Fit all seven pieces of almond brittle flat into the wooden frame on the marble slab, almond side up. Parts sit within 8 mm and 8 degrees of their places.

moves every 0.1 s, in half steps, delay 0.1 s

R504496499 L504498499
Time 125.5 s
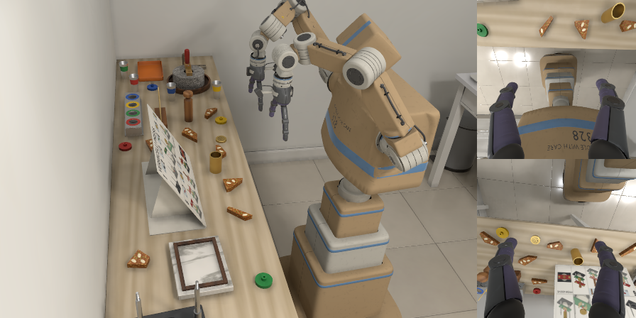C536 R523734677500600500523500403126t500426646i500574647e557656719 L537713593500600500477500597126t500575646i500426647e590646562

R504492499e492504501 L504494499
R504482499e482506504 L504482499e503484501
R501468497e475500507 L504468499e507468502
R501456497e481484505 L503456497e507458502
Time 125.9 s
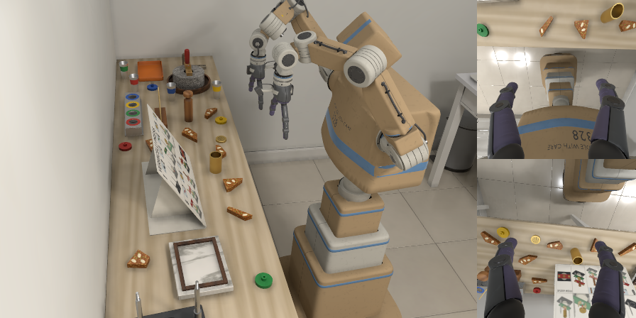C536 R523733677500600500523500403126t500426646i500574647e556657720 L537711594500600500478500597126t500575646i500426647e591645562

R504444499e491466499 L503444497e508452505
R504442499e499454496 L503442497e507452506
R504448499e500454496 L504448499e504454505
R503454497e499456496 L504456499e501458502
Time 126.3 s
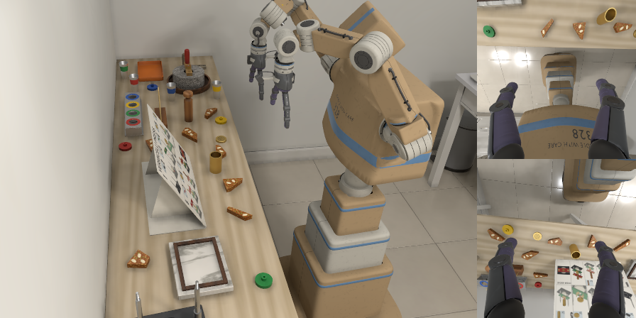C536 R523721677500600500523500403126t500426646i500574647e554651721 L537700593500600500477500597126t500575646i500426647e593635563

R503456497e497458497 L504458499e499460503
R501454497e499458498 L504456499e499460503
R502454499e499458498 L504454499e499458503
R504452499e499456498 L503452497e501456502
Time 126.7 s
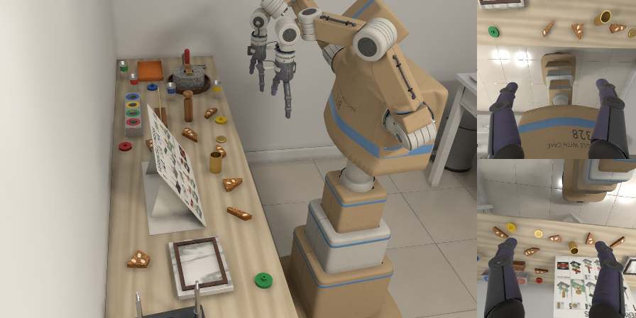C536 R523712677500600500523499403126t500426646i500574647e554641720 L538691594500600500477500597126t500575646i500426647e594626563

R506454498e497458499 L503456497e501458502
R503456497e497458499 L503456497e499458503
R504464499e496462500 L504464499e496460500
R502474499e494470500 L502474499e495466498
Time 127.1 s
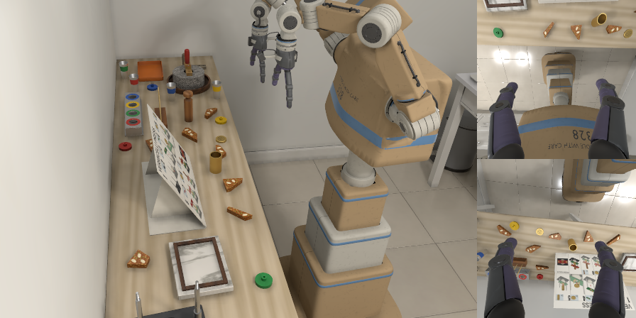C536 R523705677500600500523500403126t500426646i500574647e554632720 L538683593500600500478500597126t500575646i500426647e595616563

hold
hold
hold
hold
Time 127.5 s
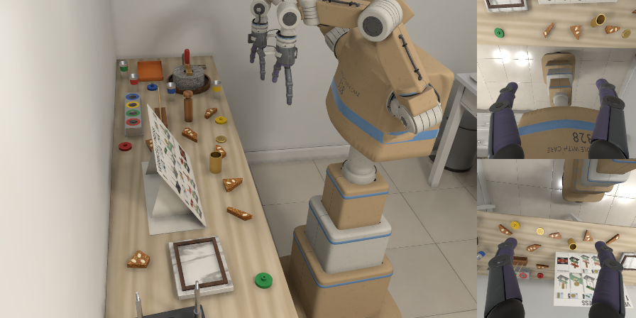C536 R523702677501600500523500403126t500426646i500574647e554629720 L537680594500600500477500597126t500575646i500426647e594611562

hold
B500499501
B499495505
B498489513
B497482522
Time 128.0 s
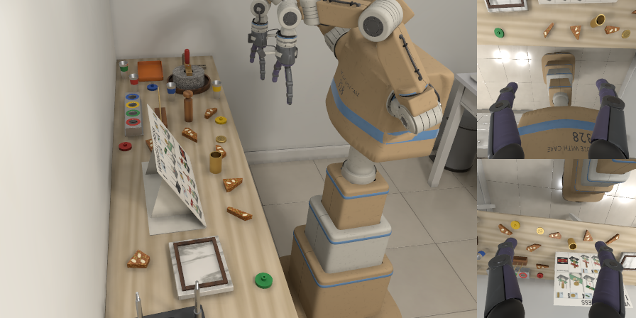C536 R523702677500600500523500403126t500426646i500574647e553629721 L537680593500600500477500597126t500575646i500426647e595611563

B496474531
B496467538
B495460546
B495455553
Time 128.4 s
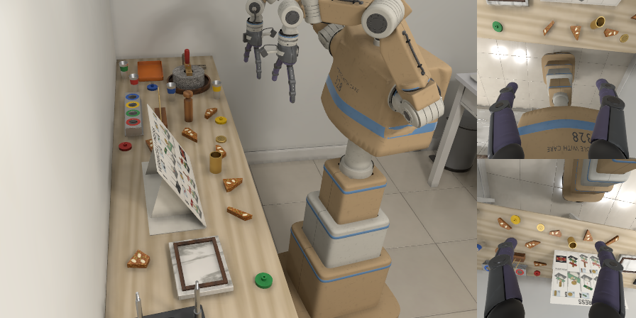C536 R517702679500600500531500405126t500426646i500574647e544629725 L539680597500600500469500595126t500575646i500426647e598611571

B494451558
B494446562
B494443566
B494441568
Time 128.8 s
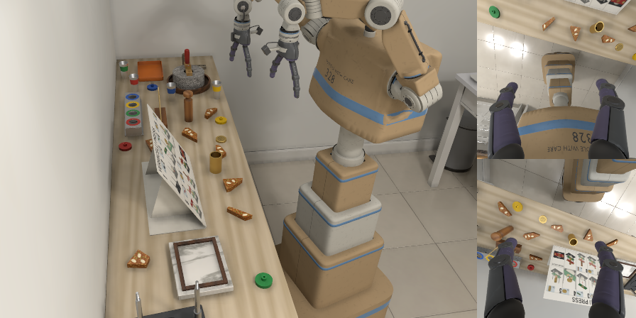C536 R507702681501600500544500410126t500426646i500574647e525629731 L540680603500600500456500590126t500575646i500426647e603612588

B493439571
B493439570
B494439570
B494439570
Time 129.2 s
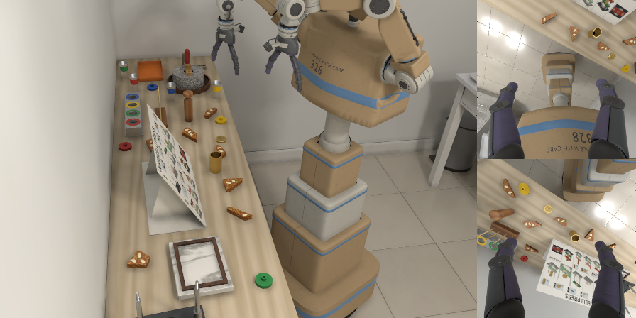C536 R491702682501600500563499422126t500426646i500574647e500629734 L540680613500600500437500578126t500575646i500426647e605612609

B494444565
B494446563
R506496500 B494451558
B495456551
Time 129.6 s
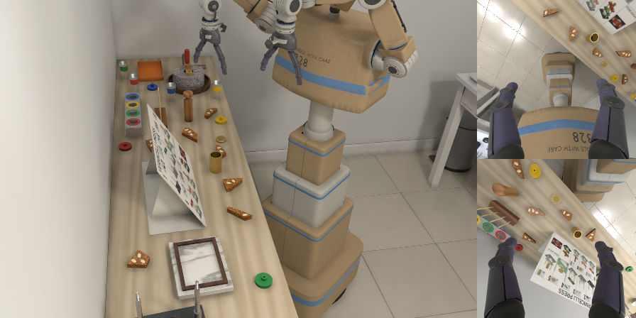C536 R477702679501600500577500436126t500426646i500574647e476628732 L539680621500600500423500564126t500575646i500426647e603611630

B495462544
B496467538
B496475529
B497482521
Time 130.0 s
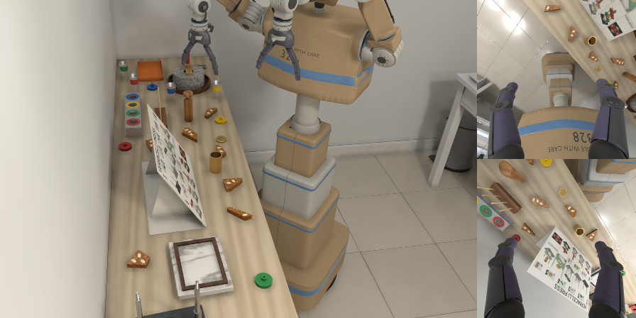C536 R468702676501600500585500447126t500426646i500574647e460628728 L537680626500600500416500554126t500575646i500426647e600611644

B498490512
hold
L506498500
hold
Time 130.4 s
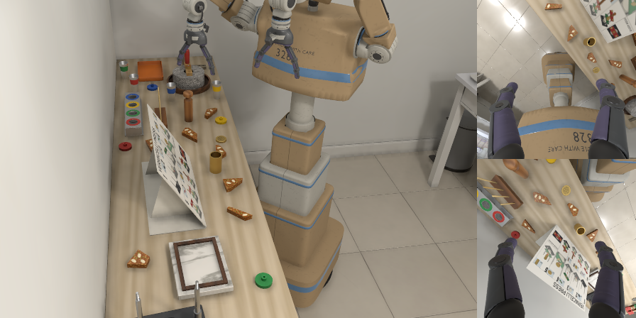C536 R466702675501600500587500450126t500426646i500574647e455628727 L536680628500600500413500550126t500575646i500426647e598611648

hold
hold
R486510503500492500500t500509500i500491500e499502503
R467524504500482500500t500512500i500488500e498502505
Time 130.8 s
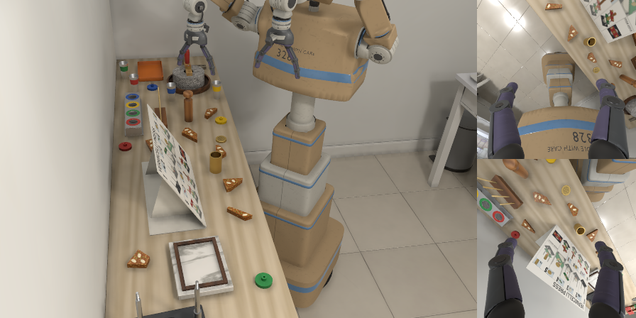C536 R466702675501600500587500450126t500426646i500574647e455629727 L536680628500600500413500550126t500575646i500426647e598611648

R434546506500468500500t500511500i500489500e492508507
R404566506500456500500t500508499i500490499e482524503
R386582509498448501500t500506500i500489500e468548495
R376588510499444503500t500505500i500489500e465560487
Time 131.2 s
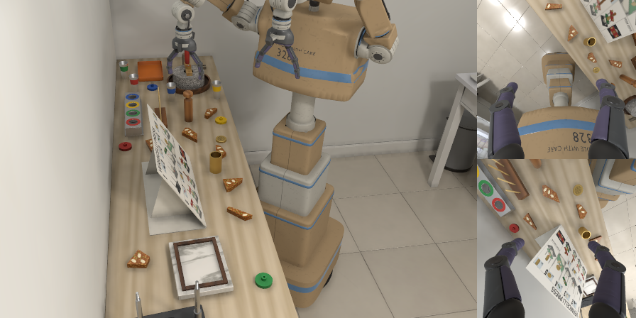C536 R455709675501600501594499465107t500438646i500561647e453631728 L536680628500600500413500550126t500575646i500426647e598611648

R373590509499442503500t500506500i500488500e466568478
R379590509499442503500t500507500i500489500e470574471
R403590509500452504500t500508500i500491500e472578472
R430590507500466504500t500508500i500495500e476580477
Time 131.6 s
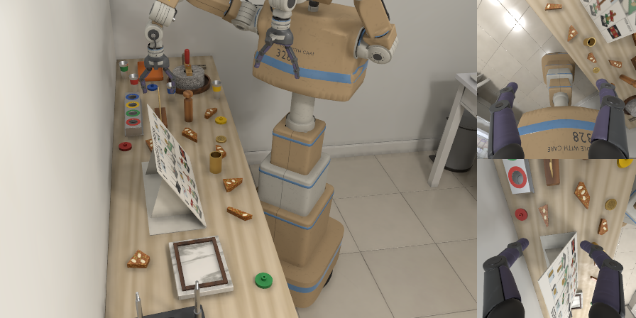C536 R427730677502600501600498509083t500447646i500546647e446644724 L536680628500600500413500550126t500575646i500426647e598611648

R463590503499482503500t500508500i500497500e481576484
R488592502t500504500i500499500e485574489
R500594500497498503500t500503500i500487499e489568493
R503606501t500501500i500499500e492574490
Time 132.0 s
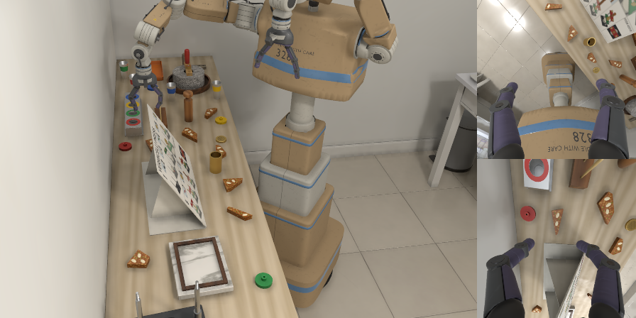C536 R417749678501600501597499525069t500456646i500541647e442659721 L536680628500600500413500550126t500575646i500426647e598611648

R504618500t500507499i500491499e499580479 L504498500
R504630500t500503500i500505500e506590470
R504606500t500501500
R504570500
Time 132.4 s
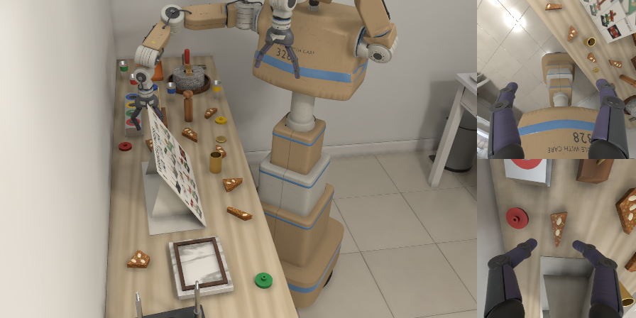C536 R416774678501600500597499525057t500460646i500534646e442675717 L536680628500600500413500550126t500575646i500426647e598611648

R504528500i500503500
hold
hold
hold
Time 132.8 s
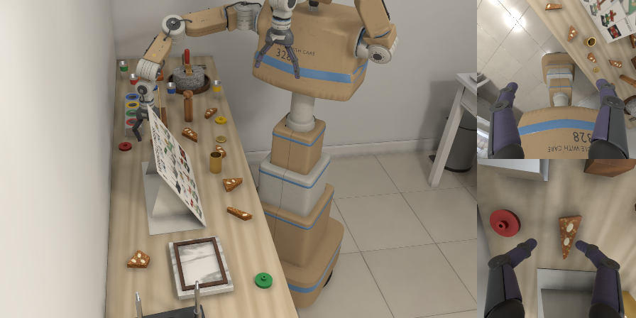C536 R416784678500600500597500525064t500459646i500540646e443681715 L536680628500600500413500550126t500575646i500426647e598611648

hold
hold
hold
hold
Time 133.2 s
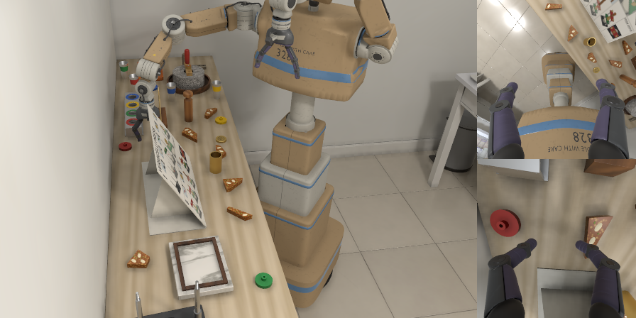C536 R416783678500600500597500525064t500459646i500540646e443681715 L536680628500600500413500550126t500575646i500426647e598611648

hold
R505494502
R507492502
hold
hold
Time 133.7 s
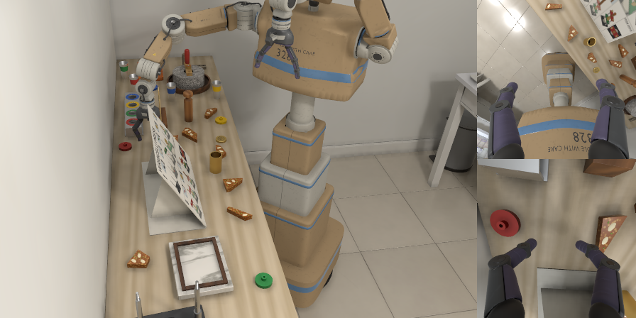C536 R417783678500600500597500525064t500459646i500540646e443681716 L536680628500600500413500550126t500575646i500426647e598611648

R504494499
R508484488500494500500
R513472478500488500500
R514452480500488500500
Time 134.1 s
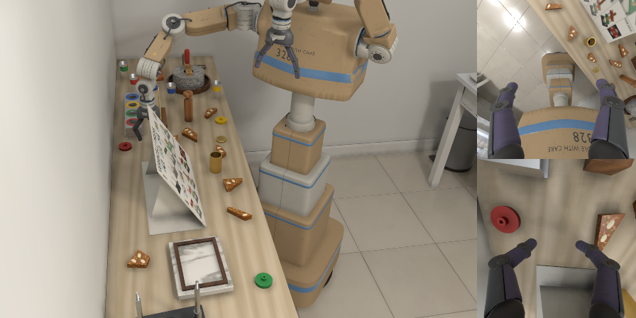C536 R417782677500600500596500527064t500459646i500540646e443680715 L536680628500600500413500550126t500575646i500426647e598611648

R512438487500492500500
R507444497
R504462500
R503480503502500499500
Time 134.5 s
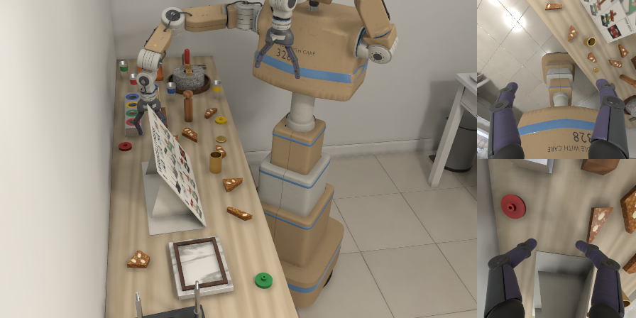C536 R419772673500600499595500533064t500459646i500540646e442674716 L536680628500600500413500550126t500575646i500426647e598611648

hold
hold
hold
B500501499
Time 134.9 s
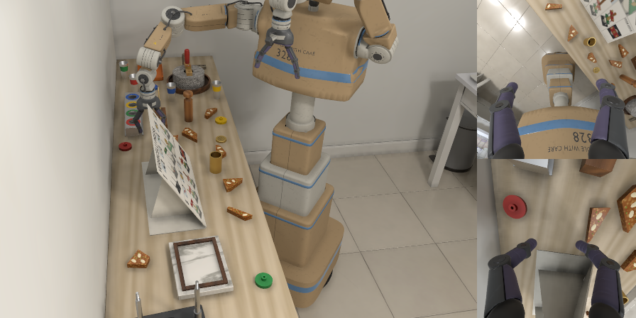C536 R419770674500600500595500533064t500459646i500540646e442673716 L536680628500600500413500550126t500575646i500426647e598611648

R504496500 B502507491
R504496500 B506519475
B512532458
B516543443
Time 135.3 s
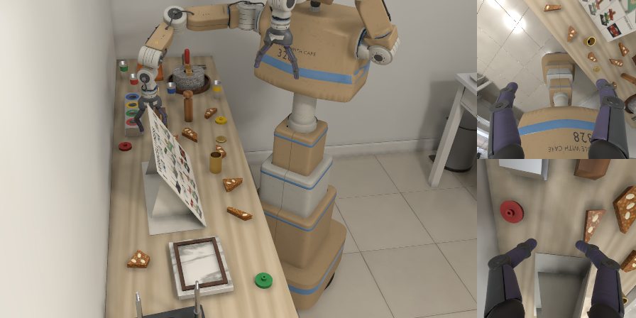C536 R421770678501600500596499528064t500459646i500540646e445673717 L536680627501600500416501554126t500575646i500426647e599611645

B519549434
B520551431
B520551432
B517546439
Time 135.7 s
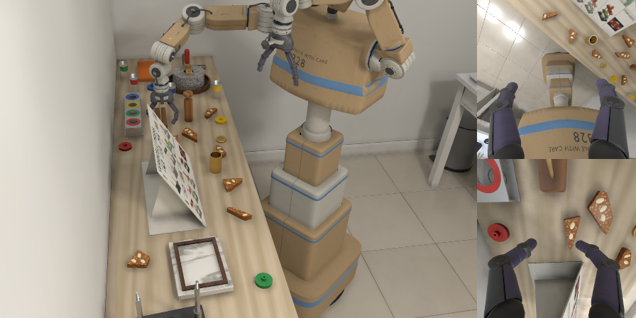C536 R432770689500600500600500510064t500459646i500540646e461673723 L535680617500600500427500569126t500575646i500426647e600611626

B513535453
B509524468
hold
hold
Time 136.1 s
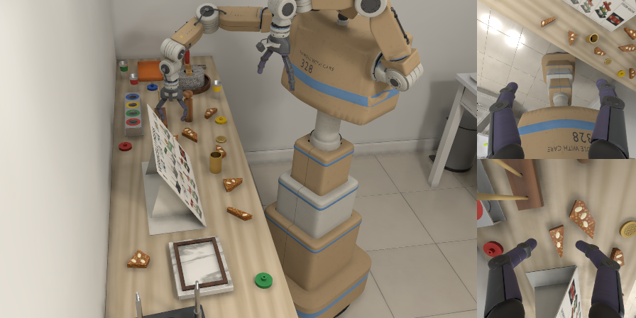C536 R440770695500600500600500498064t500459646i500540646e475673727 L534680612500600500436500577126t500575646i500426647e599611611

hold
hold
hold
R506496493 L507498495
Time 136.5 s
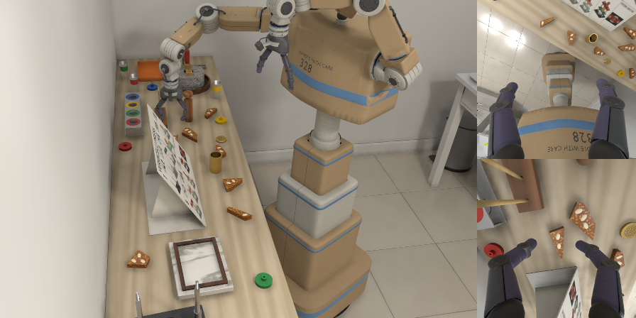C536 R439770696500600500600500498064t500459646i500540646e476673727 L533680613500600500436501577126t500575646i500426647e599611610

R506508481500492500500
R508526465500484500500
R509542450500478500500
R511550449501478502500
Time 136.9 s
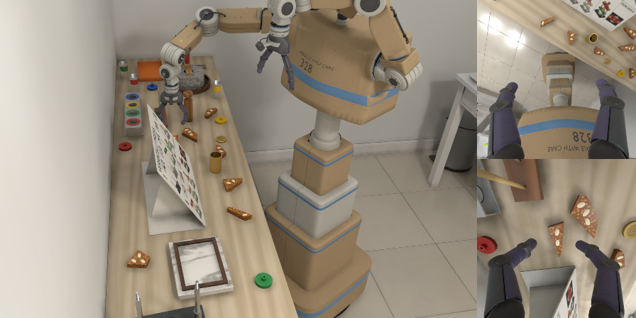C536 R440774691501600500600499505064t500459646i500540646e475675723 L534680613500600500436500577126t500575646i500426647e599611610

R508544465501484502500
R505532485
R504514499 L504498500
R503504501
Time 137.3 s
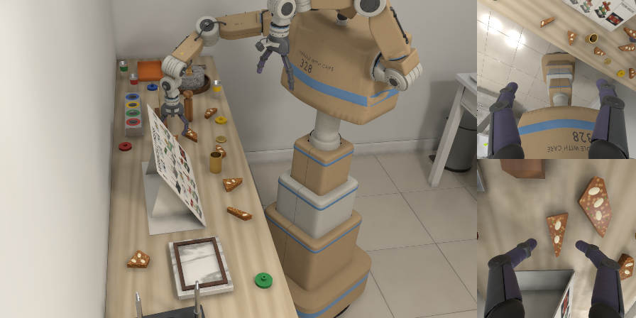C536 R441783685500600501599499514064t500459646i500540646e476681714 L534680613500600500436500577126t500575646i500426647e599611610

hold
R504496500
hold
hold
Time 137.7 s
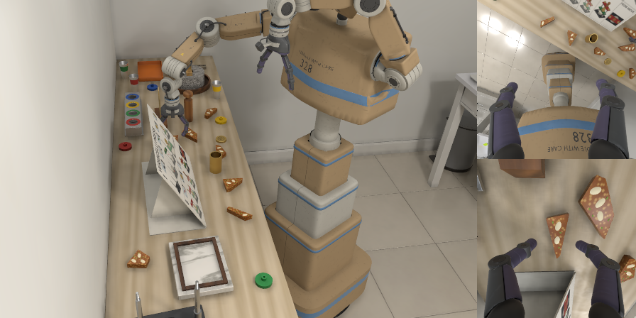C536 R440783685500600501599500514064t500459646i500540646e476682714 L533680613500600500436500577126t500575646i500426647e599611610

hold
R504518505498494501500t500512500i500488500
R505538509498488501500
R507540508500490500500t500512500i500488500
R505526502t500512500i500488500
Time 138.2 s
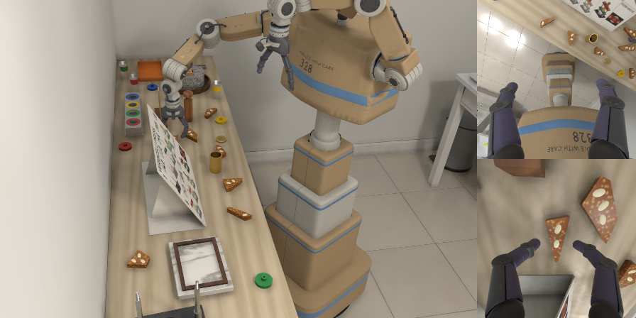C536 R441787686500600500598500518048t500468646i500533647e477685714 L534680613500600500436500577126t500575646i500426647e599611610

R504510499t500512500i500488500
Rt500503500i500498500
Rt500504498i500493498
Rt500507497i500489496
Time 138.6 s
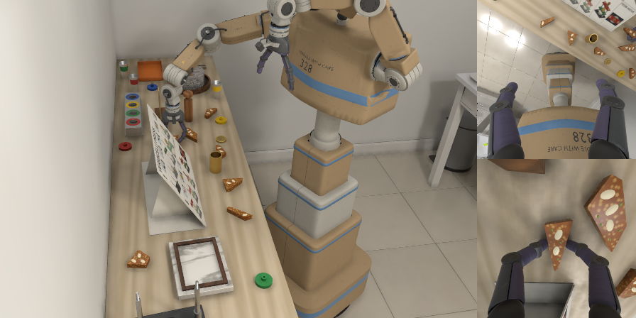C536 R441791686500600500598500520027t500479646i500522647e478688712 L533680612500600500436500577126t500575646i500426647e599611610

Ri500488496
Rt500507498
Rt500507498i500489497
hold
Rt500508498
hold
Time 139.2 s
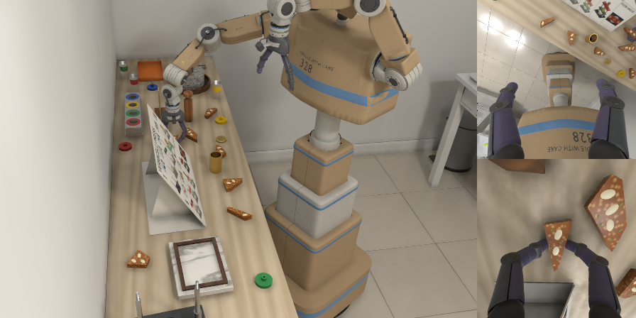C536 R441791686500600500598500520024t500480646i500520646e478688712 L533680613500600500436500577126t500575646i500426647e599611610

R504494500i500488496
R504486500
R506474500501498502500
R521454499500490500500
R540436500500480500500
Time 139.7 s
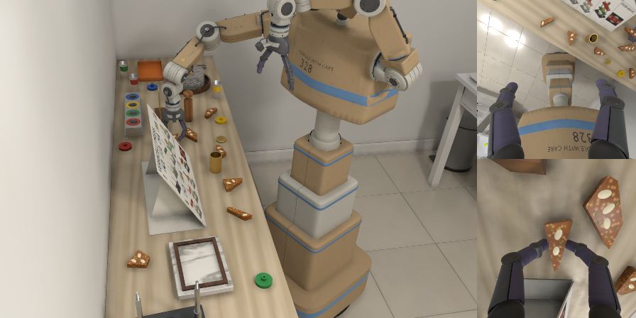C536 R441789686500600500598500520024t500480646i500521646e477686713 L533680613500600500436500577126t500575646i500426647e599611610

R568422498500464500500
R590418496500450500500
R594418495502448499500
R581428495501456497500e503448525
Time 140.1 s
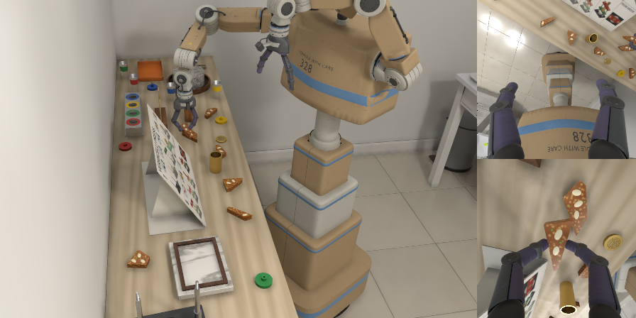C536 R455773685499600499588501547024t500480646i500521646e475674725 L534680613500600500436500577126t500575646i500426647e599611610

R554446497501470497500e502462512
R529464498501484497500
R513482500
hold
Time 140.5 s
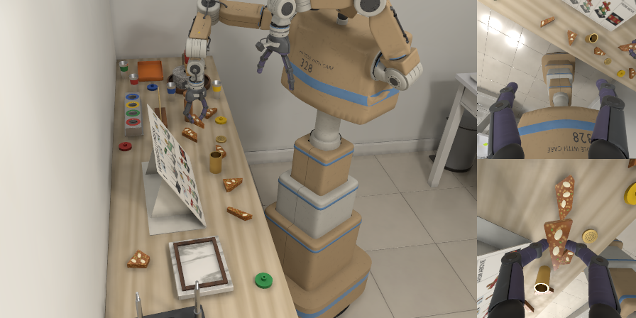C536 R464764684499600500578501562024t500480646i500521646e476666729 L534680612500600500436500577126t500575646i500426647e598611610

hold
hold
B501503501
B505510504
B511520508
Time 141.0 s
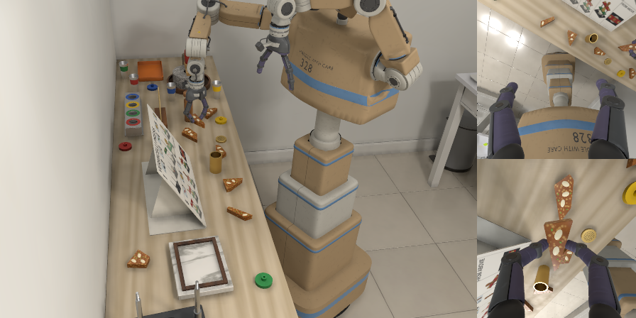C536 R465764685500600500578500562024t500480646i500521646e476666729 L533680613500600500436500577126t500575646i500426647e599611610

B517531512
B522541516
B526549519
B528555522
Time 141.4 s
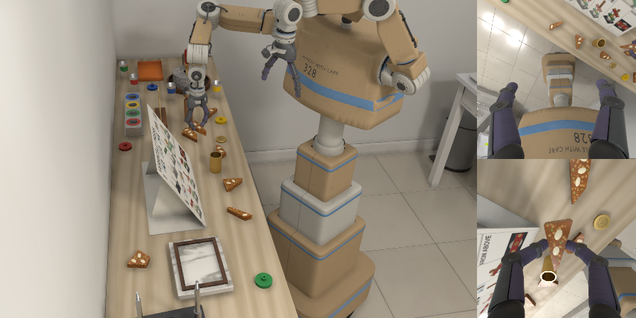C536 R467764667500600500576500565024t500480646i500521646e477666711 L538680597500600500434500575126t500575646i500426647e604611596

B530559523
B531561524
B531559524
B530558523
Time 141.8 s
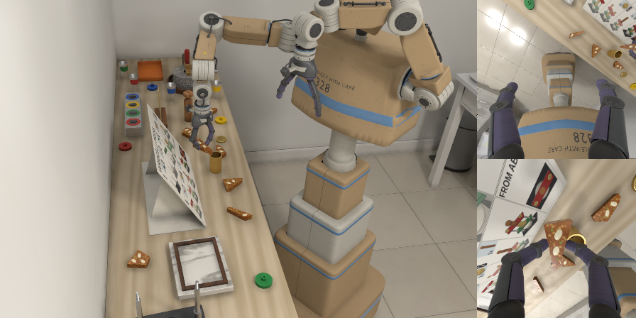C536 R474763633500600500572500570024t500480646i500521646e481666678 L549680567500600500429500570126t500575646i500426647e615611571

B527551520
B523544517
B518535514
B513525510
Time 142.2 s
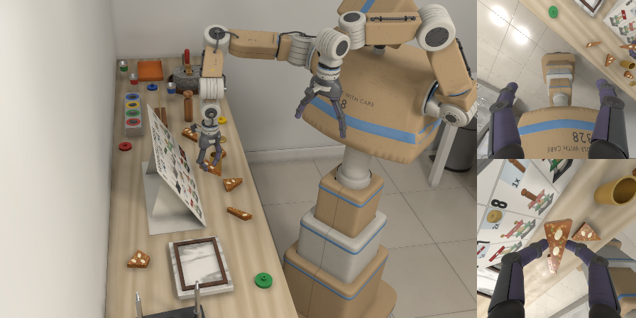C536 R481763604500600500568500573024t500480646i500521646e486666648 L560680543500600500425500566126t500575646i500426647e626611549

B507514506
B504507503
B507508504
B514517508
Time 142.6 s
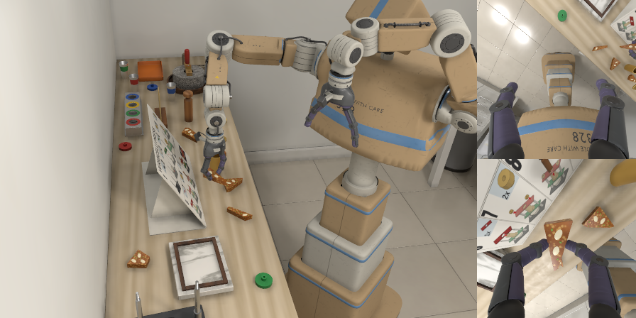C536 R485763591500600500566500575024t500480646i500521646e488666637 L566680532500600500424500564126t500575646i500426647e630611541

B522527512
B529536516
B535543519
B538548522
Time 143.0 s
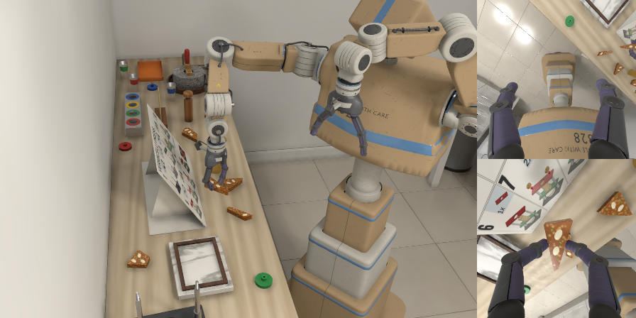C536 R487764578500600500564500577024t500480646i500521646e490666619 L569680521500600500422501563126t500575646i500426647e635611528

B541552524
B542554525
B541552524
B539549523
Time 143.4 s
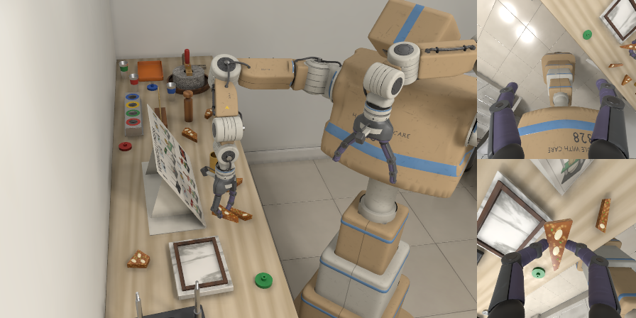C536 R496764539500600500558500581024t500480646i500521646e494666585 L582680489500600500418500557126t500575646i500426647e645611504

B536545521
B530537517
B525530514
B518521510
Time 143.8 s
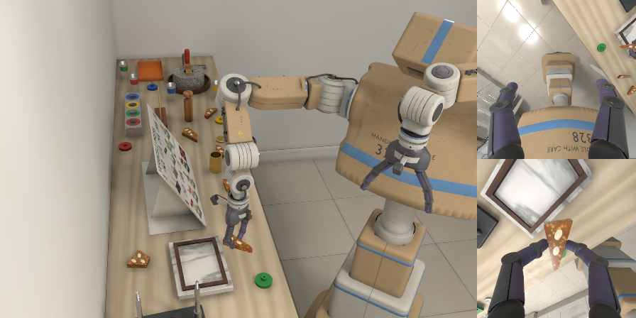C536 R505764508500600500553500585024t500480646i500520646e500666555 L594680463500600500414500552126t500575646i500426647e656611483

B509512505
hold
hold
hold
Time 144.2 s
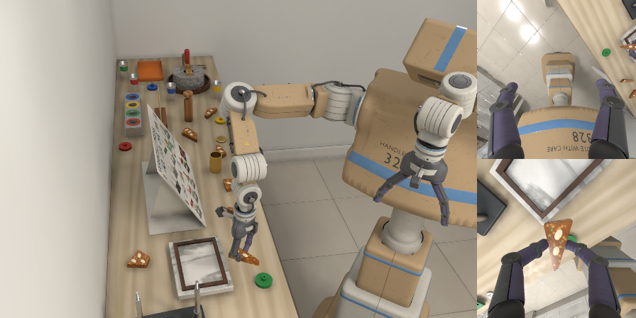C536 R508763499500600500552500586024t500480646i500521646e503666546 L598680455500600500413500550126t500575646i500426647e660611476

hold
hold
hold
hold
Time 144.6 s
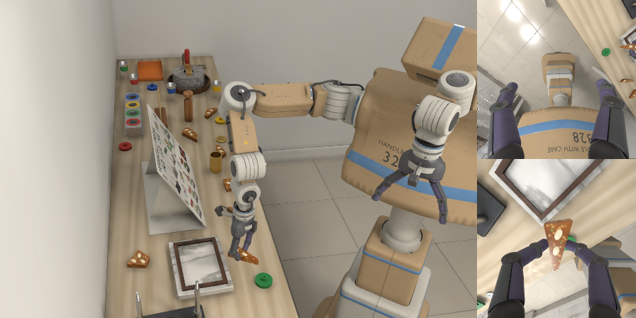C536 R508764499500600500552500586024t500480646i500521646e503666545 L597680456500600500413500550126t500575646i500426647e659611476

hold
hold
hold
R489508498500492500500
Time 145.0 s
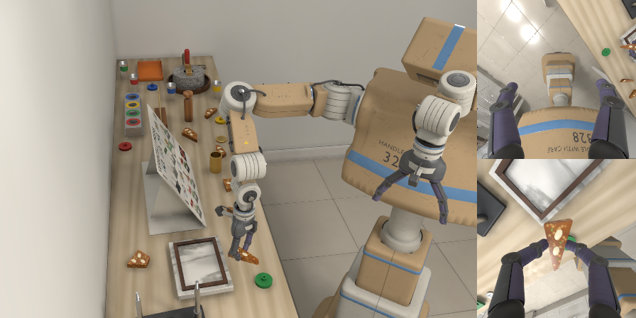C536 R508764500500600500552500586024t500480646i500521646e503666545 L597680456500600500413500550126t500575646i500426647e659611476

R468520495500482500500
R437536492500466500500
R410544489500452500500
R393536487500444500500e513542461
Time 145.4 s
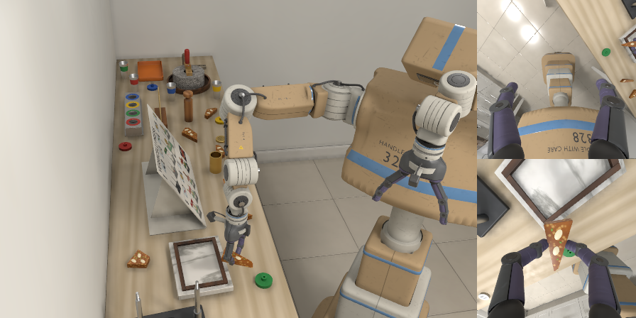C536 R501768498500600500541500591024t500480646i500520646e503668543 L597680456500600500413500550126t500575646i500426647e659611476

R392520485499444503500e517544455
R415520489499454503500e521546447
R439526491499466503500e530548448
R471528496498482501500
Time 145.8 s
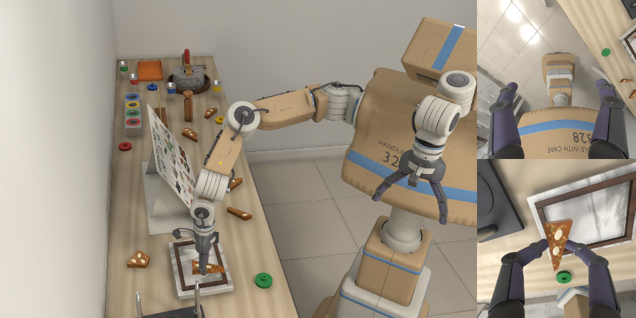C536 R480775496501600501504499600024t500480646i500520646e506676534 L597680456500600500413500550126t500575646i500426647e659611476

R491522499
R503512501499498503500
hold
hold
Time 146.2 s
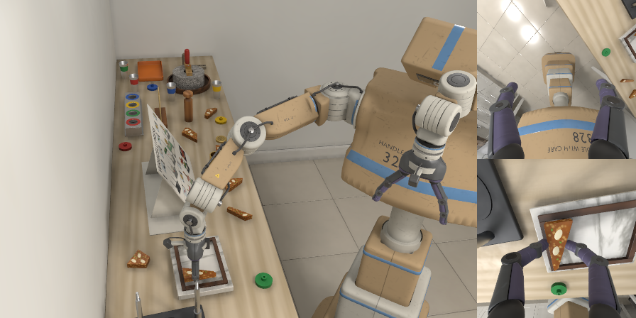C536 R475780495501600500496500600024t500480646i500520646e509682530 L597680456500600500413500550126t500575646i500426647e659611476

hold
hold
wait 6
R507496506
R511498507
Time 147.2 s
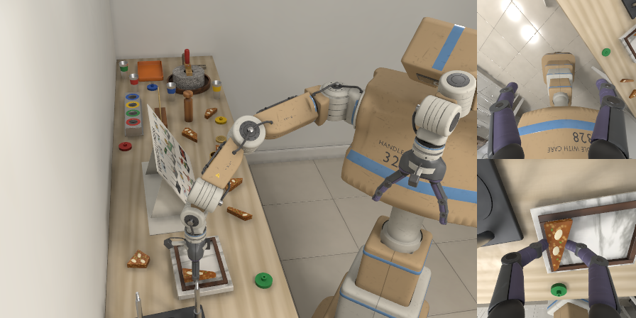C536 R475781495500600500496500600024t500480646i500520646e509682530 L597680456500600500413500550126t500575646i500426647e659611476

R511500507
R510504505
R506506504
R505506502
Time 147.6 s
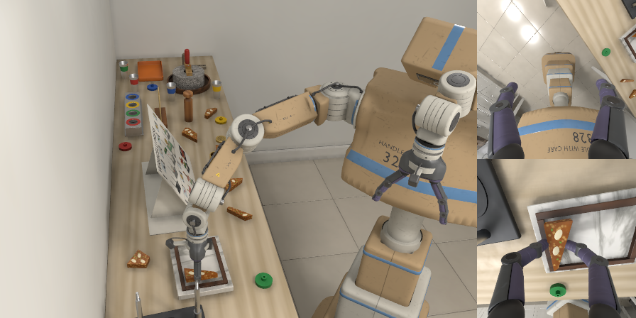C536 R476782496500600500496500600024t500480646i500520646e508682532 L597680456500600500413500550126t500575646i500426647e659611476

R504506500
R504504500
R503502501
R503500501
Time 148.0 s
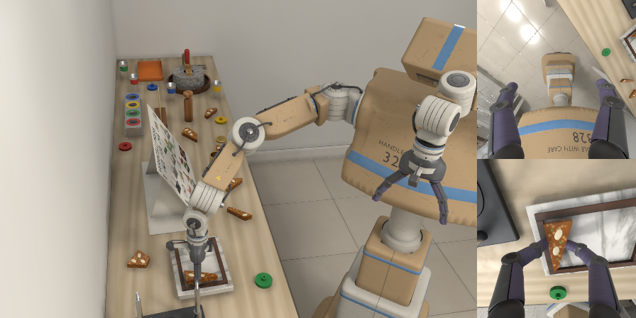C536 R476784495500600500496500600024t500480646i500520646e509684531 L597680456500600500413500550126t500575646i500426647e659611476

R504498499
R504496499
hold
hold
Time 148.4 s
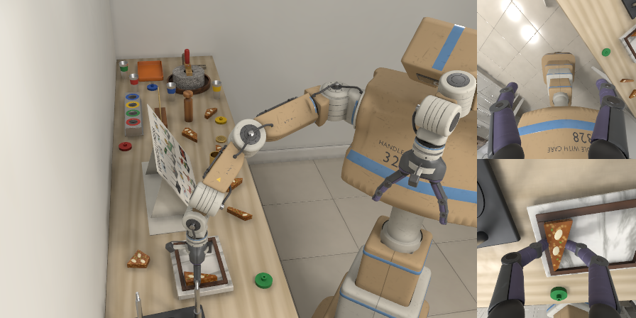C536 R476784495500600500496500600024t500480646i500520646e510685530 L597680456500600500413500550126t500575646i500426647e659611476

R503498503i500490497
Rt500503499i500495499
R503498503t500499500i500501500
Rt500497500i500502500
Rt500496500i500504500
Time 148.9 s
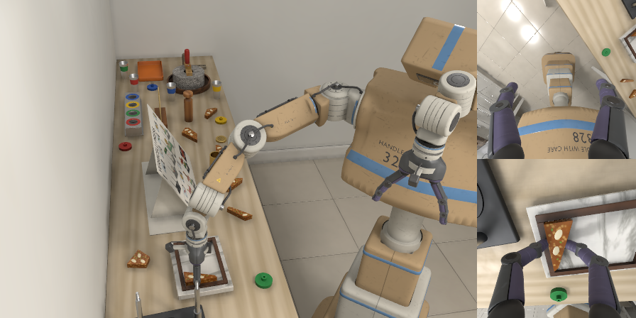C536 R476785495500600500496500600025t500479646i500521647e510685529 L597680456500600500413500550126t500575646i500426647e659611476

R505494502t500486500i500513500
R505482502t500486500i500513500
R507470508500502500500t500490500
R516464532500508500500
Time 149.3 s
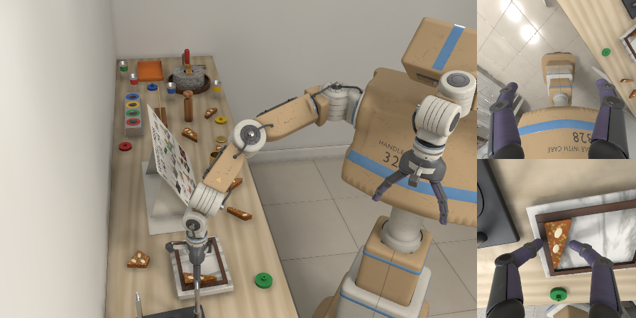C536 R476784495500600500496500600042t500470646i500529647e509684530 L597680456500600500413500550126t500575646i500426647e659611476

R526464559500512500500
R539474592500518500500
R550488616502524499500
R555496624501526497500
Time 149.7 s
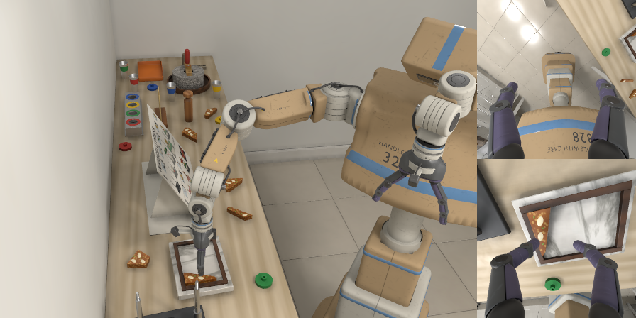C536 R480778506499600500504500600055t500464646i500536647e503677546 L597680456500600500413500550126t500575646i500426647e659611476

R556496626499526498500
R556496626499526498500
R557498628501526497500
R557498628501526497500
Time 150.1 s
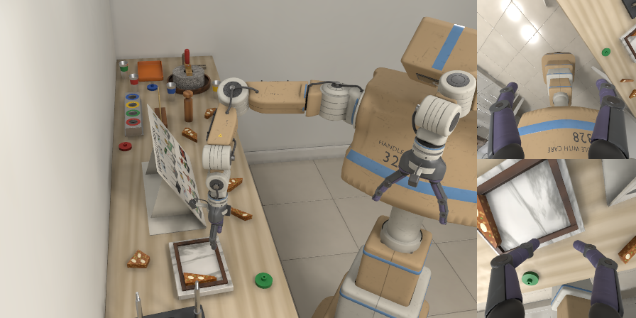C536 R489778528499600500521501598055t500464646i500536647e501676575 L597680456500600500413500550126t500575646i500426647e659611476

R555498629502526499500
R554496627500526500500
R553500623500526500500e572500612
R546510605501522497500e562502586
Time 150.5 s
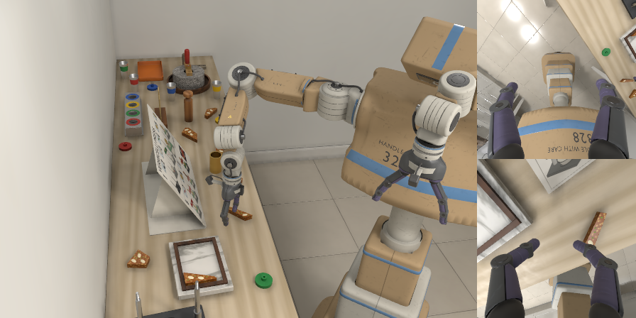C536 R501778558499600500541500591055t500464646i500536647e511675601 L597680456500600500413500550126t500575646i500426647e659611476

R535522577501516497500e543502552
R518528542502510499500
R508528516
R503516503
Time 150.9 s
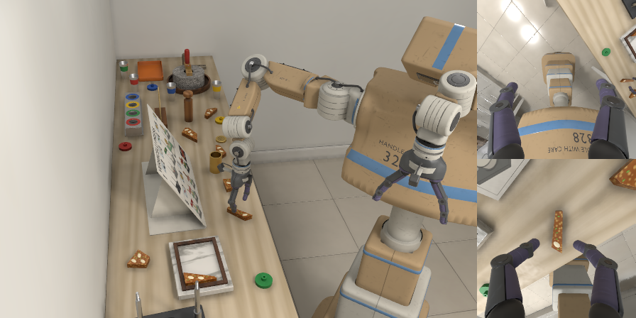C536 R508782575500600500552500585055t500464646i500536647e520676613 L597680456500600500413500550126t500575646i500426647e659611476

R503504501
hold
hold
hold
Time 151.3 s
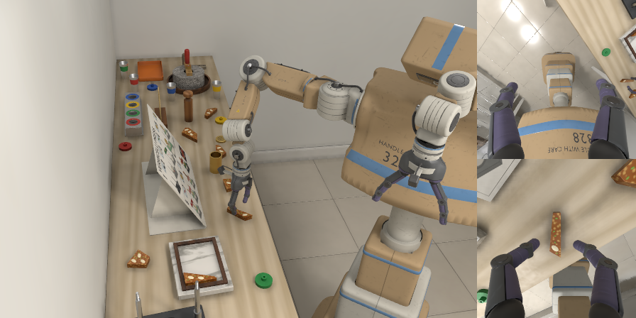C536 R508784575500600501552499585055t500464646i500536647e519676612 L597680456500600500413500550126t500575646i500426647e659611476

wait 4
R501496497
hold
R501498497
hold
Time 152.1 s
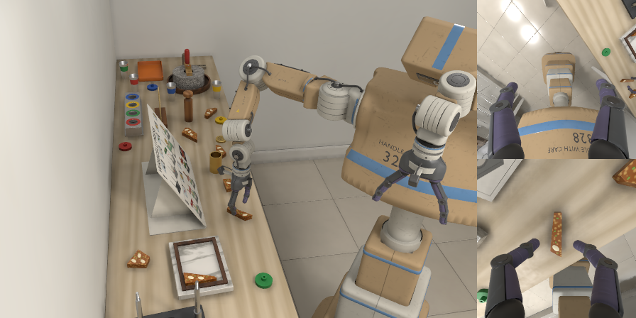C536 R508784575500600501552499585055t500464646i500536647e519676612 L597680456500600500413500550126t500575646i500426647e659611476

hold
R503514501t500506500i500494500e486496486
R503532503498502501500t500512500i500488500e477496472
R503530503t500512500i500488500e477496472
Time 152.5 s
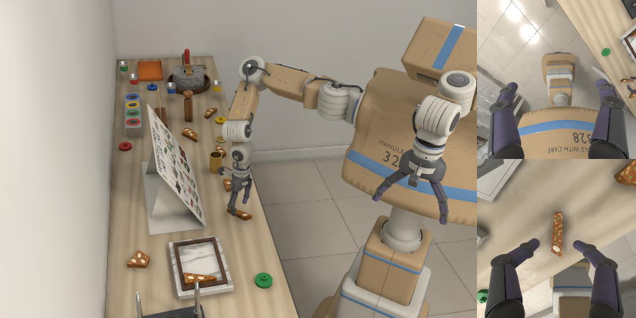C536 R508785574500600500552500585055t500464646i500536647e518676610 L597680456500600500413500550126t500575646i500426647e659611476

R503520501t500512500i500488500
Rt500512500i500488500
R503500501t500511500i500488500
Rt500503499i500496499
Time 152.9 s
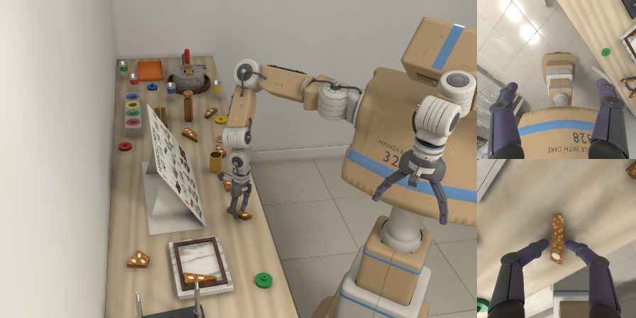C536 R508791575500600500553500585027t500479646i500522647e514675606 L597680456500600500413500550126t500575646i500426647e659611476

Rt500505498i500492497
Rt500508496i500487494
hold
Rt500509497
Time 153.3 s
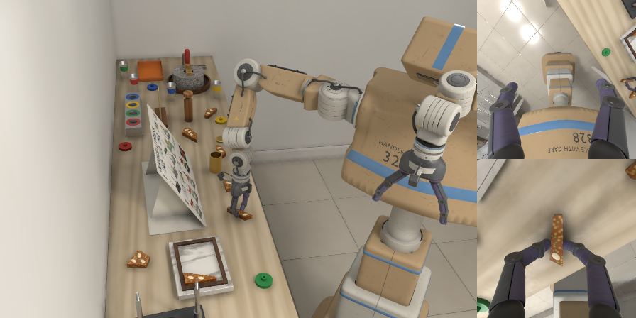C536 R508791575500600500553500585016t500484646i500517646e515675606 L597680456500600500413500550126t500575646i500426647e659611476

Ri500488496
hold
hold
R504486499
R501474497500498500500
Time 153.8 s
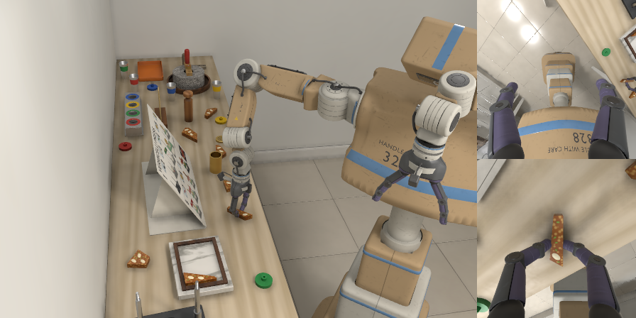C536 R508791575500600500553500585015t500485646i500517646e515675606 L597680456500600500413500550126t500575646i500426647e659611476

R490452485500486500500
R475432469500470500500
R456420446500446500500
R440420426500428500500
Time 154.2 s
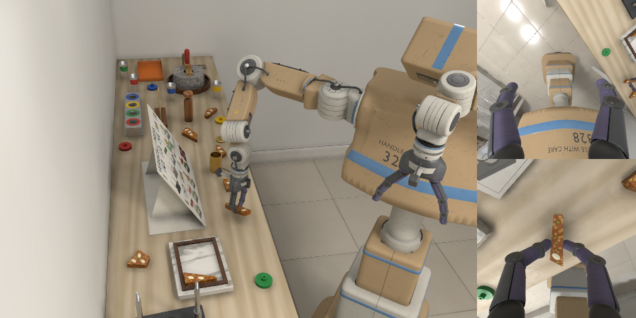C536 R505782572500600499544501590015t500485646i500517646e517674609 L597680456500600500413500550126t500575646i500426647e659611476

R428436412502426499500
R425454409502434499500
R426474406501452502500
R426488406499472503500
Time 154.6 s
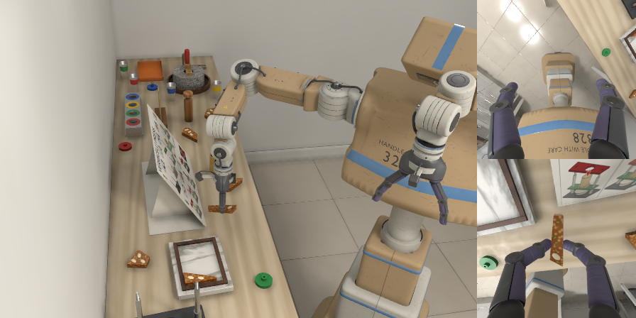C536 R491770555501600500496500600015t500485646i500517646e509674598 L597680456500600500413500550126t500575646i500426647e659611476

R428504410
R432516416
R448536436501500502500
R464550456
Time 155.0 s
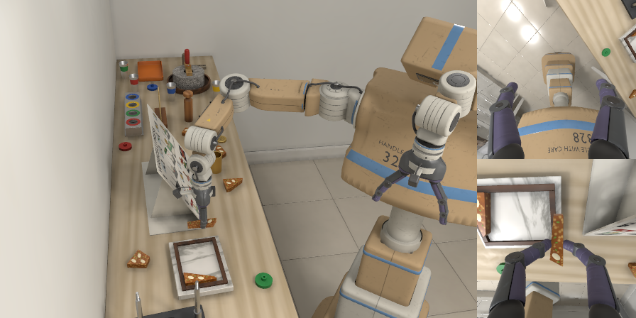C536 R476770536501600500484501599015t500485646i500517646e502677577 L597680456500600500413500550126t500575646i500426647e659611476

R483546478
R496530495
R501512502
R503502503
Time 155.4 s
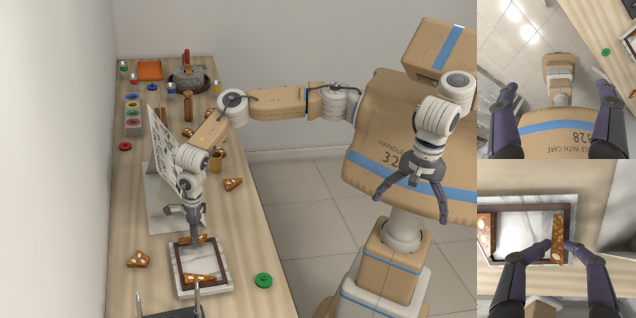C536 R471779530501600500484500599015t500485646i500517646e501682565 L597680456500600500413500550126t500575646i500426647e659611476

hold
hold
hold
hold
hold
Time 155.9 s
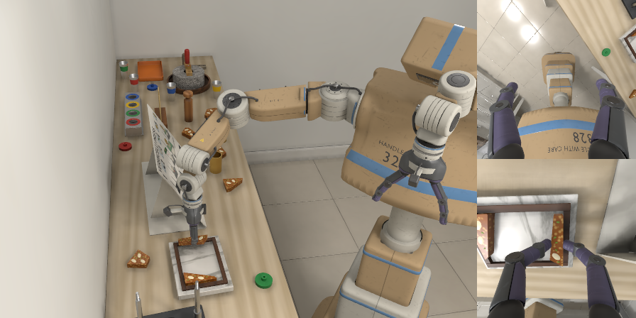C536 R471780530500600500484500599015t500485646i500517646e501682566 L597680456500600500413500550126t500575646i500426647e659611476

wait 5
R504498500
R504502500
R504506500
R503506501
R503506501
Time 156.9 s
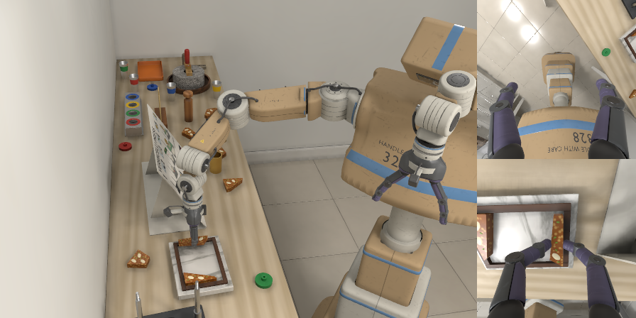C536 R471781530500600500484500599015t500485646i500517646e501683565 L597680456500600500413500550126t500575646i500426647e659611476

R503506501
R504504500
R503502503
R501498504
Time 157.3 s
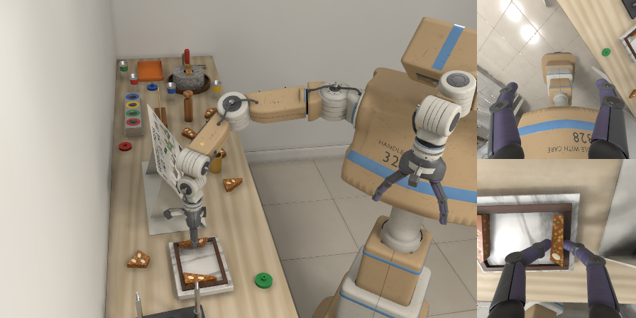C536 R471784530500600500484500599015t500485646i500517646e501684564 L597680456500600500413500550126t500575646i500426647e659611476

hold
hold
R503496501
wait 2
R504498500t500504498i500494498
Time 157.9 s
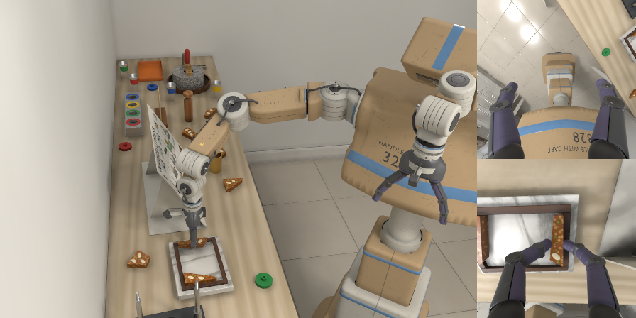C536 R470784530500600500484500599015t500485646i500517646e501684564 L597680456500600500413500550126t500575646i500426647e659611476

R504500500t500501500i500499500
Rt500498500i500502500
Rt500496500i500504500
Rt500488500i500510500
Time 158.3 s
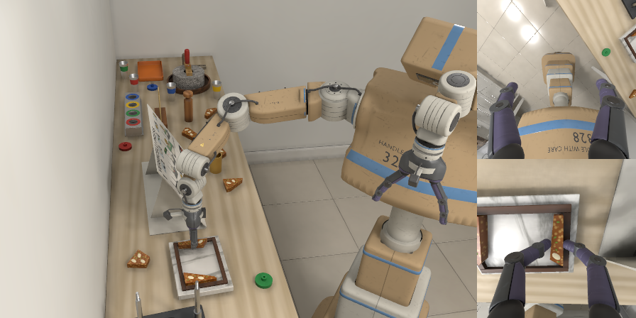C536 R471784530500600500484500599019t500483646i500519647e501684564 L597680456500600500413500550126t500575646i500426647e659611476

R503494501t500477500i500522500
R503484503t500472500i500527500
R510470503500506500500t500480500
R528452507500522500500
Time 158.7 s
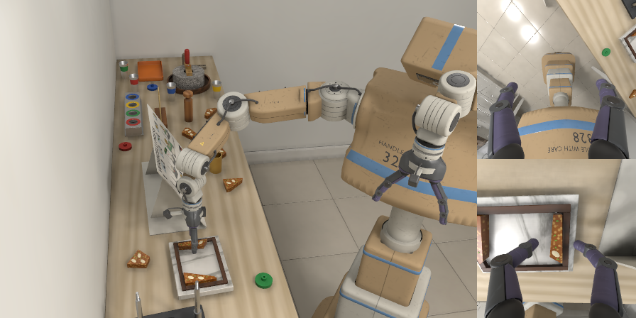C536 R471783530500600500484500599058t500462646i500536647e501684565 L597680456500600500413500550126t500575646i500426647e659611476

R550440513500544500500i500504500
R575448534500572500500i500501500
R588470552500592500500
R585486577499604498500
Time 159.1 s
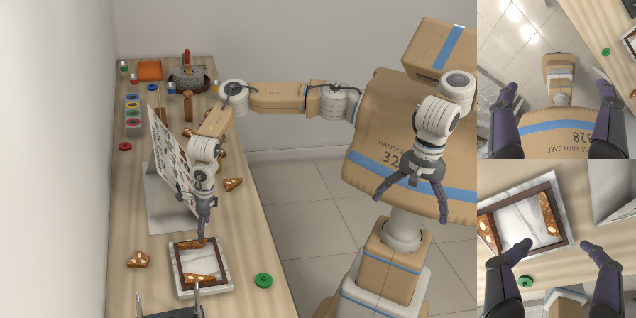C536 R482773535499600500522501598079t500452646i500548647e502679576 L597680456500600500413500550126t500575646i500426647e659611476

R569494594499608498500
R552498609501610497500
R537498614501608497500
R522498616499608498500e549474584
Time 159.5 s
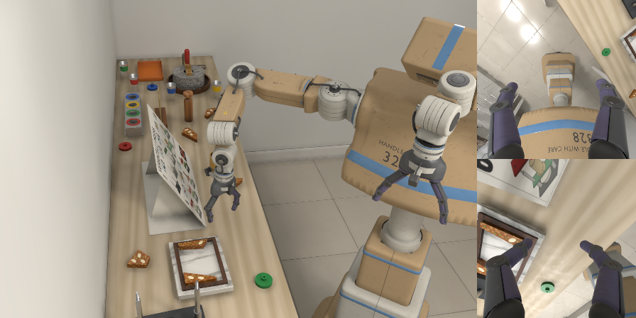C536 R494772554499600500583501555079t500452646i500548647e508675595 L597680456500600500413500550126t500575646i500426647e659611476

R513498619499608498500e554478582
R506498619499608498500e560484574
R505496620500608500500
R505498620500608500500
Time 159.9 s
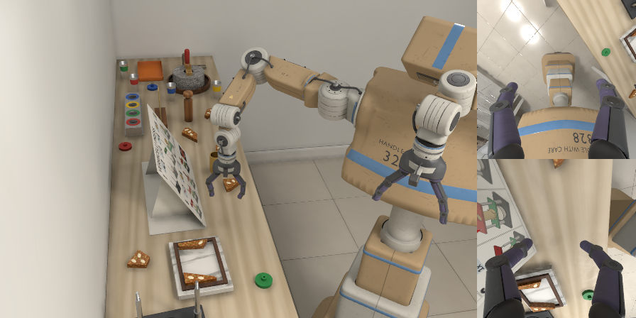C536 R496773579500600500598500481079t500452646i500548647e519670612 L597680456500600500413500550126t500575646i500426647e659611476

R505498620500610500500
R507502615500604500500e551502539
R512512613502602499500e550514537
R516532592500584500500
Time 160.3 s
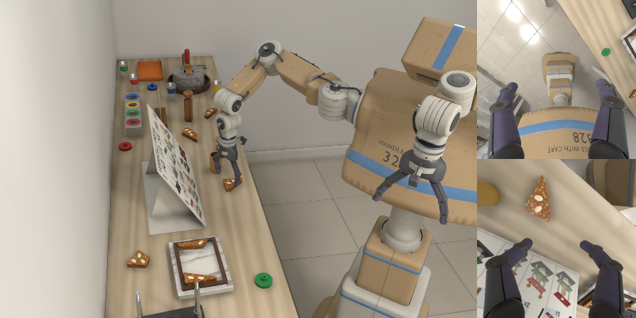C536 R497773603500600500557500418079t500452646i500548647e531667623 L597680456500600500413500550126t500575646i500426647e659611476

R516550565500560500500
R511546534502532499500
R505532513503512501500
R503514503501502502500
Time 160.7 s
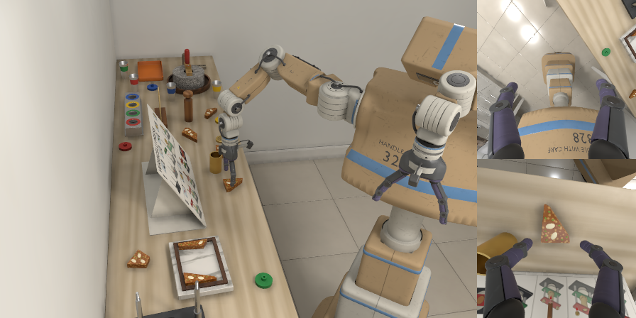C536 R499783615501600500523500403079t500452646i500548647e536672626 L597680456500600500413500550126t500575646i500426647e659611476

hold
R504498500500500500500
hold
hold
hold
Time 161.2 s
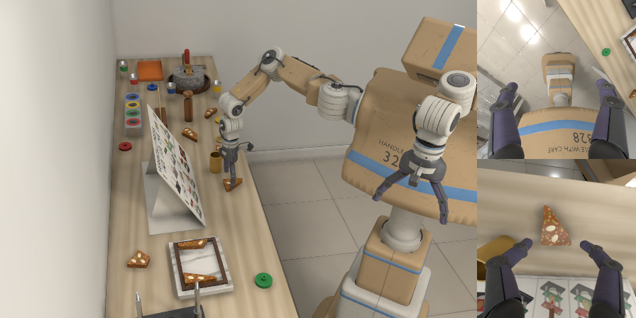C536 R499784615500600500523500403079t500452646i500548647e535674626 L597680456500600500413500550126t500575646i500426647e659611476

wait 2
R503514501t500504500i500496500
R501530502t500503500
R501530502t500504500i500496500
R501520502501502502500i500496500
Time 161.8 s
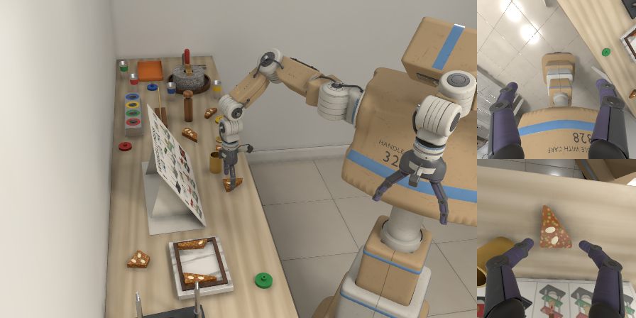C536 R499788615500600500523500403074t500454646i500545647e534676625 L597680456500600500413500550126t500575646i500426647e659611476

R503508501i500499500
Rt500502500i500495500
Rt500500499i500501500
Ri500501500
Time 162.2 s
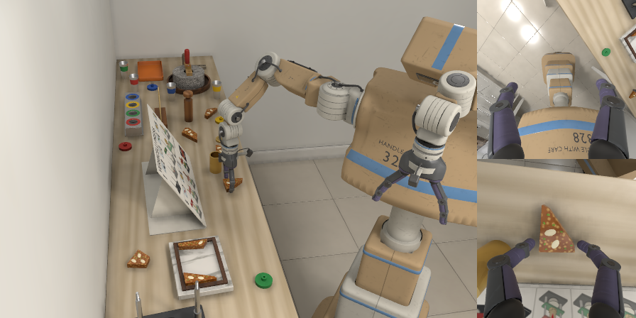C536 R499791615500600500522500402070t500456646i500543647e533678624 L597680456500600500413500550126t500575646i500426647e659611476

Rt500505500i500494500
Rt500512501i500488500
Rt500508501i500493500
Rt500504499i500494499
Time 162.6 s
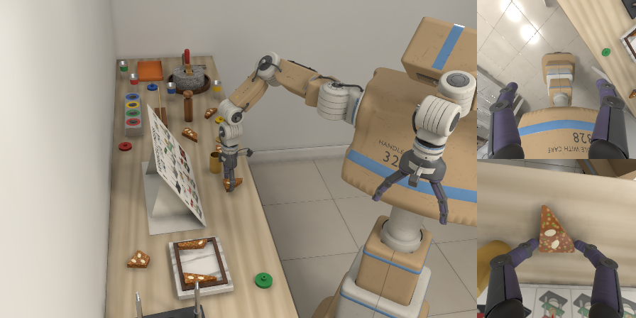C536 R499791615500600500522500402056t500464646i500536647e533677624 L597680456500600500413500550126t500575646i500426647e659611476

Rt500506498i500490498
Rt500509498i500486497
hold
Rt500510499i500486498
hold
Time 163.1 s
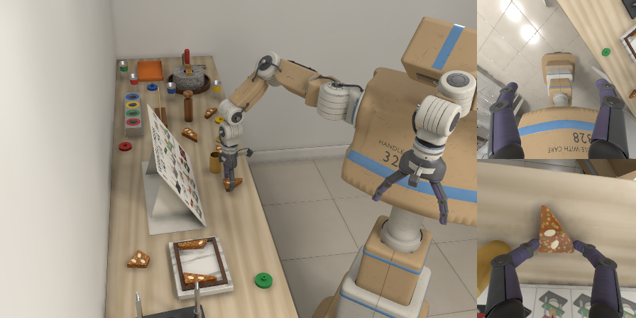C536 R499791615500600500522500402053t500465646i500535646e533678624 L597680456500600500413500550126t500575646i500426647e659611476

hold
R504484499i500486497
R504470494
R504446477
R506426453
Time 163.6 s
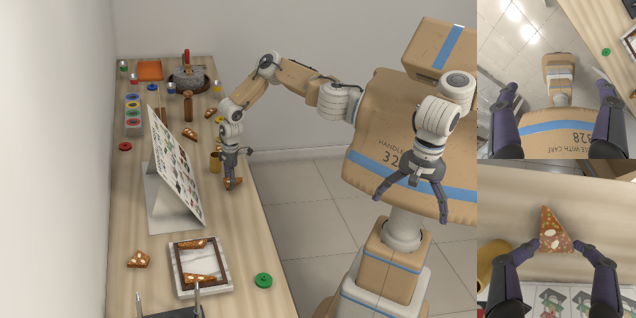C536 R499788615500600500522500402053t500465646i500535647e534676625 L597680456500600500413500550126t500575646i500426647e659611476

R503412418e503470501
R498410392e482480487
R488416378e460490472
R483430374e441500458
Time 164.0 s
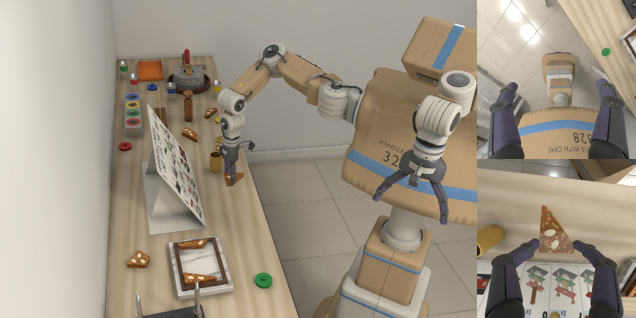C536 R499772600499600500522501402053t500465646i500535647e534669625 L598680456500600500413500550126t500575646i500426647e659611476

R474454375e422498435
R470474375e416506418
R466490376499502498500
R462496375
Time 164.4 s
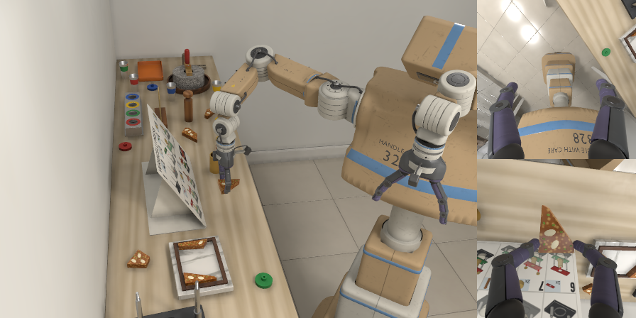C536 R493762574499600501522501402053t500465646i500535647e520669613 L597680456500600500413500550126t500575646i500426647e659611476

R456496378
R453496381498500501500
R448498385
R445504388e464518381
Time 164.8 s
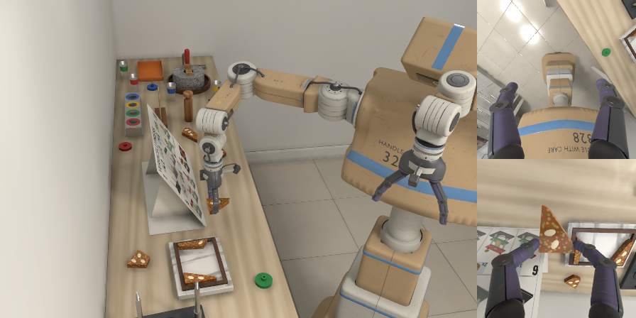C536 R484762549501600500521500402053t500465646i500535647e506674592 L597680456500600500413500550126t500575646i500426647e659611476

R440522390e470516364
R435540401e485520358
R442560426
R455570453
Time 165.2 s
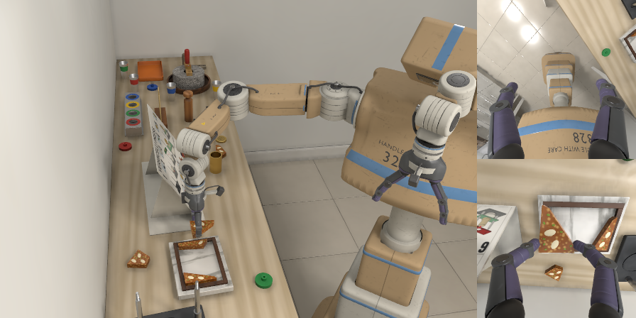C536 R472767526502600500521500402053t500465646i500535647e501678565 L597680456500600500413500550126t500575646i500426647e659611476

R475556479
R490536495
R500516504
hold
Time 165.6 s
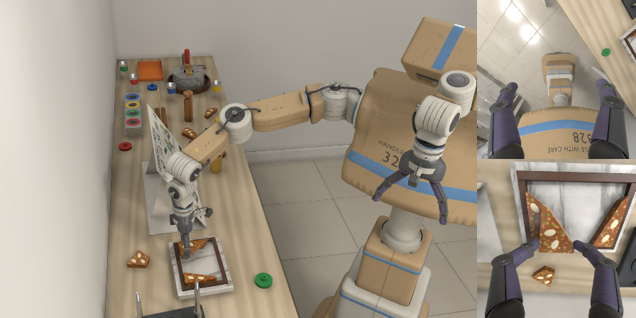C536 R465779519501600500521500402053t500465646i500535647e503685549 L597680456500600500413500550126t500575646i500426647e659611476

hold
hold
hold
hold
hold
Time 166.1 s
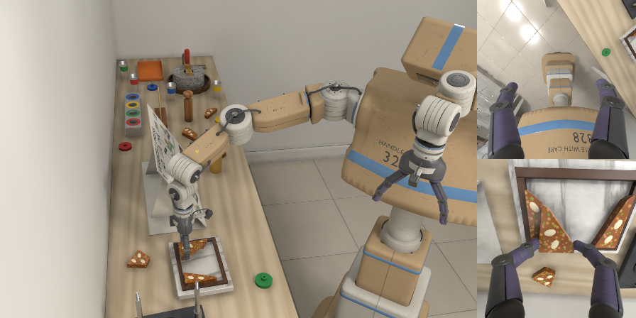C536 R465780519500600500521500402053t500465646i500535647e503686549 L597680456500600500413500550126t500575646i500426647e659611476

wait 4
R505496502502502499500
R503498503501502497500
R501500502501500497500
R503504501
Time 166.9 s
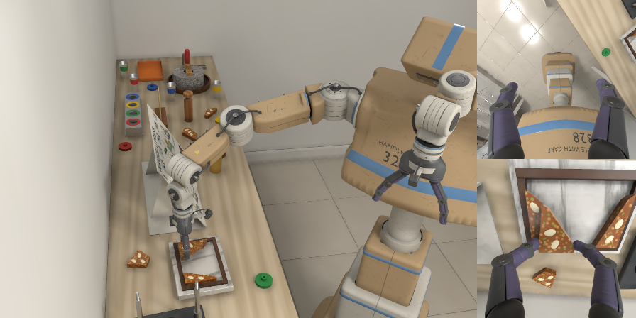C536 R465780519501600500520500402053t500465646i500535647e503686548 L597680456500600500413500550126t500575646i500426647e659611476

R503504503
R504502505
R505500507
hold
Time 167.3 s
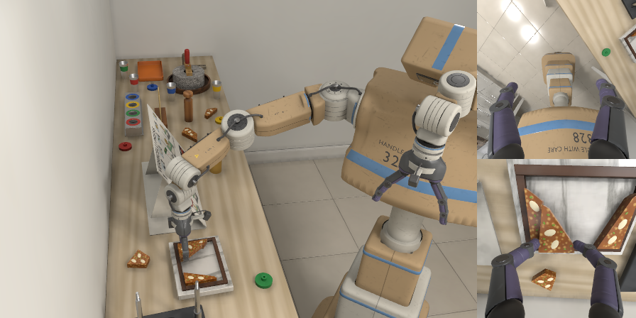C536 R464782520502600501521500402053t500465646i500535647e504688545 L597680456500600500413500550126t500575646i500426647e659611476

R506496504
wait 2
Rt500505499i500493499
Rt500501500i500499500
Rt500498500i500502500
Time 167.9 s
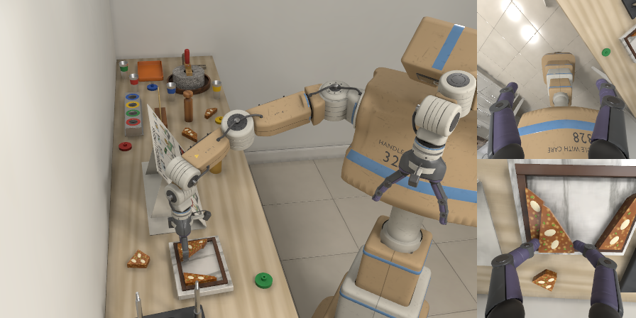C536 R464782520502600501521500402053t500465646i500535647e504688545 L597680456500600500413500550126t500575646i500426647e659611476

Rt500496500i500504500
Rt500494500i500505500
hold
Rt500498500
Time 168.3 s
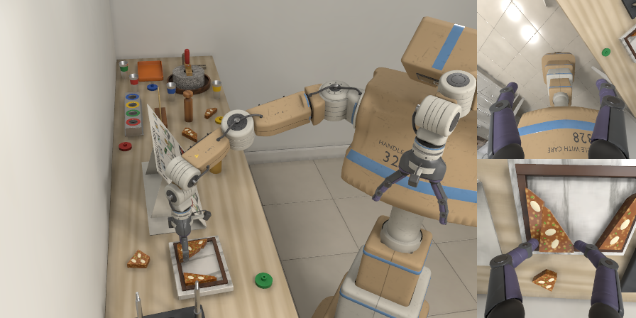C536 R464782520502600501521500402061t500461646i500538647e504688546 L597680456500600500413500550126t500575646i500426647e659611476

Ri500501500
R505488502
R505474502
R507462502
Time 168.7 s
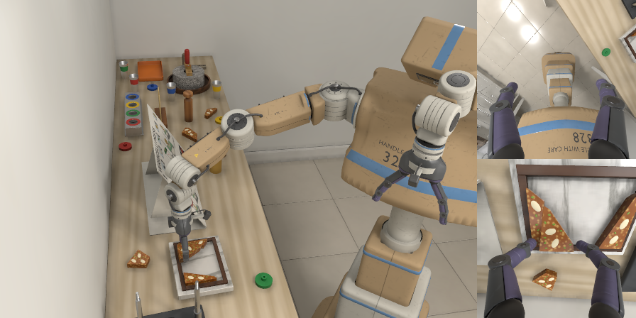C536 R464782520502600501521500402066t500458646i500541647e504687546 L597680456500600500413500550126t500575646i500426647e659611476

R507458502499500503500
R505466502500500504500
R505482502
hold
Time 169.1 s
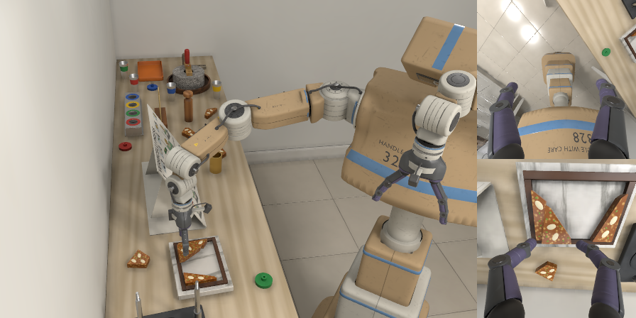C536 R464775520500600500521500402066t500458646i500541647e502683551 L597680456500600500413500550126t500575646i500426647e659611476

hold
hold
hold
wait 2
R491502505t500512500i500488500
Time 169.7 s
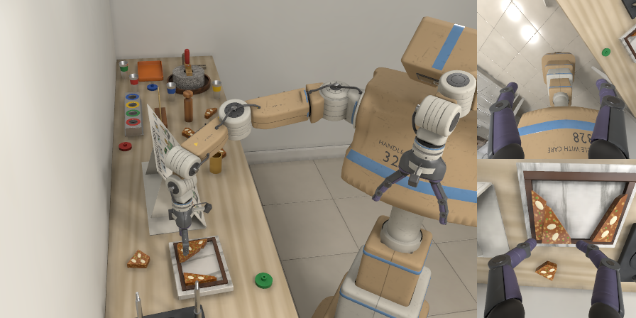C536 R464775520500600501521501402066t500458646i500541647e502683551 L597680456500600500413500550126t500575646i500426647e659611476

R478510508500498500500
R468510512t500512500i500488500e523526425
R466506511498498501500t500513500i500488500e532536420
R474502505499496503500t500513500i500487500e528534443
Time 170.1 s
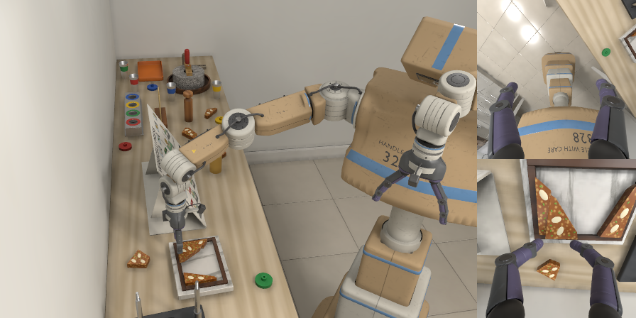C536 R459777521501600500521500402041t500471646i500529647e504686543 L597680456500600500413500550126t500575646i500426647e659611476

R490504502t500511500i500488500e515522477
R502508506t500504498i500494498
R506504504t500502500i500498500
Rt500503499i500496499
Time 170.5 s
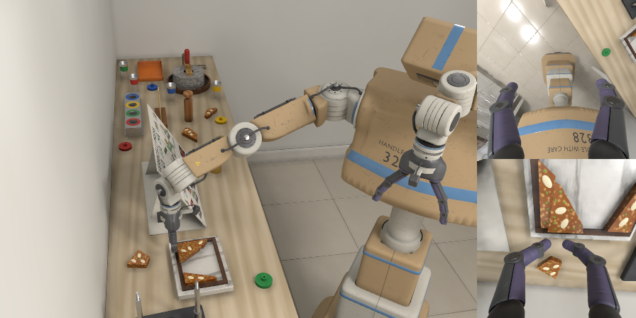C536 R455779522500600500523500403017t500483645i500517646e508690536 L597680456500600500413500550126t500575646i500426647e659611476

Rt500506499i500492498
Rt500501500i500499500
Ri500501501
hold
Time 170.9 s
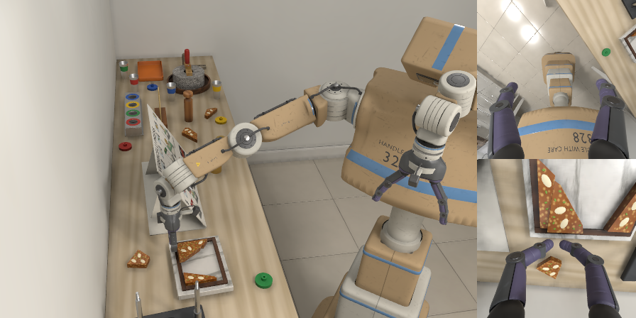C536 R455779522500600500523500403010t500486645i500513645e508690536 L597680456500600500413500550126t500575646i500426647e659611476

hold
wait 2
R510494503
hold
hold
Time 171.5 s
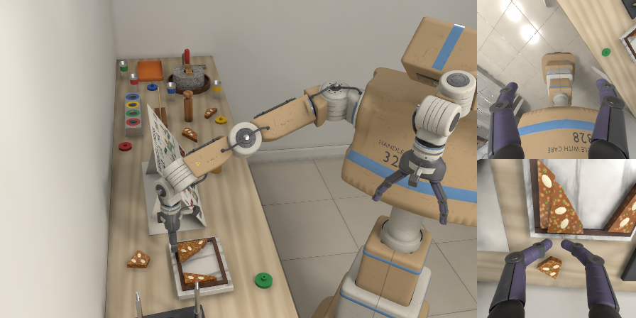C536 R456779522500600500523500403013t500485646i500515647e508690536 L597680456500600500413500550126t500575646i500426647e659611476

hold
R508498504
R508502504
R508506504
R508506504
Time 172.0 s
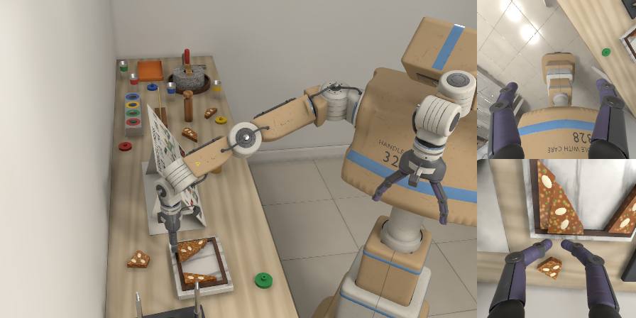C536 R456780522500600500523500403013t500485646i500515647e508691536 L597680456500600500413500550126t500575646i500426647e659611476

R508506504
R507506502
R507506502
R507506502
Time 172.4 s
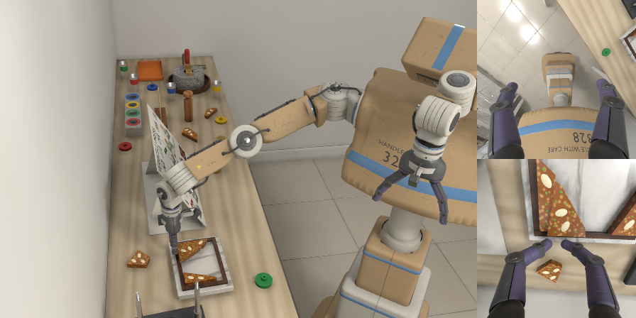C536 R456782522500600500523500403013t500485646i500515647e509692536 L597680456500600500413500550126t500575646i500426647e659611476

R508502504
R510498505
R515496505
R517496504
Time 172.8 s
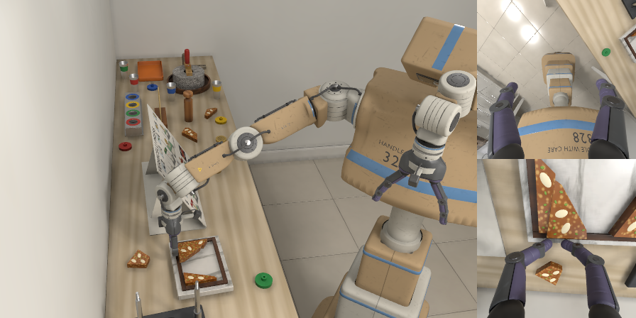C536 R456784522500600500523500403013t500485646i500515647e509693536 L597680456500600500413500550126t500575646i500426647e659611476

R515494505
R515494505
hold
hold
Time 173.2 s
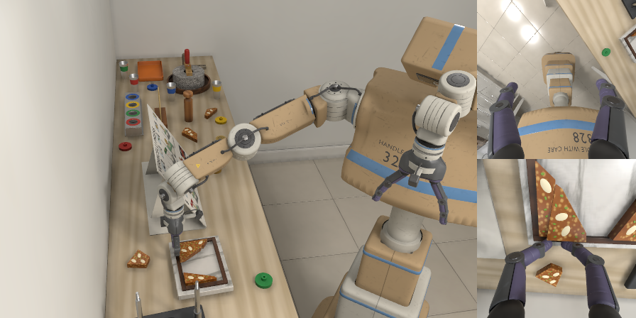C536 R458784522500600500523500403013t500485646i500515647e508692538 L597680456500600500413500550126t500575646i500426647e659611476

hold
R503492501
R500488500
R500472500
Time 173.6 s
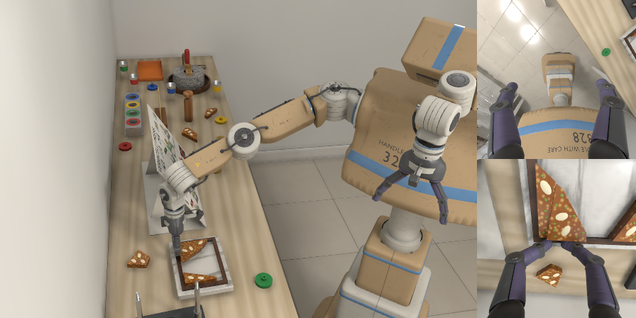C536 R458784523500600500523500403013t500485646i500515647e508692537 L597680456500600500413500550126t500575646i500426647e659611476

R507456502
R515444501499500498500e480454531
R525440497e474446555
R536446493500500500500e474456567
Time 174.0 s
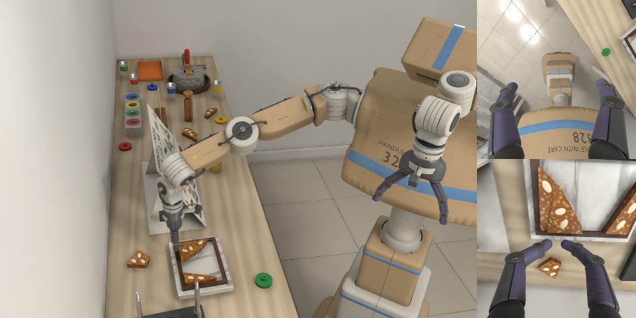C536 R457777522500600500523500403013t500485646i500515647e506687540 L597680456500600500413500550126t500575646i500426647e659611476

R543458488e484470555
R539476490
R531490491
hold
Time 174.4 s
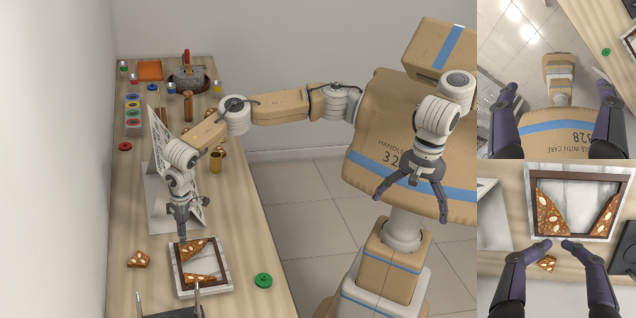C536 R463769520500600500523500403013t500485646i500515647e502679552 L597680456500600500413500550126t500575646i500426647e659611476

R510498498
hold
hold
hold
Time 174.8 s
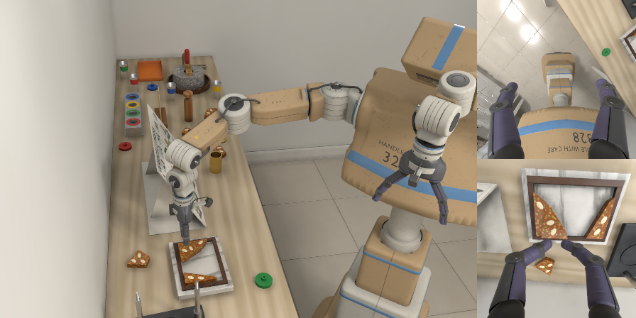C536 R465769519500600500523500403013t500485646i500515647e501679553 L597680456500600500413500550126t500575646i500426647e659611476

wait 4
R503498501
hold
R503496501
hold
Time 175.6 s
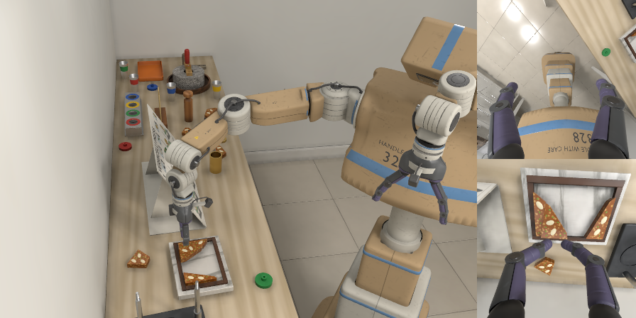C536 R465769519500600500523500403013t500485646i500515647e502679553 L597680456500600500413500550126t500575646i500426647e659611476

hold
R493504494
R482514487
R479526484500502500500
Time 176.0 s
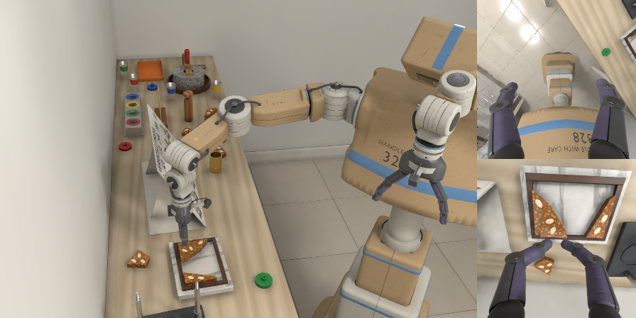C536 R463770518501600500523500403013t500485646i500515647e502680551 L597680456500600500413500550126t500575646i500426647e659611476

R479534484500504500500e542548397
R482532485499502503500e545556415
R487520488e530544455
R499516498
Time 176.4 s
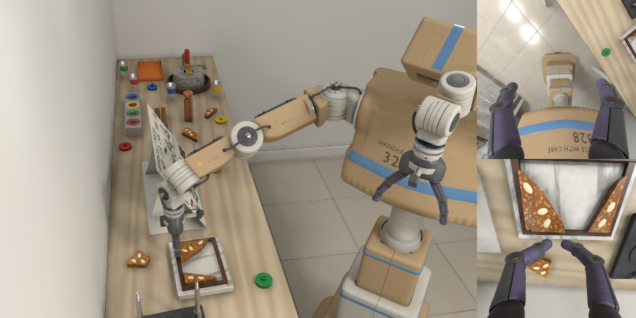C536 R459777515501600500522500402013t500485646i500515647e509688533 L597680456500600500413500550126t500575646i500426647e659611476

R504508505501500502500
hold
hold
hold
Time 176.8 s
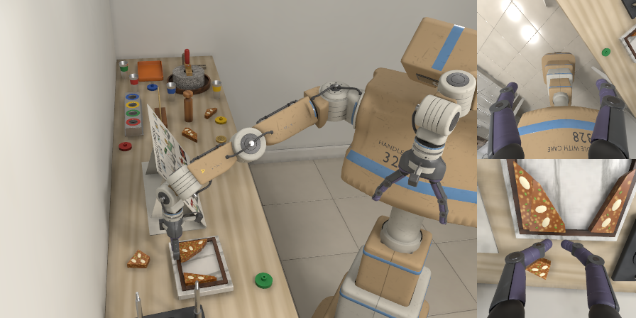C536 R458779514500600500522500402013t500485646i500515647e510691531 L597680456500600500413500550126t500575646i500426647e659611476

hold
hold
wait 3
R508494504
R510494505
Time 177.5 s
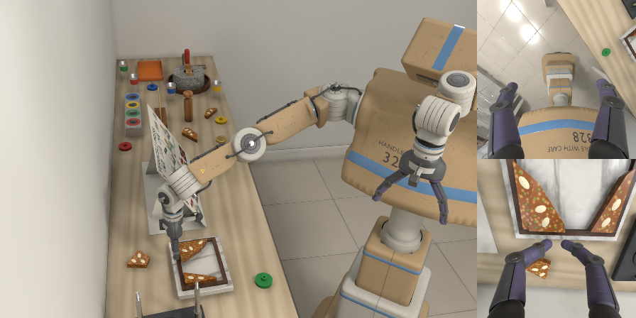C536 R458779514500600500522500402013t500485646i500515647e510691532 L597680456500600500413500550126t500575646i500426647e659611476

hold
hold
hold
R507498502
R507502502
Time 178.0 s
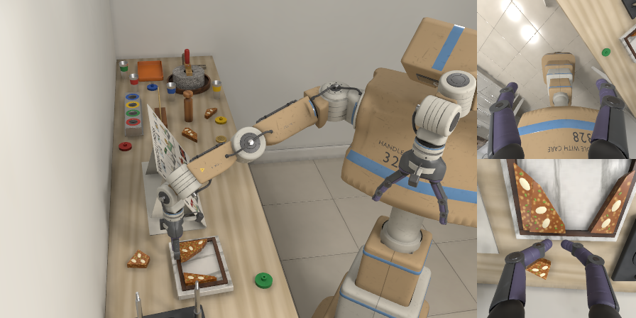C536 R458779514500600500522500402013t500485646i500515647e510691532 L597680456500600500413500550126t500575646i500426647e659611476

R507506502
R507506502
R506508504
R508508504
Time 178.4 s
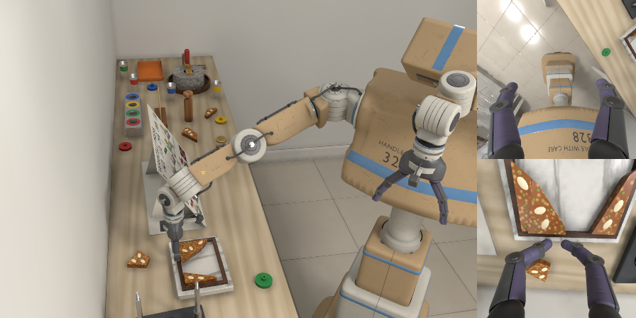C536 R458781514500600500522500402013t500485646i500515647e511692532 L597680456500600500413500550126t500575646i500426647e659611476

R508508504
R507506502
R507502502
R510498503
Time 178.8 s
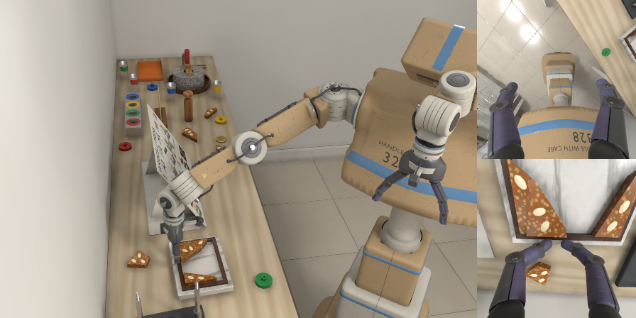C536 R458784514500600500522500402013t500485646i500515647e511694532 L597680456500600500413500550126t500575646i500426647e659611476

R512496504
R515494505
R515494505
R515494505
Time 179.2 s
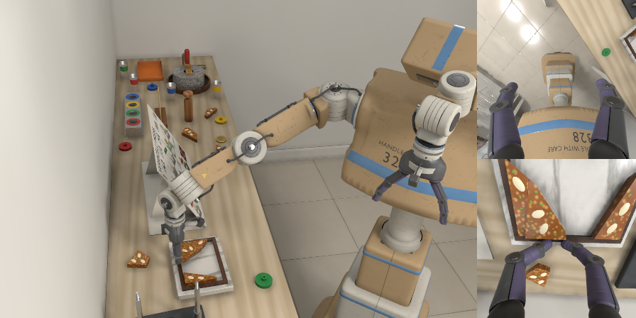C536 R459784514500600500522500402013t500485646i500515647e511694532 L597680456500600500413500550126t500575646i500426647e659611476

hold
hold
hold
R503494501
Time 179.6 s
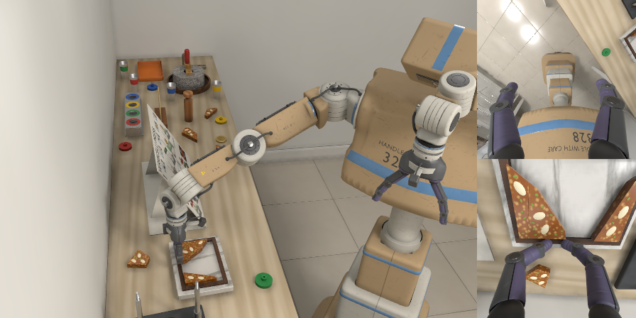C536 R460784515500600500522500402013t500485646i500515647e511694532 L597680456500600500413500550126t500575646i500426647e659611476

R500488500
R501472502
R505456502
R512442508e473450531
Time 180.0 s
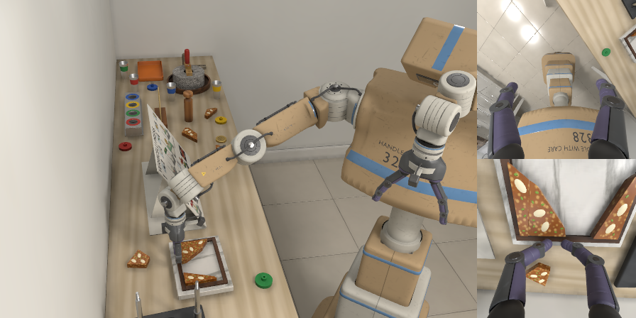C536 R459782515500600500522500402013t500485646i500515647e511693532 L597680456500600500413500550126t500575646i500426647e659611476

R522438513e457438572
R529442519e456440593
R534456523e473464581
R533476520
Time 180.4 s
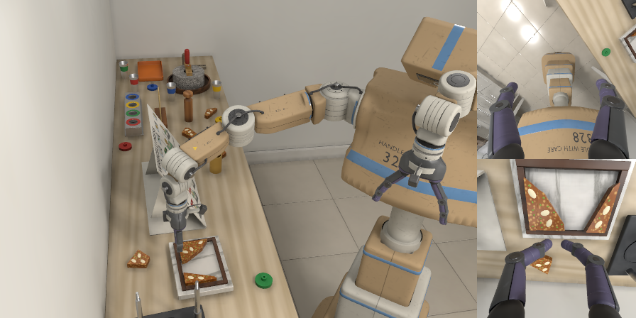C536 R461771516499600500522500402013t500485646i500515647e503681545 L597680456500600500413500550126t500575646i500426647e659611476

R526490512
R517498506
hold
R505496502
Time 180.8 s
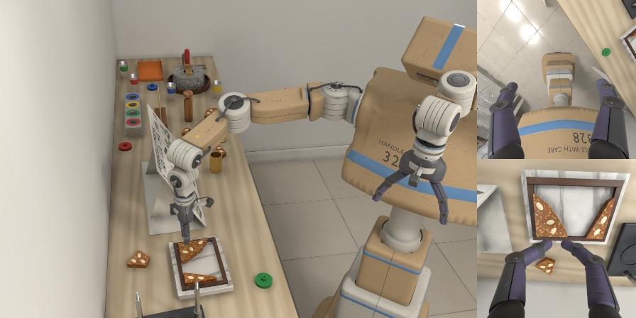C536 R466769519500600500522500402013t500485646i500515647e501679554 L597680456500600500413500550126t500575646i500426647e659611476

hold
hold
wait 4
R502498499
hold
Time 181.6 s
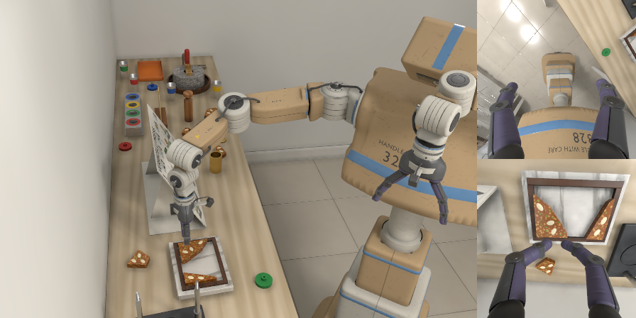C536 R466769519500600500522500402013t500485646i500515647e501679554 L597680456500600500413500550126t500575646i500426647e659611476

hold
hold
R519484499500490500500t500487500i500512500
R539470496500476500500t500476500i500524500
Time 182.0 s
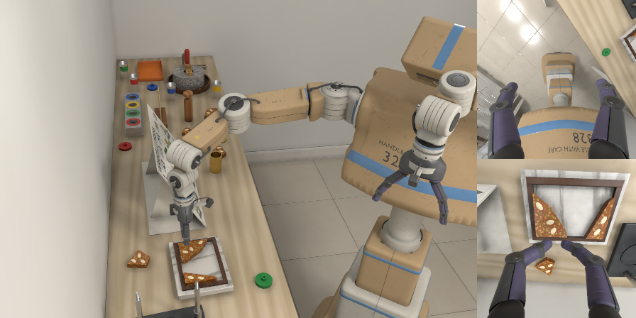C536 R465769519500600500522500402013t500485646i500515647e501679554 L597680456500600500413500550126t500575646i500426647e659611476

R570446493500454500500t500475500i500526500e494460541
R596428489500436500500e497438544
R614422489500428500500e502434533
R612428490502428499500e504442516
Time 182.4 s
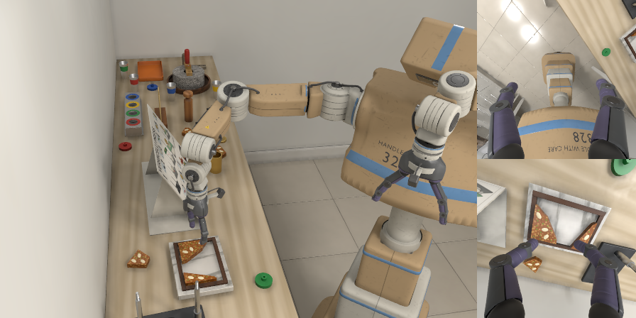C536 R478760517499600500550500413063t500459646i500539647e500671562 L597680456500600500413500550126t500575646i500426647e659611476

R586450495501444497500t500499500e504462505
R556468496501462497500e503476497
R527484498501482497500
hold
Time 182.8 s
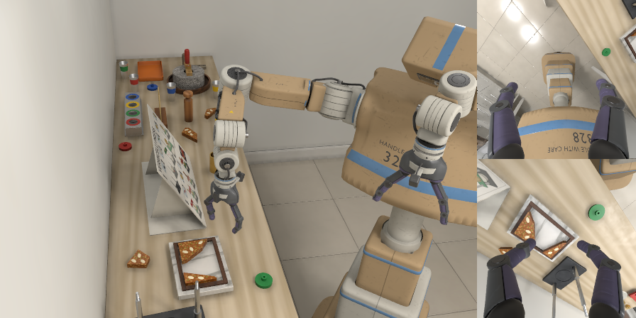C536 R495749515499600499579500439068t500457646i500542647e501663565 L597680456500600500413500550126t500575646i500426647e659611476

hold
hold
hold
B499498498
B496493493
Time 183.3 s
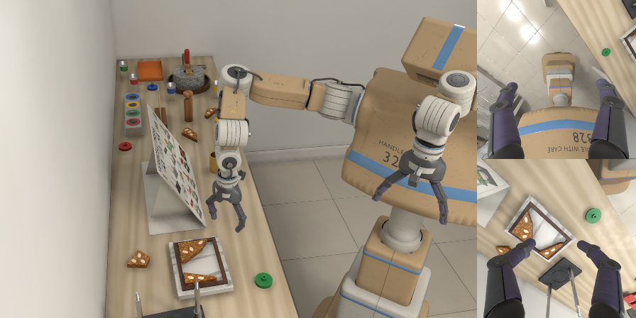C536 R496749515500600500581500442069t500457646i500543647e501662565 L597680456500600500413500550126t500575646i500426647e659611476

R503498503 B493487487
B490482482
B488478477
B485474473
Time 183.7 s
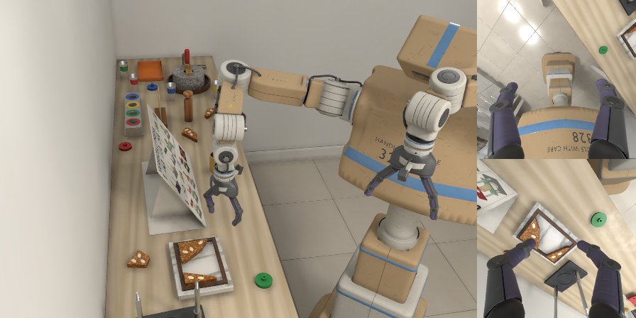C536 R493749524500600500579500439069t500457646i500543647e499662575 L592680462500600500415500553126t500575646i500426647e654611480

B482468468
B480465464
B477461460
B475458456
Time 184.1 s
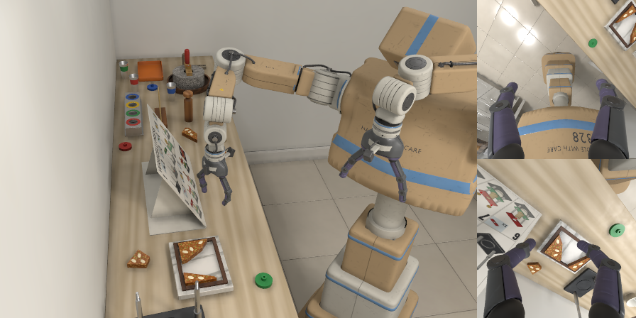C536 R487749545500600500575500433069t500457646i500543647e497662599 L581680475500600500419500559126t500575646i500426647e643611491

B474455454
B472453451
B471451450
B471451449
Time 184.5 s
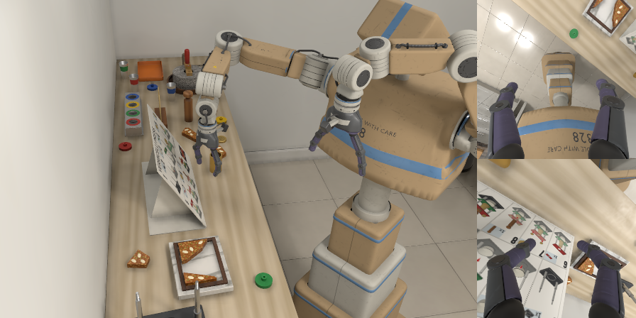C536 R480749582500600500565500424069t500457646i500543647e496662635 L564680501500600500427500569126t500575646i500426647e627611509

B470450448
B470451449
B471451450
B472452450
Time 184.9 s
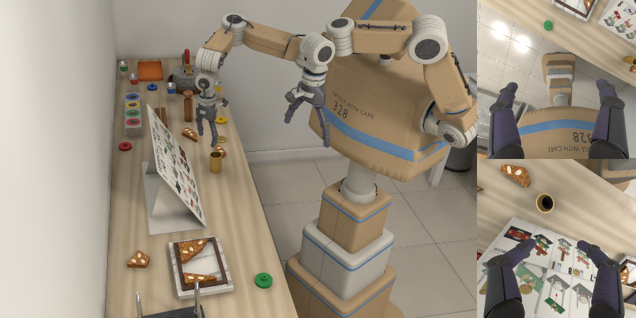C536 R478749632500600500552500415069t500457646i500543647e502662676 L548680538500600500440500580126t500575646i500426647e613611532

B472454452
B474457455
B476458457
B478461460
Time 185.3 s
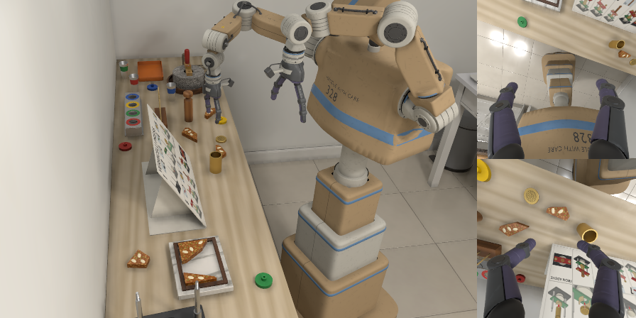C536 R483749672500600500540500408069t500457646i500543647e512662712 L539680569500600500451500587126t500575646i500426647e603611554

B480465464
B483470469
B485474474
B487478478
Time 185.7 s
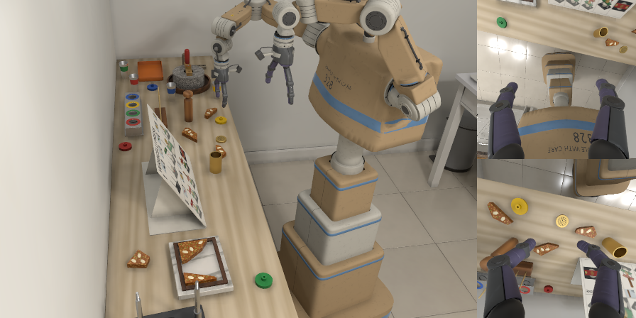C536 R490749703500600500530500405069t500457646i500543647e524662739 L535680595500600500461501592126t500575646i500426647e597611573

B491484483
B494489488
B497494493
hold
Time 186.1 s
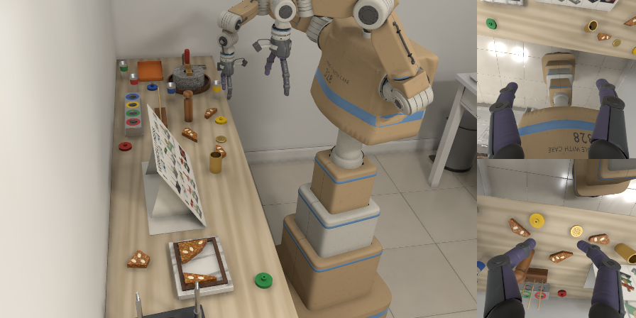C536 R495749717500600500525500403069t500457646i500543647e530662752 L534680607500600500466500594126t500575646i500426647e594611582

hold
hold
hold
hold
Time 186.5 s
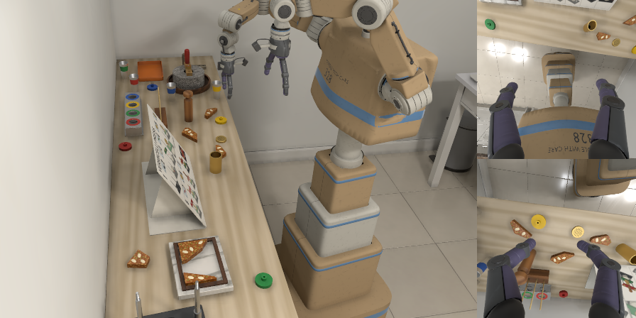C536 R495749718500600500524500403069t500457646i500543647e531662753 L534680607500600500466500594126t500575646i500426647e594611583

R495508515500486500500
R482524530500470500500
R464548556500444500500
R447570582500420500500
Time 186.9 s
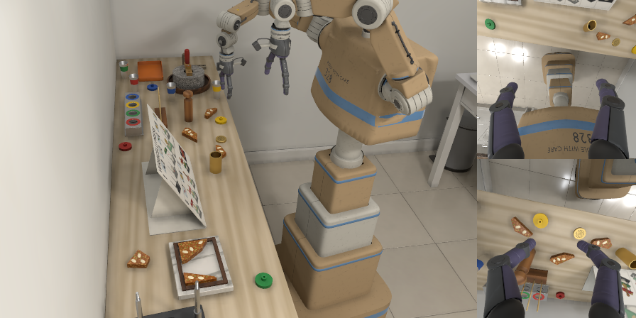C536 R493751721500600500534500406069t500457646i500543647e531663753 L534680608500600500466500594126t500575646i500426647e594611583

R437582600501406502500
R435586601501404504500e469558469
R448586584501420504500e465570458
R463586561501440502500
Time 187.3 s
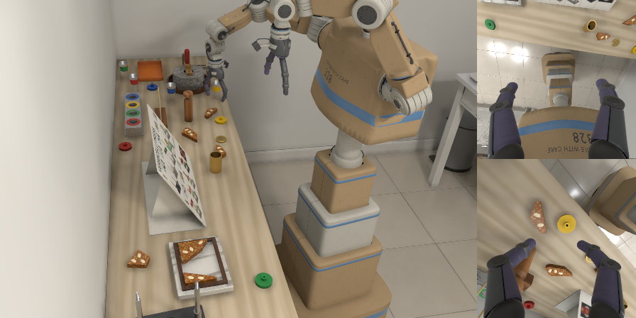C536 R482765737501600500576499436069t500457646i500543647e527671749 L534680608500600500466500594126t500575646i500426647e594611583

R482568530501466504500
R495550510501486504500
R502526499 L506498498
hold
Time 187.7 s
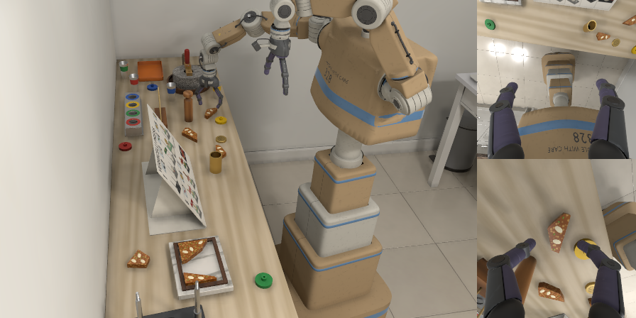C536 R475783748501600500595499468069t500457646i500543647e522682741 L534680607500600500466500594126t500575646i500426647e594611583

R503498497
hold
hold
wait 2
R504512500t500512500i500488500
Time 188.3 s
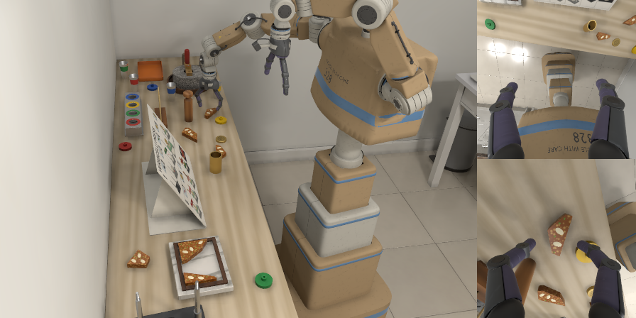C536 R475785748500600500595500468069t500457646i500543647e522684741 L534680607500600500466500594126t500575646i500426647e594611583

R507528502500502500500
R507530502t500512500i500488500
R504520499t500512500i500488500
Rt500512500i500488500
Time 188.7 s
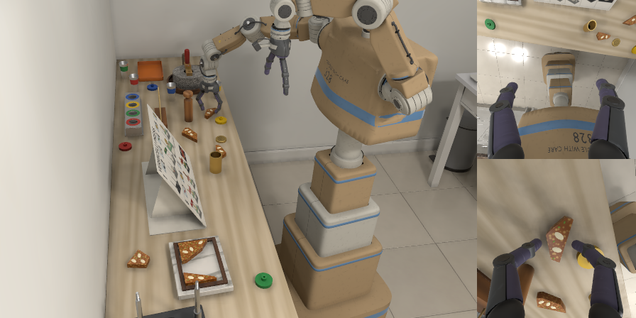C536 R475790749500600500594500467047t500469646i500532647e522688738 L534680607500600500466500594126t500575646i500426647e594611583

R506500498t500502500i500498500
Rt500504499i500493498
Rt500507497i500488496
Rt500510497i500485495
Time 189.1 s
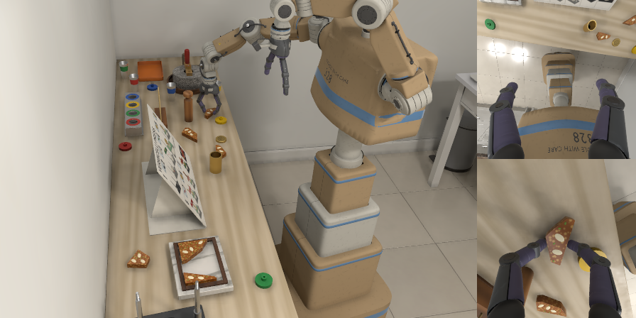C536 R475791749500600500594500467032t500476646i500525647e522689738 L534680607500600500466500594126t500575646i500426647e594611583

Ri500487496
hold
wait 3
R504492499
hold
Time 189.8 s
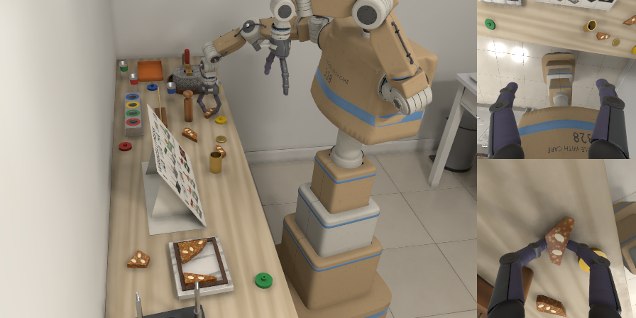C536 R475791749500600500594500467028t500478645i500523646e522689738 L534680607500600500466500594126t500575646i500426647e594611583

hold
R506496500
hold
R506494498
R505482496
R508468493
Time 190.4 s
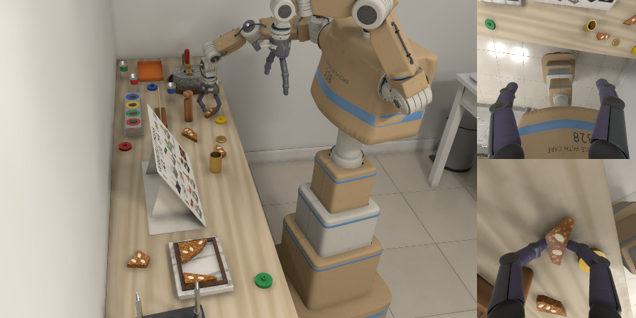C536 R475791749500600500594500467028t500478645i500523646e522689738 L534680608500600500466500594126t500575646i500426647e594611583

R514444475500494500500
R525422452500486500500
R539410421500476500500
R549406398500470500500
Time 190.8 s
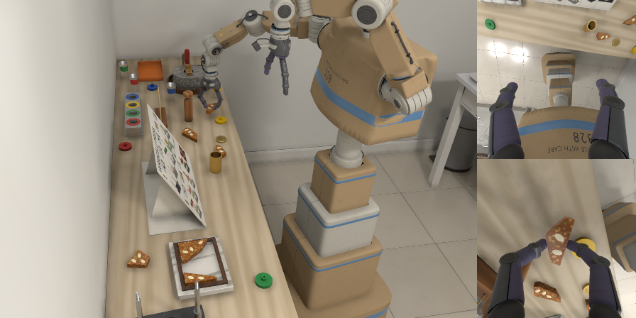C536 R477783746500600500595500470028t500478645i500523646e524680745 L534680608500600500466500594126t500575646i500426647e594611583

R554402382499466498500
R554406382499466498500
R554418377499464498500e485460478
R555436379501464497500e474464459
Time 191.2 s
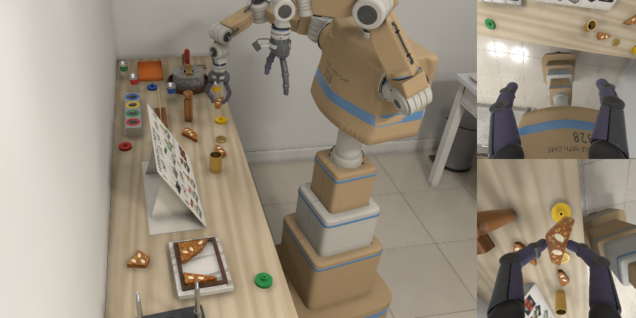C536 R487762722499600500600501493028t500478645i500523646e528669750 L534680607500600500466500594126t500575646i500426647e594611583

R553464384500466496500e466476449
R549488392499470496500e465484441
R538510419499478498500e471486445
R527520452499486498500
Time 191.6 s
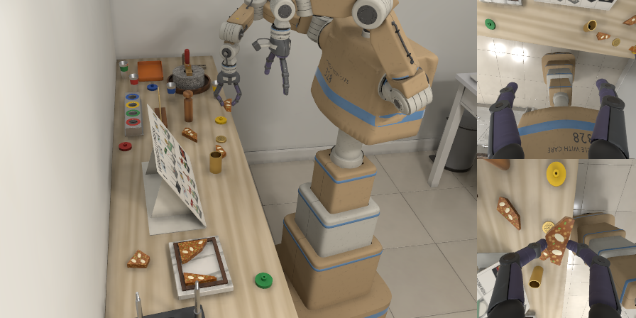C536 R496754701499600500599501515028t500478645i500523646e522663741 L534680607500600500466500594126t500575646i500426647e594611583

R513512478
hold
hold
hold
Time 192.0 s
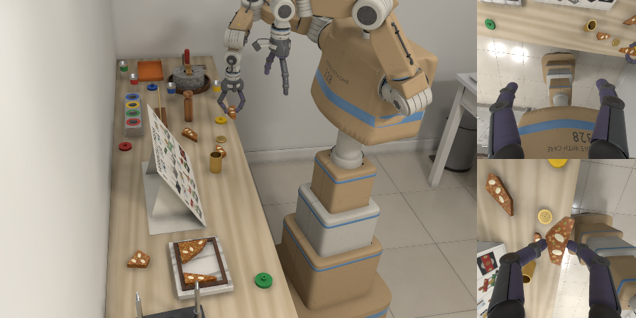C536 R500757692500600500597500524028t500478645i500523646e519663736 L534680608500600500466500594126t500575646i500426647e594611583

hold
hold
R502498499
hold
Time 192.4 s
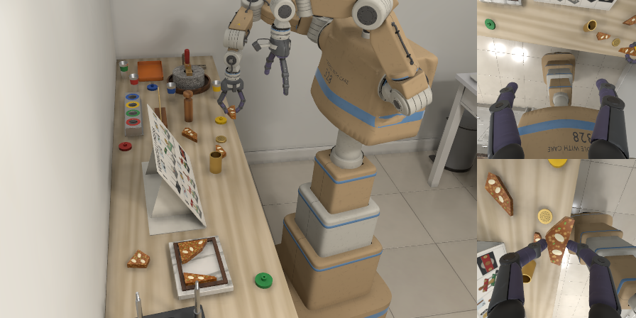C536 R500757692500600500597500523028t500478645i500523646e520663736 L534680607500600500466500594126t500575646i500426647e594611583

R502498499
hold
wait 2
B503504505
B509513514
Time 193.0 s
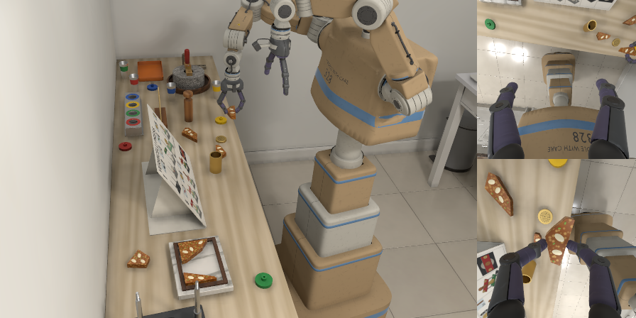C536 R500757692500600500597500523028t500478645i500523646e519663736 L534680607500600500466500594126t500575646i500426647e594611583

B516523525
R500496489 B521531535
B527540544
B531547551
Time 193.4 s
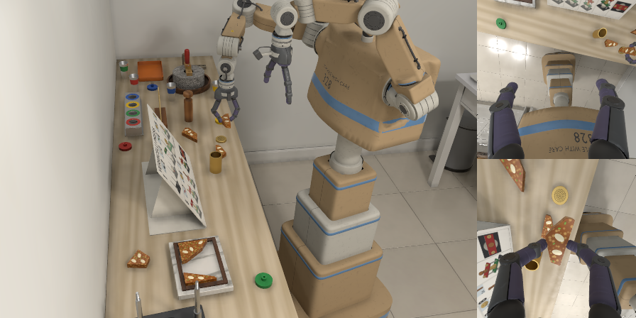C536 R493758671500600500595500531028t500478645i500523646e511663719 L534680589500600500459500591126t500575646i500426647e596611571

B535554558
B536556561
B538559565
B538560565
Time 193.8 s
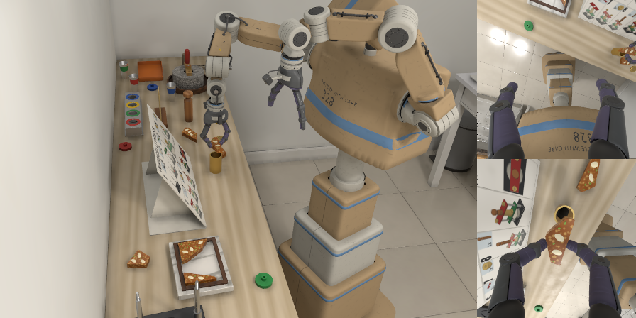C536 R486758631500600500590500544028t500478645i500523646e495663678 L537680556500600500446500584126t500575646i500426647e602611545

B537559564
B535555560
B532549555
B528543547
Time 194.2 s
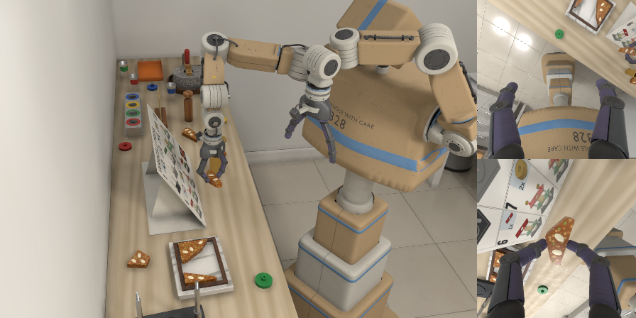C536 R485757574500600500579500561028t500478645i500523646e485663628 L551680511500600500430500572126t500575646i500426647e614611517

B524536539
B519527530
B512517520
B505508509
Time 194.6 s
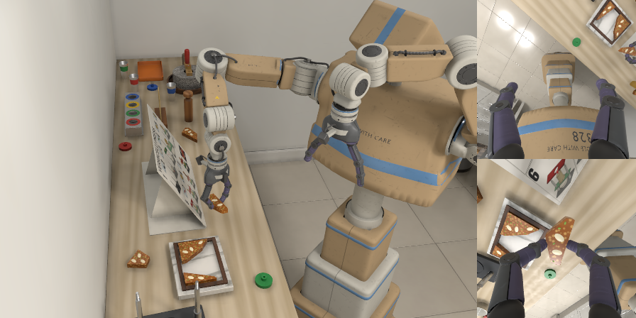C536 R489757547500600500572500569028t500478645i500523646e483663595 L561680490500600500424500564126t500575646i500426647e625611500

hold
hold
hold
hold
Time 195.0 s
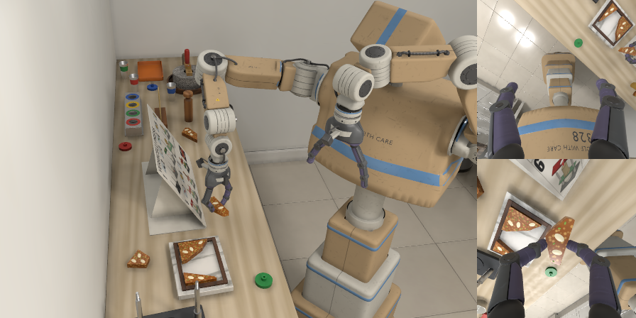C536 R489757544500600500571500570028t500478645i500523646e483663591 L562680489500600500423500563126t500575646i500426647e627611498

hold
hold
hold
hold
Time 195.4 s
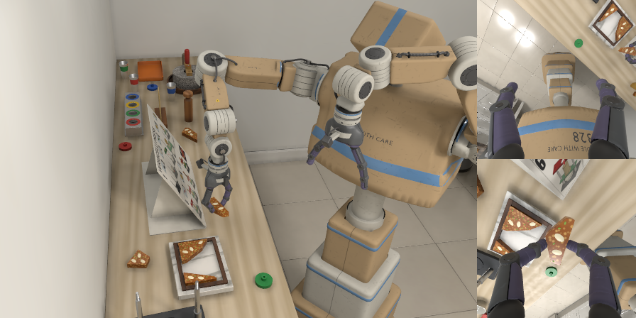C536 R489757543500600500571500570028t500478645i500523646e484663590 L562680488500600500423500563126t500575646i500426647e626611498

hold
hold
R498508484500508500500
R494524466500518500500
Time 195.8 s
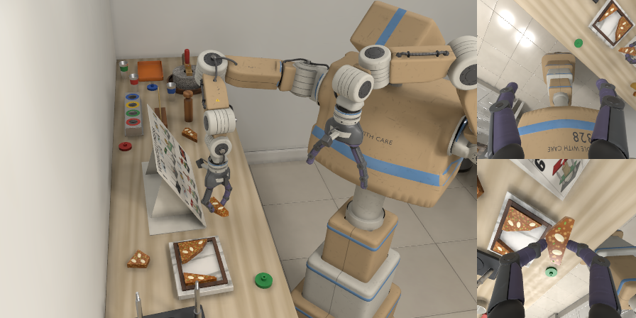C536 R489758543500600500572500570028t500478645i500523646e483663590 L562680488500600500423500563126t500575646i500426647e626611498

R487546437500534500500
R482564417501544502500
R483572425501540502500
R487570443499530503500
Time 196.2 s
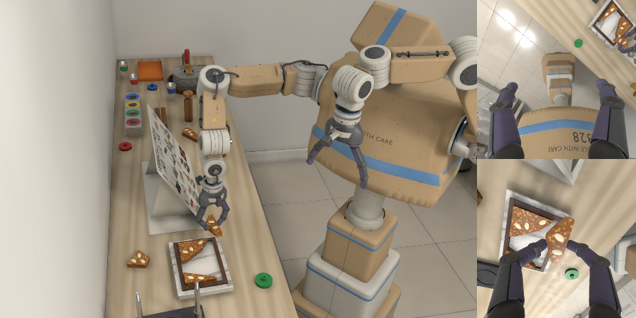C536 R486767532501600501585499553028t500478645i500523646e485670578 L562680488500600500423500563126t500575646i500426647e626611498

R494554472
R501538491498506501500
R503520501
R504504500498500501500
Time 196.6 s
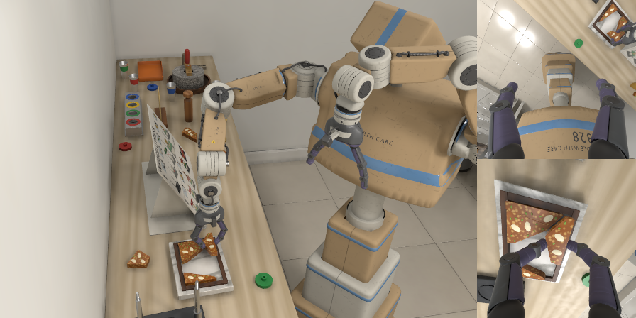C536 R484780524501600501591499541028t500478645i500523646e489679568 L562680488500600500423500563126t500575646i500426647e626611498

R502496499
hold
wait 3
R504498500
R505500502
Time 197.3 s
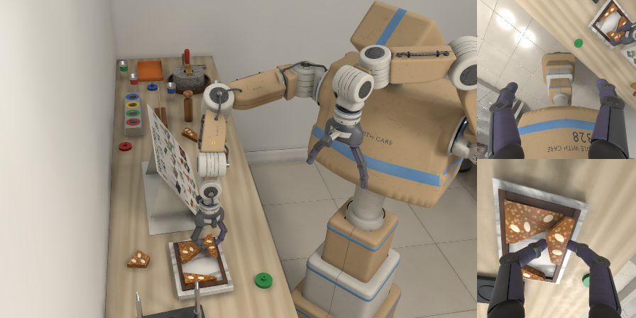C536 R484780524500600500591500541028t500478645i500523646e489679568 L562680488500600500423500563126t500575646i500426647e626611498

R505502502501500502500
R504504500
R504506499
R500506500
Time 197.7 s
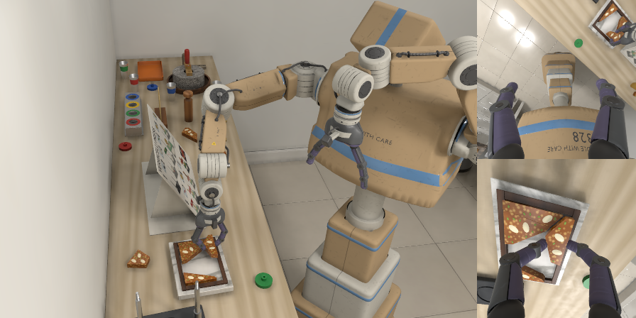C536 R484781524500600500591500541028t500478645i500523646e489680568 L562680488500600500423500563126t500575646i500426647e626611498

R498506501
R500506500
R503504501
R505500502
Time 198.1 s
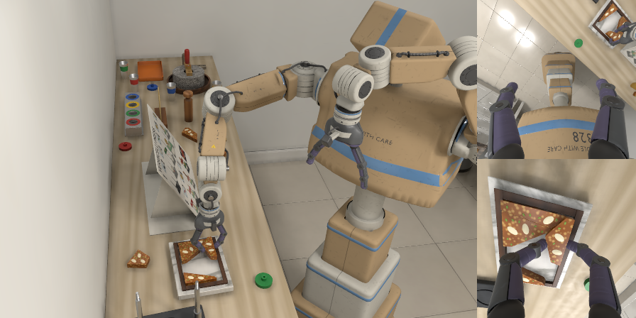C536 R484783524500600500591500541028t500478645i500523646e490681567 L562680488500600500423500563126t500575646i500426647e626611498

R506498504
hold
hold
hold
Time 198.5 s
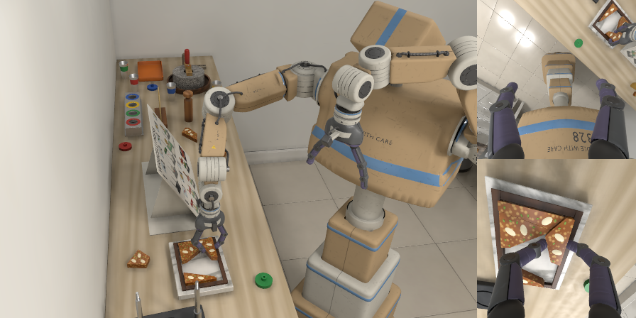C536 R484784524500600500591500541028t500478645i500523646e490682568 L562680488500600500423500563126t500575646i500426647e626611498

R503498501t500505499i500493499
R505500502t500501500i500499500
Rt500498500i500502500
Rt500496500i500504500
R503496501t500493500i500506500
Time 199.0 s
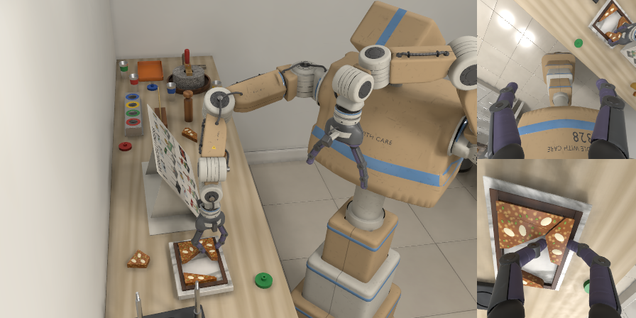C536 R484785524500600500591500541032t500476646i500524647e490682568 L562680488500600500423500563126t500575646i500426647e626611498

R503494501t500493500
R503484501t500496500
R504470505500504500500
R511446524500516500500i500501500
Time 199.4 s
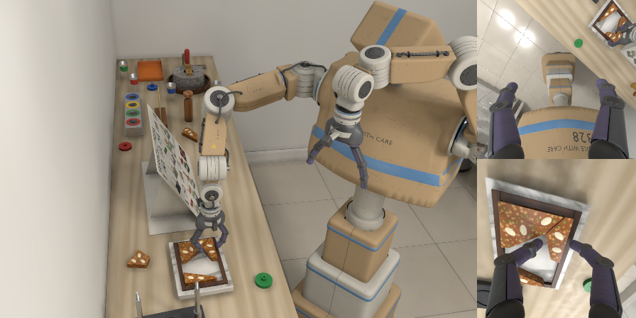C536 R484783525500600500591500541043t500469646i500529647e489681568 L562680488500600500423500563126t500575646i500426647e626611498

R521426550500532500500e475454554
R529424583500554500500
R535436611500572500500
R533462622499582498500
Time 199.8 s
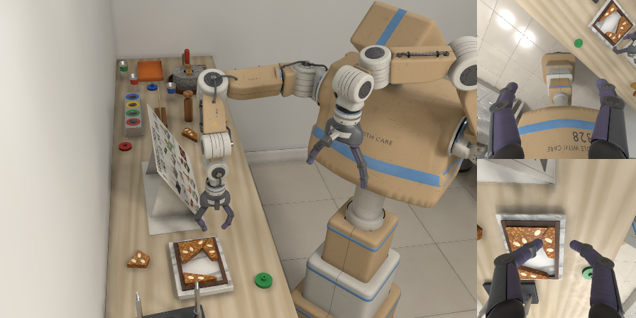C536 R488770537499600500599501513044t500469646i500530647e485673580 L562680488500600500423500563126t500575646i500426647e626611498

R528482626501584497500
R525494629501586497500
R522496633502586499500
R520496633502586499500
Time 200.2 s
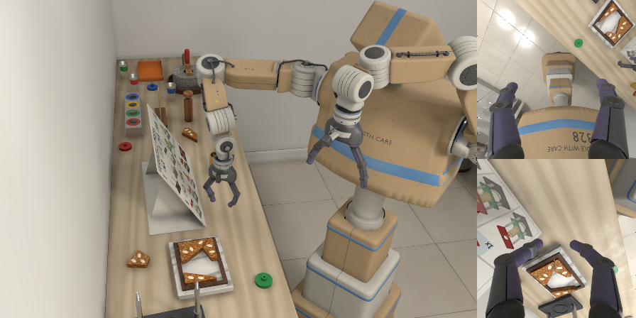C536 R493766563499600499589500455044t500469646i500530647e483673606 L562680488500600500423500563126t500575646i500426647e626611498

R518498632502586499500
R513498632502586499500
R512498628500584500500
R509498627499582498500
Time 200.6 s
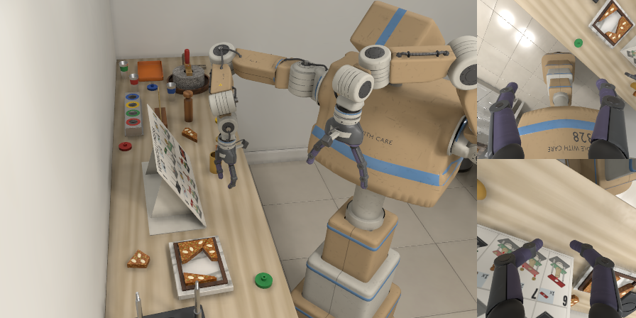C536 R496766590500600500547500412044t500469646i500530647e493675634 L562680488500600500423500563126t500575646i500426647e626611498

R509498631499584498500e605488608
R504498629502582499500e603470585 Le496502501
R501496632503584501500e600466567
R498496631503586501500e598474555
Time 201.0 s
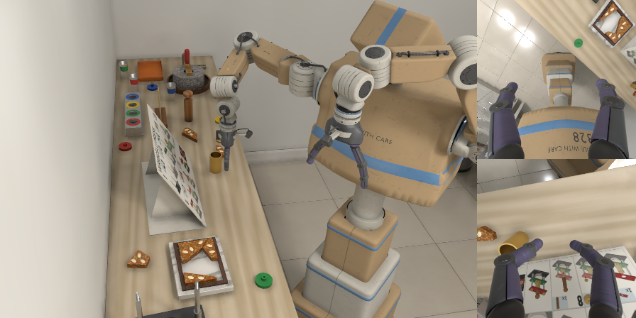C536 R496767613500600499497499400044t500469646i500530647e514673657 L562680488500600500423500563126t500575646i500426647e626611498

R495496630501584502500e588484540
R492500631500584500500e573494528
R489504630500584500500e554502518
R484522628500584500500e532516511
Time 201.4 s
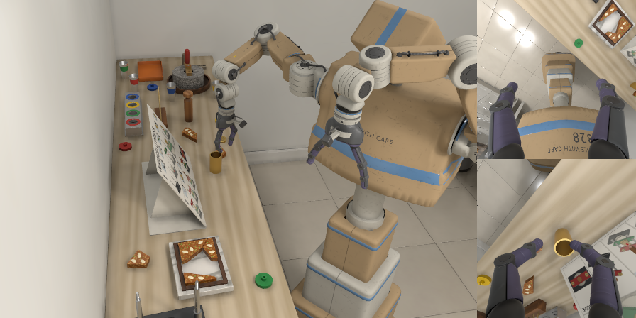C536 R494767644500600499434500425044t500469646i500530647e532669667 L562680488500600500423500563126t500575646i500426647e626611498

R482542616503578501500
R481564597503564501500
R483572568503546501500
R489556534503524501500
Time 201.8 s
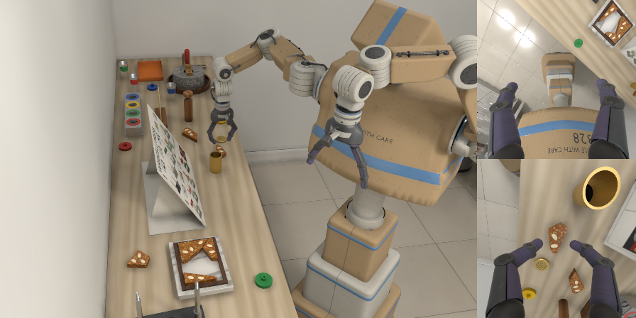C536 R490777666500600499406500466044t500469646i500530647e535674668 L562680488500600500423500563126t500575646i500426647e626611497

R496536512
R501514502
R502502499
hold
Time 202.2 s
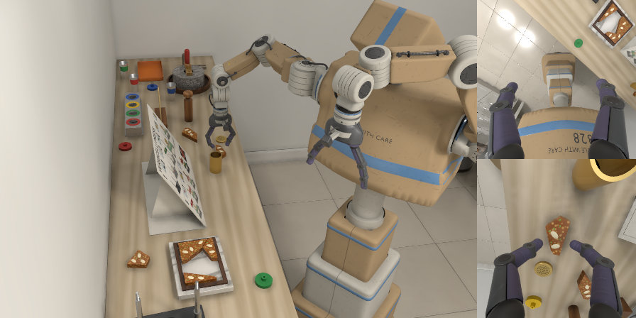C536 R489784670500600500404500474044t500469646i500530647e532679666 L562680488500600500423500563126t500575646i500426647e626611497

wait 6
R504498499
hold
hold
hold
R504514499500502500500t500499500i500501500
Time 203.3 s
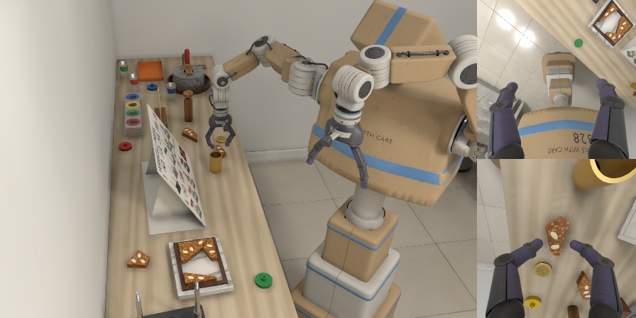C536 R489784669500600500404500473044t500469646i500530647e532679666 L562680488500600500423500563126t500575646i500426647e626611497

R504532499
R502532499498502501500
R502520499i500501500
hold
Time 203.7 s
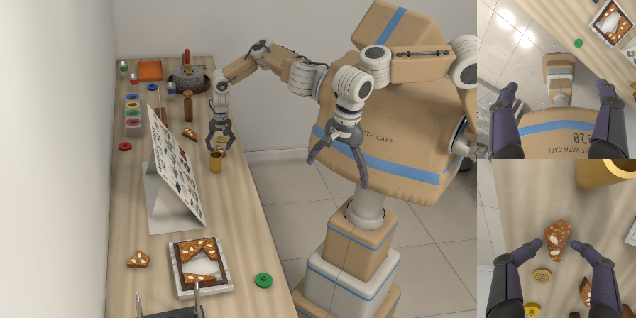C536 R489790669500600500403500474045t500469646i500531647e530683665 L562680488500600500423500563126t500575646i500426647e626611497

hold
R504496500
hold
hold
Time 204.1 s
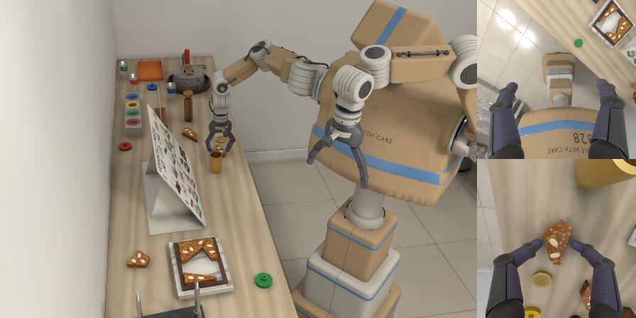C536 R489791669500600500403500474046t500468646i500531647e530683665 L562680488500600500423500563126t500575646i500426647e626611497

hold
Rt500512500i500488500
hold
Rt500505500i500495500
Rt500501499i500495498
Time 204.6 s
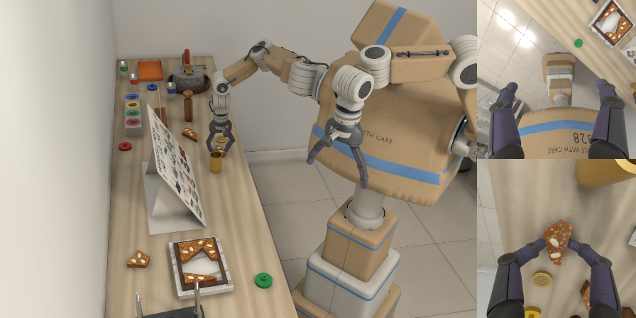C536 R489791669500600500403500474032t500476646i500525647e530684665 L562680488500600500423500563126t500575646i500426647e626611497

Rt500505497i500490496
Rt500508497i500488496
hold
R502496499t500509498i500488497
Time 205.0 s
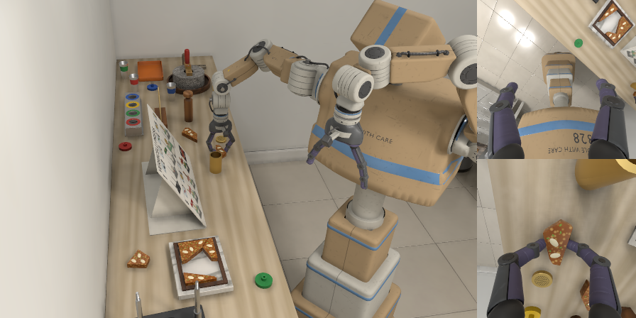C536 R489791669500600500403500474031t500476645i500523646e530684665 L562680488500600500423500563126t500575646i500426647e626611497

hold
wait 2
R502484499
R504468499
R506444498500498500500
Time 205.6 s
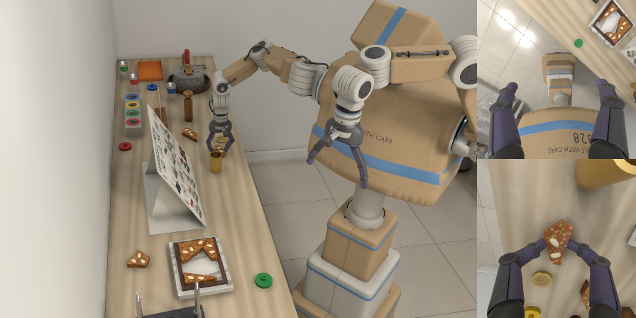C536 R489790669500600499403500474030t500477646i500524646e530683665 L562680488500600500423500563126t500575646i500426647e626611497

R508424488500494500500
R514410463500478500500e526452514
R521406432500460500500
R525418403500442500500
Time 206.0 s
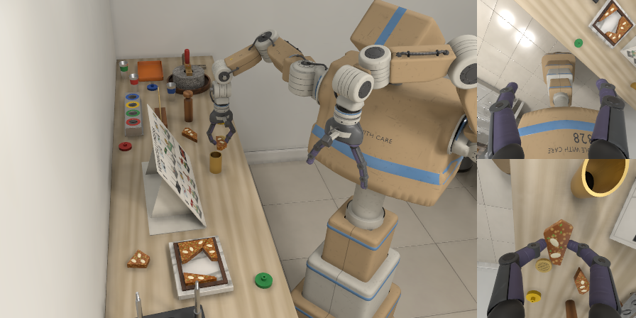C536 R490779667500600500404500471030t500477646i500524646e535674668 L562680488500600500423500563126t500575646i500426647e626611497

R527430379500430500500
R524458369499424498500
R519480369499424498500e444504482
R514492367499422498500e421510472
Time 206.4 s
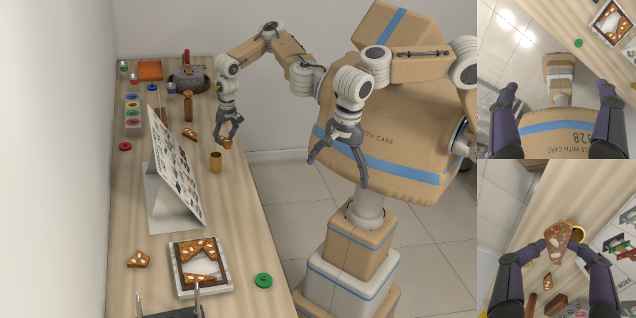C536 R495763643499600501429500430030t500477646i500524646e535666667 L562680488500600500423500563126t500575646i500426647e626611498

R513496369499424498500e403502457
R513498365499422498500e388508440
R510498368497424499500
R506496368498424501500
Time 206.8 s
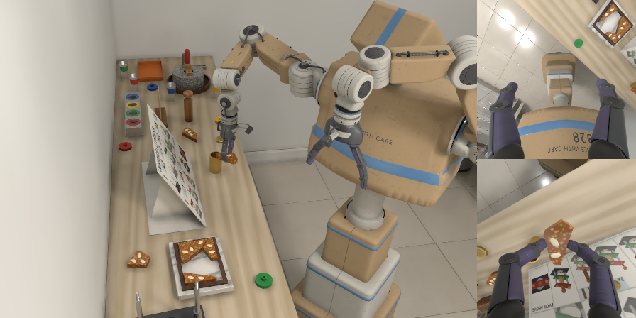C536 R497763616500600501477501403030t500477646i500524646e515668658 L562680488500600500423500563126t500575646i500426647e626612498

R506496368498424501500
R504496368500426500500
R503496366499424498500
R501498367497426499500e437510361
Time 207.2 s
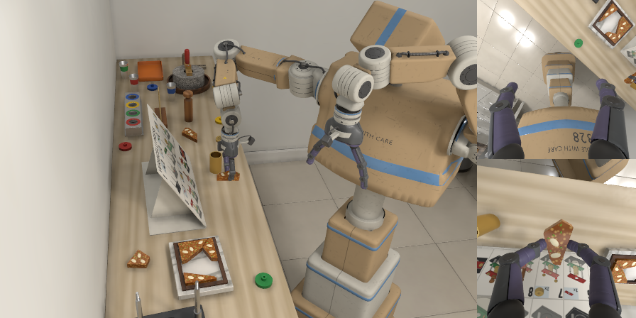C536 R498762589500600501531501405030t500477646i500524646e494675637 L562680488500600500423500563126t500575646i500426647e626611498

R500498370498426501500e452484360
R494494370499426503500e465464357
R492494371500424500500e484466361
R490494371500424500500e496472369
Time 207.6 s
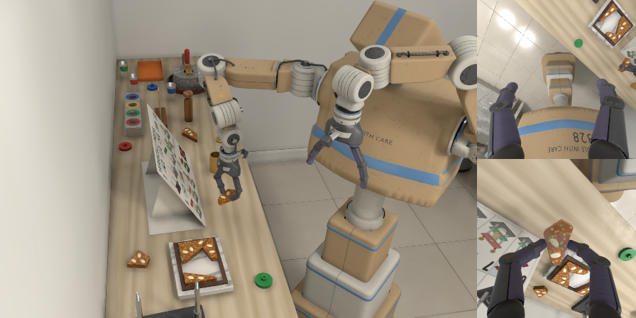C536 R497763564500600500571500429030t500477646i500524646e483674607 L562680488500600500423500563126t500575646i500426647e626611498

R489496369498424501500
R488498370498426501500
R486504371498424501500
R481522370498424501500
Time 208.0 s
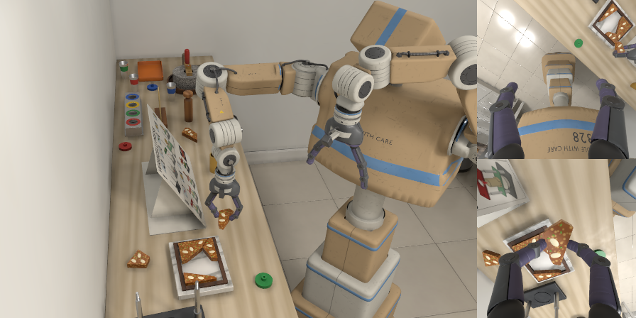C536 R494763534500600501598500482030t500477646i500524646e485670580 L562680488500600500423500563126t500575646i500426647e626611498

R478542378498428501500
R478562401498440501500
R483572432498458501500
R490560467497478503500
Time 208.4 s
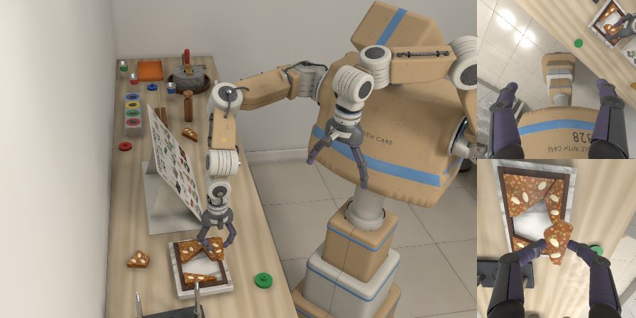C536 R489771509501600501595499532030t500477646i500524646e496675556 L562680488500600500423500563126t500575646i500426647e626611498

R498542488497490503500
R501518502
hold
R503498503
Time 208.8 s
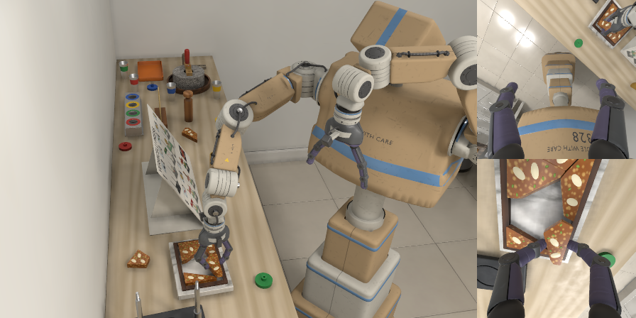C536 R488780504500600500591500542030t500477646i500524646e501682550 L562680488500600500423500563126t500575646i500426647e626611498

hold
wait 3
R503496503
hold
R504498505
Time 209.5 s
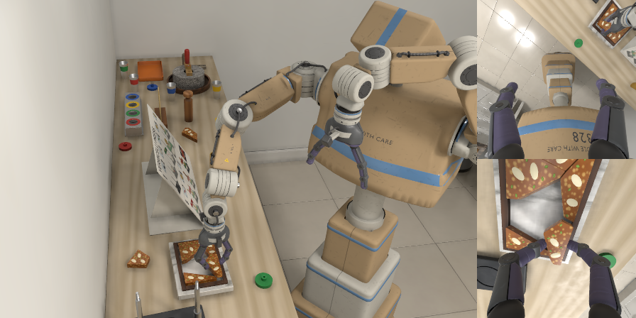C536 R488781505500600500591500541030t500477646i500524646e501682550 L562680488500600500423500563126t500575646i500426647e626611498

R504500505
R506504504
R505506502
R503506503
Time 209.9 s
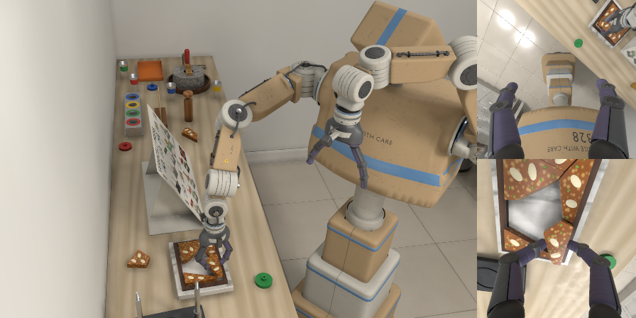C536 R488782505500600500591500541030t500477646i500524646e501682550 L562680488500600500423500563126t500575646i500426647e626611498

R501506504
R503506503
R504504500
R506500500
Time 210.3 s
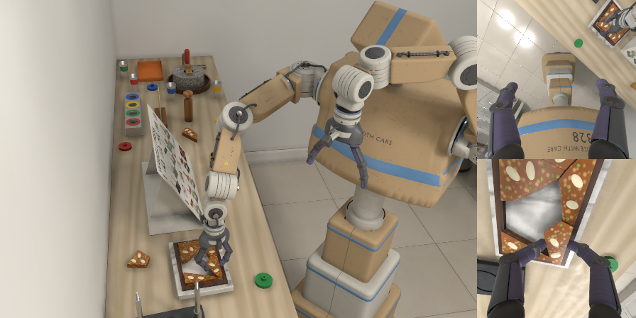C536 R488784505500600500591500541030t500477646i500524646e501684550 L562680488500600500423500563126t500575646i500426647e626611498

R506498500
R506496500
hold
hold
hold
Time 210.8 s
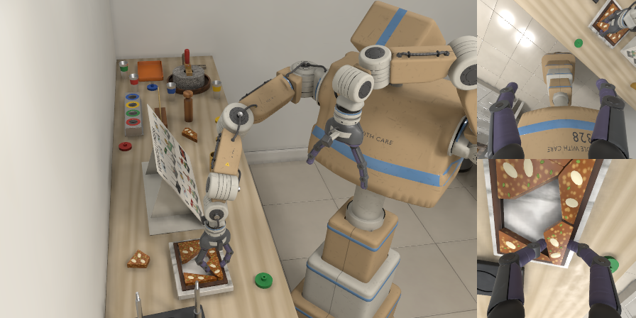C536 R488784505500600500591500541030t500477646i500524646e502684550 L562680488500600500423500563126t500575646i500426647e626611498

hold
hold
R504496505
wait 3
R504498499t500504499i500494499
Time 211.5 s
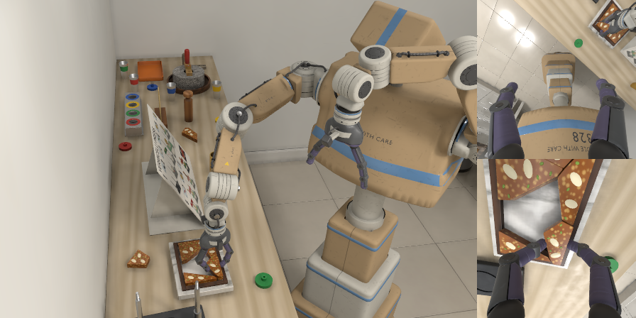C536 R488784505500600500591500541030t500477646i500524646e501684550 L562680488500600500423500563126t500575646i500426647e626611498

R504500499t500501500i500499500
Rt500498500i500502500
Rt500496500i500504500
R503496501t500489500i500510500
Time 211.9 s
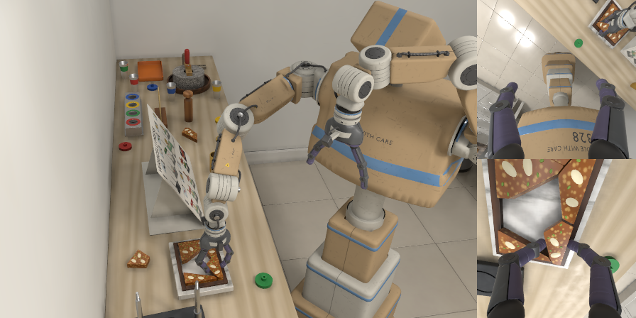C536 R489785505500600500591500541033t500475646i500525647e502685550 L562680488500600500423500563126t500575646i500426647e626611498

R503494501t500488500i500512500
R503482503t500491500i500508500
R504466509500496500500
R504440533500480500500t500499500
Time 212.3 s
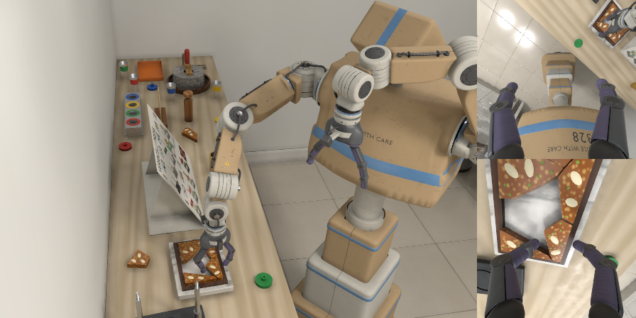C536 R488783505500600500591500542056t500463646i500536647e502684550 L562680488500600500423500563126t500575646i500426647e626611498

R506418562502460499500
R507404598502436499500
R505400622502420499500
R506402624502420499500
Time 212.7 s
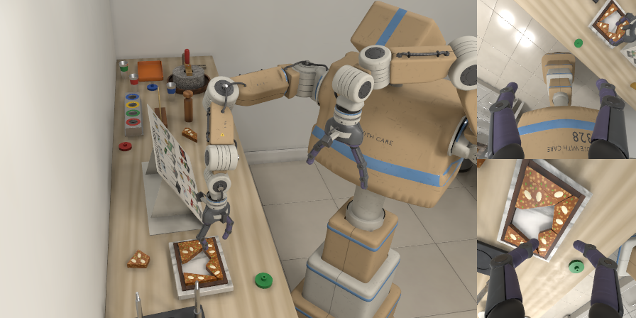C536 R489767519499600500572501569057t500463646i500536647e491671563 L562680488500600500423500563126t500575646i500426647e626611498

R507406609502428499500e479428604
R508428572504452499500
R506454534504476499500
R503476514504490499500
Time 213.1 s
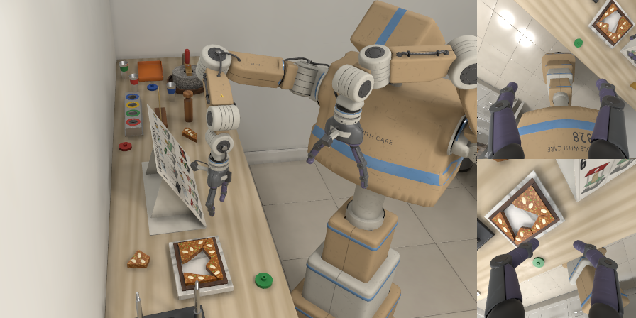C536 R489750538499600499537501593057t500463646i500536647e485657585 L562680488500600500423500563126t500575646i500426647e626611498

R503490503
hold
hold
hold
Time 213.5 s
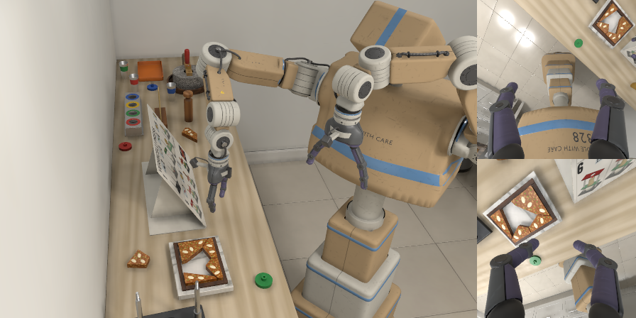C536 R489749539500600500535500594057t500463646i500536647e486655586 L562680488500600500423500563126t500575646i500426647e626611498

B497496496
B492490489
B485482480
B479476472
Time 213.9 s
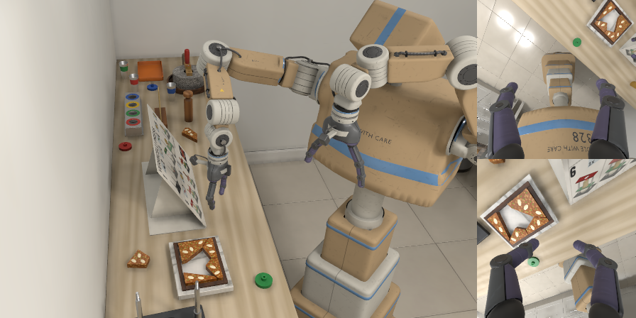C536 R489749542500600501536499593057t500463646i500536647e485655590 L561680490500600500423500564126t500575646i500426647e625611500

B474470466
B470465461
B467462457
B464459453
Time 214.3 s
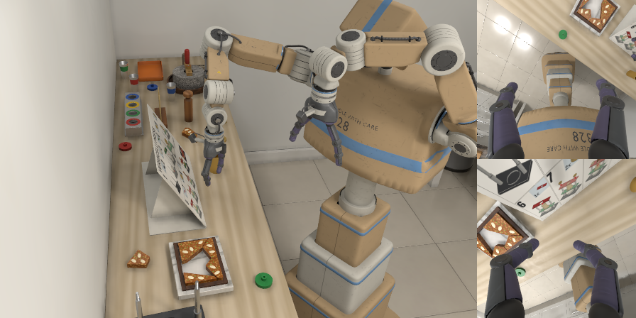C536 R485749574500600500546500589057t500463646i500536647e487655618 L551680515500600500431500572126t500575646i500426647e617611515

B463459453
B463459453
B465461455
B468463458
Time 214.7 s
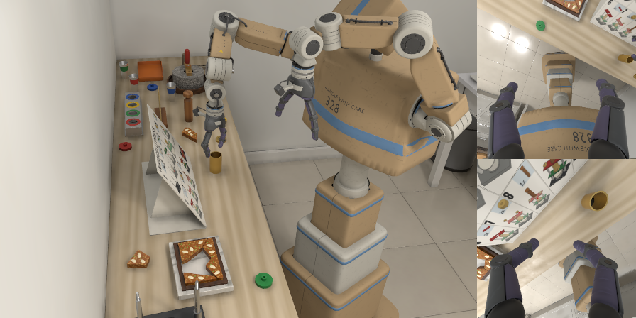C536 R485749609500600500556500583057t500463646i500536647e493655656 L543680542500600500440500580126t500575646i500426647e608611537

B472468464
B478474471
B483480478
B490488486
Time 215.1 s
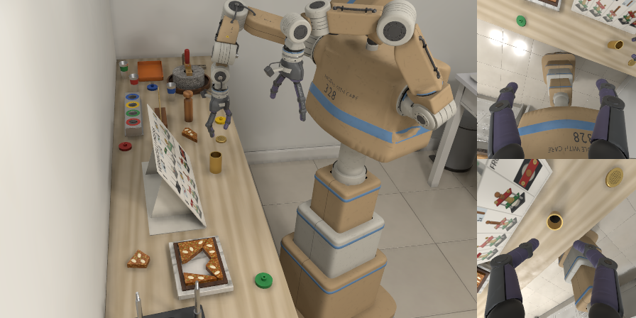C536 R489749642500600500565500576057t500463646i500536647e501655685 L539680570500600500449500586126t500575646i500426647e603611555

hold
hold
hold
hold
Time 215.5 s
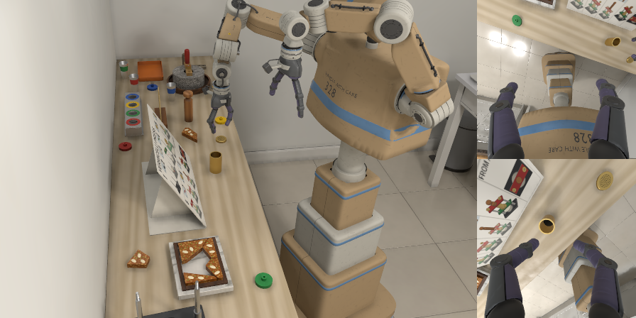C536 R490749646500600501567500574057t500463646i500536647e503655692 L539680572500600500451500587126t500575646i500426647e602611559

hold
R496510517t500493500i500507500
R482524532t500490500i500511500 L504498499
R463550561500502500500
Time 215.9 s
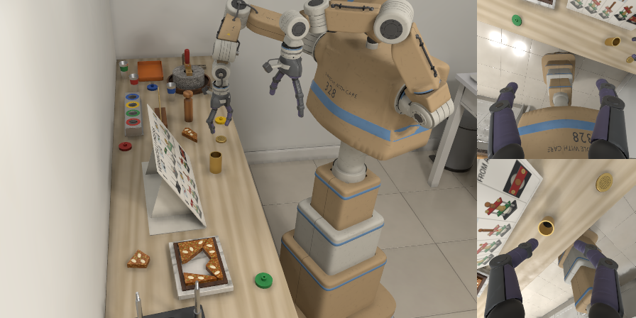C536 R489750649500600501567500575063t500459646i500539647e503656693 L539680573500600500451500587126t500575646i500426647e602611559

R449570585e505554547
R439586606500504500500i500502500e507568553
R436588614499504503500e511568545
R436576614499504503500e508556531
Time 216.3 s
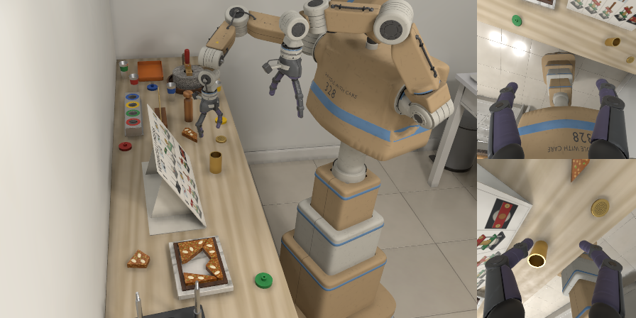C536 R479764664501600500568499573077t500453646i500546647e504666702 L539680573500600500451500587126t500575646i500426647e602611559

R436564614501504502500e507550514
R435538612e506540504
R438518607499504503500
R451514585
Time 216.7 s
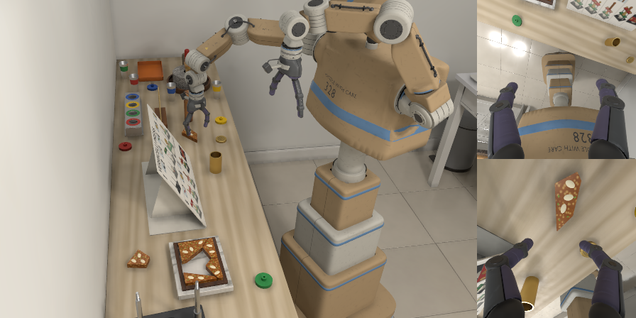C536 R463778690501600500570499571077t500453646i500546647e506676706 L539680573500600500451500587126t500575646i500426647e603611559

R465524560
R480528533
R495524510
R502514499
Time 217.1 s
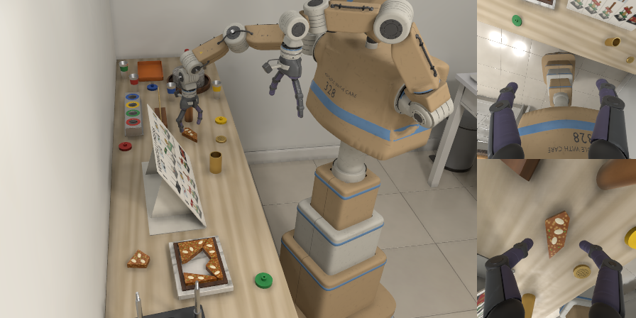C536 R456783701501600499571500571077t500453646i500546647e505682702 L539680573500600500451500587126t500575646i500426647e602611559

hold
hold
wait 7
R506496500
hold
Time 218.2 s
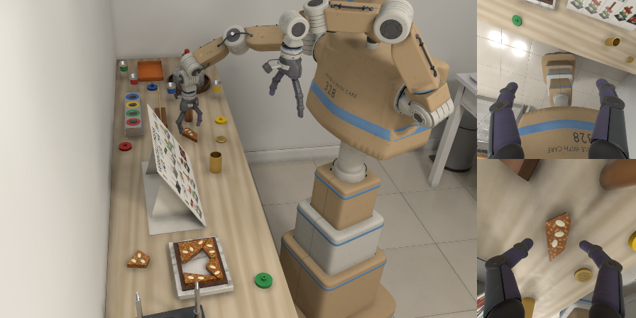C536 R456785701500600499571500571077t500453646i500546647e505684701 L539680573500600500451500587126t500575646i500426647e602611559

hold
hold
R506512500501502502500t500512500i500489500
R508528499
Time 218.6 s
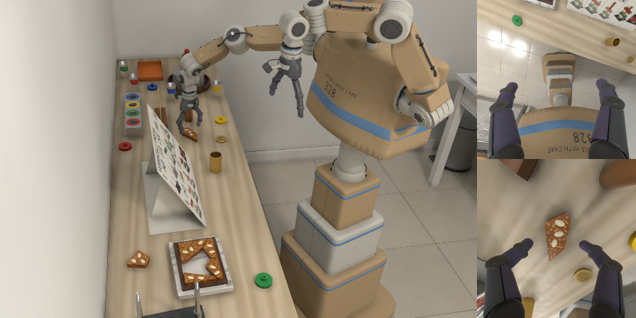C536 R456785701500600499571500571076t500453646i500546647e505684701 L539680573500600500451500587126t500575646i500426647e602611559

R508530499t500512500i500488500
R504520499t500512500i500488500
Rt500512500i500488500
R504498499t500507500i500492500
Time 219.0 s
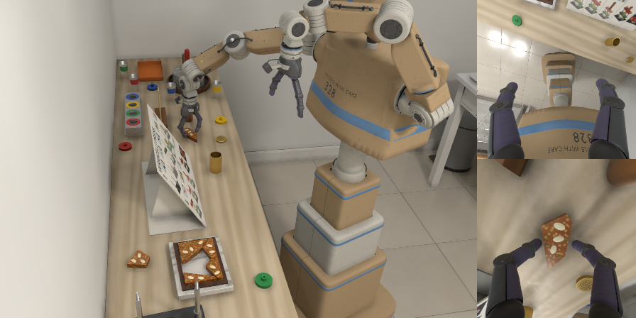C536 R457791701500600500571500570050t500467646i500534647e505689699 L539680573500600500451500587126t500575646i500426647e602611559

Rt500504499i500493498
Rt500506498i500489497
Rt500509497i500486496
hold
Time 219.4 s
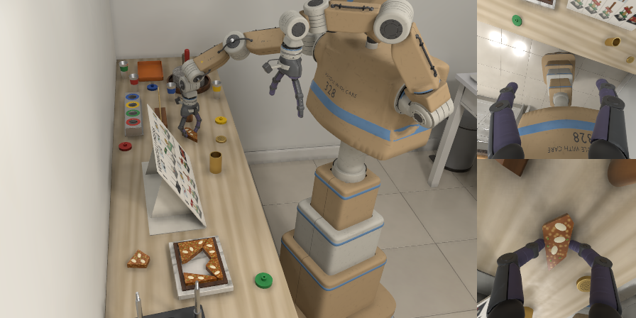C536 R457791701500600500571501570036t500474646i500527646e505689699 L539680573500600500451500587126t500575646i500426647e602611559

Rt500509498
hold
hold
R506482500
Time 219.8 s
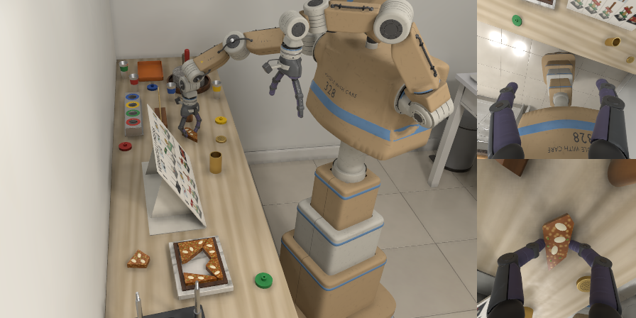C536 R457791701500600500571501570035t500475646i500526646e505689699 L539680573500600500451500587126t500575646i500426647e602611559

R509468496
R523444481500494500500
R544422464500488500500
R569406440500482500500
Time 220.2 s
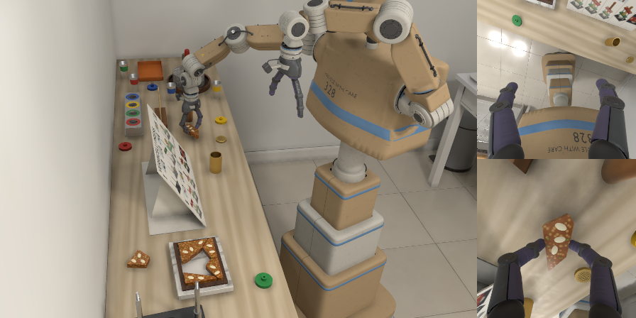C536 R458786700499600500570501571035t500475646i500526646e505684703 L539680573500600500451500587126t500575646i500426647e602611559

R588404422499476498500
R597408410501472497500
R600418409501472497500
R597444410501472497500
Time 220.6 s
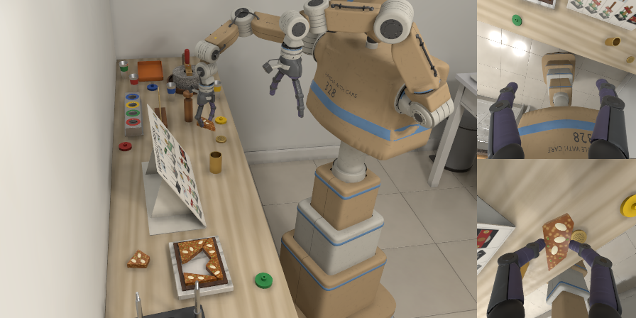C536 R476765683499600500556501583035t500475646i500526646e511671716 L539680573500600500451500587126t500575646i500426647e602611559

R597468412499472498500
R598486410499472498500
R600496409500472496500
R598502410500472496500
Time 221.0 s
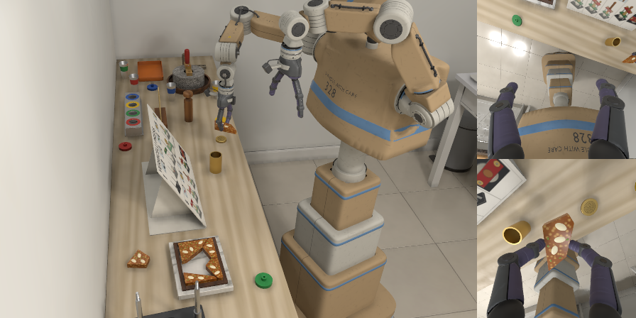C536 R493760668498600500541501591035t500475646i500526646e509669713 L539680573500600500451500587126t500575646i500426647e602611559

R589506419499476498500e468496416
R571514439499482498500e474492426
R547518461499488498500
R525512480
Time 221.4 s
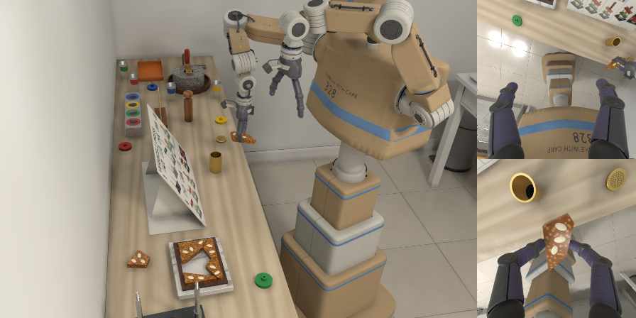C536 R510762652499600500525500597035t500475646i500526646e503668697 L539680573500600500451500587126t500575646i500426647e602611559

R511504494
R504498499
hold
hold
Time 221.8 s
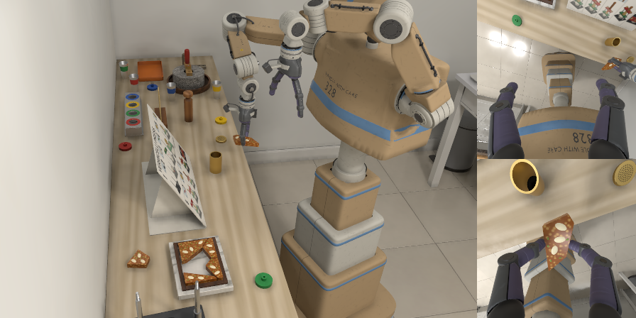C536 R513764649500600500523500597035t500475646i500526646e502669694 L539680573500600500451500587126t500575646i500426647e602611559

R502496499500498500500
B502502502
B508508510
B517516520
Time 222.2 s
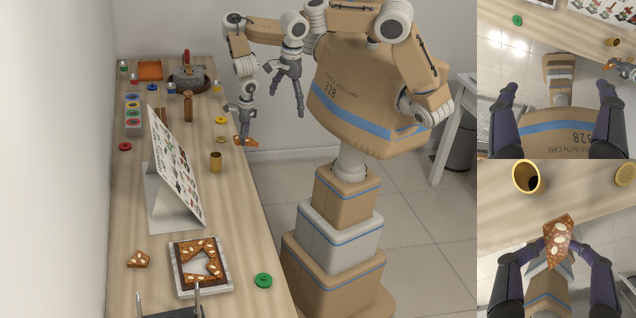C536 R513764649500600500522500598035t500475646i500526646e501669693 L539680573500600500451500587126t500575646i500426647e602611559

B526525531
B533532539
B537537544
R504496500 B539539546
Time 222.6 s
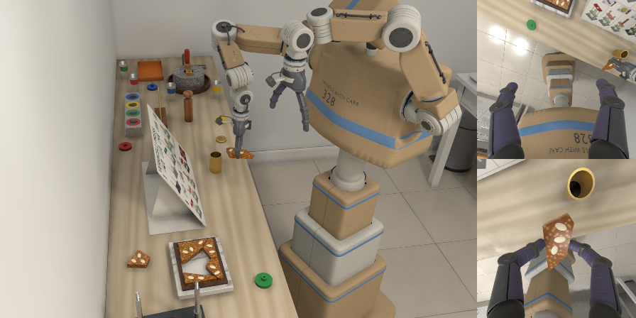C536 R506764623500600500512500599035t500475646i500526646e492669671 L539680549500600500442500582126t500575646i500426647e604611544

B538537545
B536535543
B530530536
B522522526
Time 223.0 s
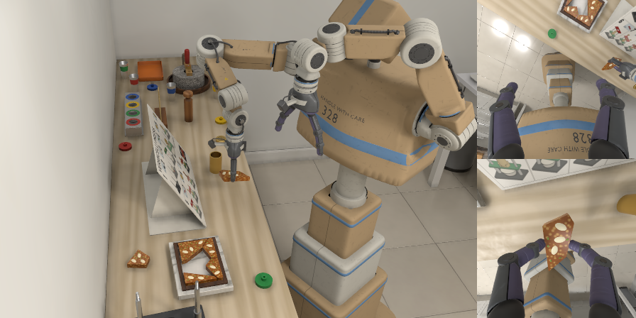C536 R502764589500600500500500600035t500475646i500526646e481669635 L543680520500600500433500574126t500575646i500426647e608611523

B513513516
B506505507
B507504507
B514507513
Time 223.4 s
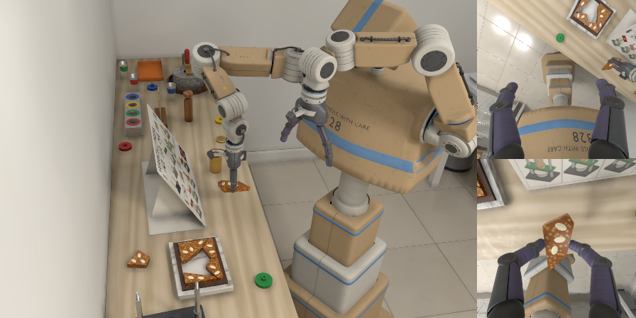C536 R501763578500600500495500600035t500475646i500526646e478669619 L546680511500600500430500571126t500575646i500426647e611611515

B523512521
B530516528
B536520534
B540522538
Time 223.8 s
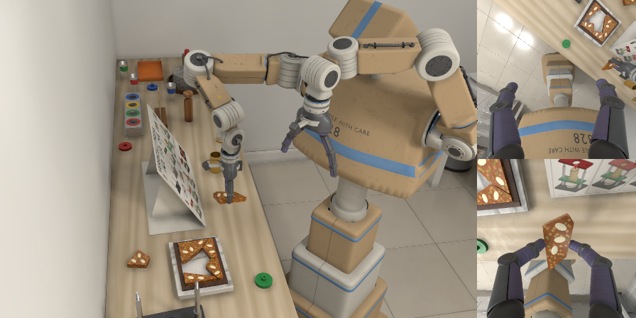C536 R498764560500600500489500599035t500475646i500526646e473669602 L547680496500600500425500566126t500575646i500426647e611611506

B541522539
B541522538
B538521536
B535519533
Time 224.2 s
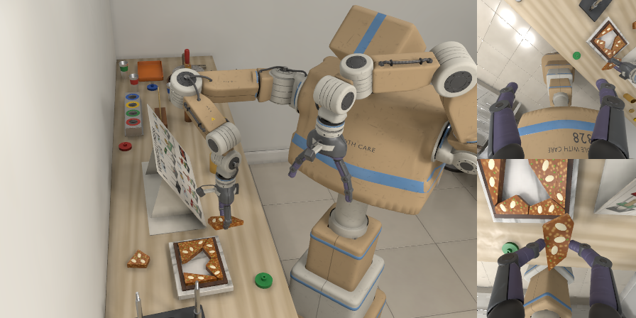C536 R495764530500600500478500598035t500475646i500526646e466669570 L551680472500600500418500558126t500575646i500426647e614611489

B529516528
B522512521
B514507513
hold
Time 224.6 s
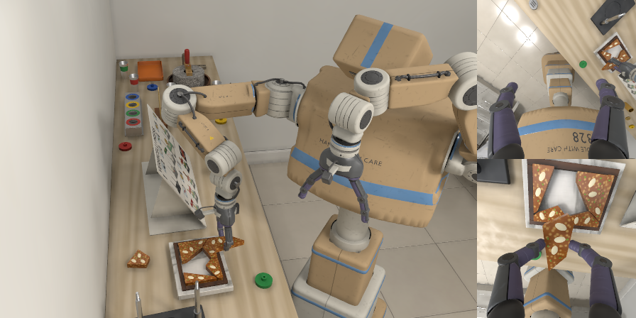C536 R495764510500600500471500596035t500475646i500526646e463669545 L555680456500600500414500551126t500575646i500426647e617611477

hold
hold
hold
hold
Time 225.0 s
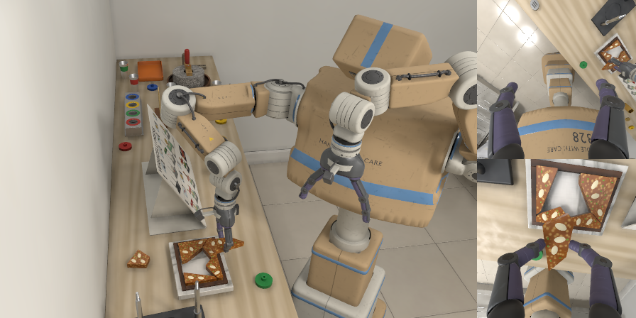C536 R495764510500600500470500595035t500475646i500526646e463669542 L555680456500600500414500551126t500575646i500426647e617611475

hold
hold
hold
hold
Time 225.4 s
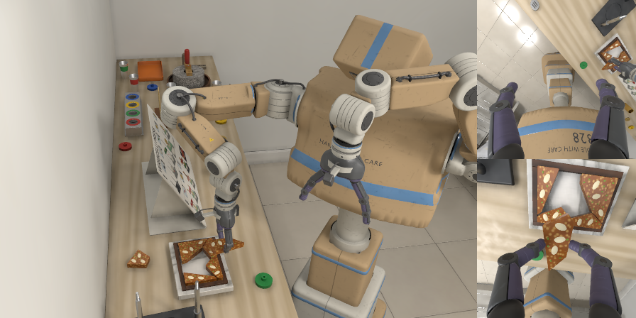C536 R495764509500600500470500596035t500475646i500526646e463669542 L555680455500600500414500551126t500575646i500426647e617611475

hold
R486508497500512500500
R467522491500526500500
R437544485500548500500
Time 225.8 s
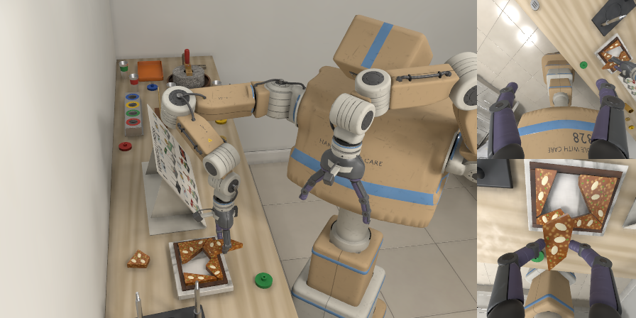C536 R493765509500600500476500597035t500475646i500526646e463669543 L555680456500600500414500551126t500575646i500426647e617611475

R416556480500564500500
R416554482498564501500
R437540485499548503500
R467526491499528503500
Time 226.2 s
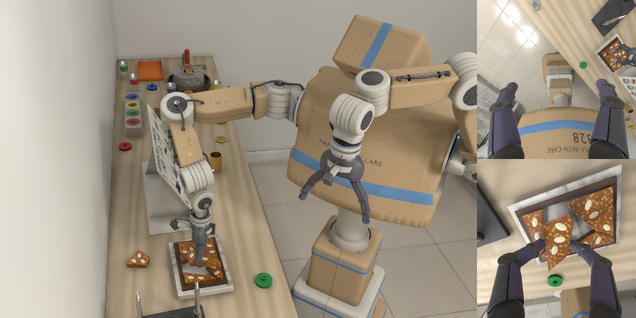C536 R477776505501600500516500599035t500475646i500526646e462676546 L555680456500600500414500551126t500575646i500426647e617611475

R490518497
R501510502
R503502501
hold
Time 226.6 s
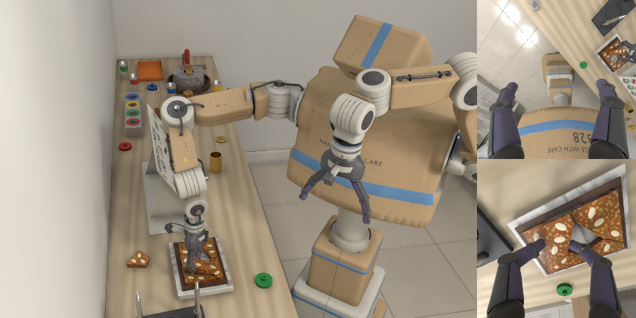C536 R474780504500600500524500597035t500475646i500526646e462679546 L555680456500600500414500551126t500575646i500426647e617611475

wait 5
Rt500510497
R502496499
R501496497
hold
hold
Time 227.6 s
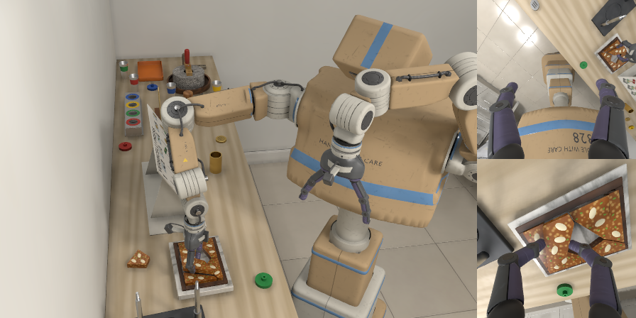C536 R474780504500600500524500597035t500475646i500526646e462679546 L555680456500600500414500551126t500575646i500426647e617611475

hold
R503498501
R503500501
R503502501
R503504501
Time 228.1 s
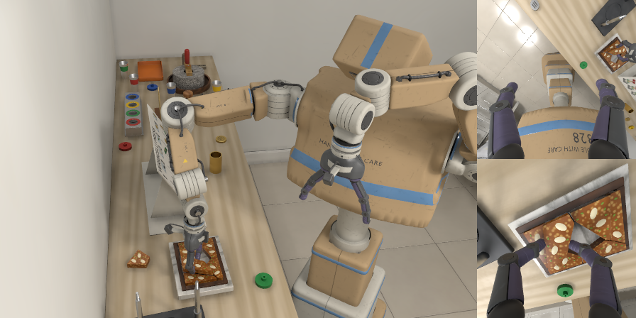C536 R474781504500600500524500597035t500475646i500526646e462679546 L555680456500600500414500551126t500575646i500426647e617611475

R503504501
R504502500
R504500500
hold
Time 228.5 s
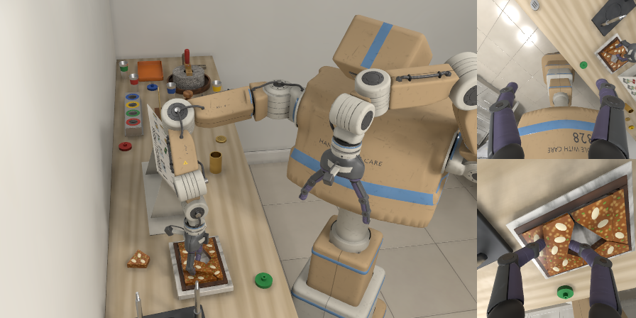C536 R474782504500600500524500597035t500475646i500526646e462680545 L555680456500600500414500551126t500575646i500426647e617611475

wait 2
Rt500505499i500494499
R504496500t500499500i500499500
Rt500498500i500502500
Rt500496500i500504500
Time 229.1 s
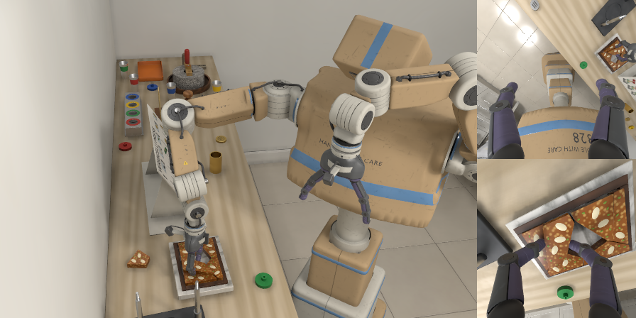C536 R474782504500600500524500597036t500474646i500527647e462680545 L555680456500600500414500551126t500575646i500426647e617611475

Rt500494500i500505500
hold
Rt500497500i500502500
hold
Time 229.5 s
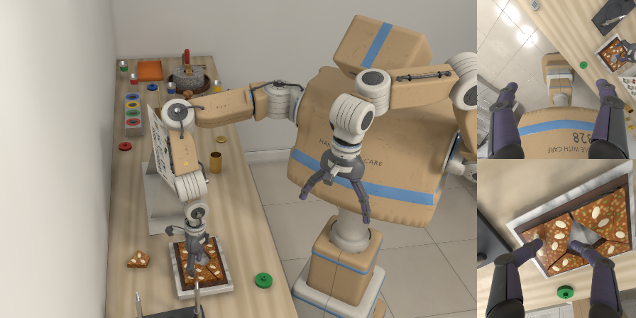C536 R474782504500600500524500597045t500469646i500531647e462680545 L555680456500600500414500551126t500575646i500426647e617611475

R503490501
R501476502
R503464501
R503460501
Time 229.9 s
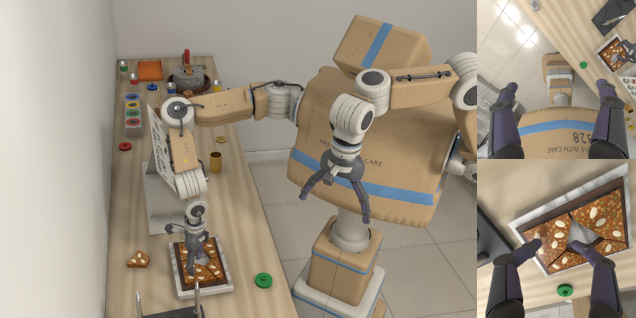C536 R474779504500600500524500597048t500468646i500532647e462679546 L555680456500600500414500551126t500575646i500426647e617611475

R503468501
hold
hold
hold
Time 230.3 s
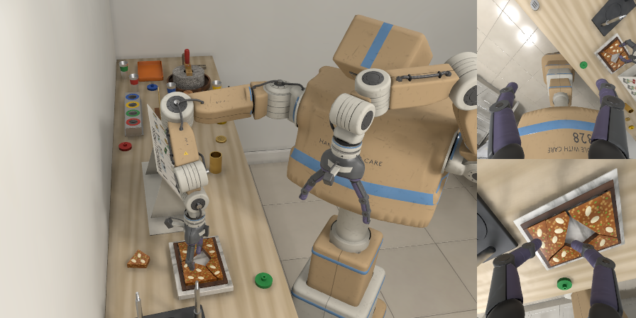C536 R474775504500600500524500597048t500468646i500532647e461676547 L555680456500600500414500551126t500575646i500426647e617611475

hold
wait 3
R491504505500512500500t500488500i500512500
R476512509500528500500t500480500i500520500
R453512518500554500500t500482500e496506518
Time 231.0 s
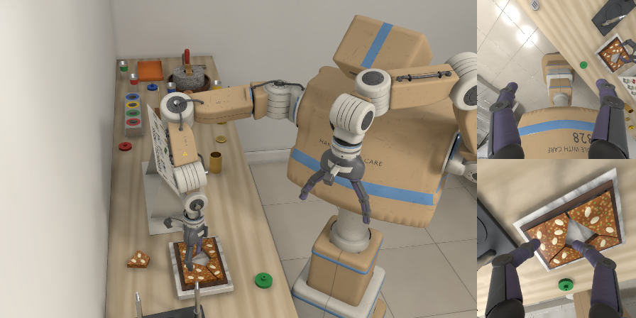C536 R473776504500600500529500596059t500461646i500537647e461676547 L555680456500600500414500551126t500575646i500426647e617611475

R433504525500574500500e495504526
R419498530500590500500e495502532
R413498530501596502500
R409498532501598502500
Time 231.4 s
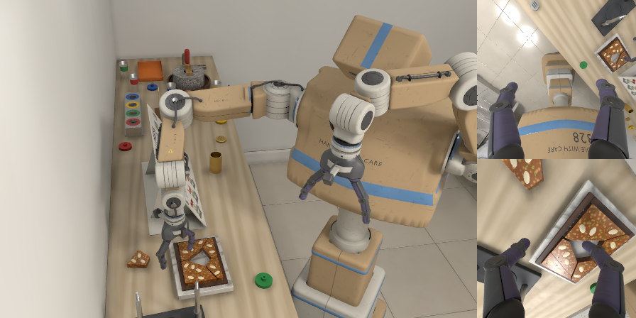C536 R458777509501600500575499566087t500447646i500551647e460677553 L555680456500600500414500551126t500575646i500426647e617611475

R409496532501600502500
R414496532501596502500
R418498531499592503500
R436512524499572503500
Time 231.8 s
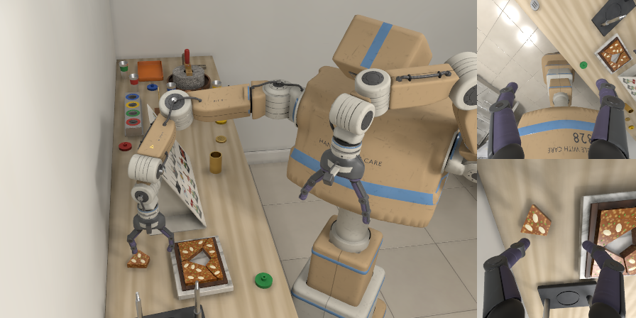C536 R441778515501600501599499510088t500447646i500552647e460679556 L555680456500600500414500551126t500575646i500426647e617611475

R457524516501550502500
R479528508501526502500
R495524504
R503512501
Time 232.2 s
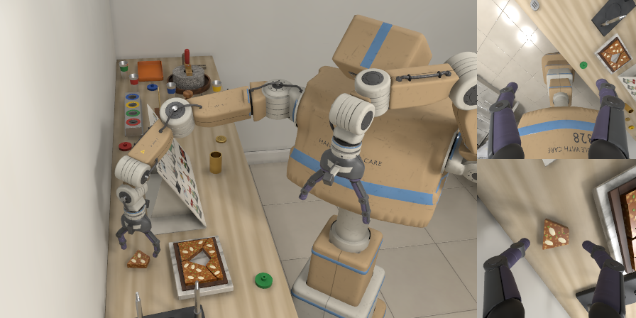C536 R430783518500600500596500470088t500447646i500552647e461684553 L555680455500600500414500551126t500575646i500426647e617611475

hold
hold
hold
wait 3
R504514500500502500500t500514500i500489500
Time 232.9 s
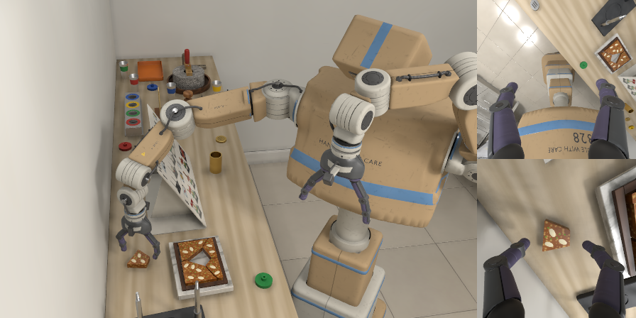C536 R430784518500600500596500471088t500447646i500552647e461685552 L555680456500600500414500551126t500575646i500426647e617611475

R503532503t500515500
R503532503t500512500i500489500
R503518501i500488500
R504506500i500488500
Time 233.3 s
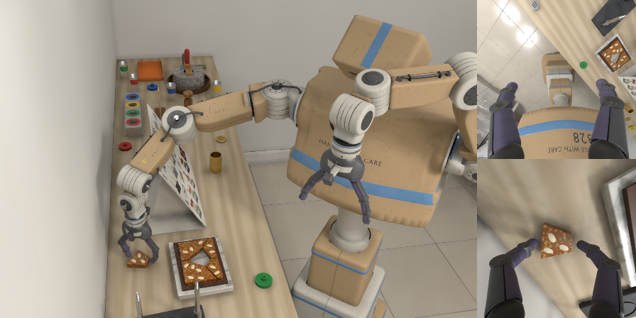C536 R430790519500600501595500470064t500461646i500542647e463688550 L555680456500600500414500551126t500575646i500426647e617611475

Rt500510500i500489500
Rt500505499i500496499
Rt500509498i500491498
Rt500509498i500486497
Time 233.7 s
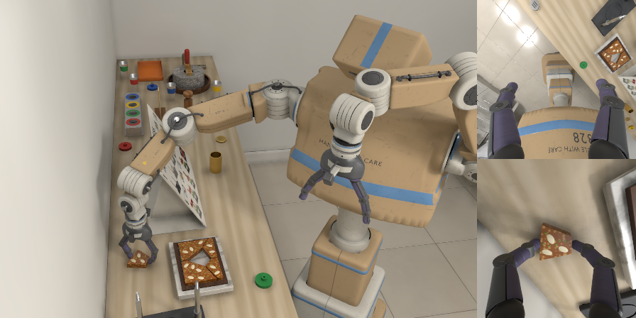C536 R430791519500600500595500470050t500466646i500532647e463689550 L555680456500600500414500551126t500575646i500426647e617611475

hold
Rt500510499i500486497
Rt500510498
hold
hold
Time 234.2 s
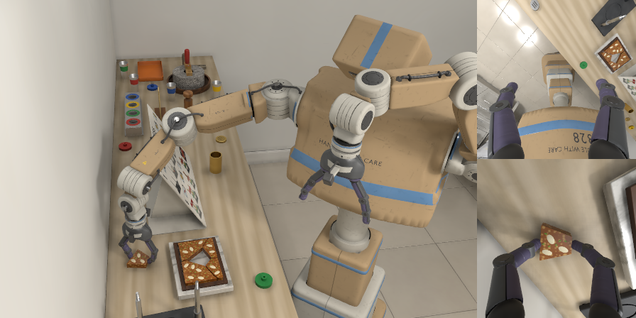C536 R430791519500600500595500470048t500467646i500531647e463689550 L555680456500600500414500551126t500575646i500426647e617611475

R504484500
R509470501500502500500
R526448501500504500500
R549430499500508500500
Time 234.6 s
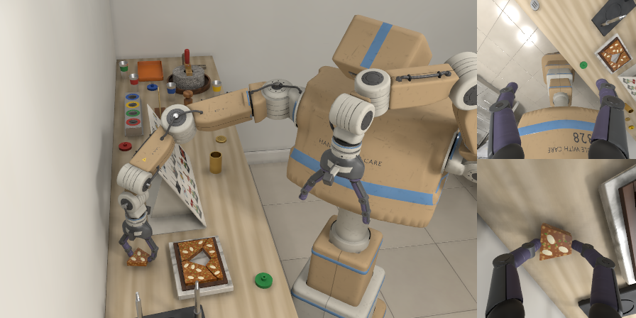C536 R431787518500600500595500469047t500467646i500531647e462687551 L555680455500600500414500551126t500575646i500426647e617611475

R580428496500514500500e489460549
R606438492500520500500e494468541
R623458492499524498500e497484527
R625478491499524498500e500500504
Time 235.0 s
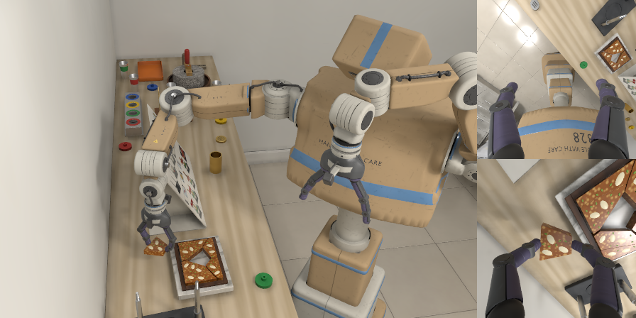C536 R448774517499600500591501459047t500467646i500531647e460679562 L555680456500600500414500551126t500575646i500426647e617611475

R623492492501522497500e500506489
R617500492501522497500
R596514494501518497500
R571526495499512498500
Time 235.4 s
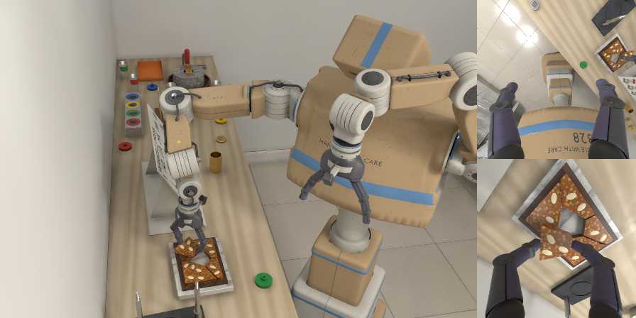C536 R472774515499600500583501445047t500467646i500531647e460680562 L555680456500600500414500551126t500575646i500426647e617611475

R540530498499506498500
R516524503
R505514502
R503502501500500500500
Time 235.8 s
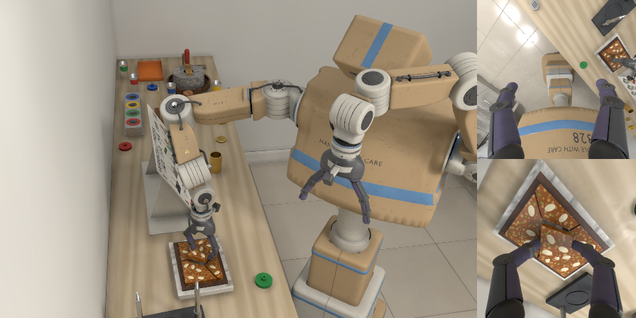C536 R478780515500600500581500442047t500467646i500531647e461684558 L555680456500600500414500551126t500575646i500426647e617611475

hold
hold
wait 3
R503500501
R503502501
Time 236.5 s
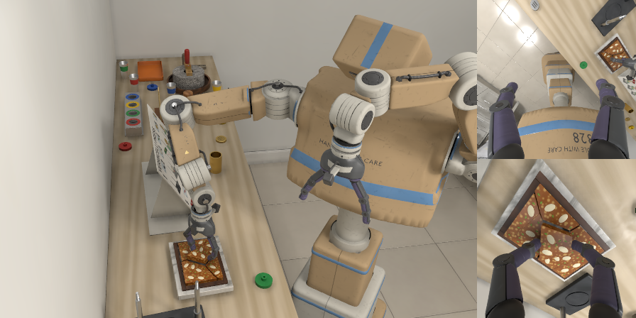C536 R478780515500600500581500442047t500467646i500531647e461684558 L555680456500600500414500551126t500575646i500426647e617611475

R503504501
R503506501
R503506501
R503504501
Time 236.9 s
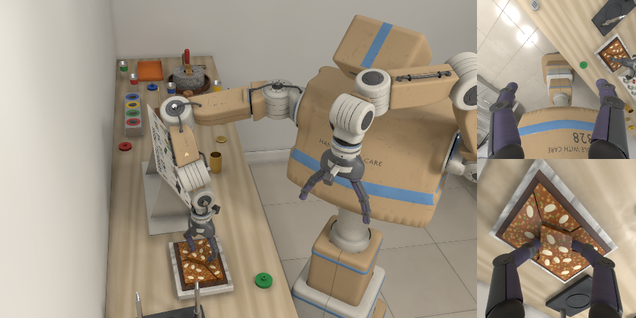C536 R478782515500600500581500442047t500467646i500531647e461685558 L555680456500600500414500551126t500575646i500426647e617611475

hold
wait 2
Rt500505499i500493499
Rt500499500i500499500
Rt500498500i500502500
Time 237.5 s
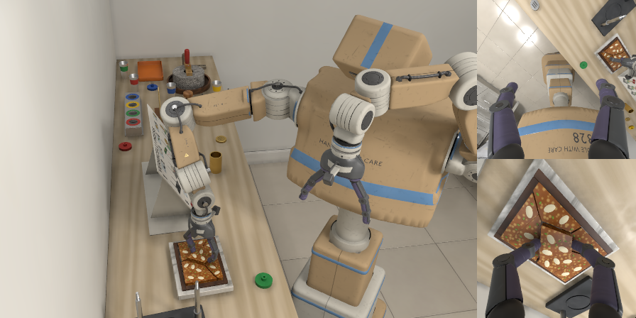C536 R478782515500600500581500442048t500467646i500532647e461685558 L555680456500600500414500551126t500575646i500426647e617611475

Rt500496500i500504500
Rt500490500i500511500
Rt500489500i500513500
Rt500492500i500509500
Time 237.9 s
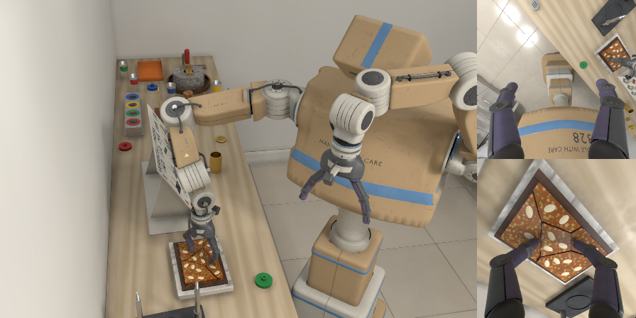C536 R478782515500600500581500442062t500459646i500538647e461685558 L555680456500600500414500551126t500575646i500426647e617611475

Rt500497500
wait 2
R498490494
R489480483
R485462476
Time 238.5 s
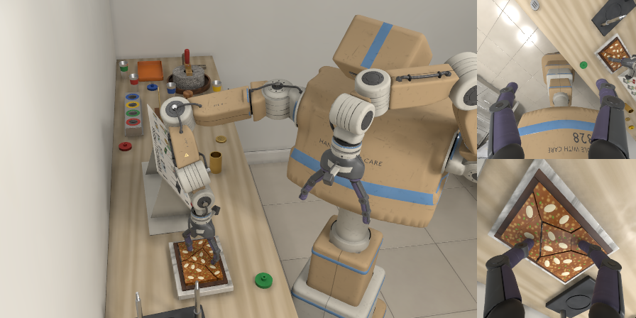C536 R478782515500600500581500442074t500454646i500545647e461685557 L555680456500600500414500551126t500575646i500426647e617611475

R485440476
R491422482e495456493
R498420494e495444493
R502430499e497448497
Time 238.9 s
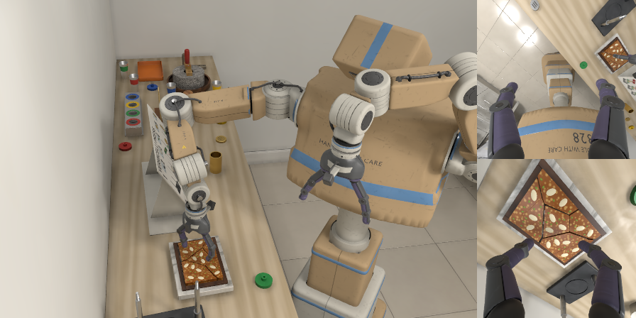C536 R475771510500600499581500442074t500454646i500545647e460680556 L555680455500600500414500551126t500575646i500426647e617611475

R503450501e497466497
R503470501e499478498
Re499492498
hold
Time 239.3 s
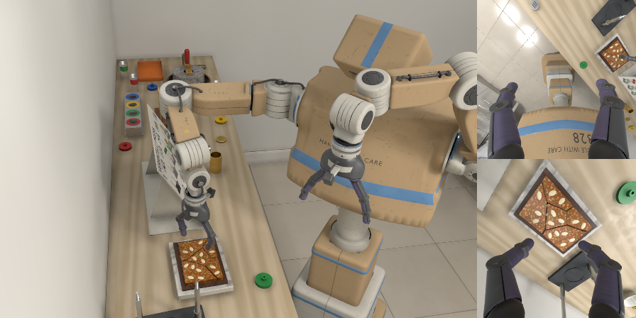C536 R474761510500600500581500442074t500454646i500545647e460671556 L555680456500600500414500551126t500575646i500426647e617611475

hold
hold
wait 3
Rt500488500i500513500
Rt500476500i500524500
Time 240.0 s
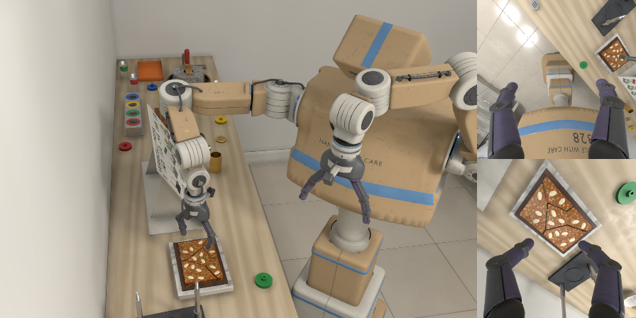C536 R474760510500600500581500442074t500454646i500545647e460671556 L555680456500600500414500551126t500575646i500426647e617611475

Rt500476500i500527499
Rt500485500
Rt500494500
Rt500495499i500503500
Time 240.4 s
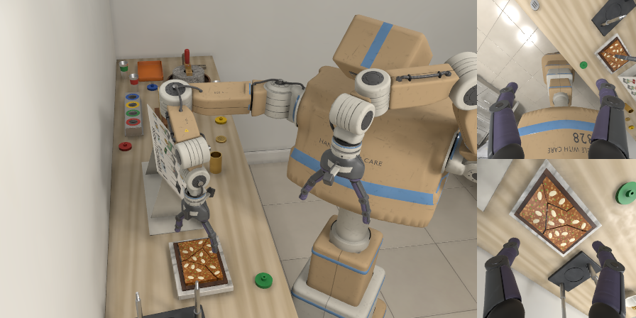C536 R474760510500600500581500442126t500429646i500571647e460671556 L555680456500600500414500551126t500575646i500426647e617611475

Rt500498499
hold
hold
hold
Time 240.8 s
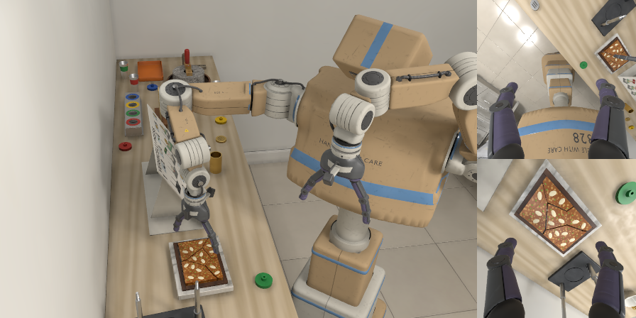C536 R474760510500600500581500442126t500426646i500575647e460671556 L555680456500600500414500551126t500575646i500426647e617611475

hold
hold
hold
hold
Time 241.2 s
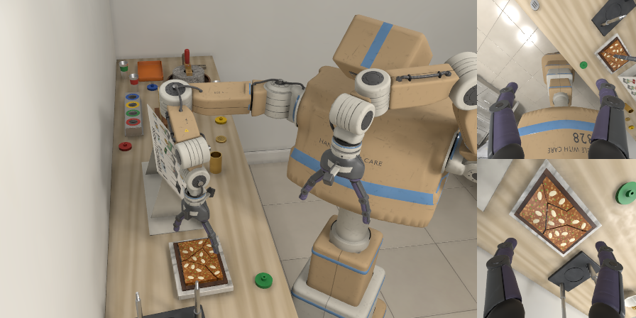C536 R474760510500600500581500442126t500426646i500574647e460671556 L555680456500600500414500551126t500575646i500426647e617611475

hold
hold
hold
hold
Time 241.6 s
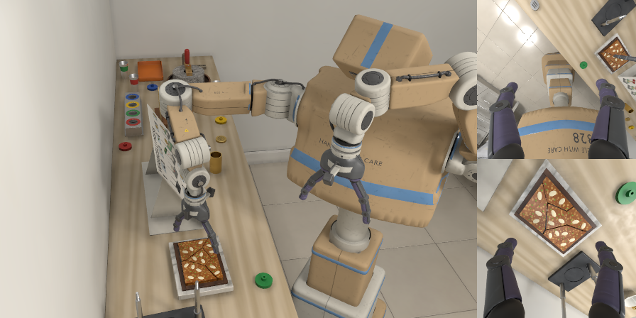C536 R474760510500600500581500442126t500426646i500574647e460671556 L555680456500600500414500551126t500575646i500426647e617611475

done
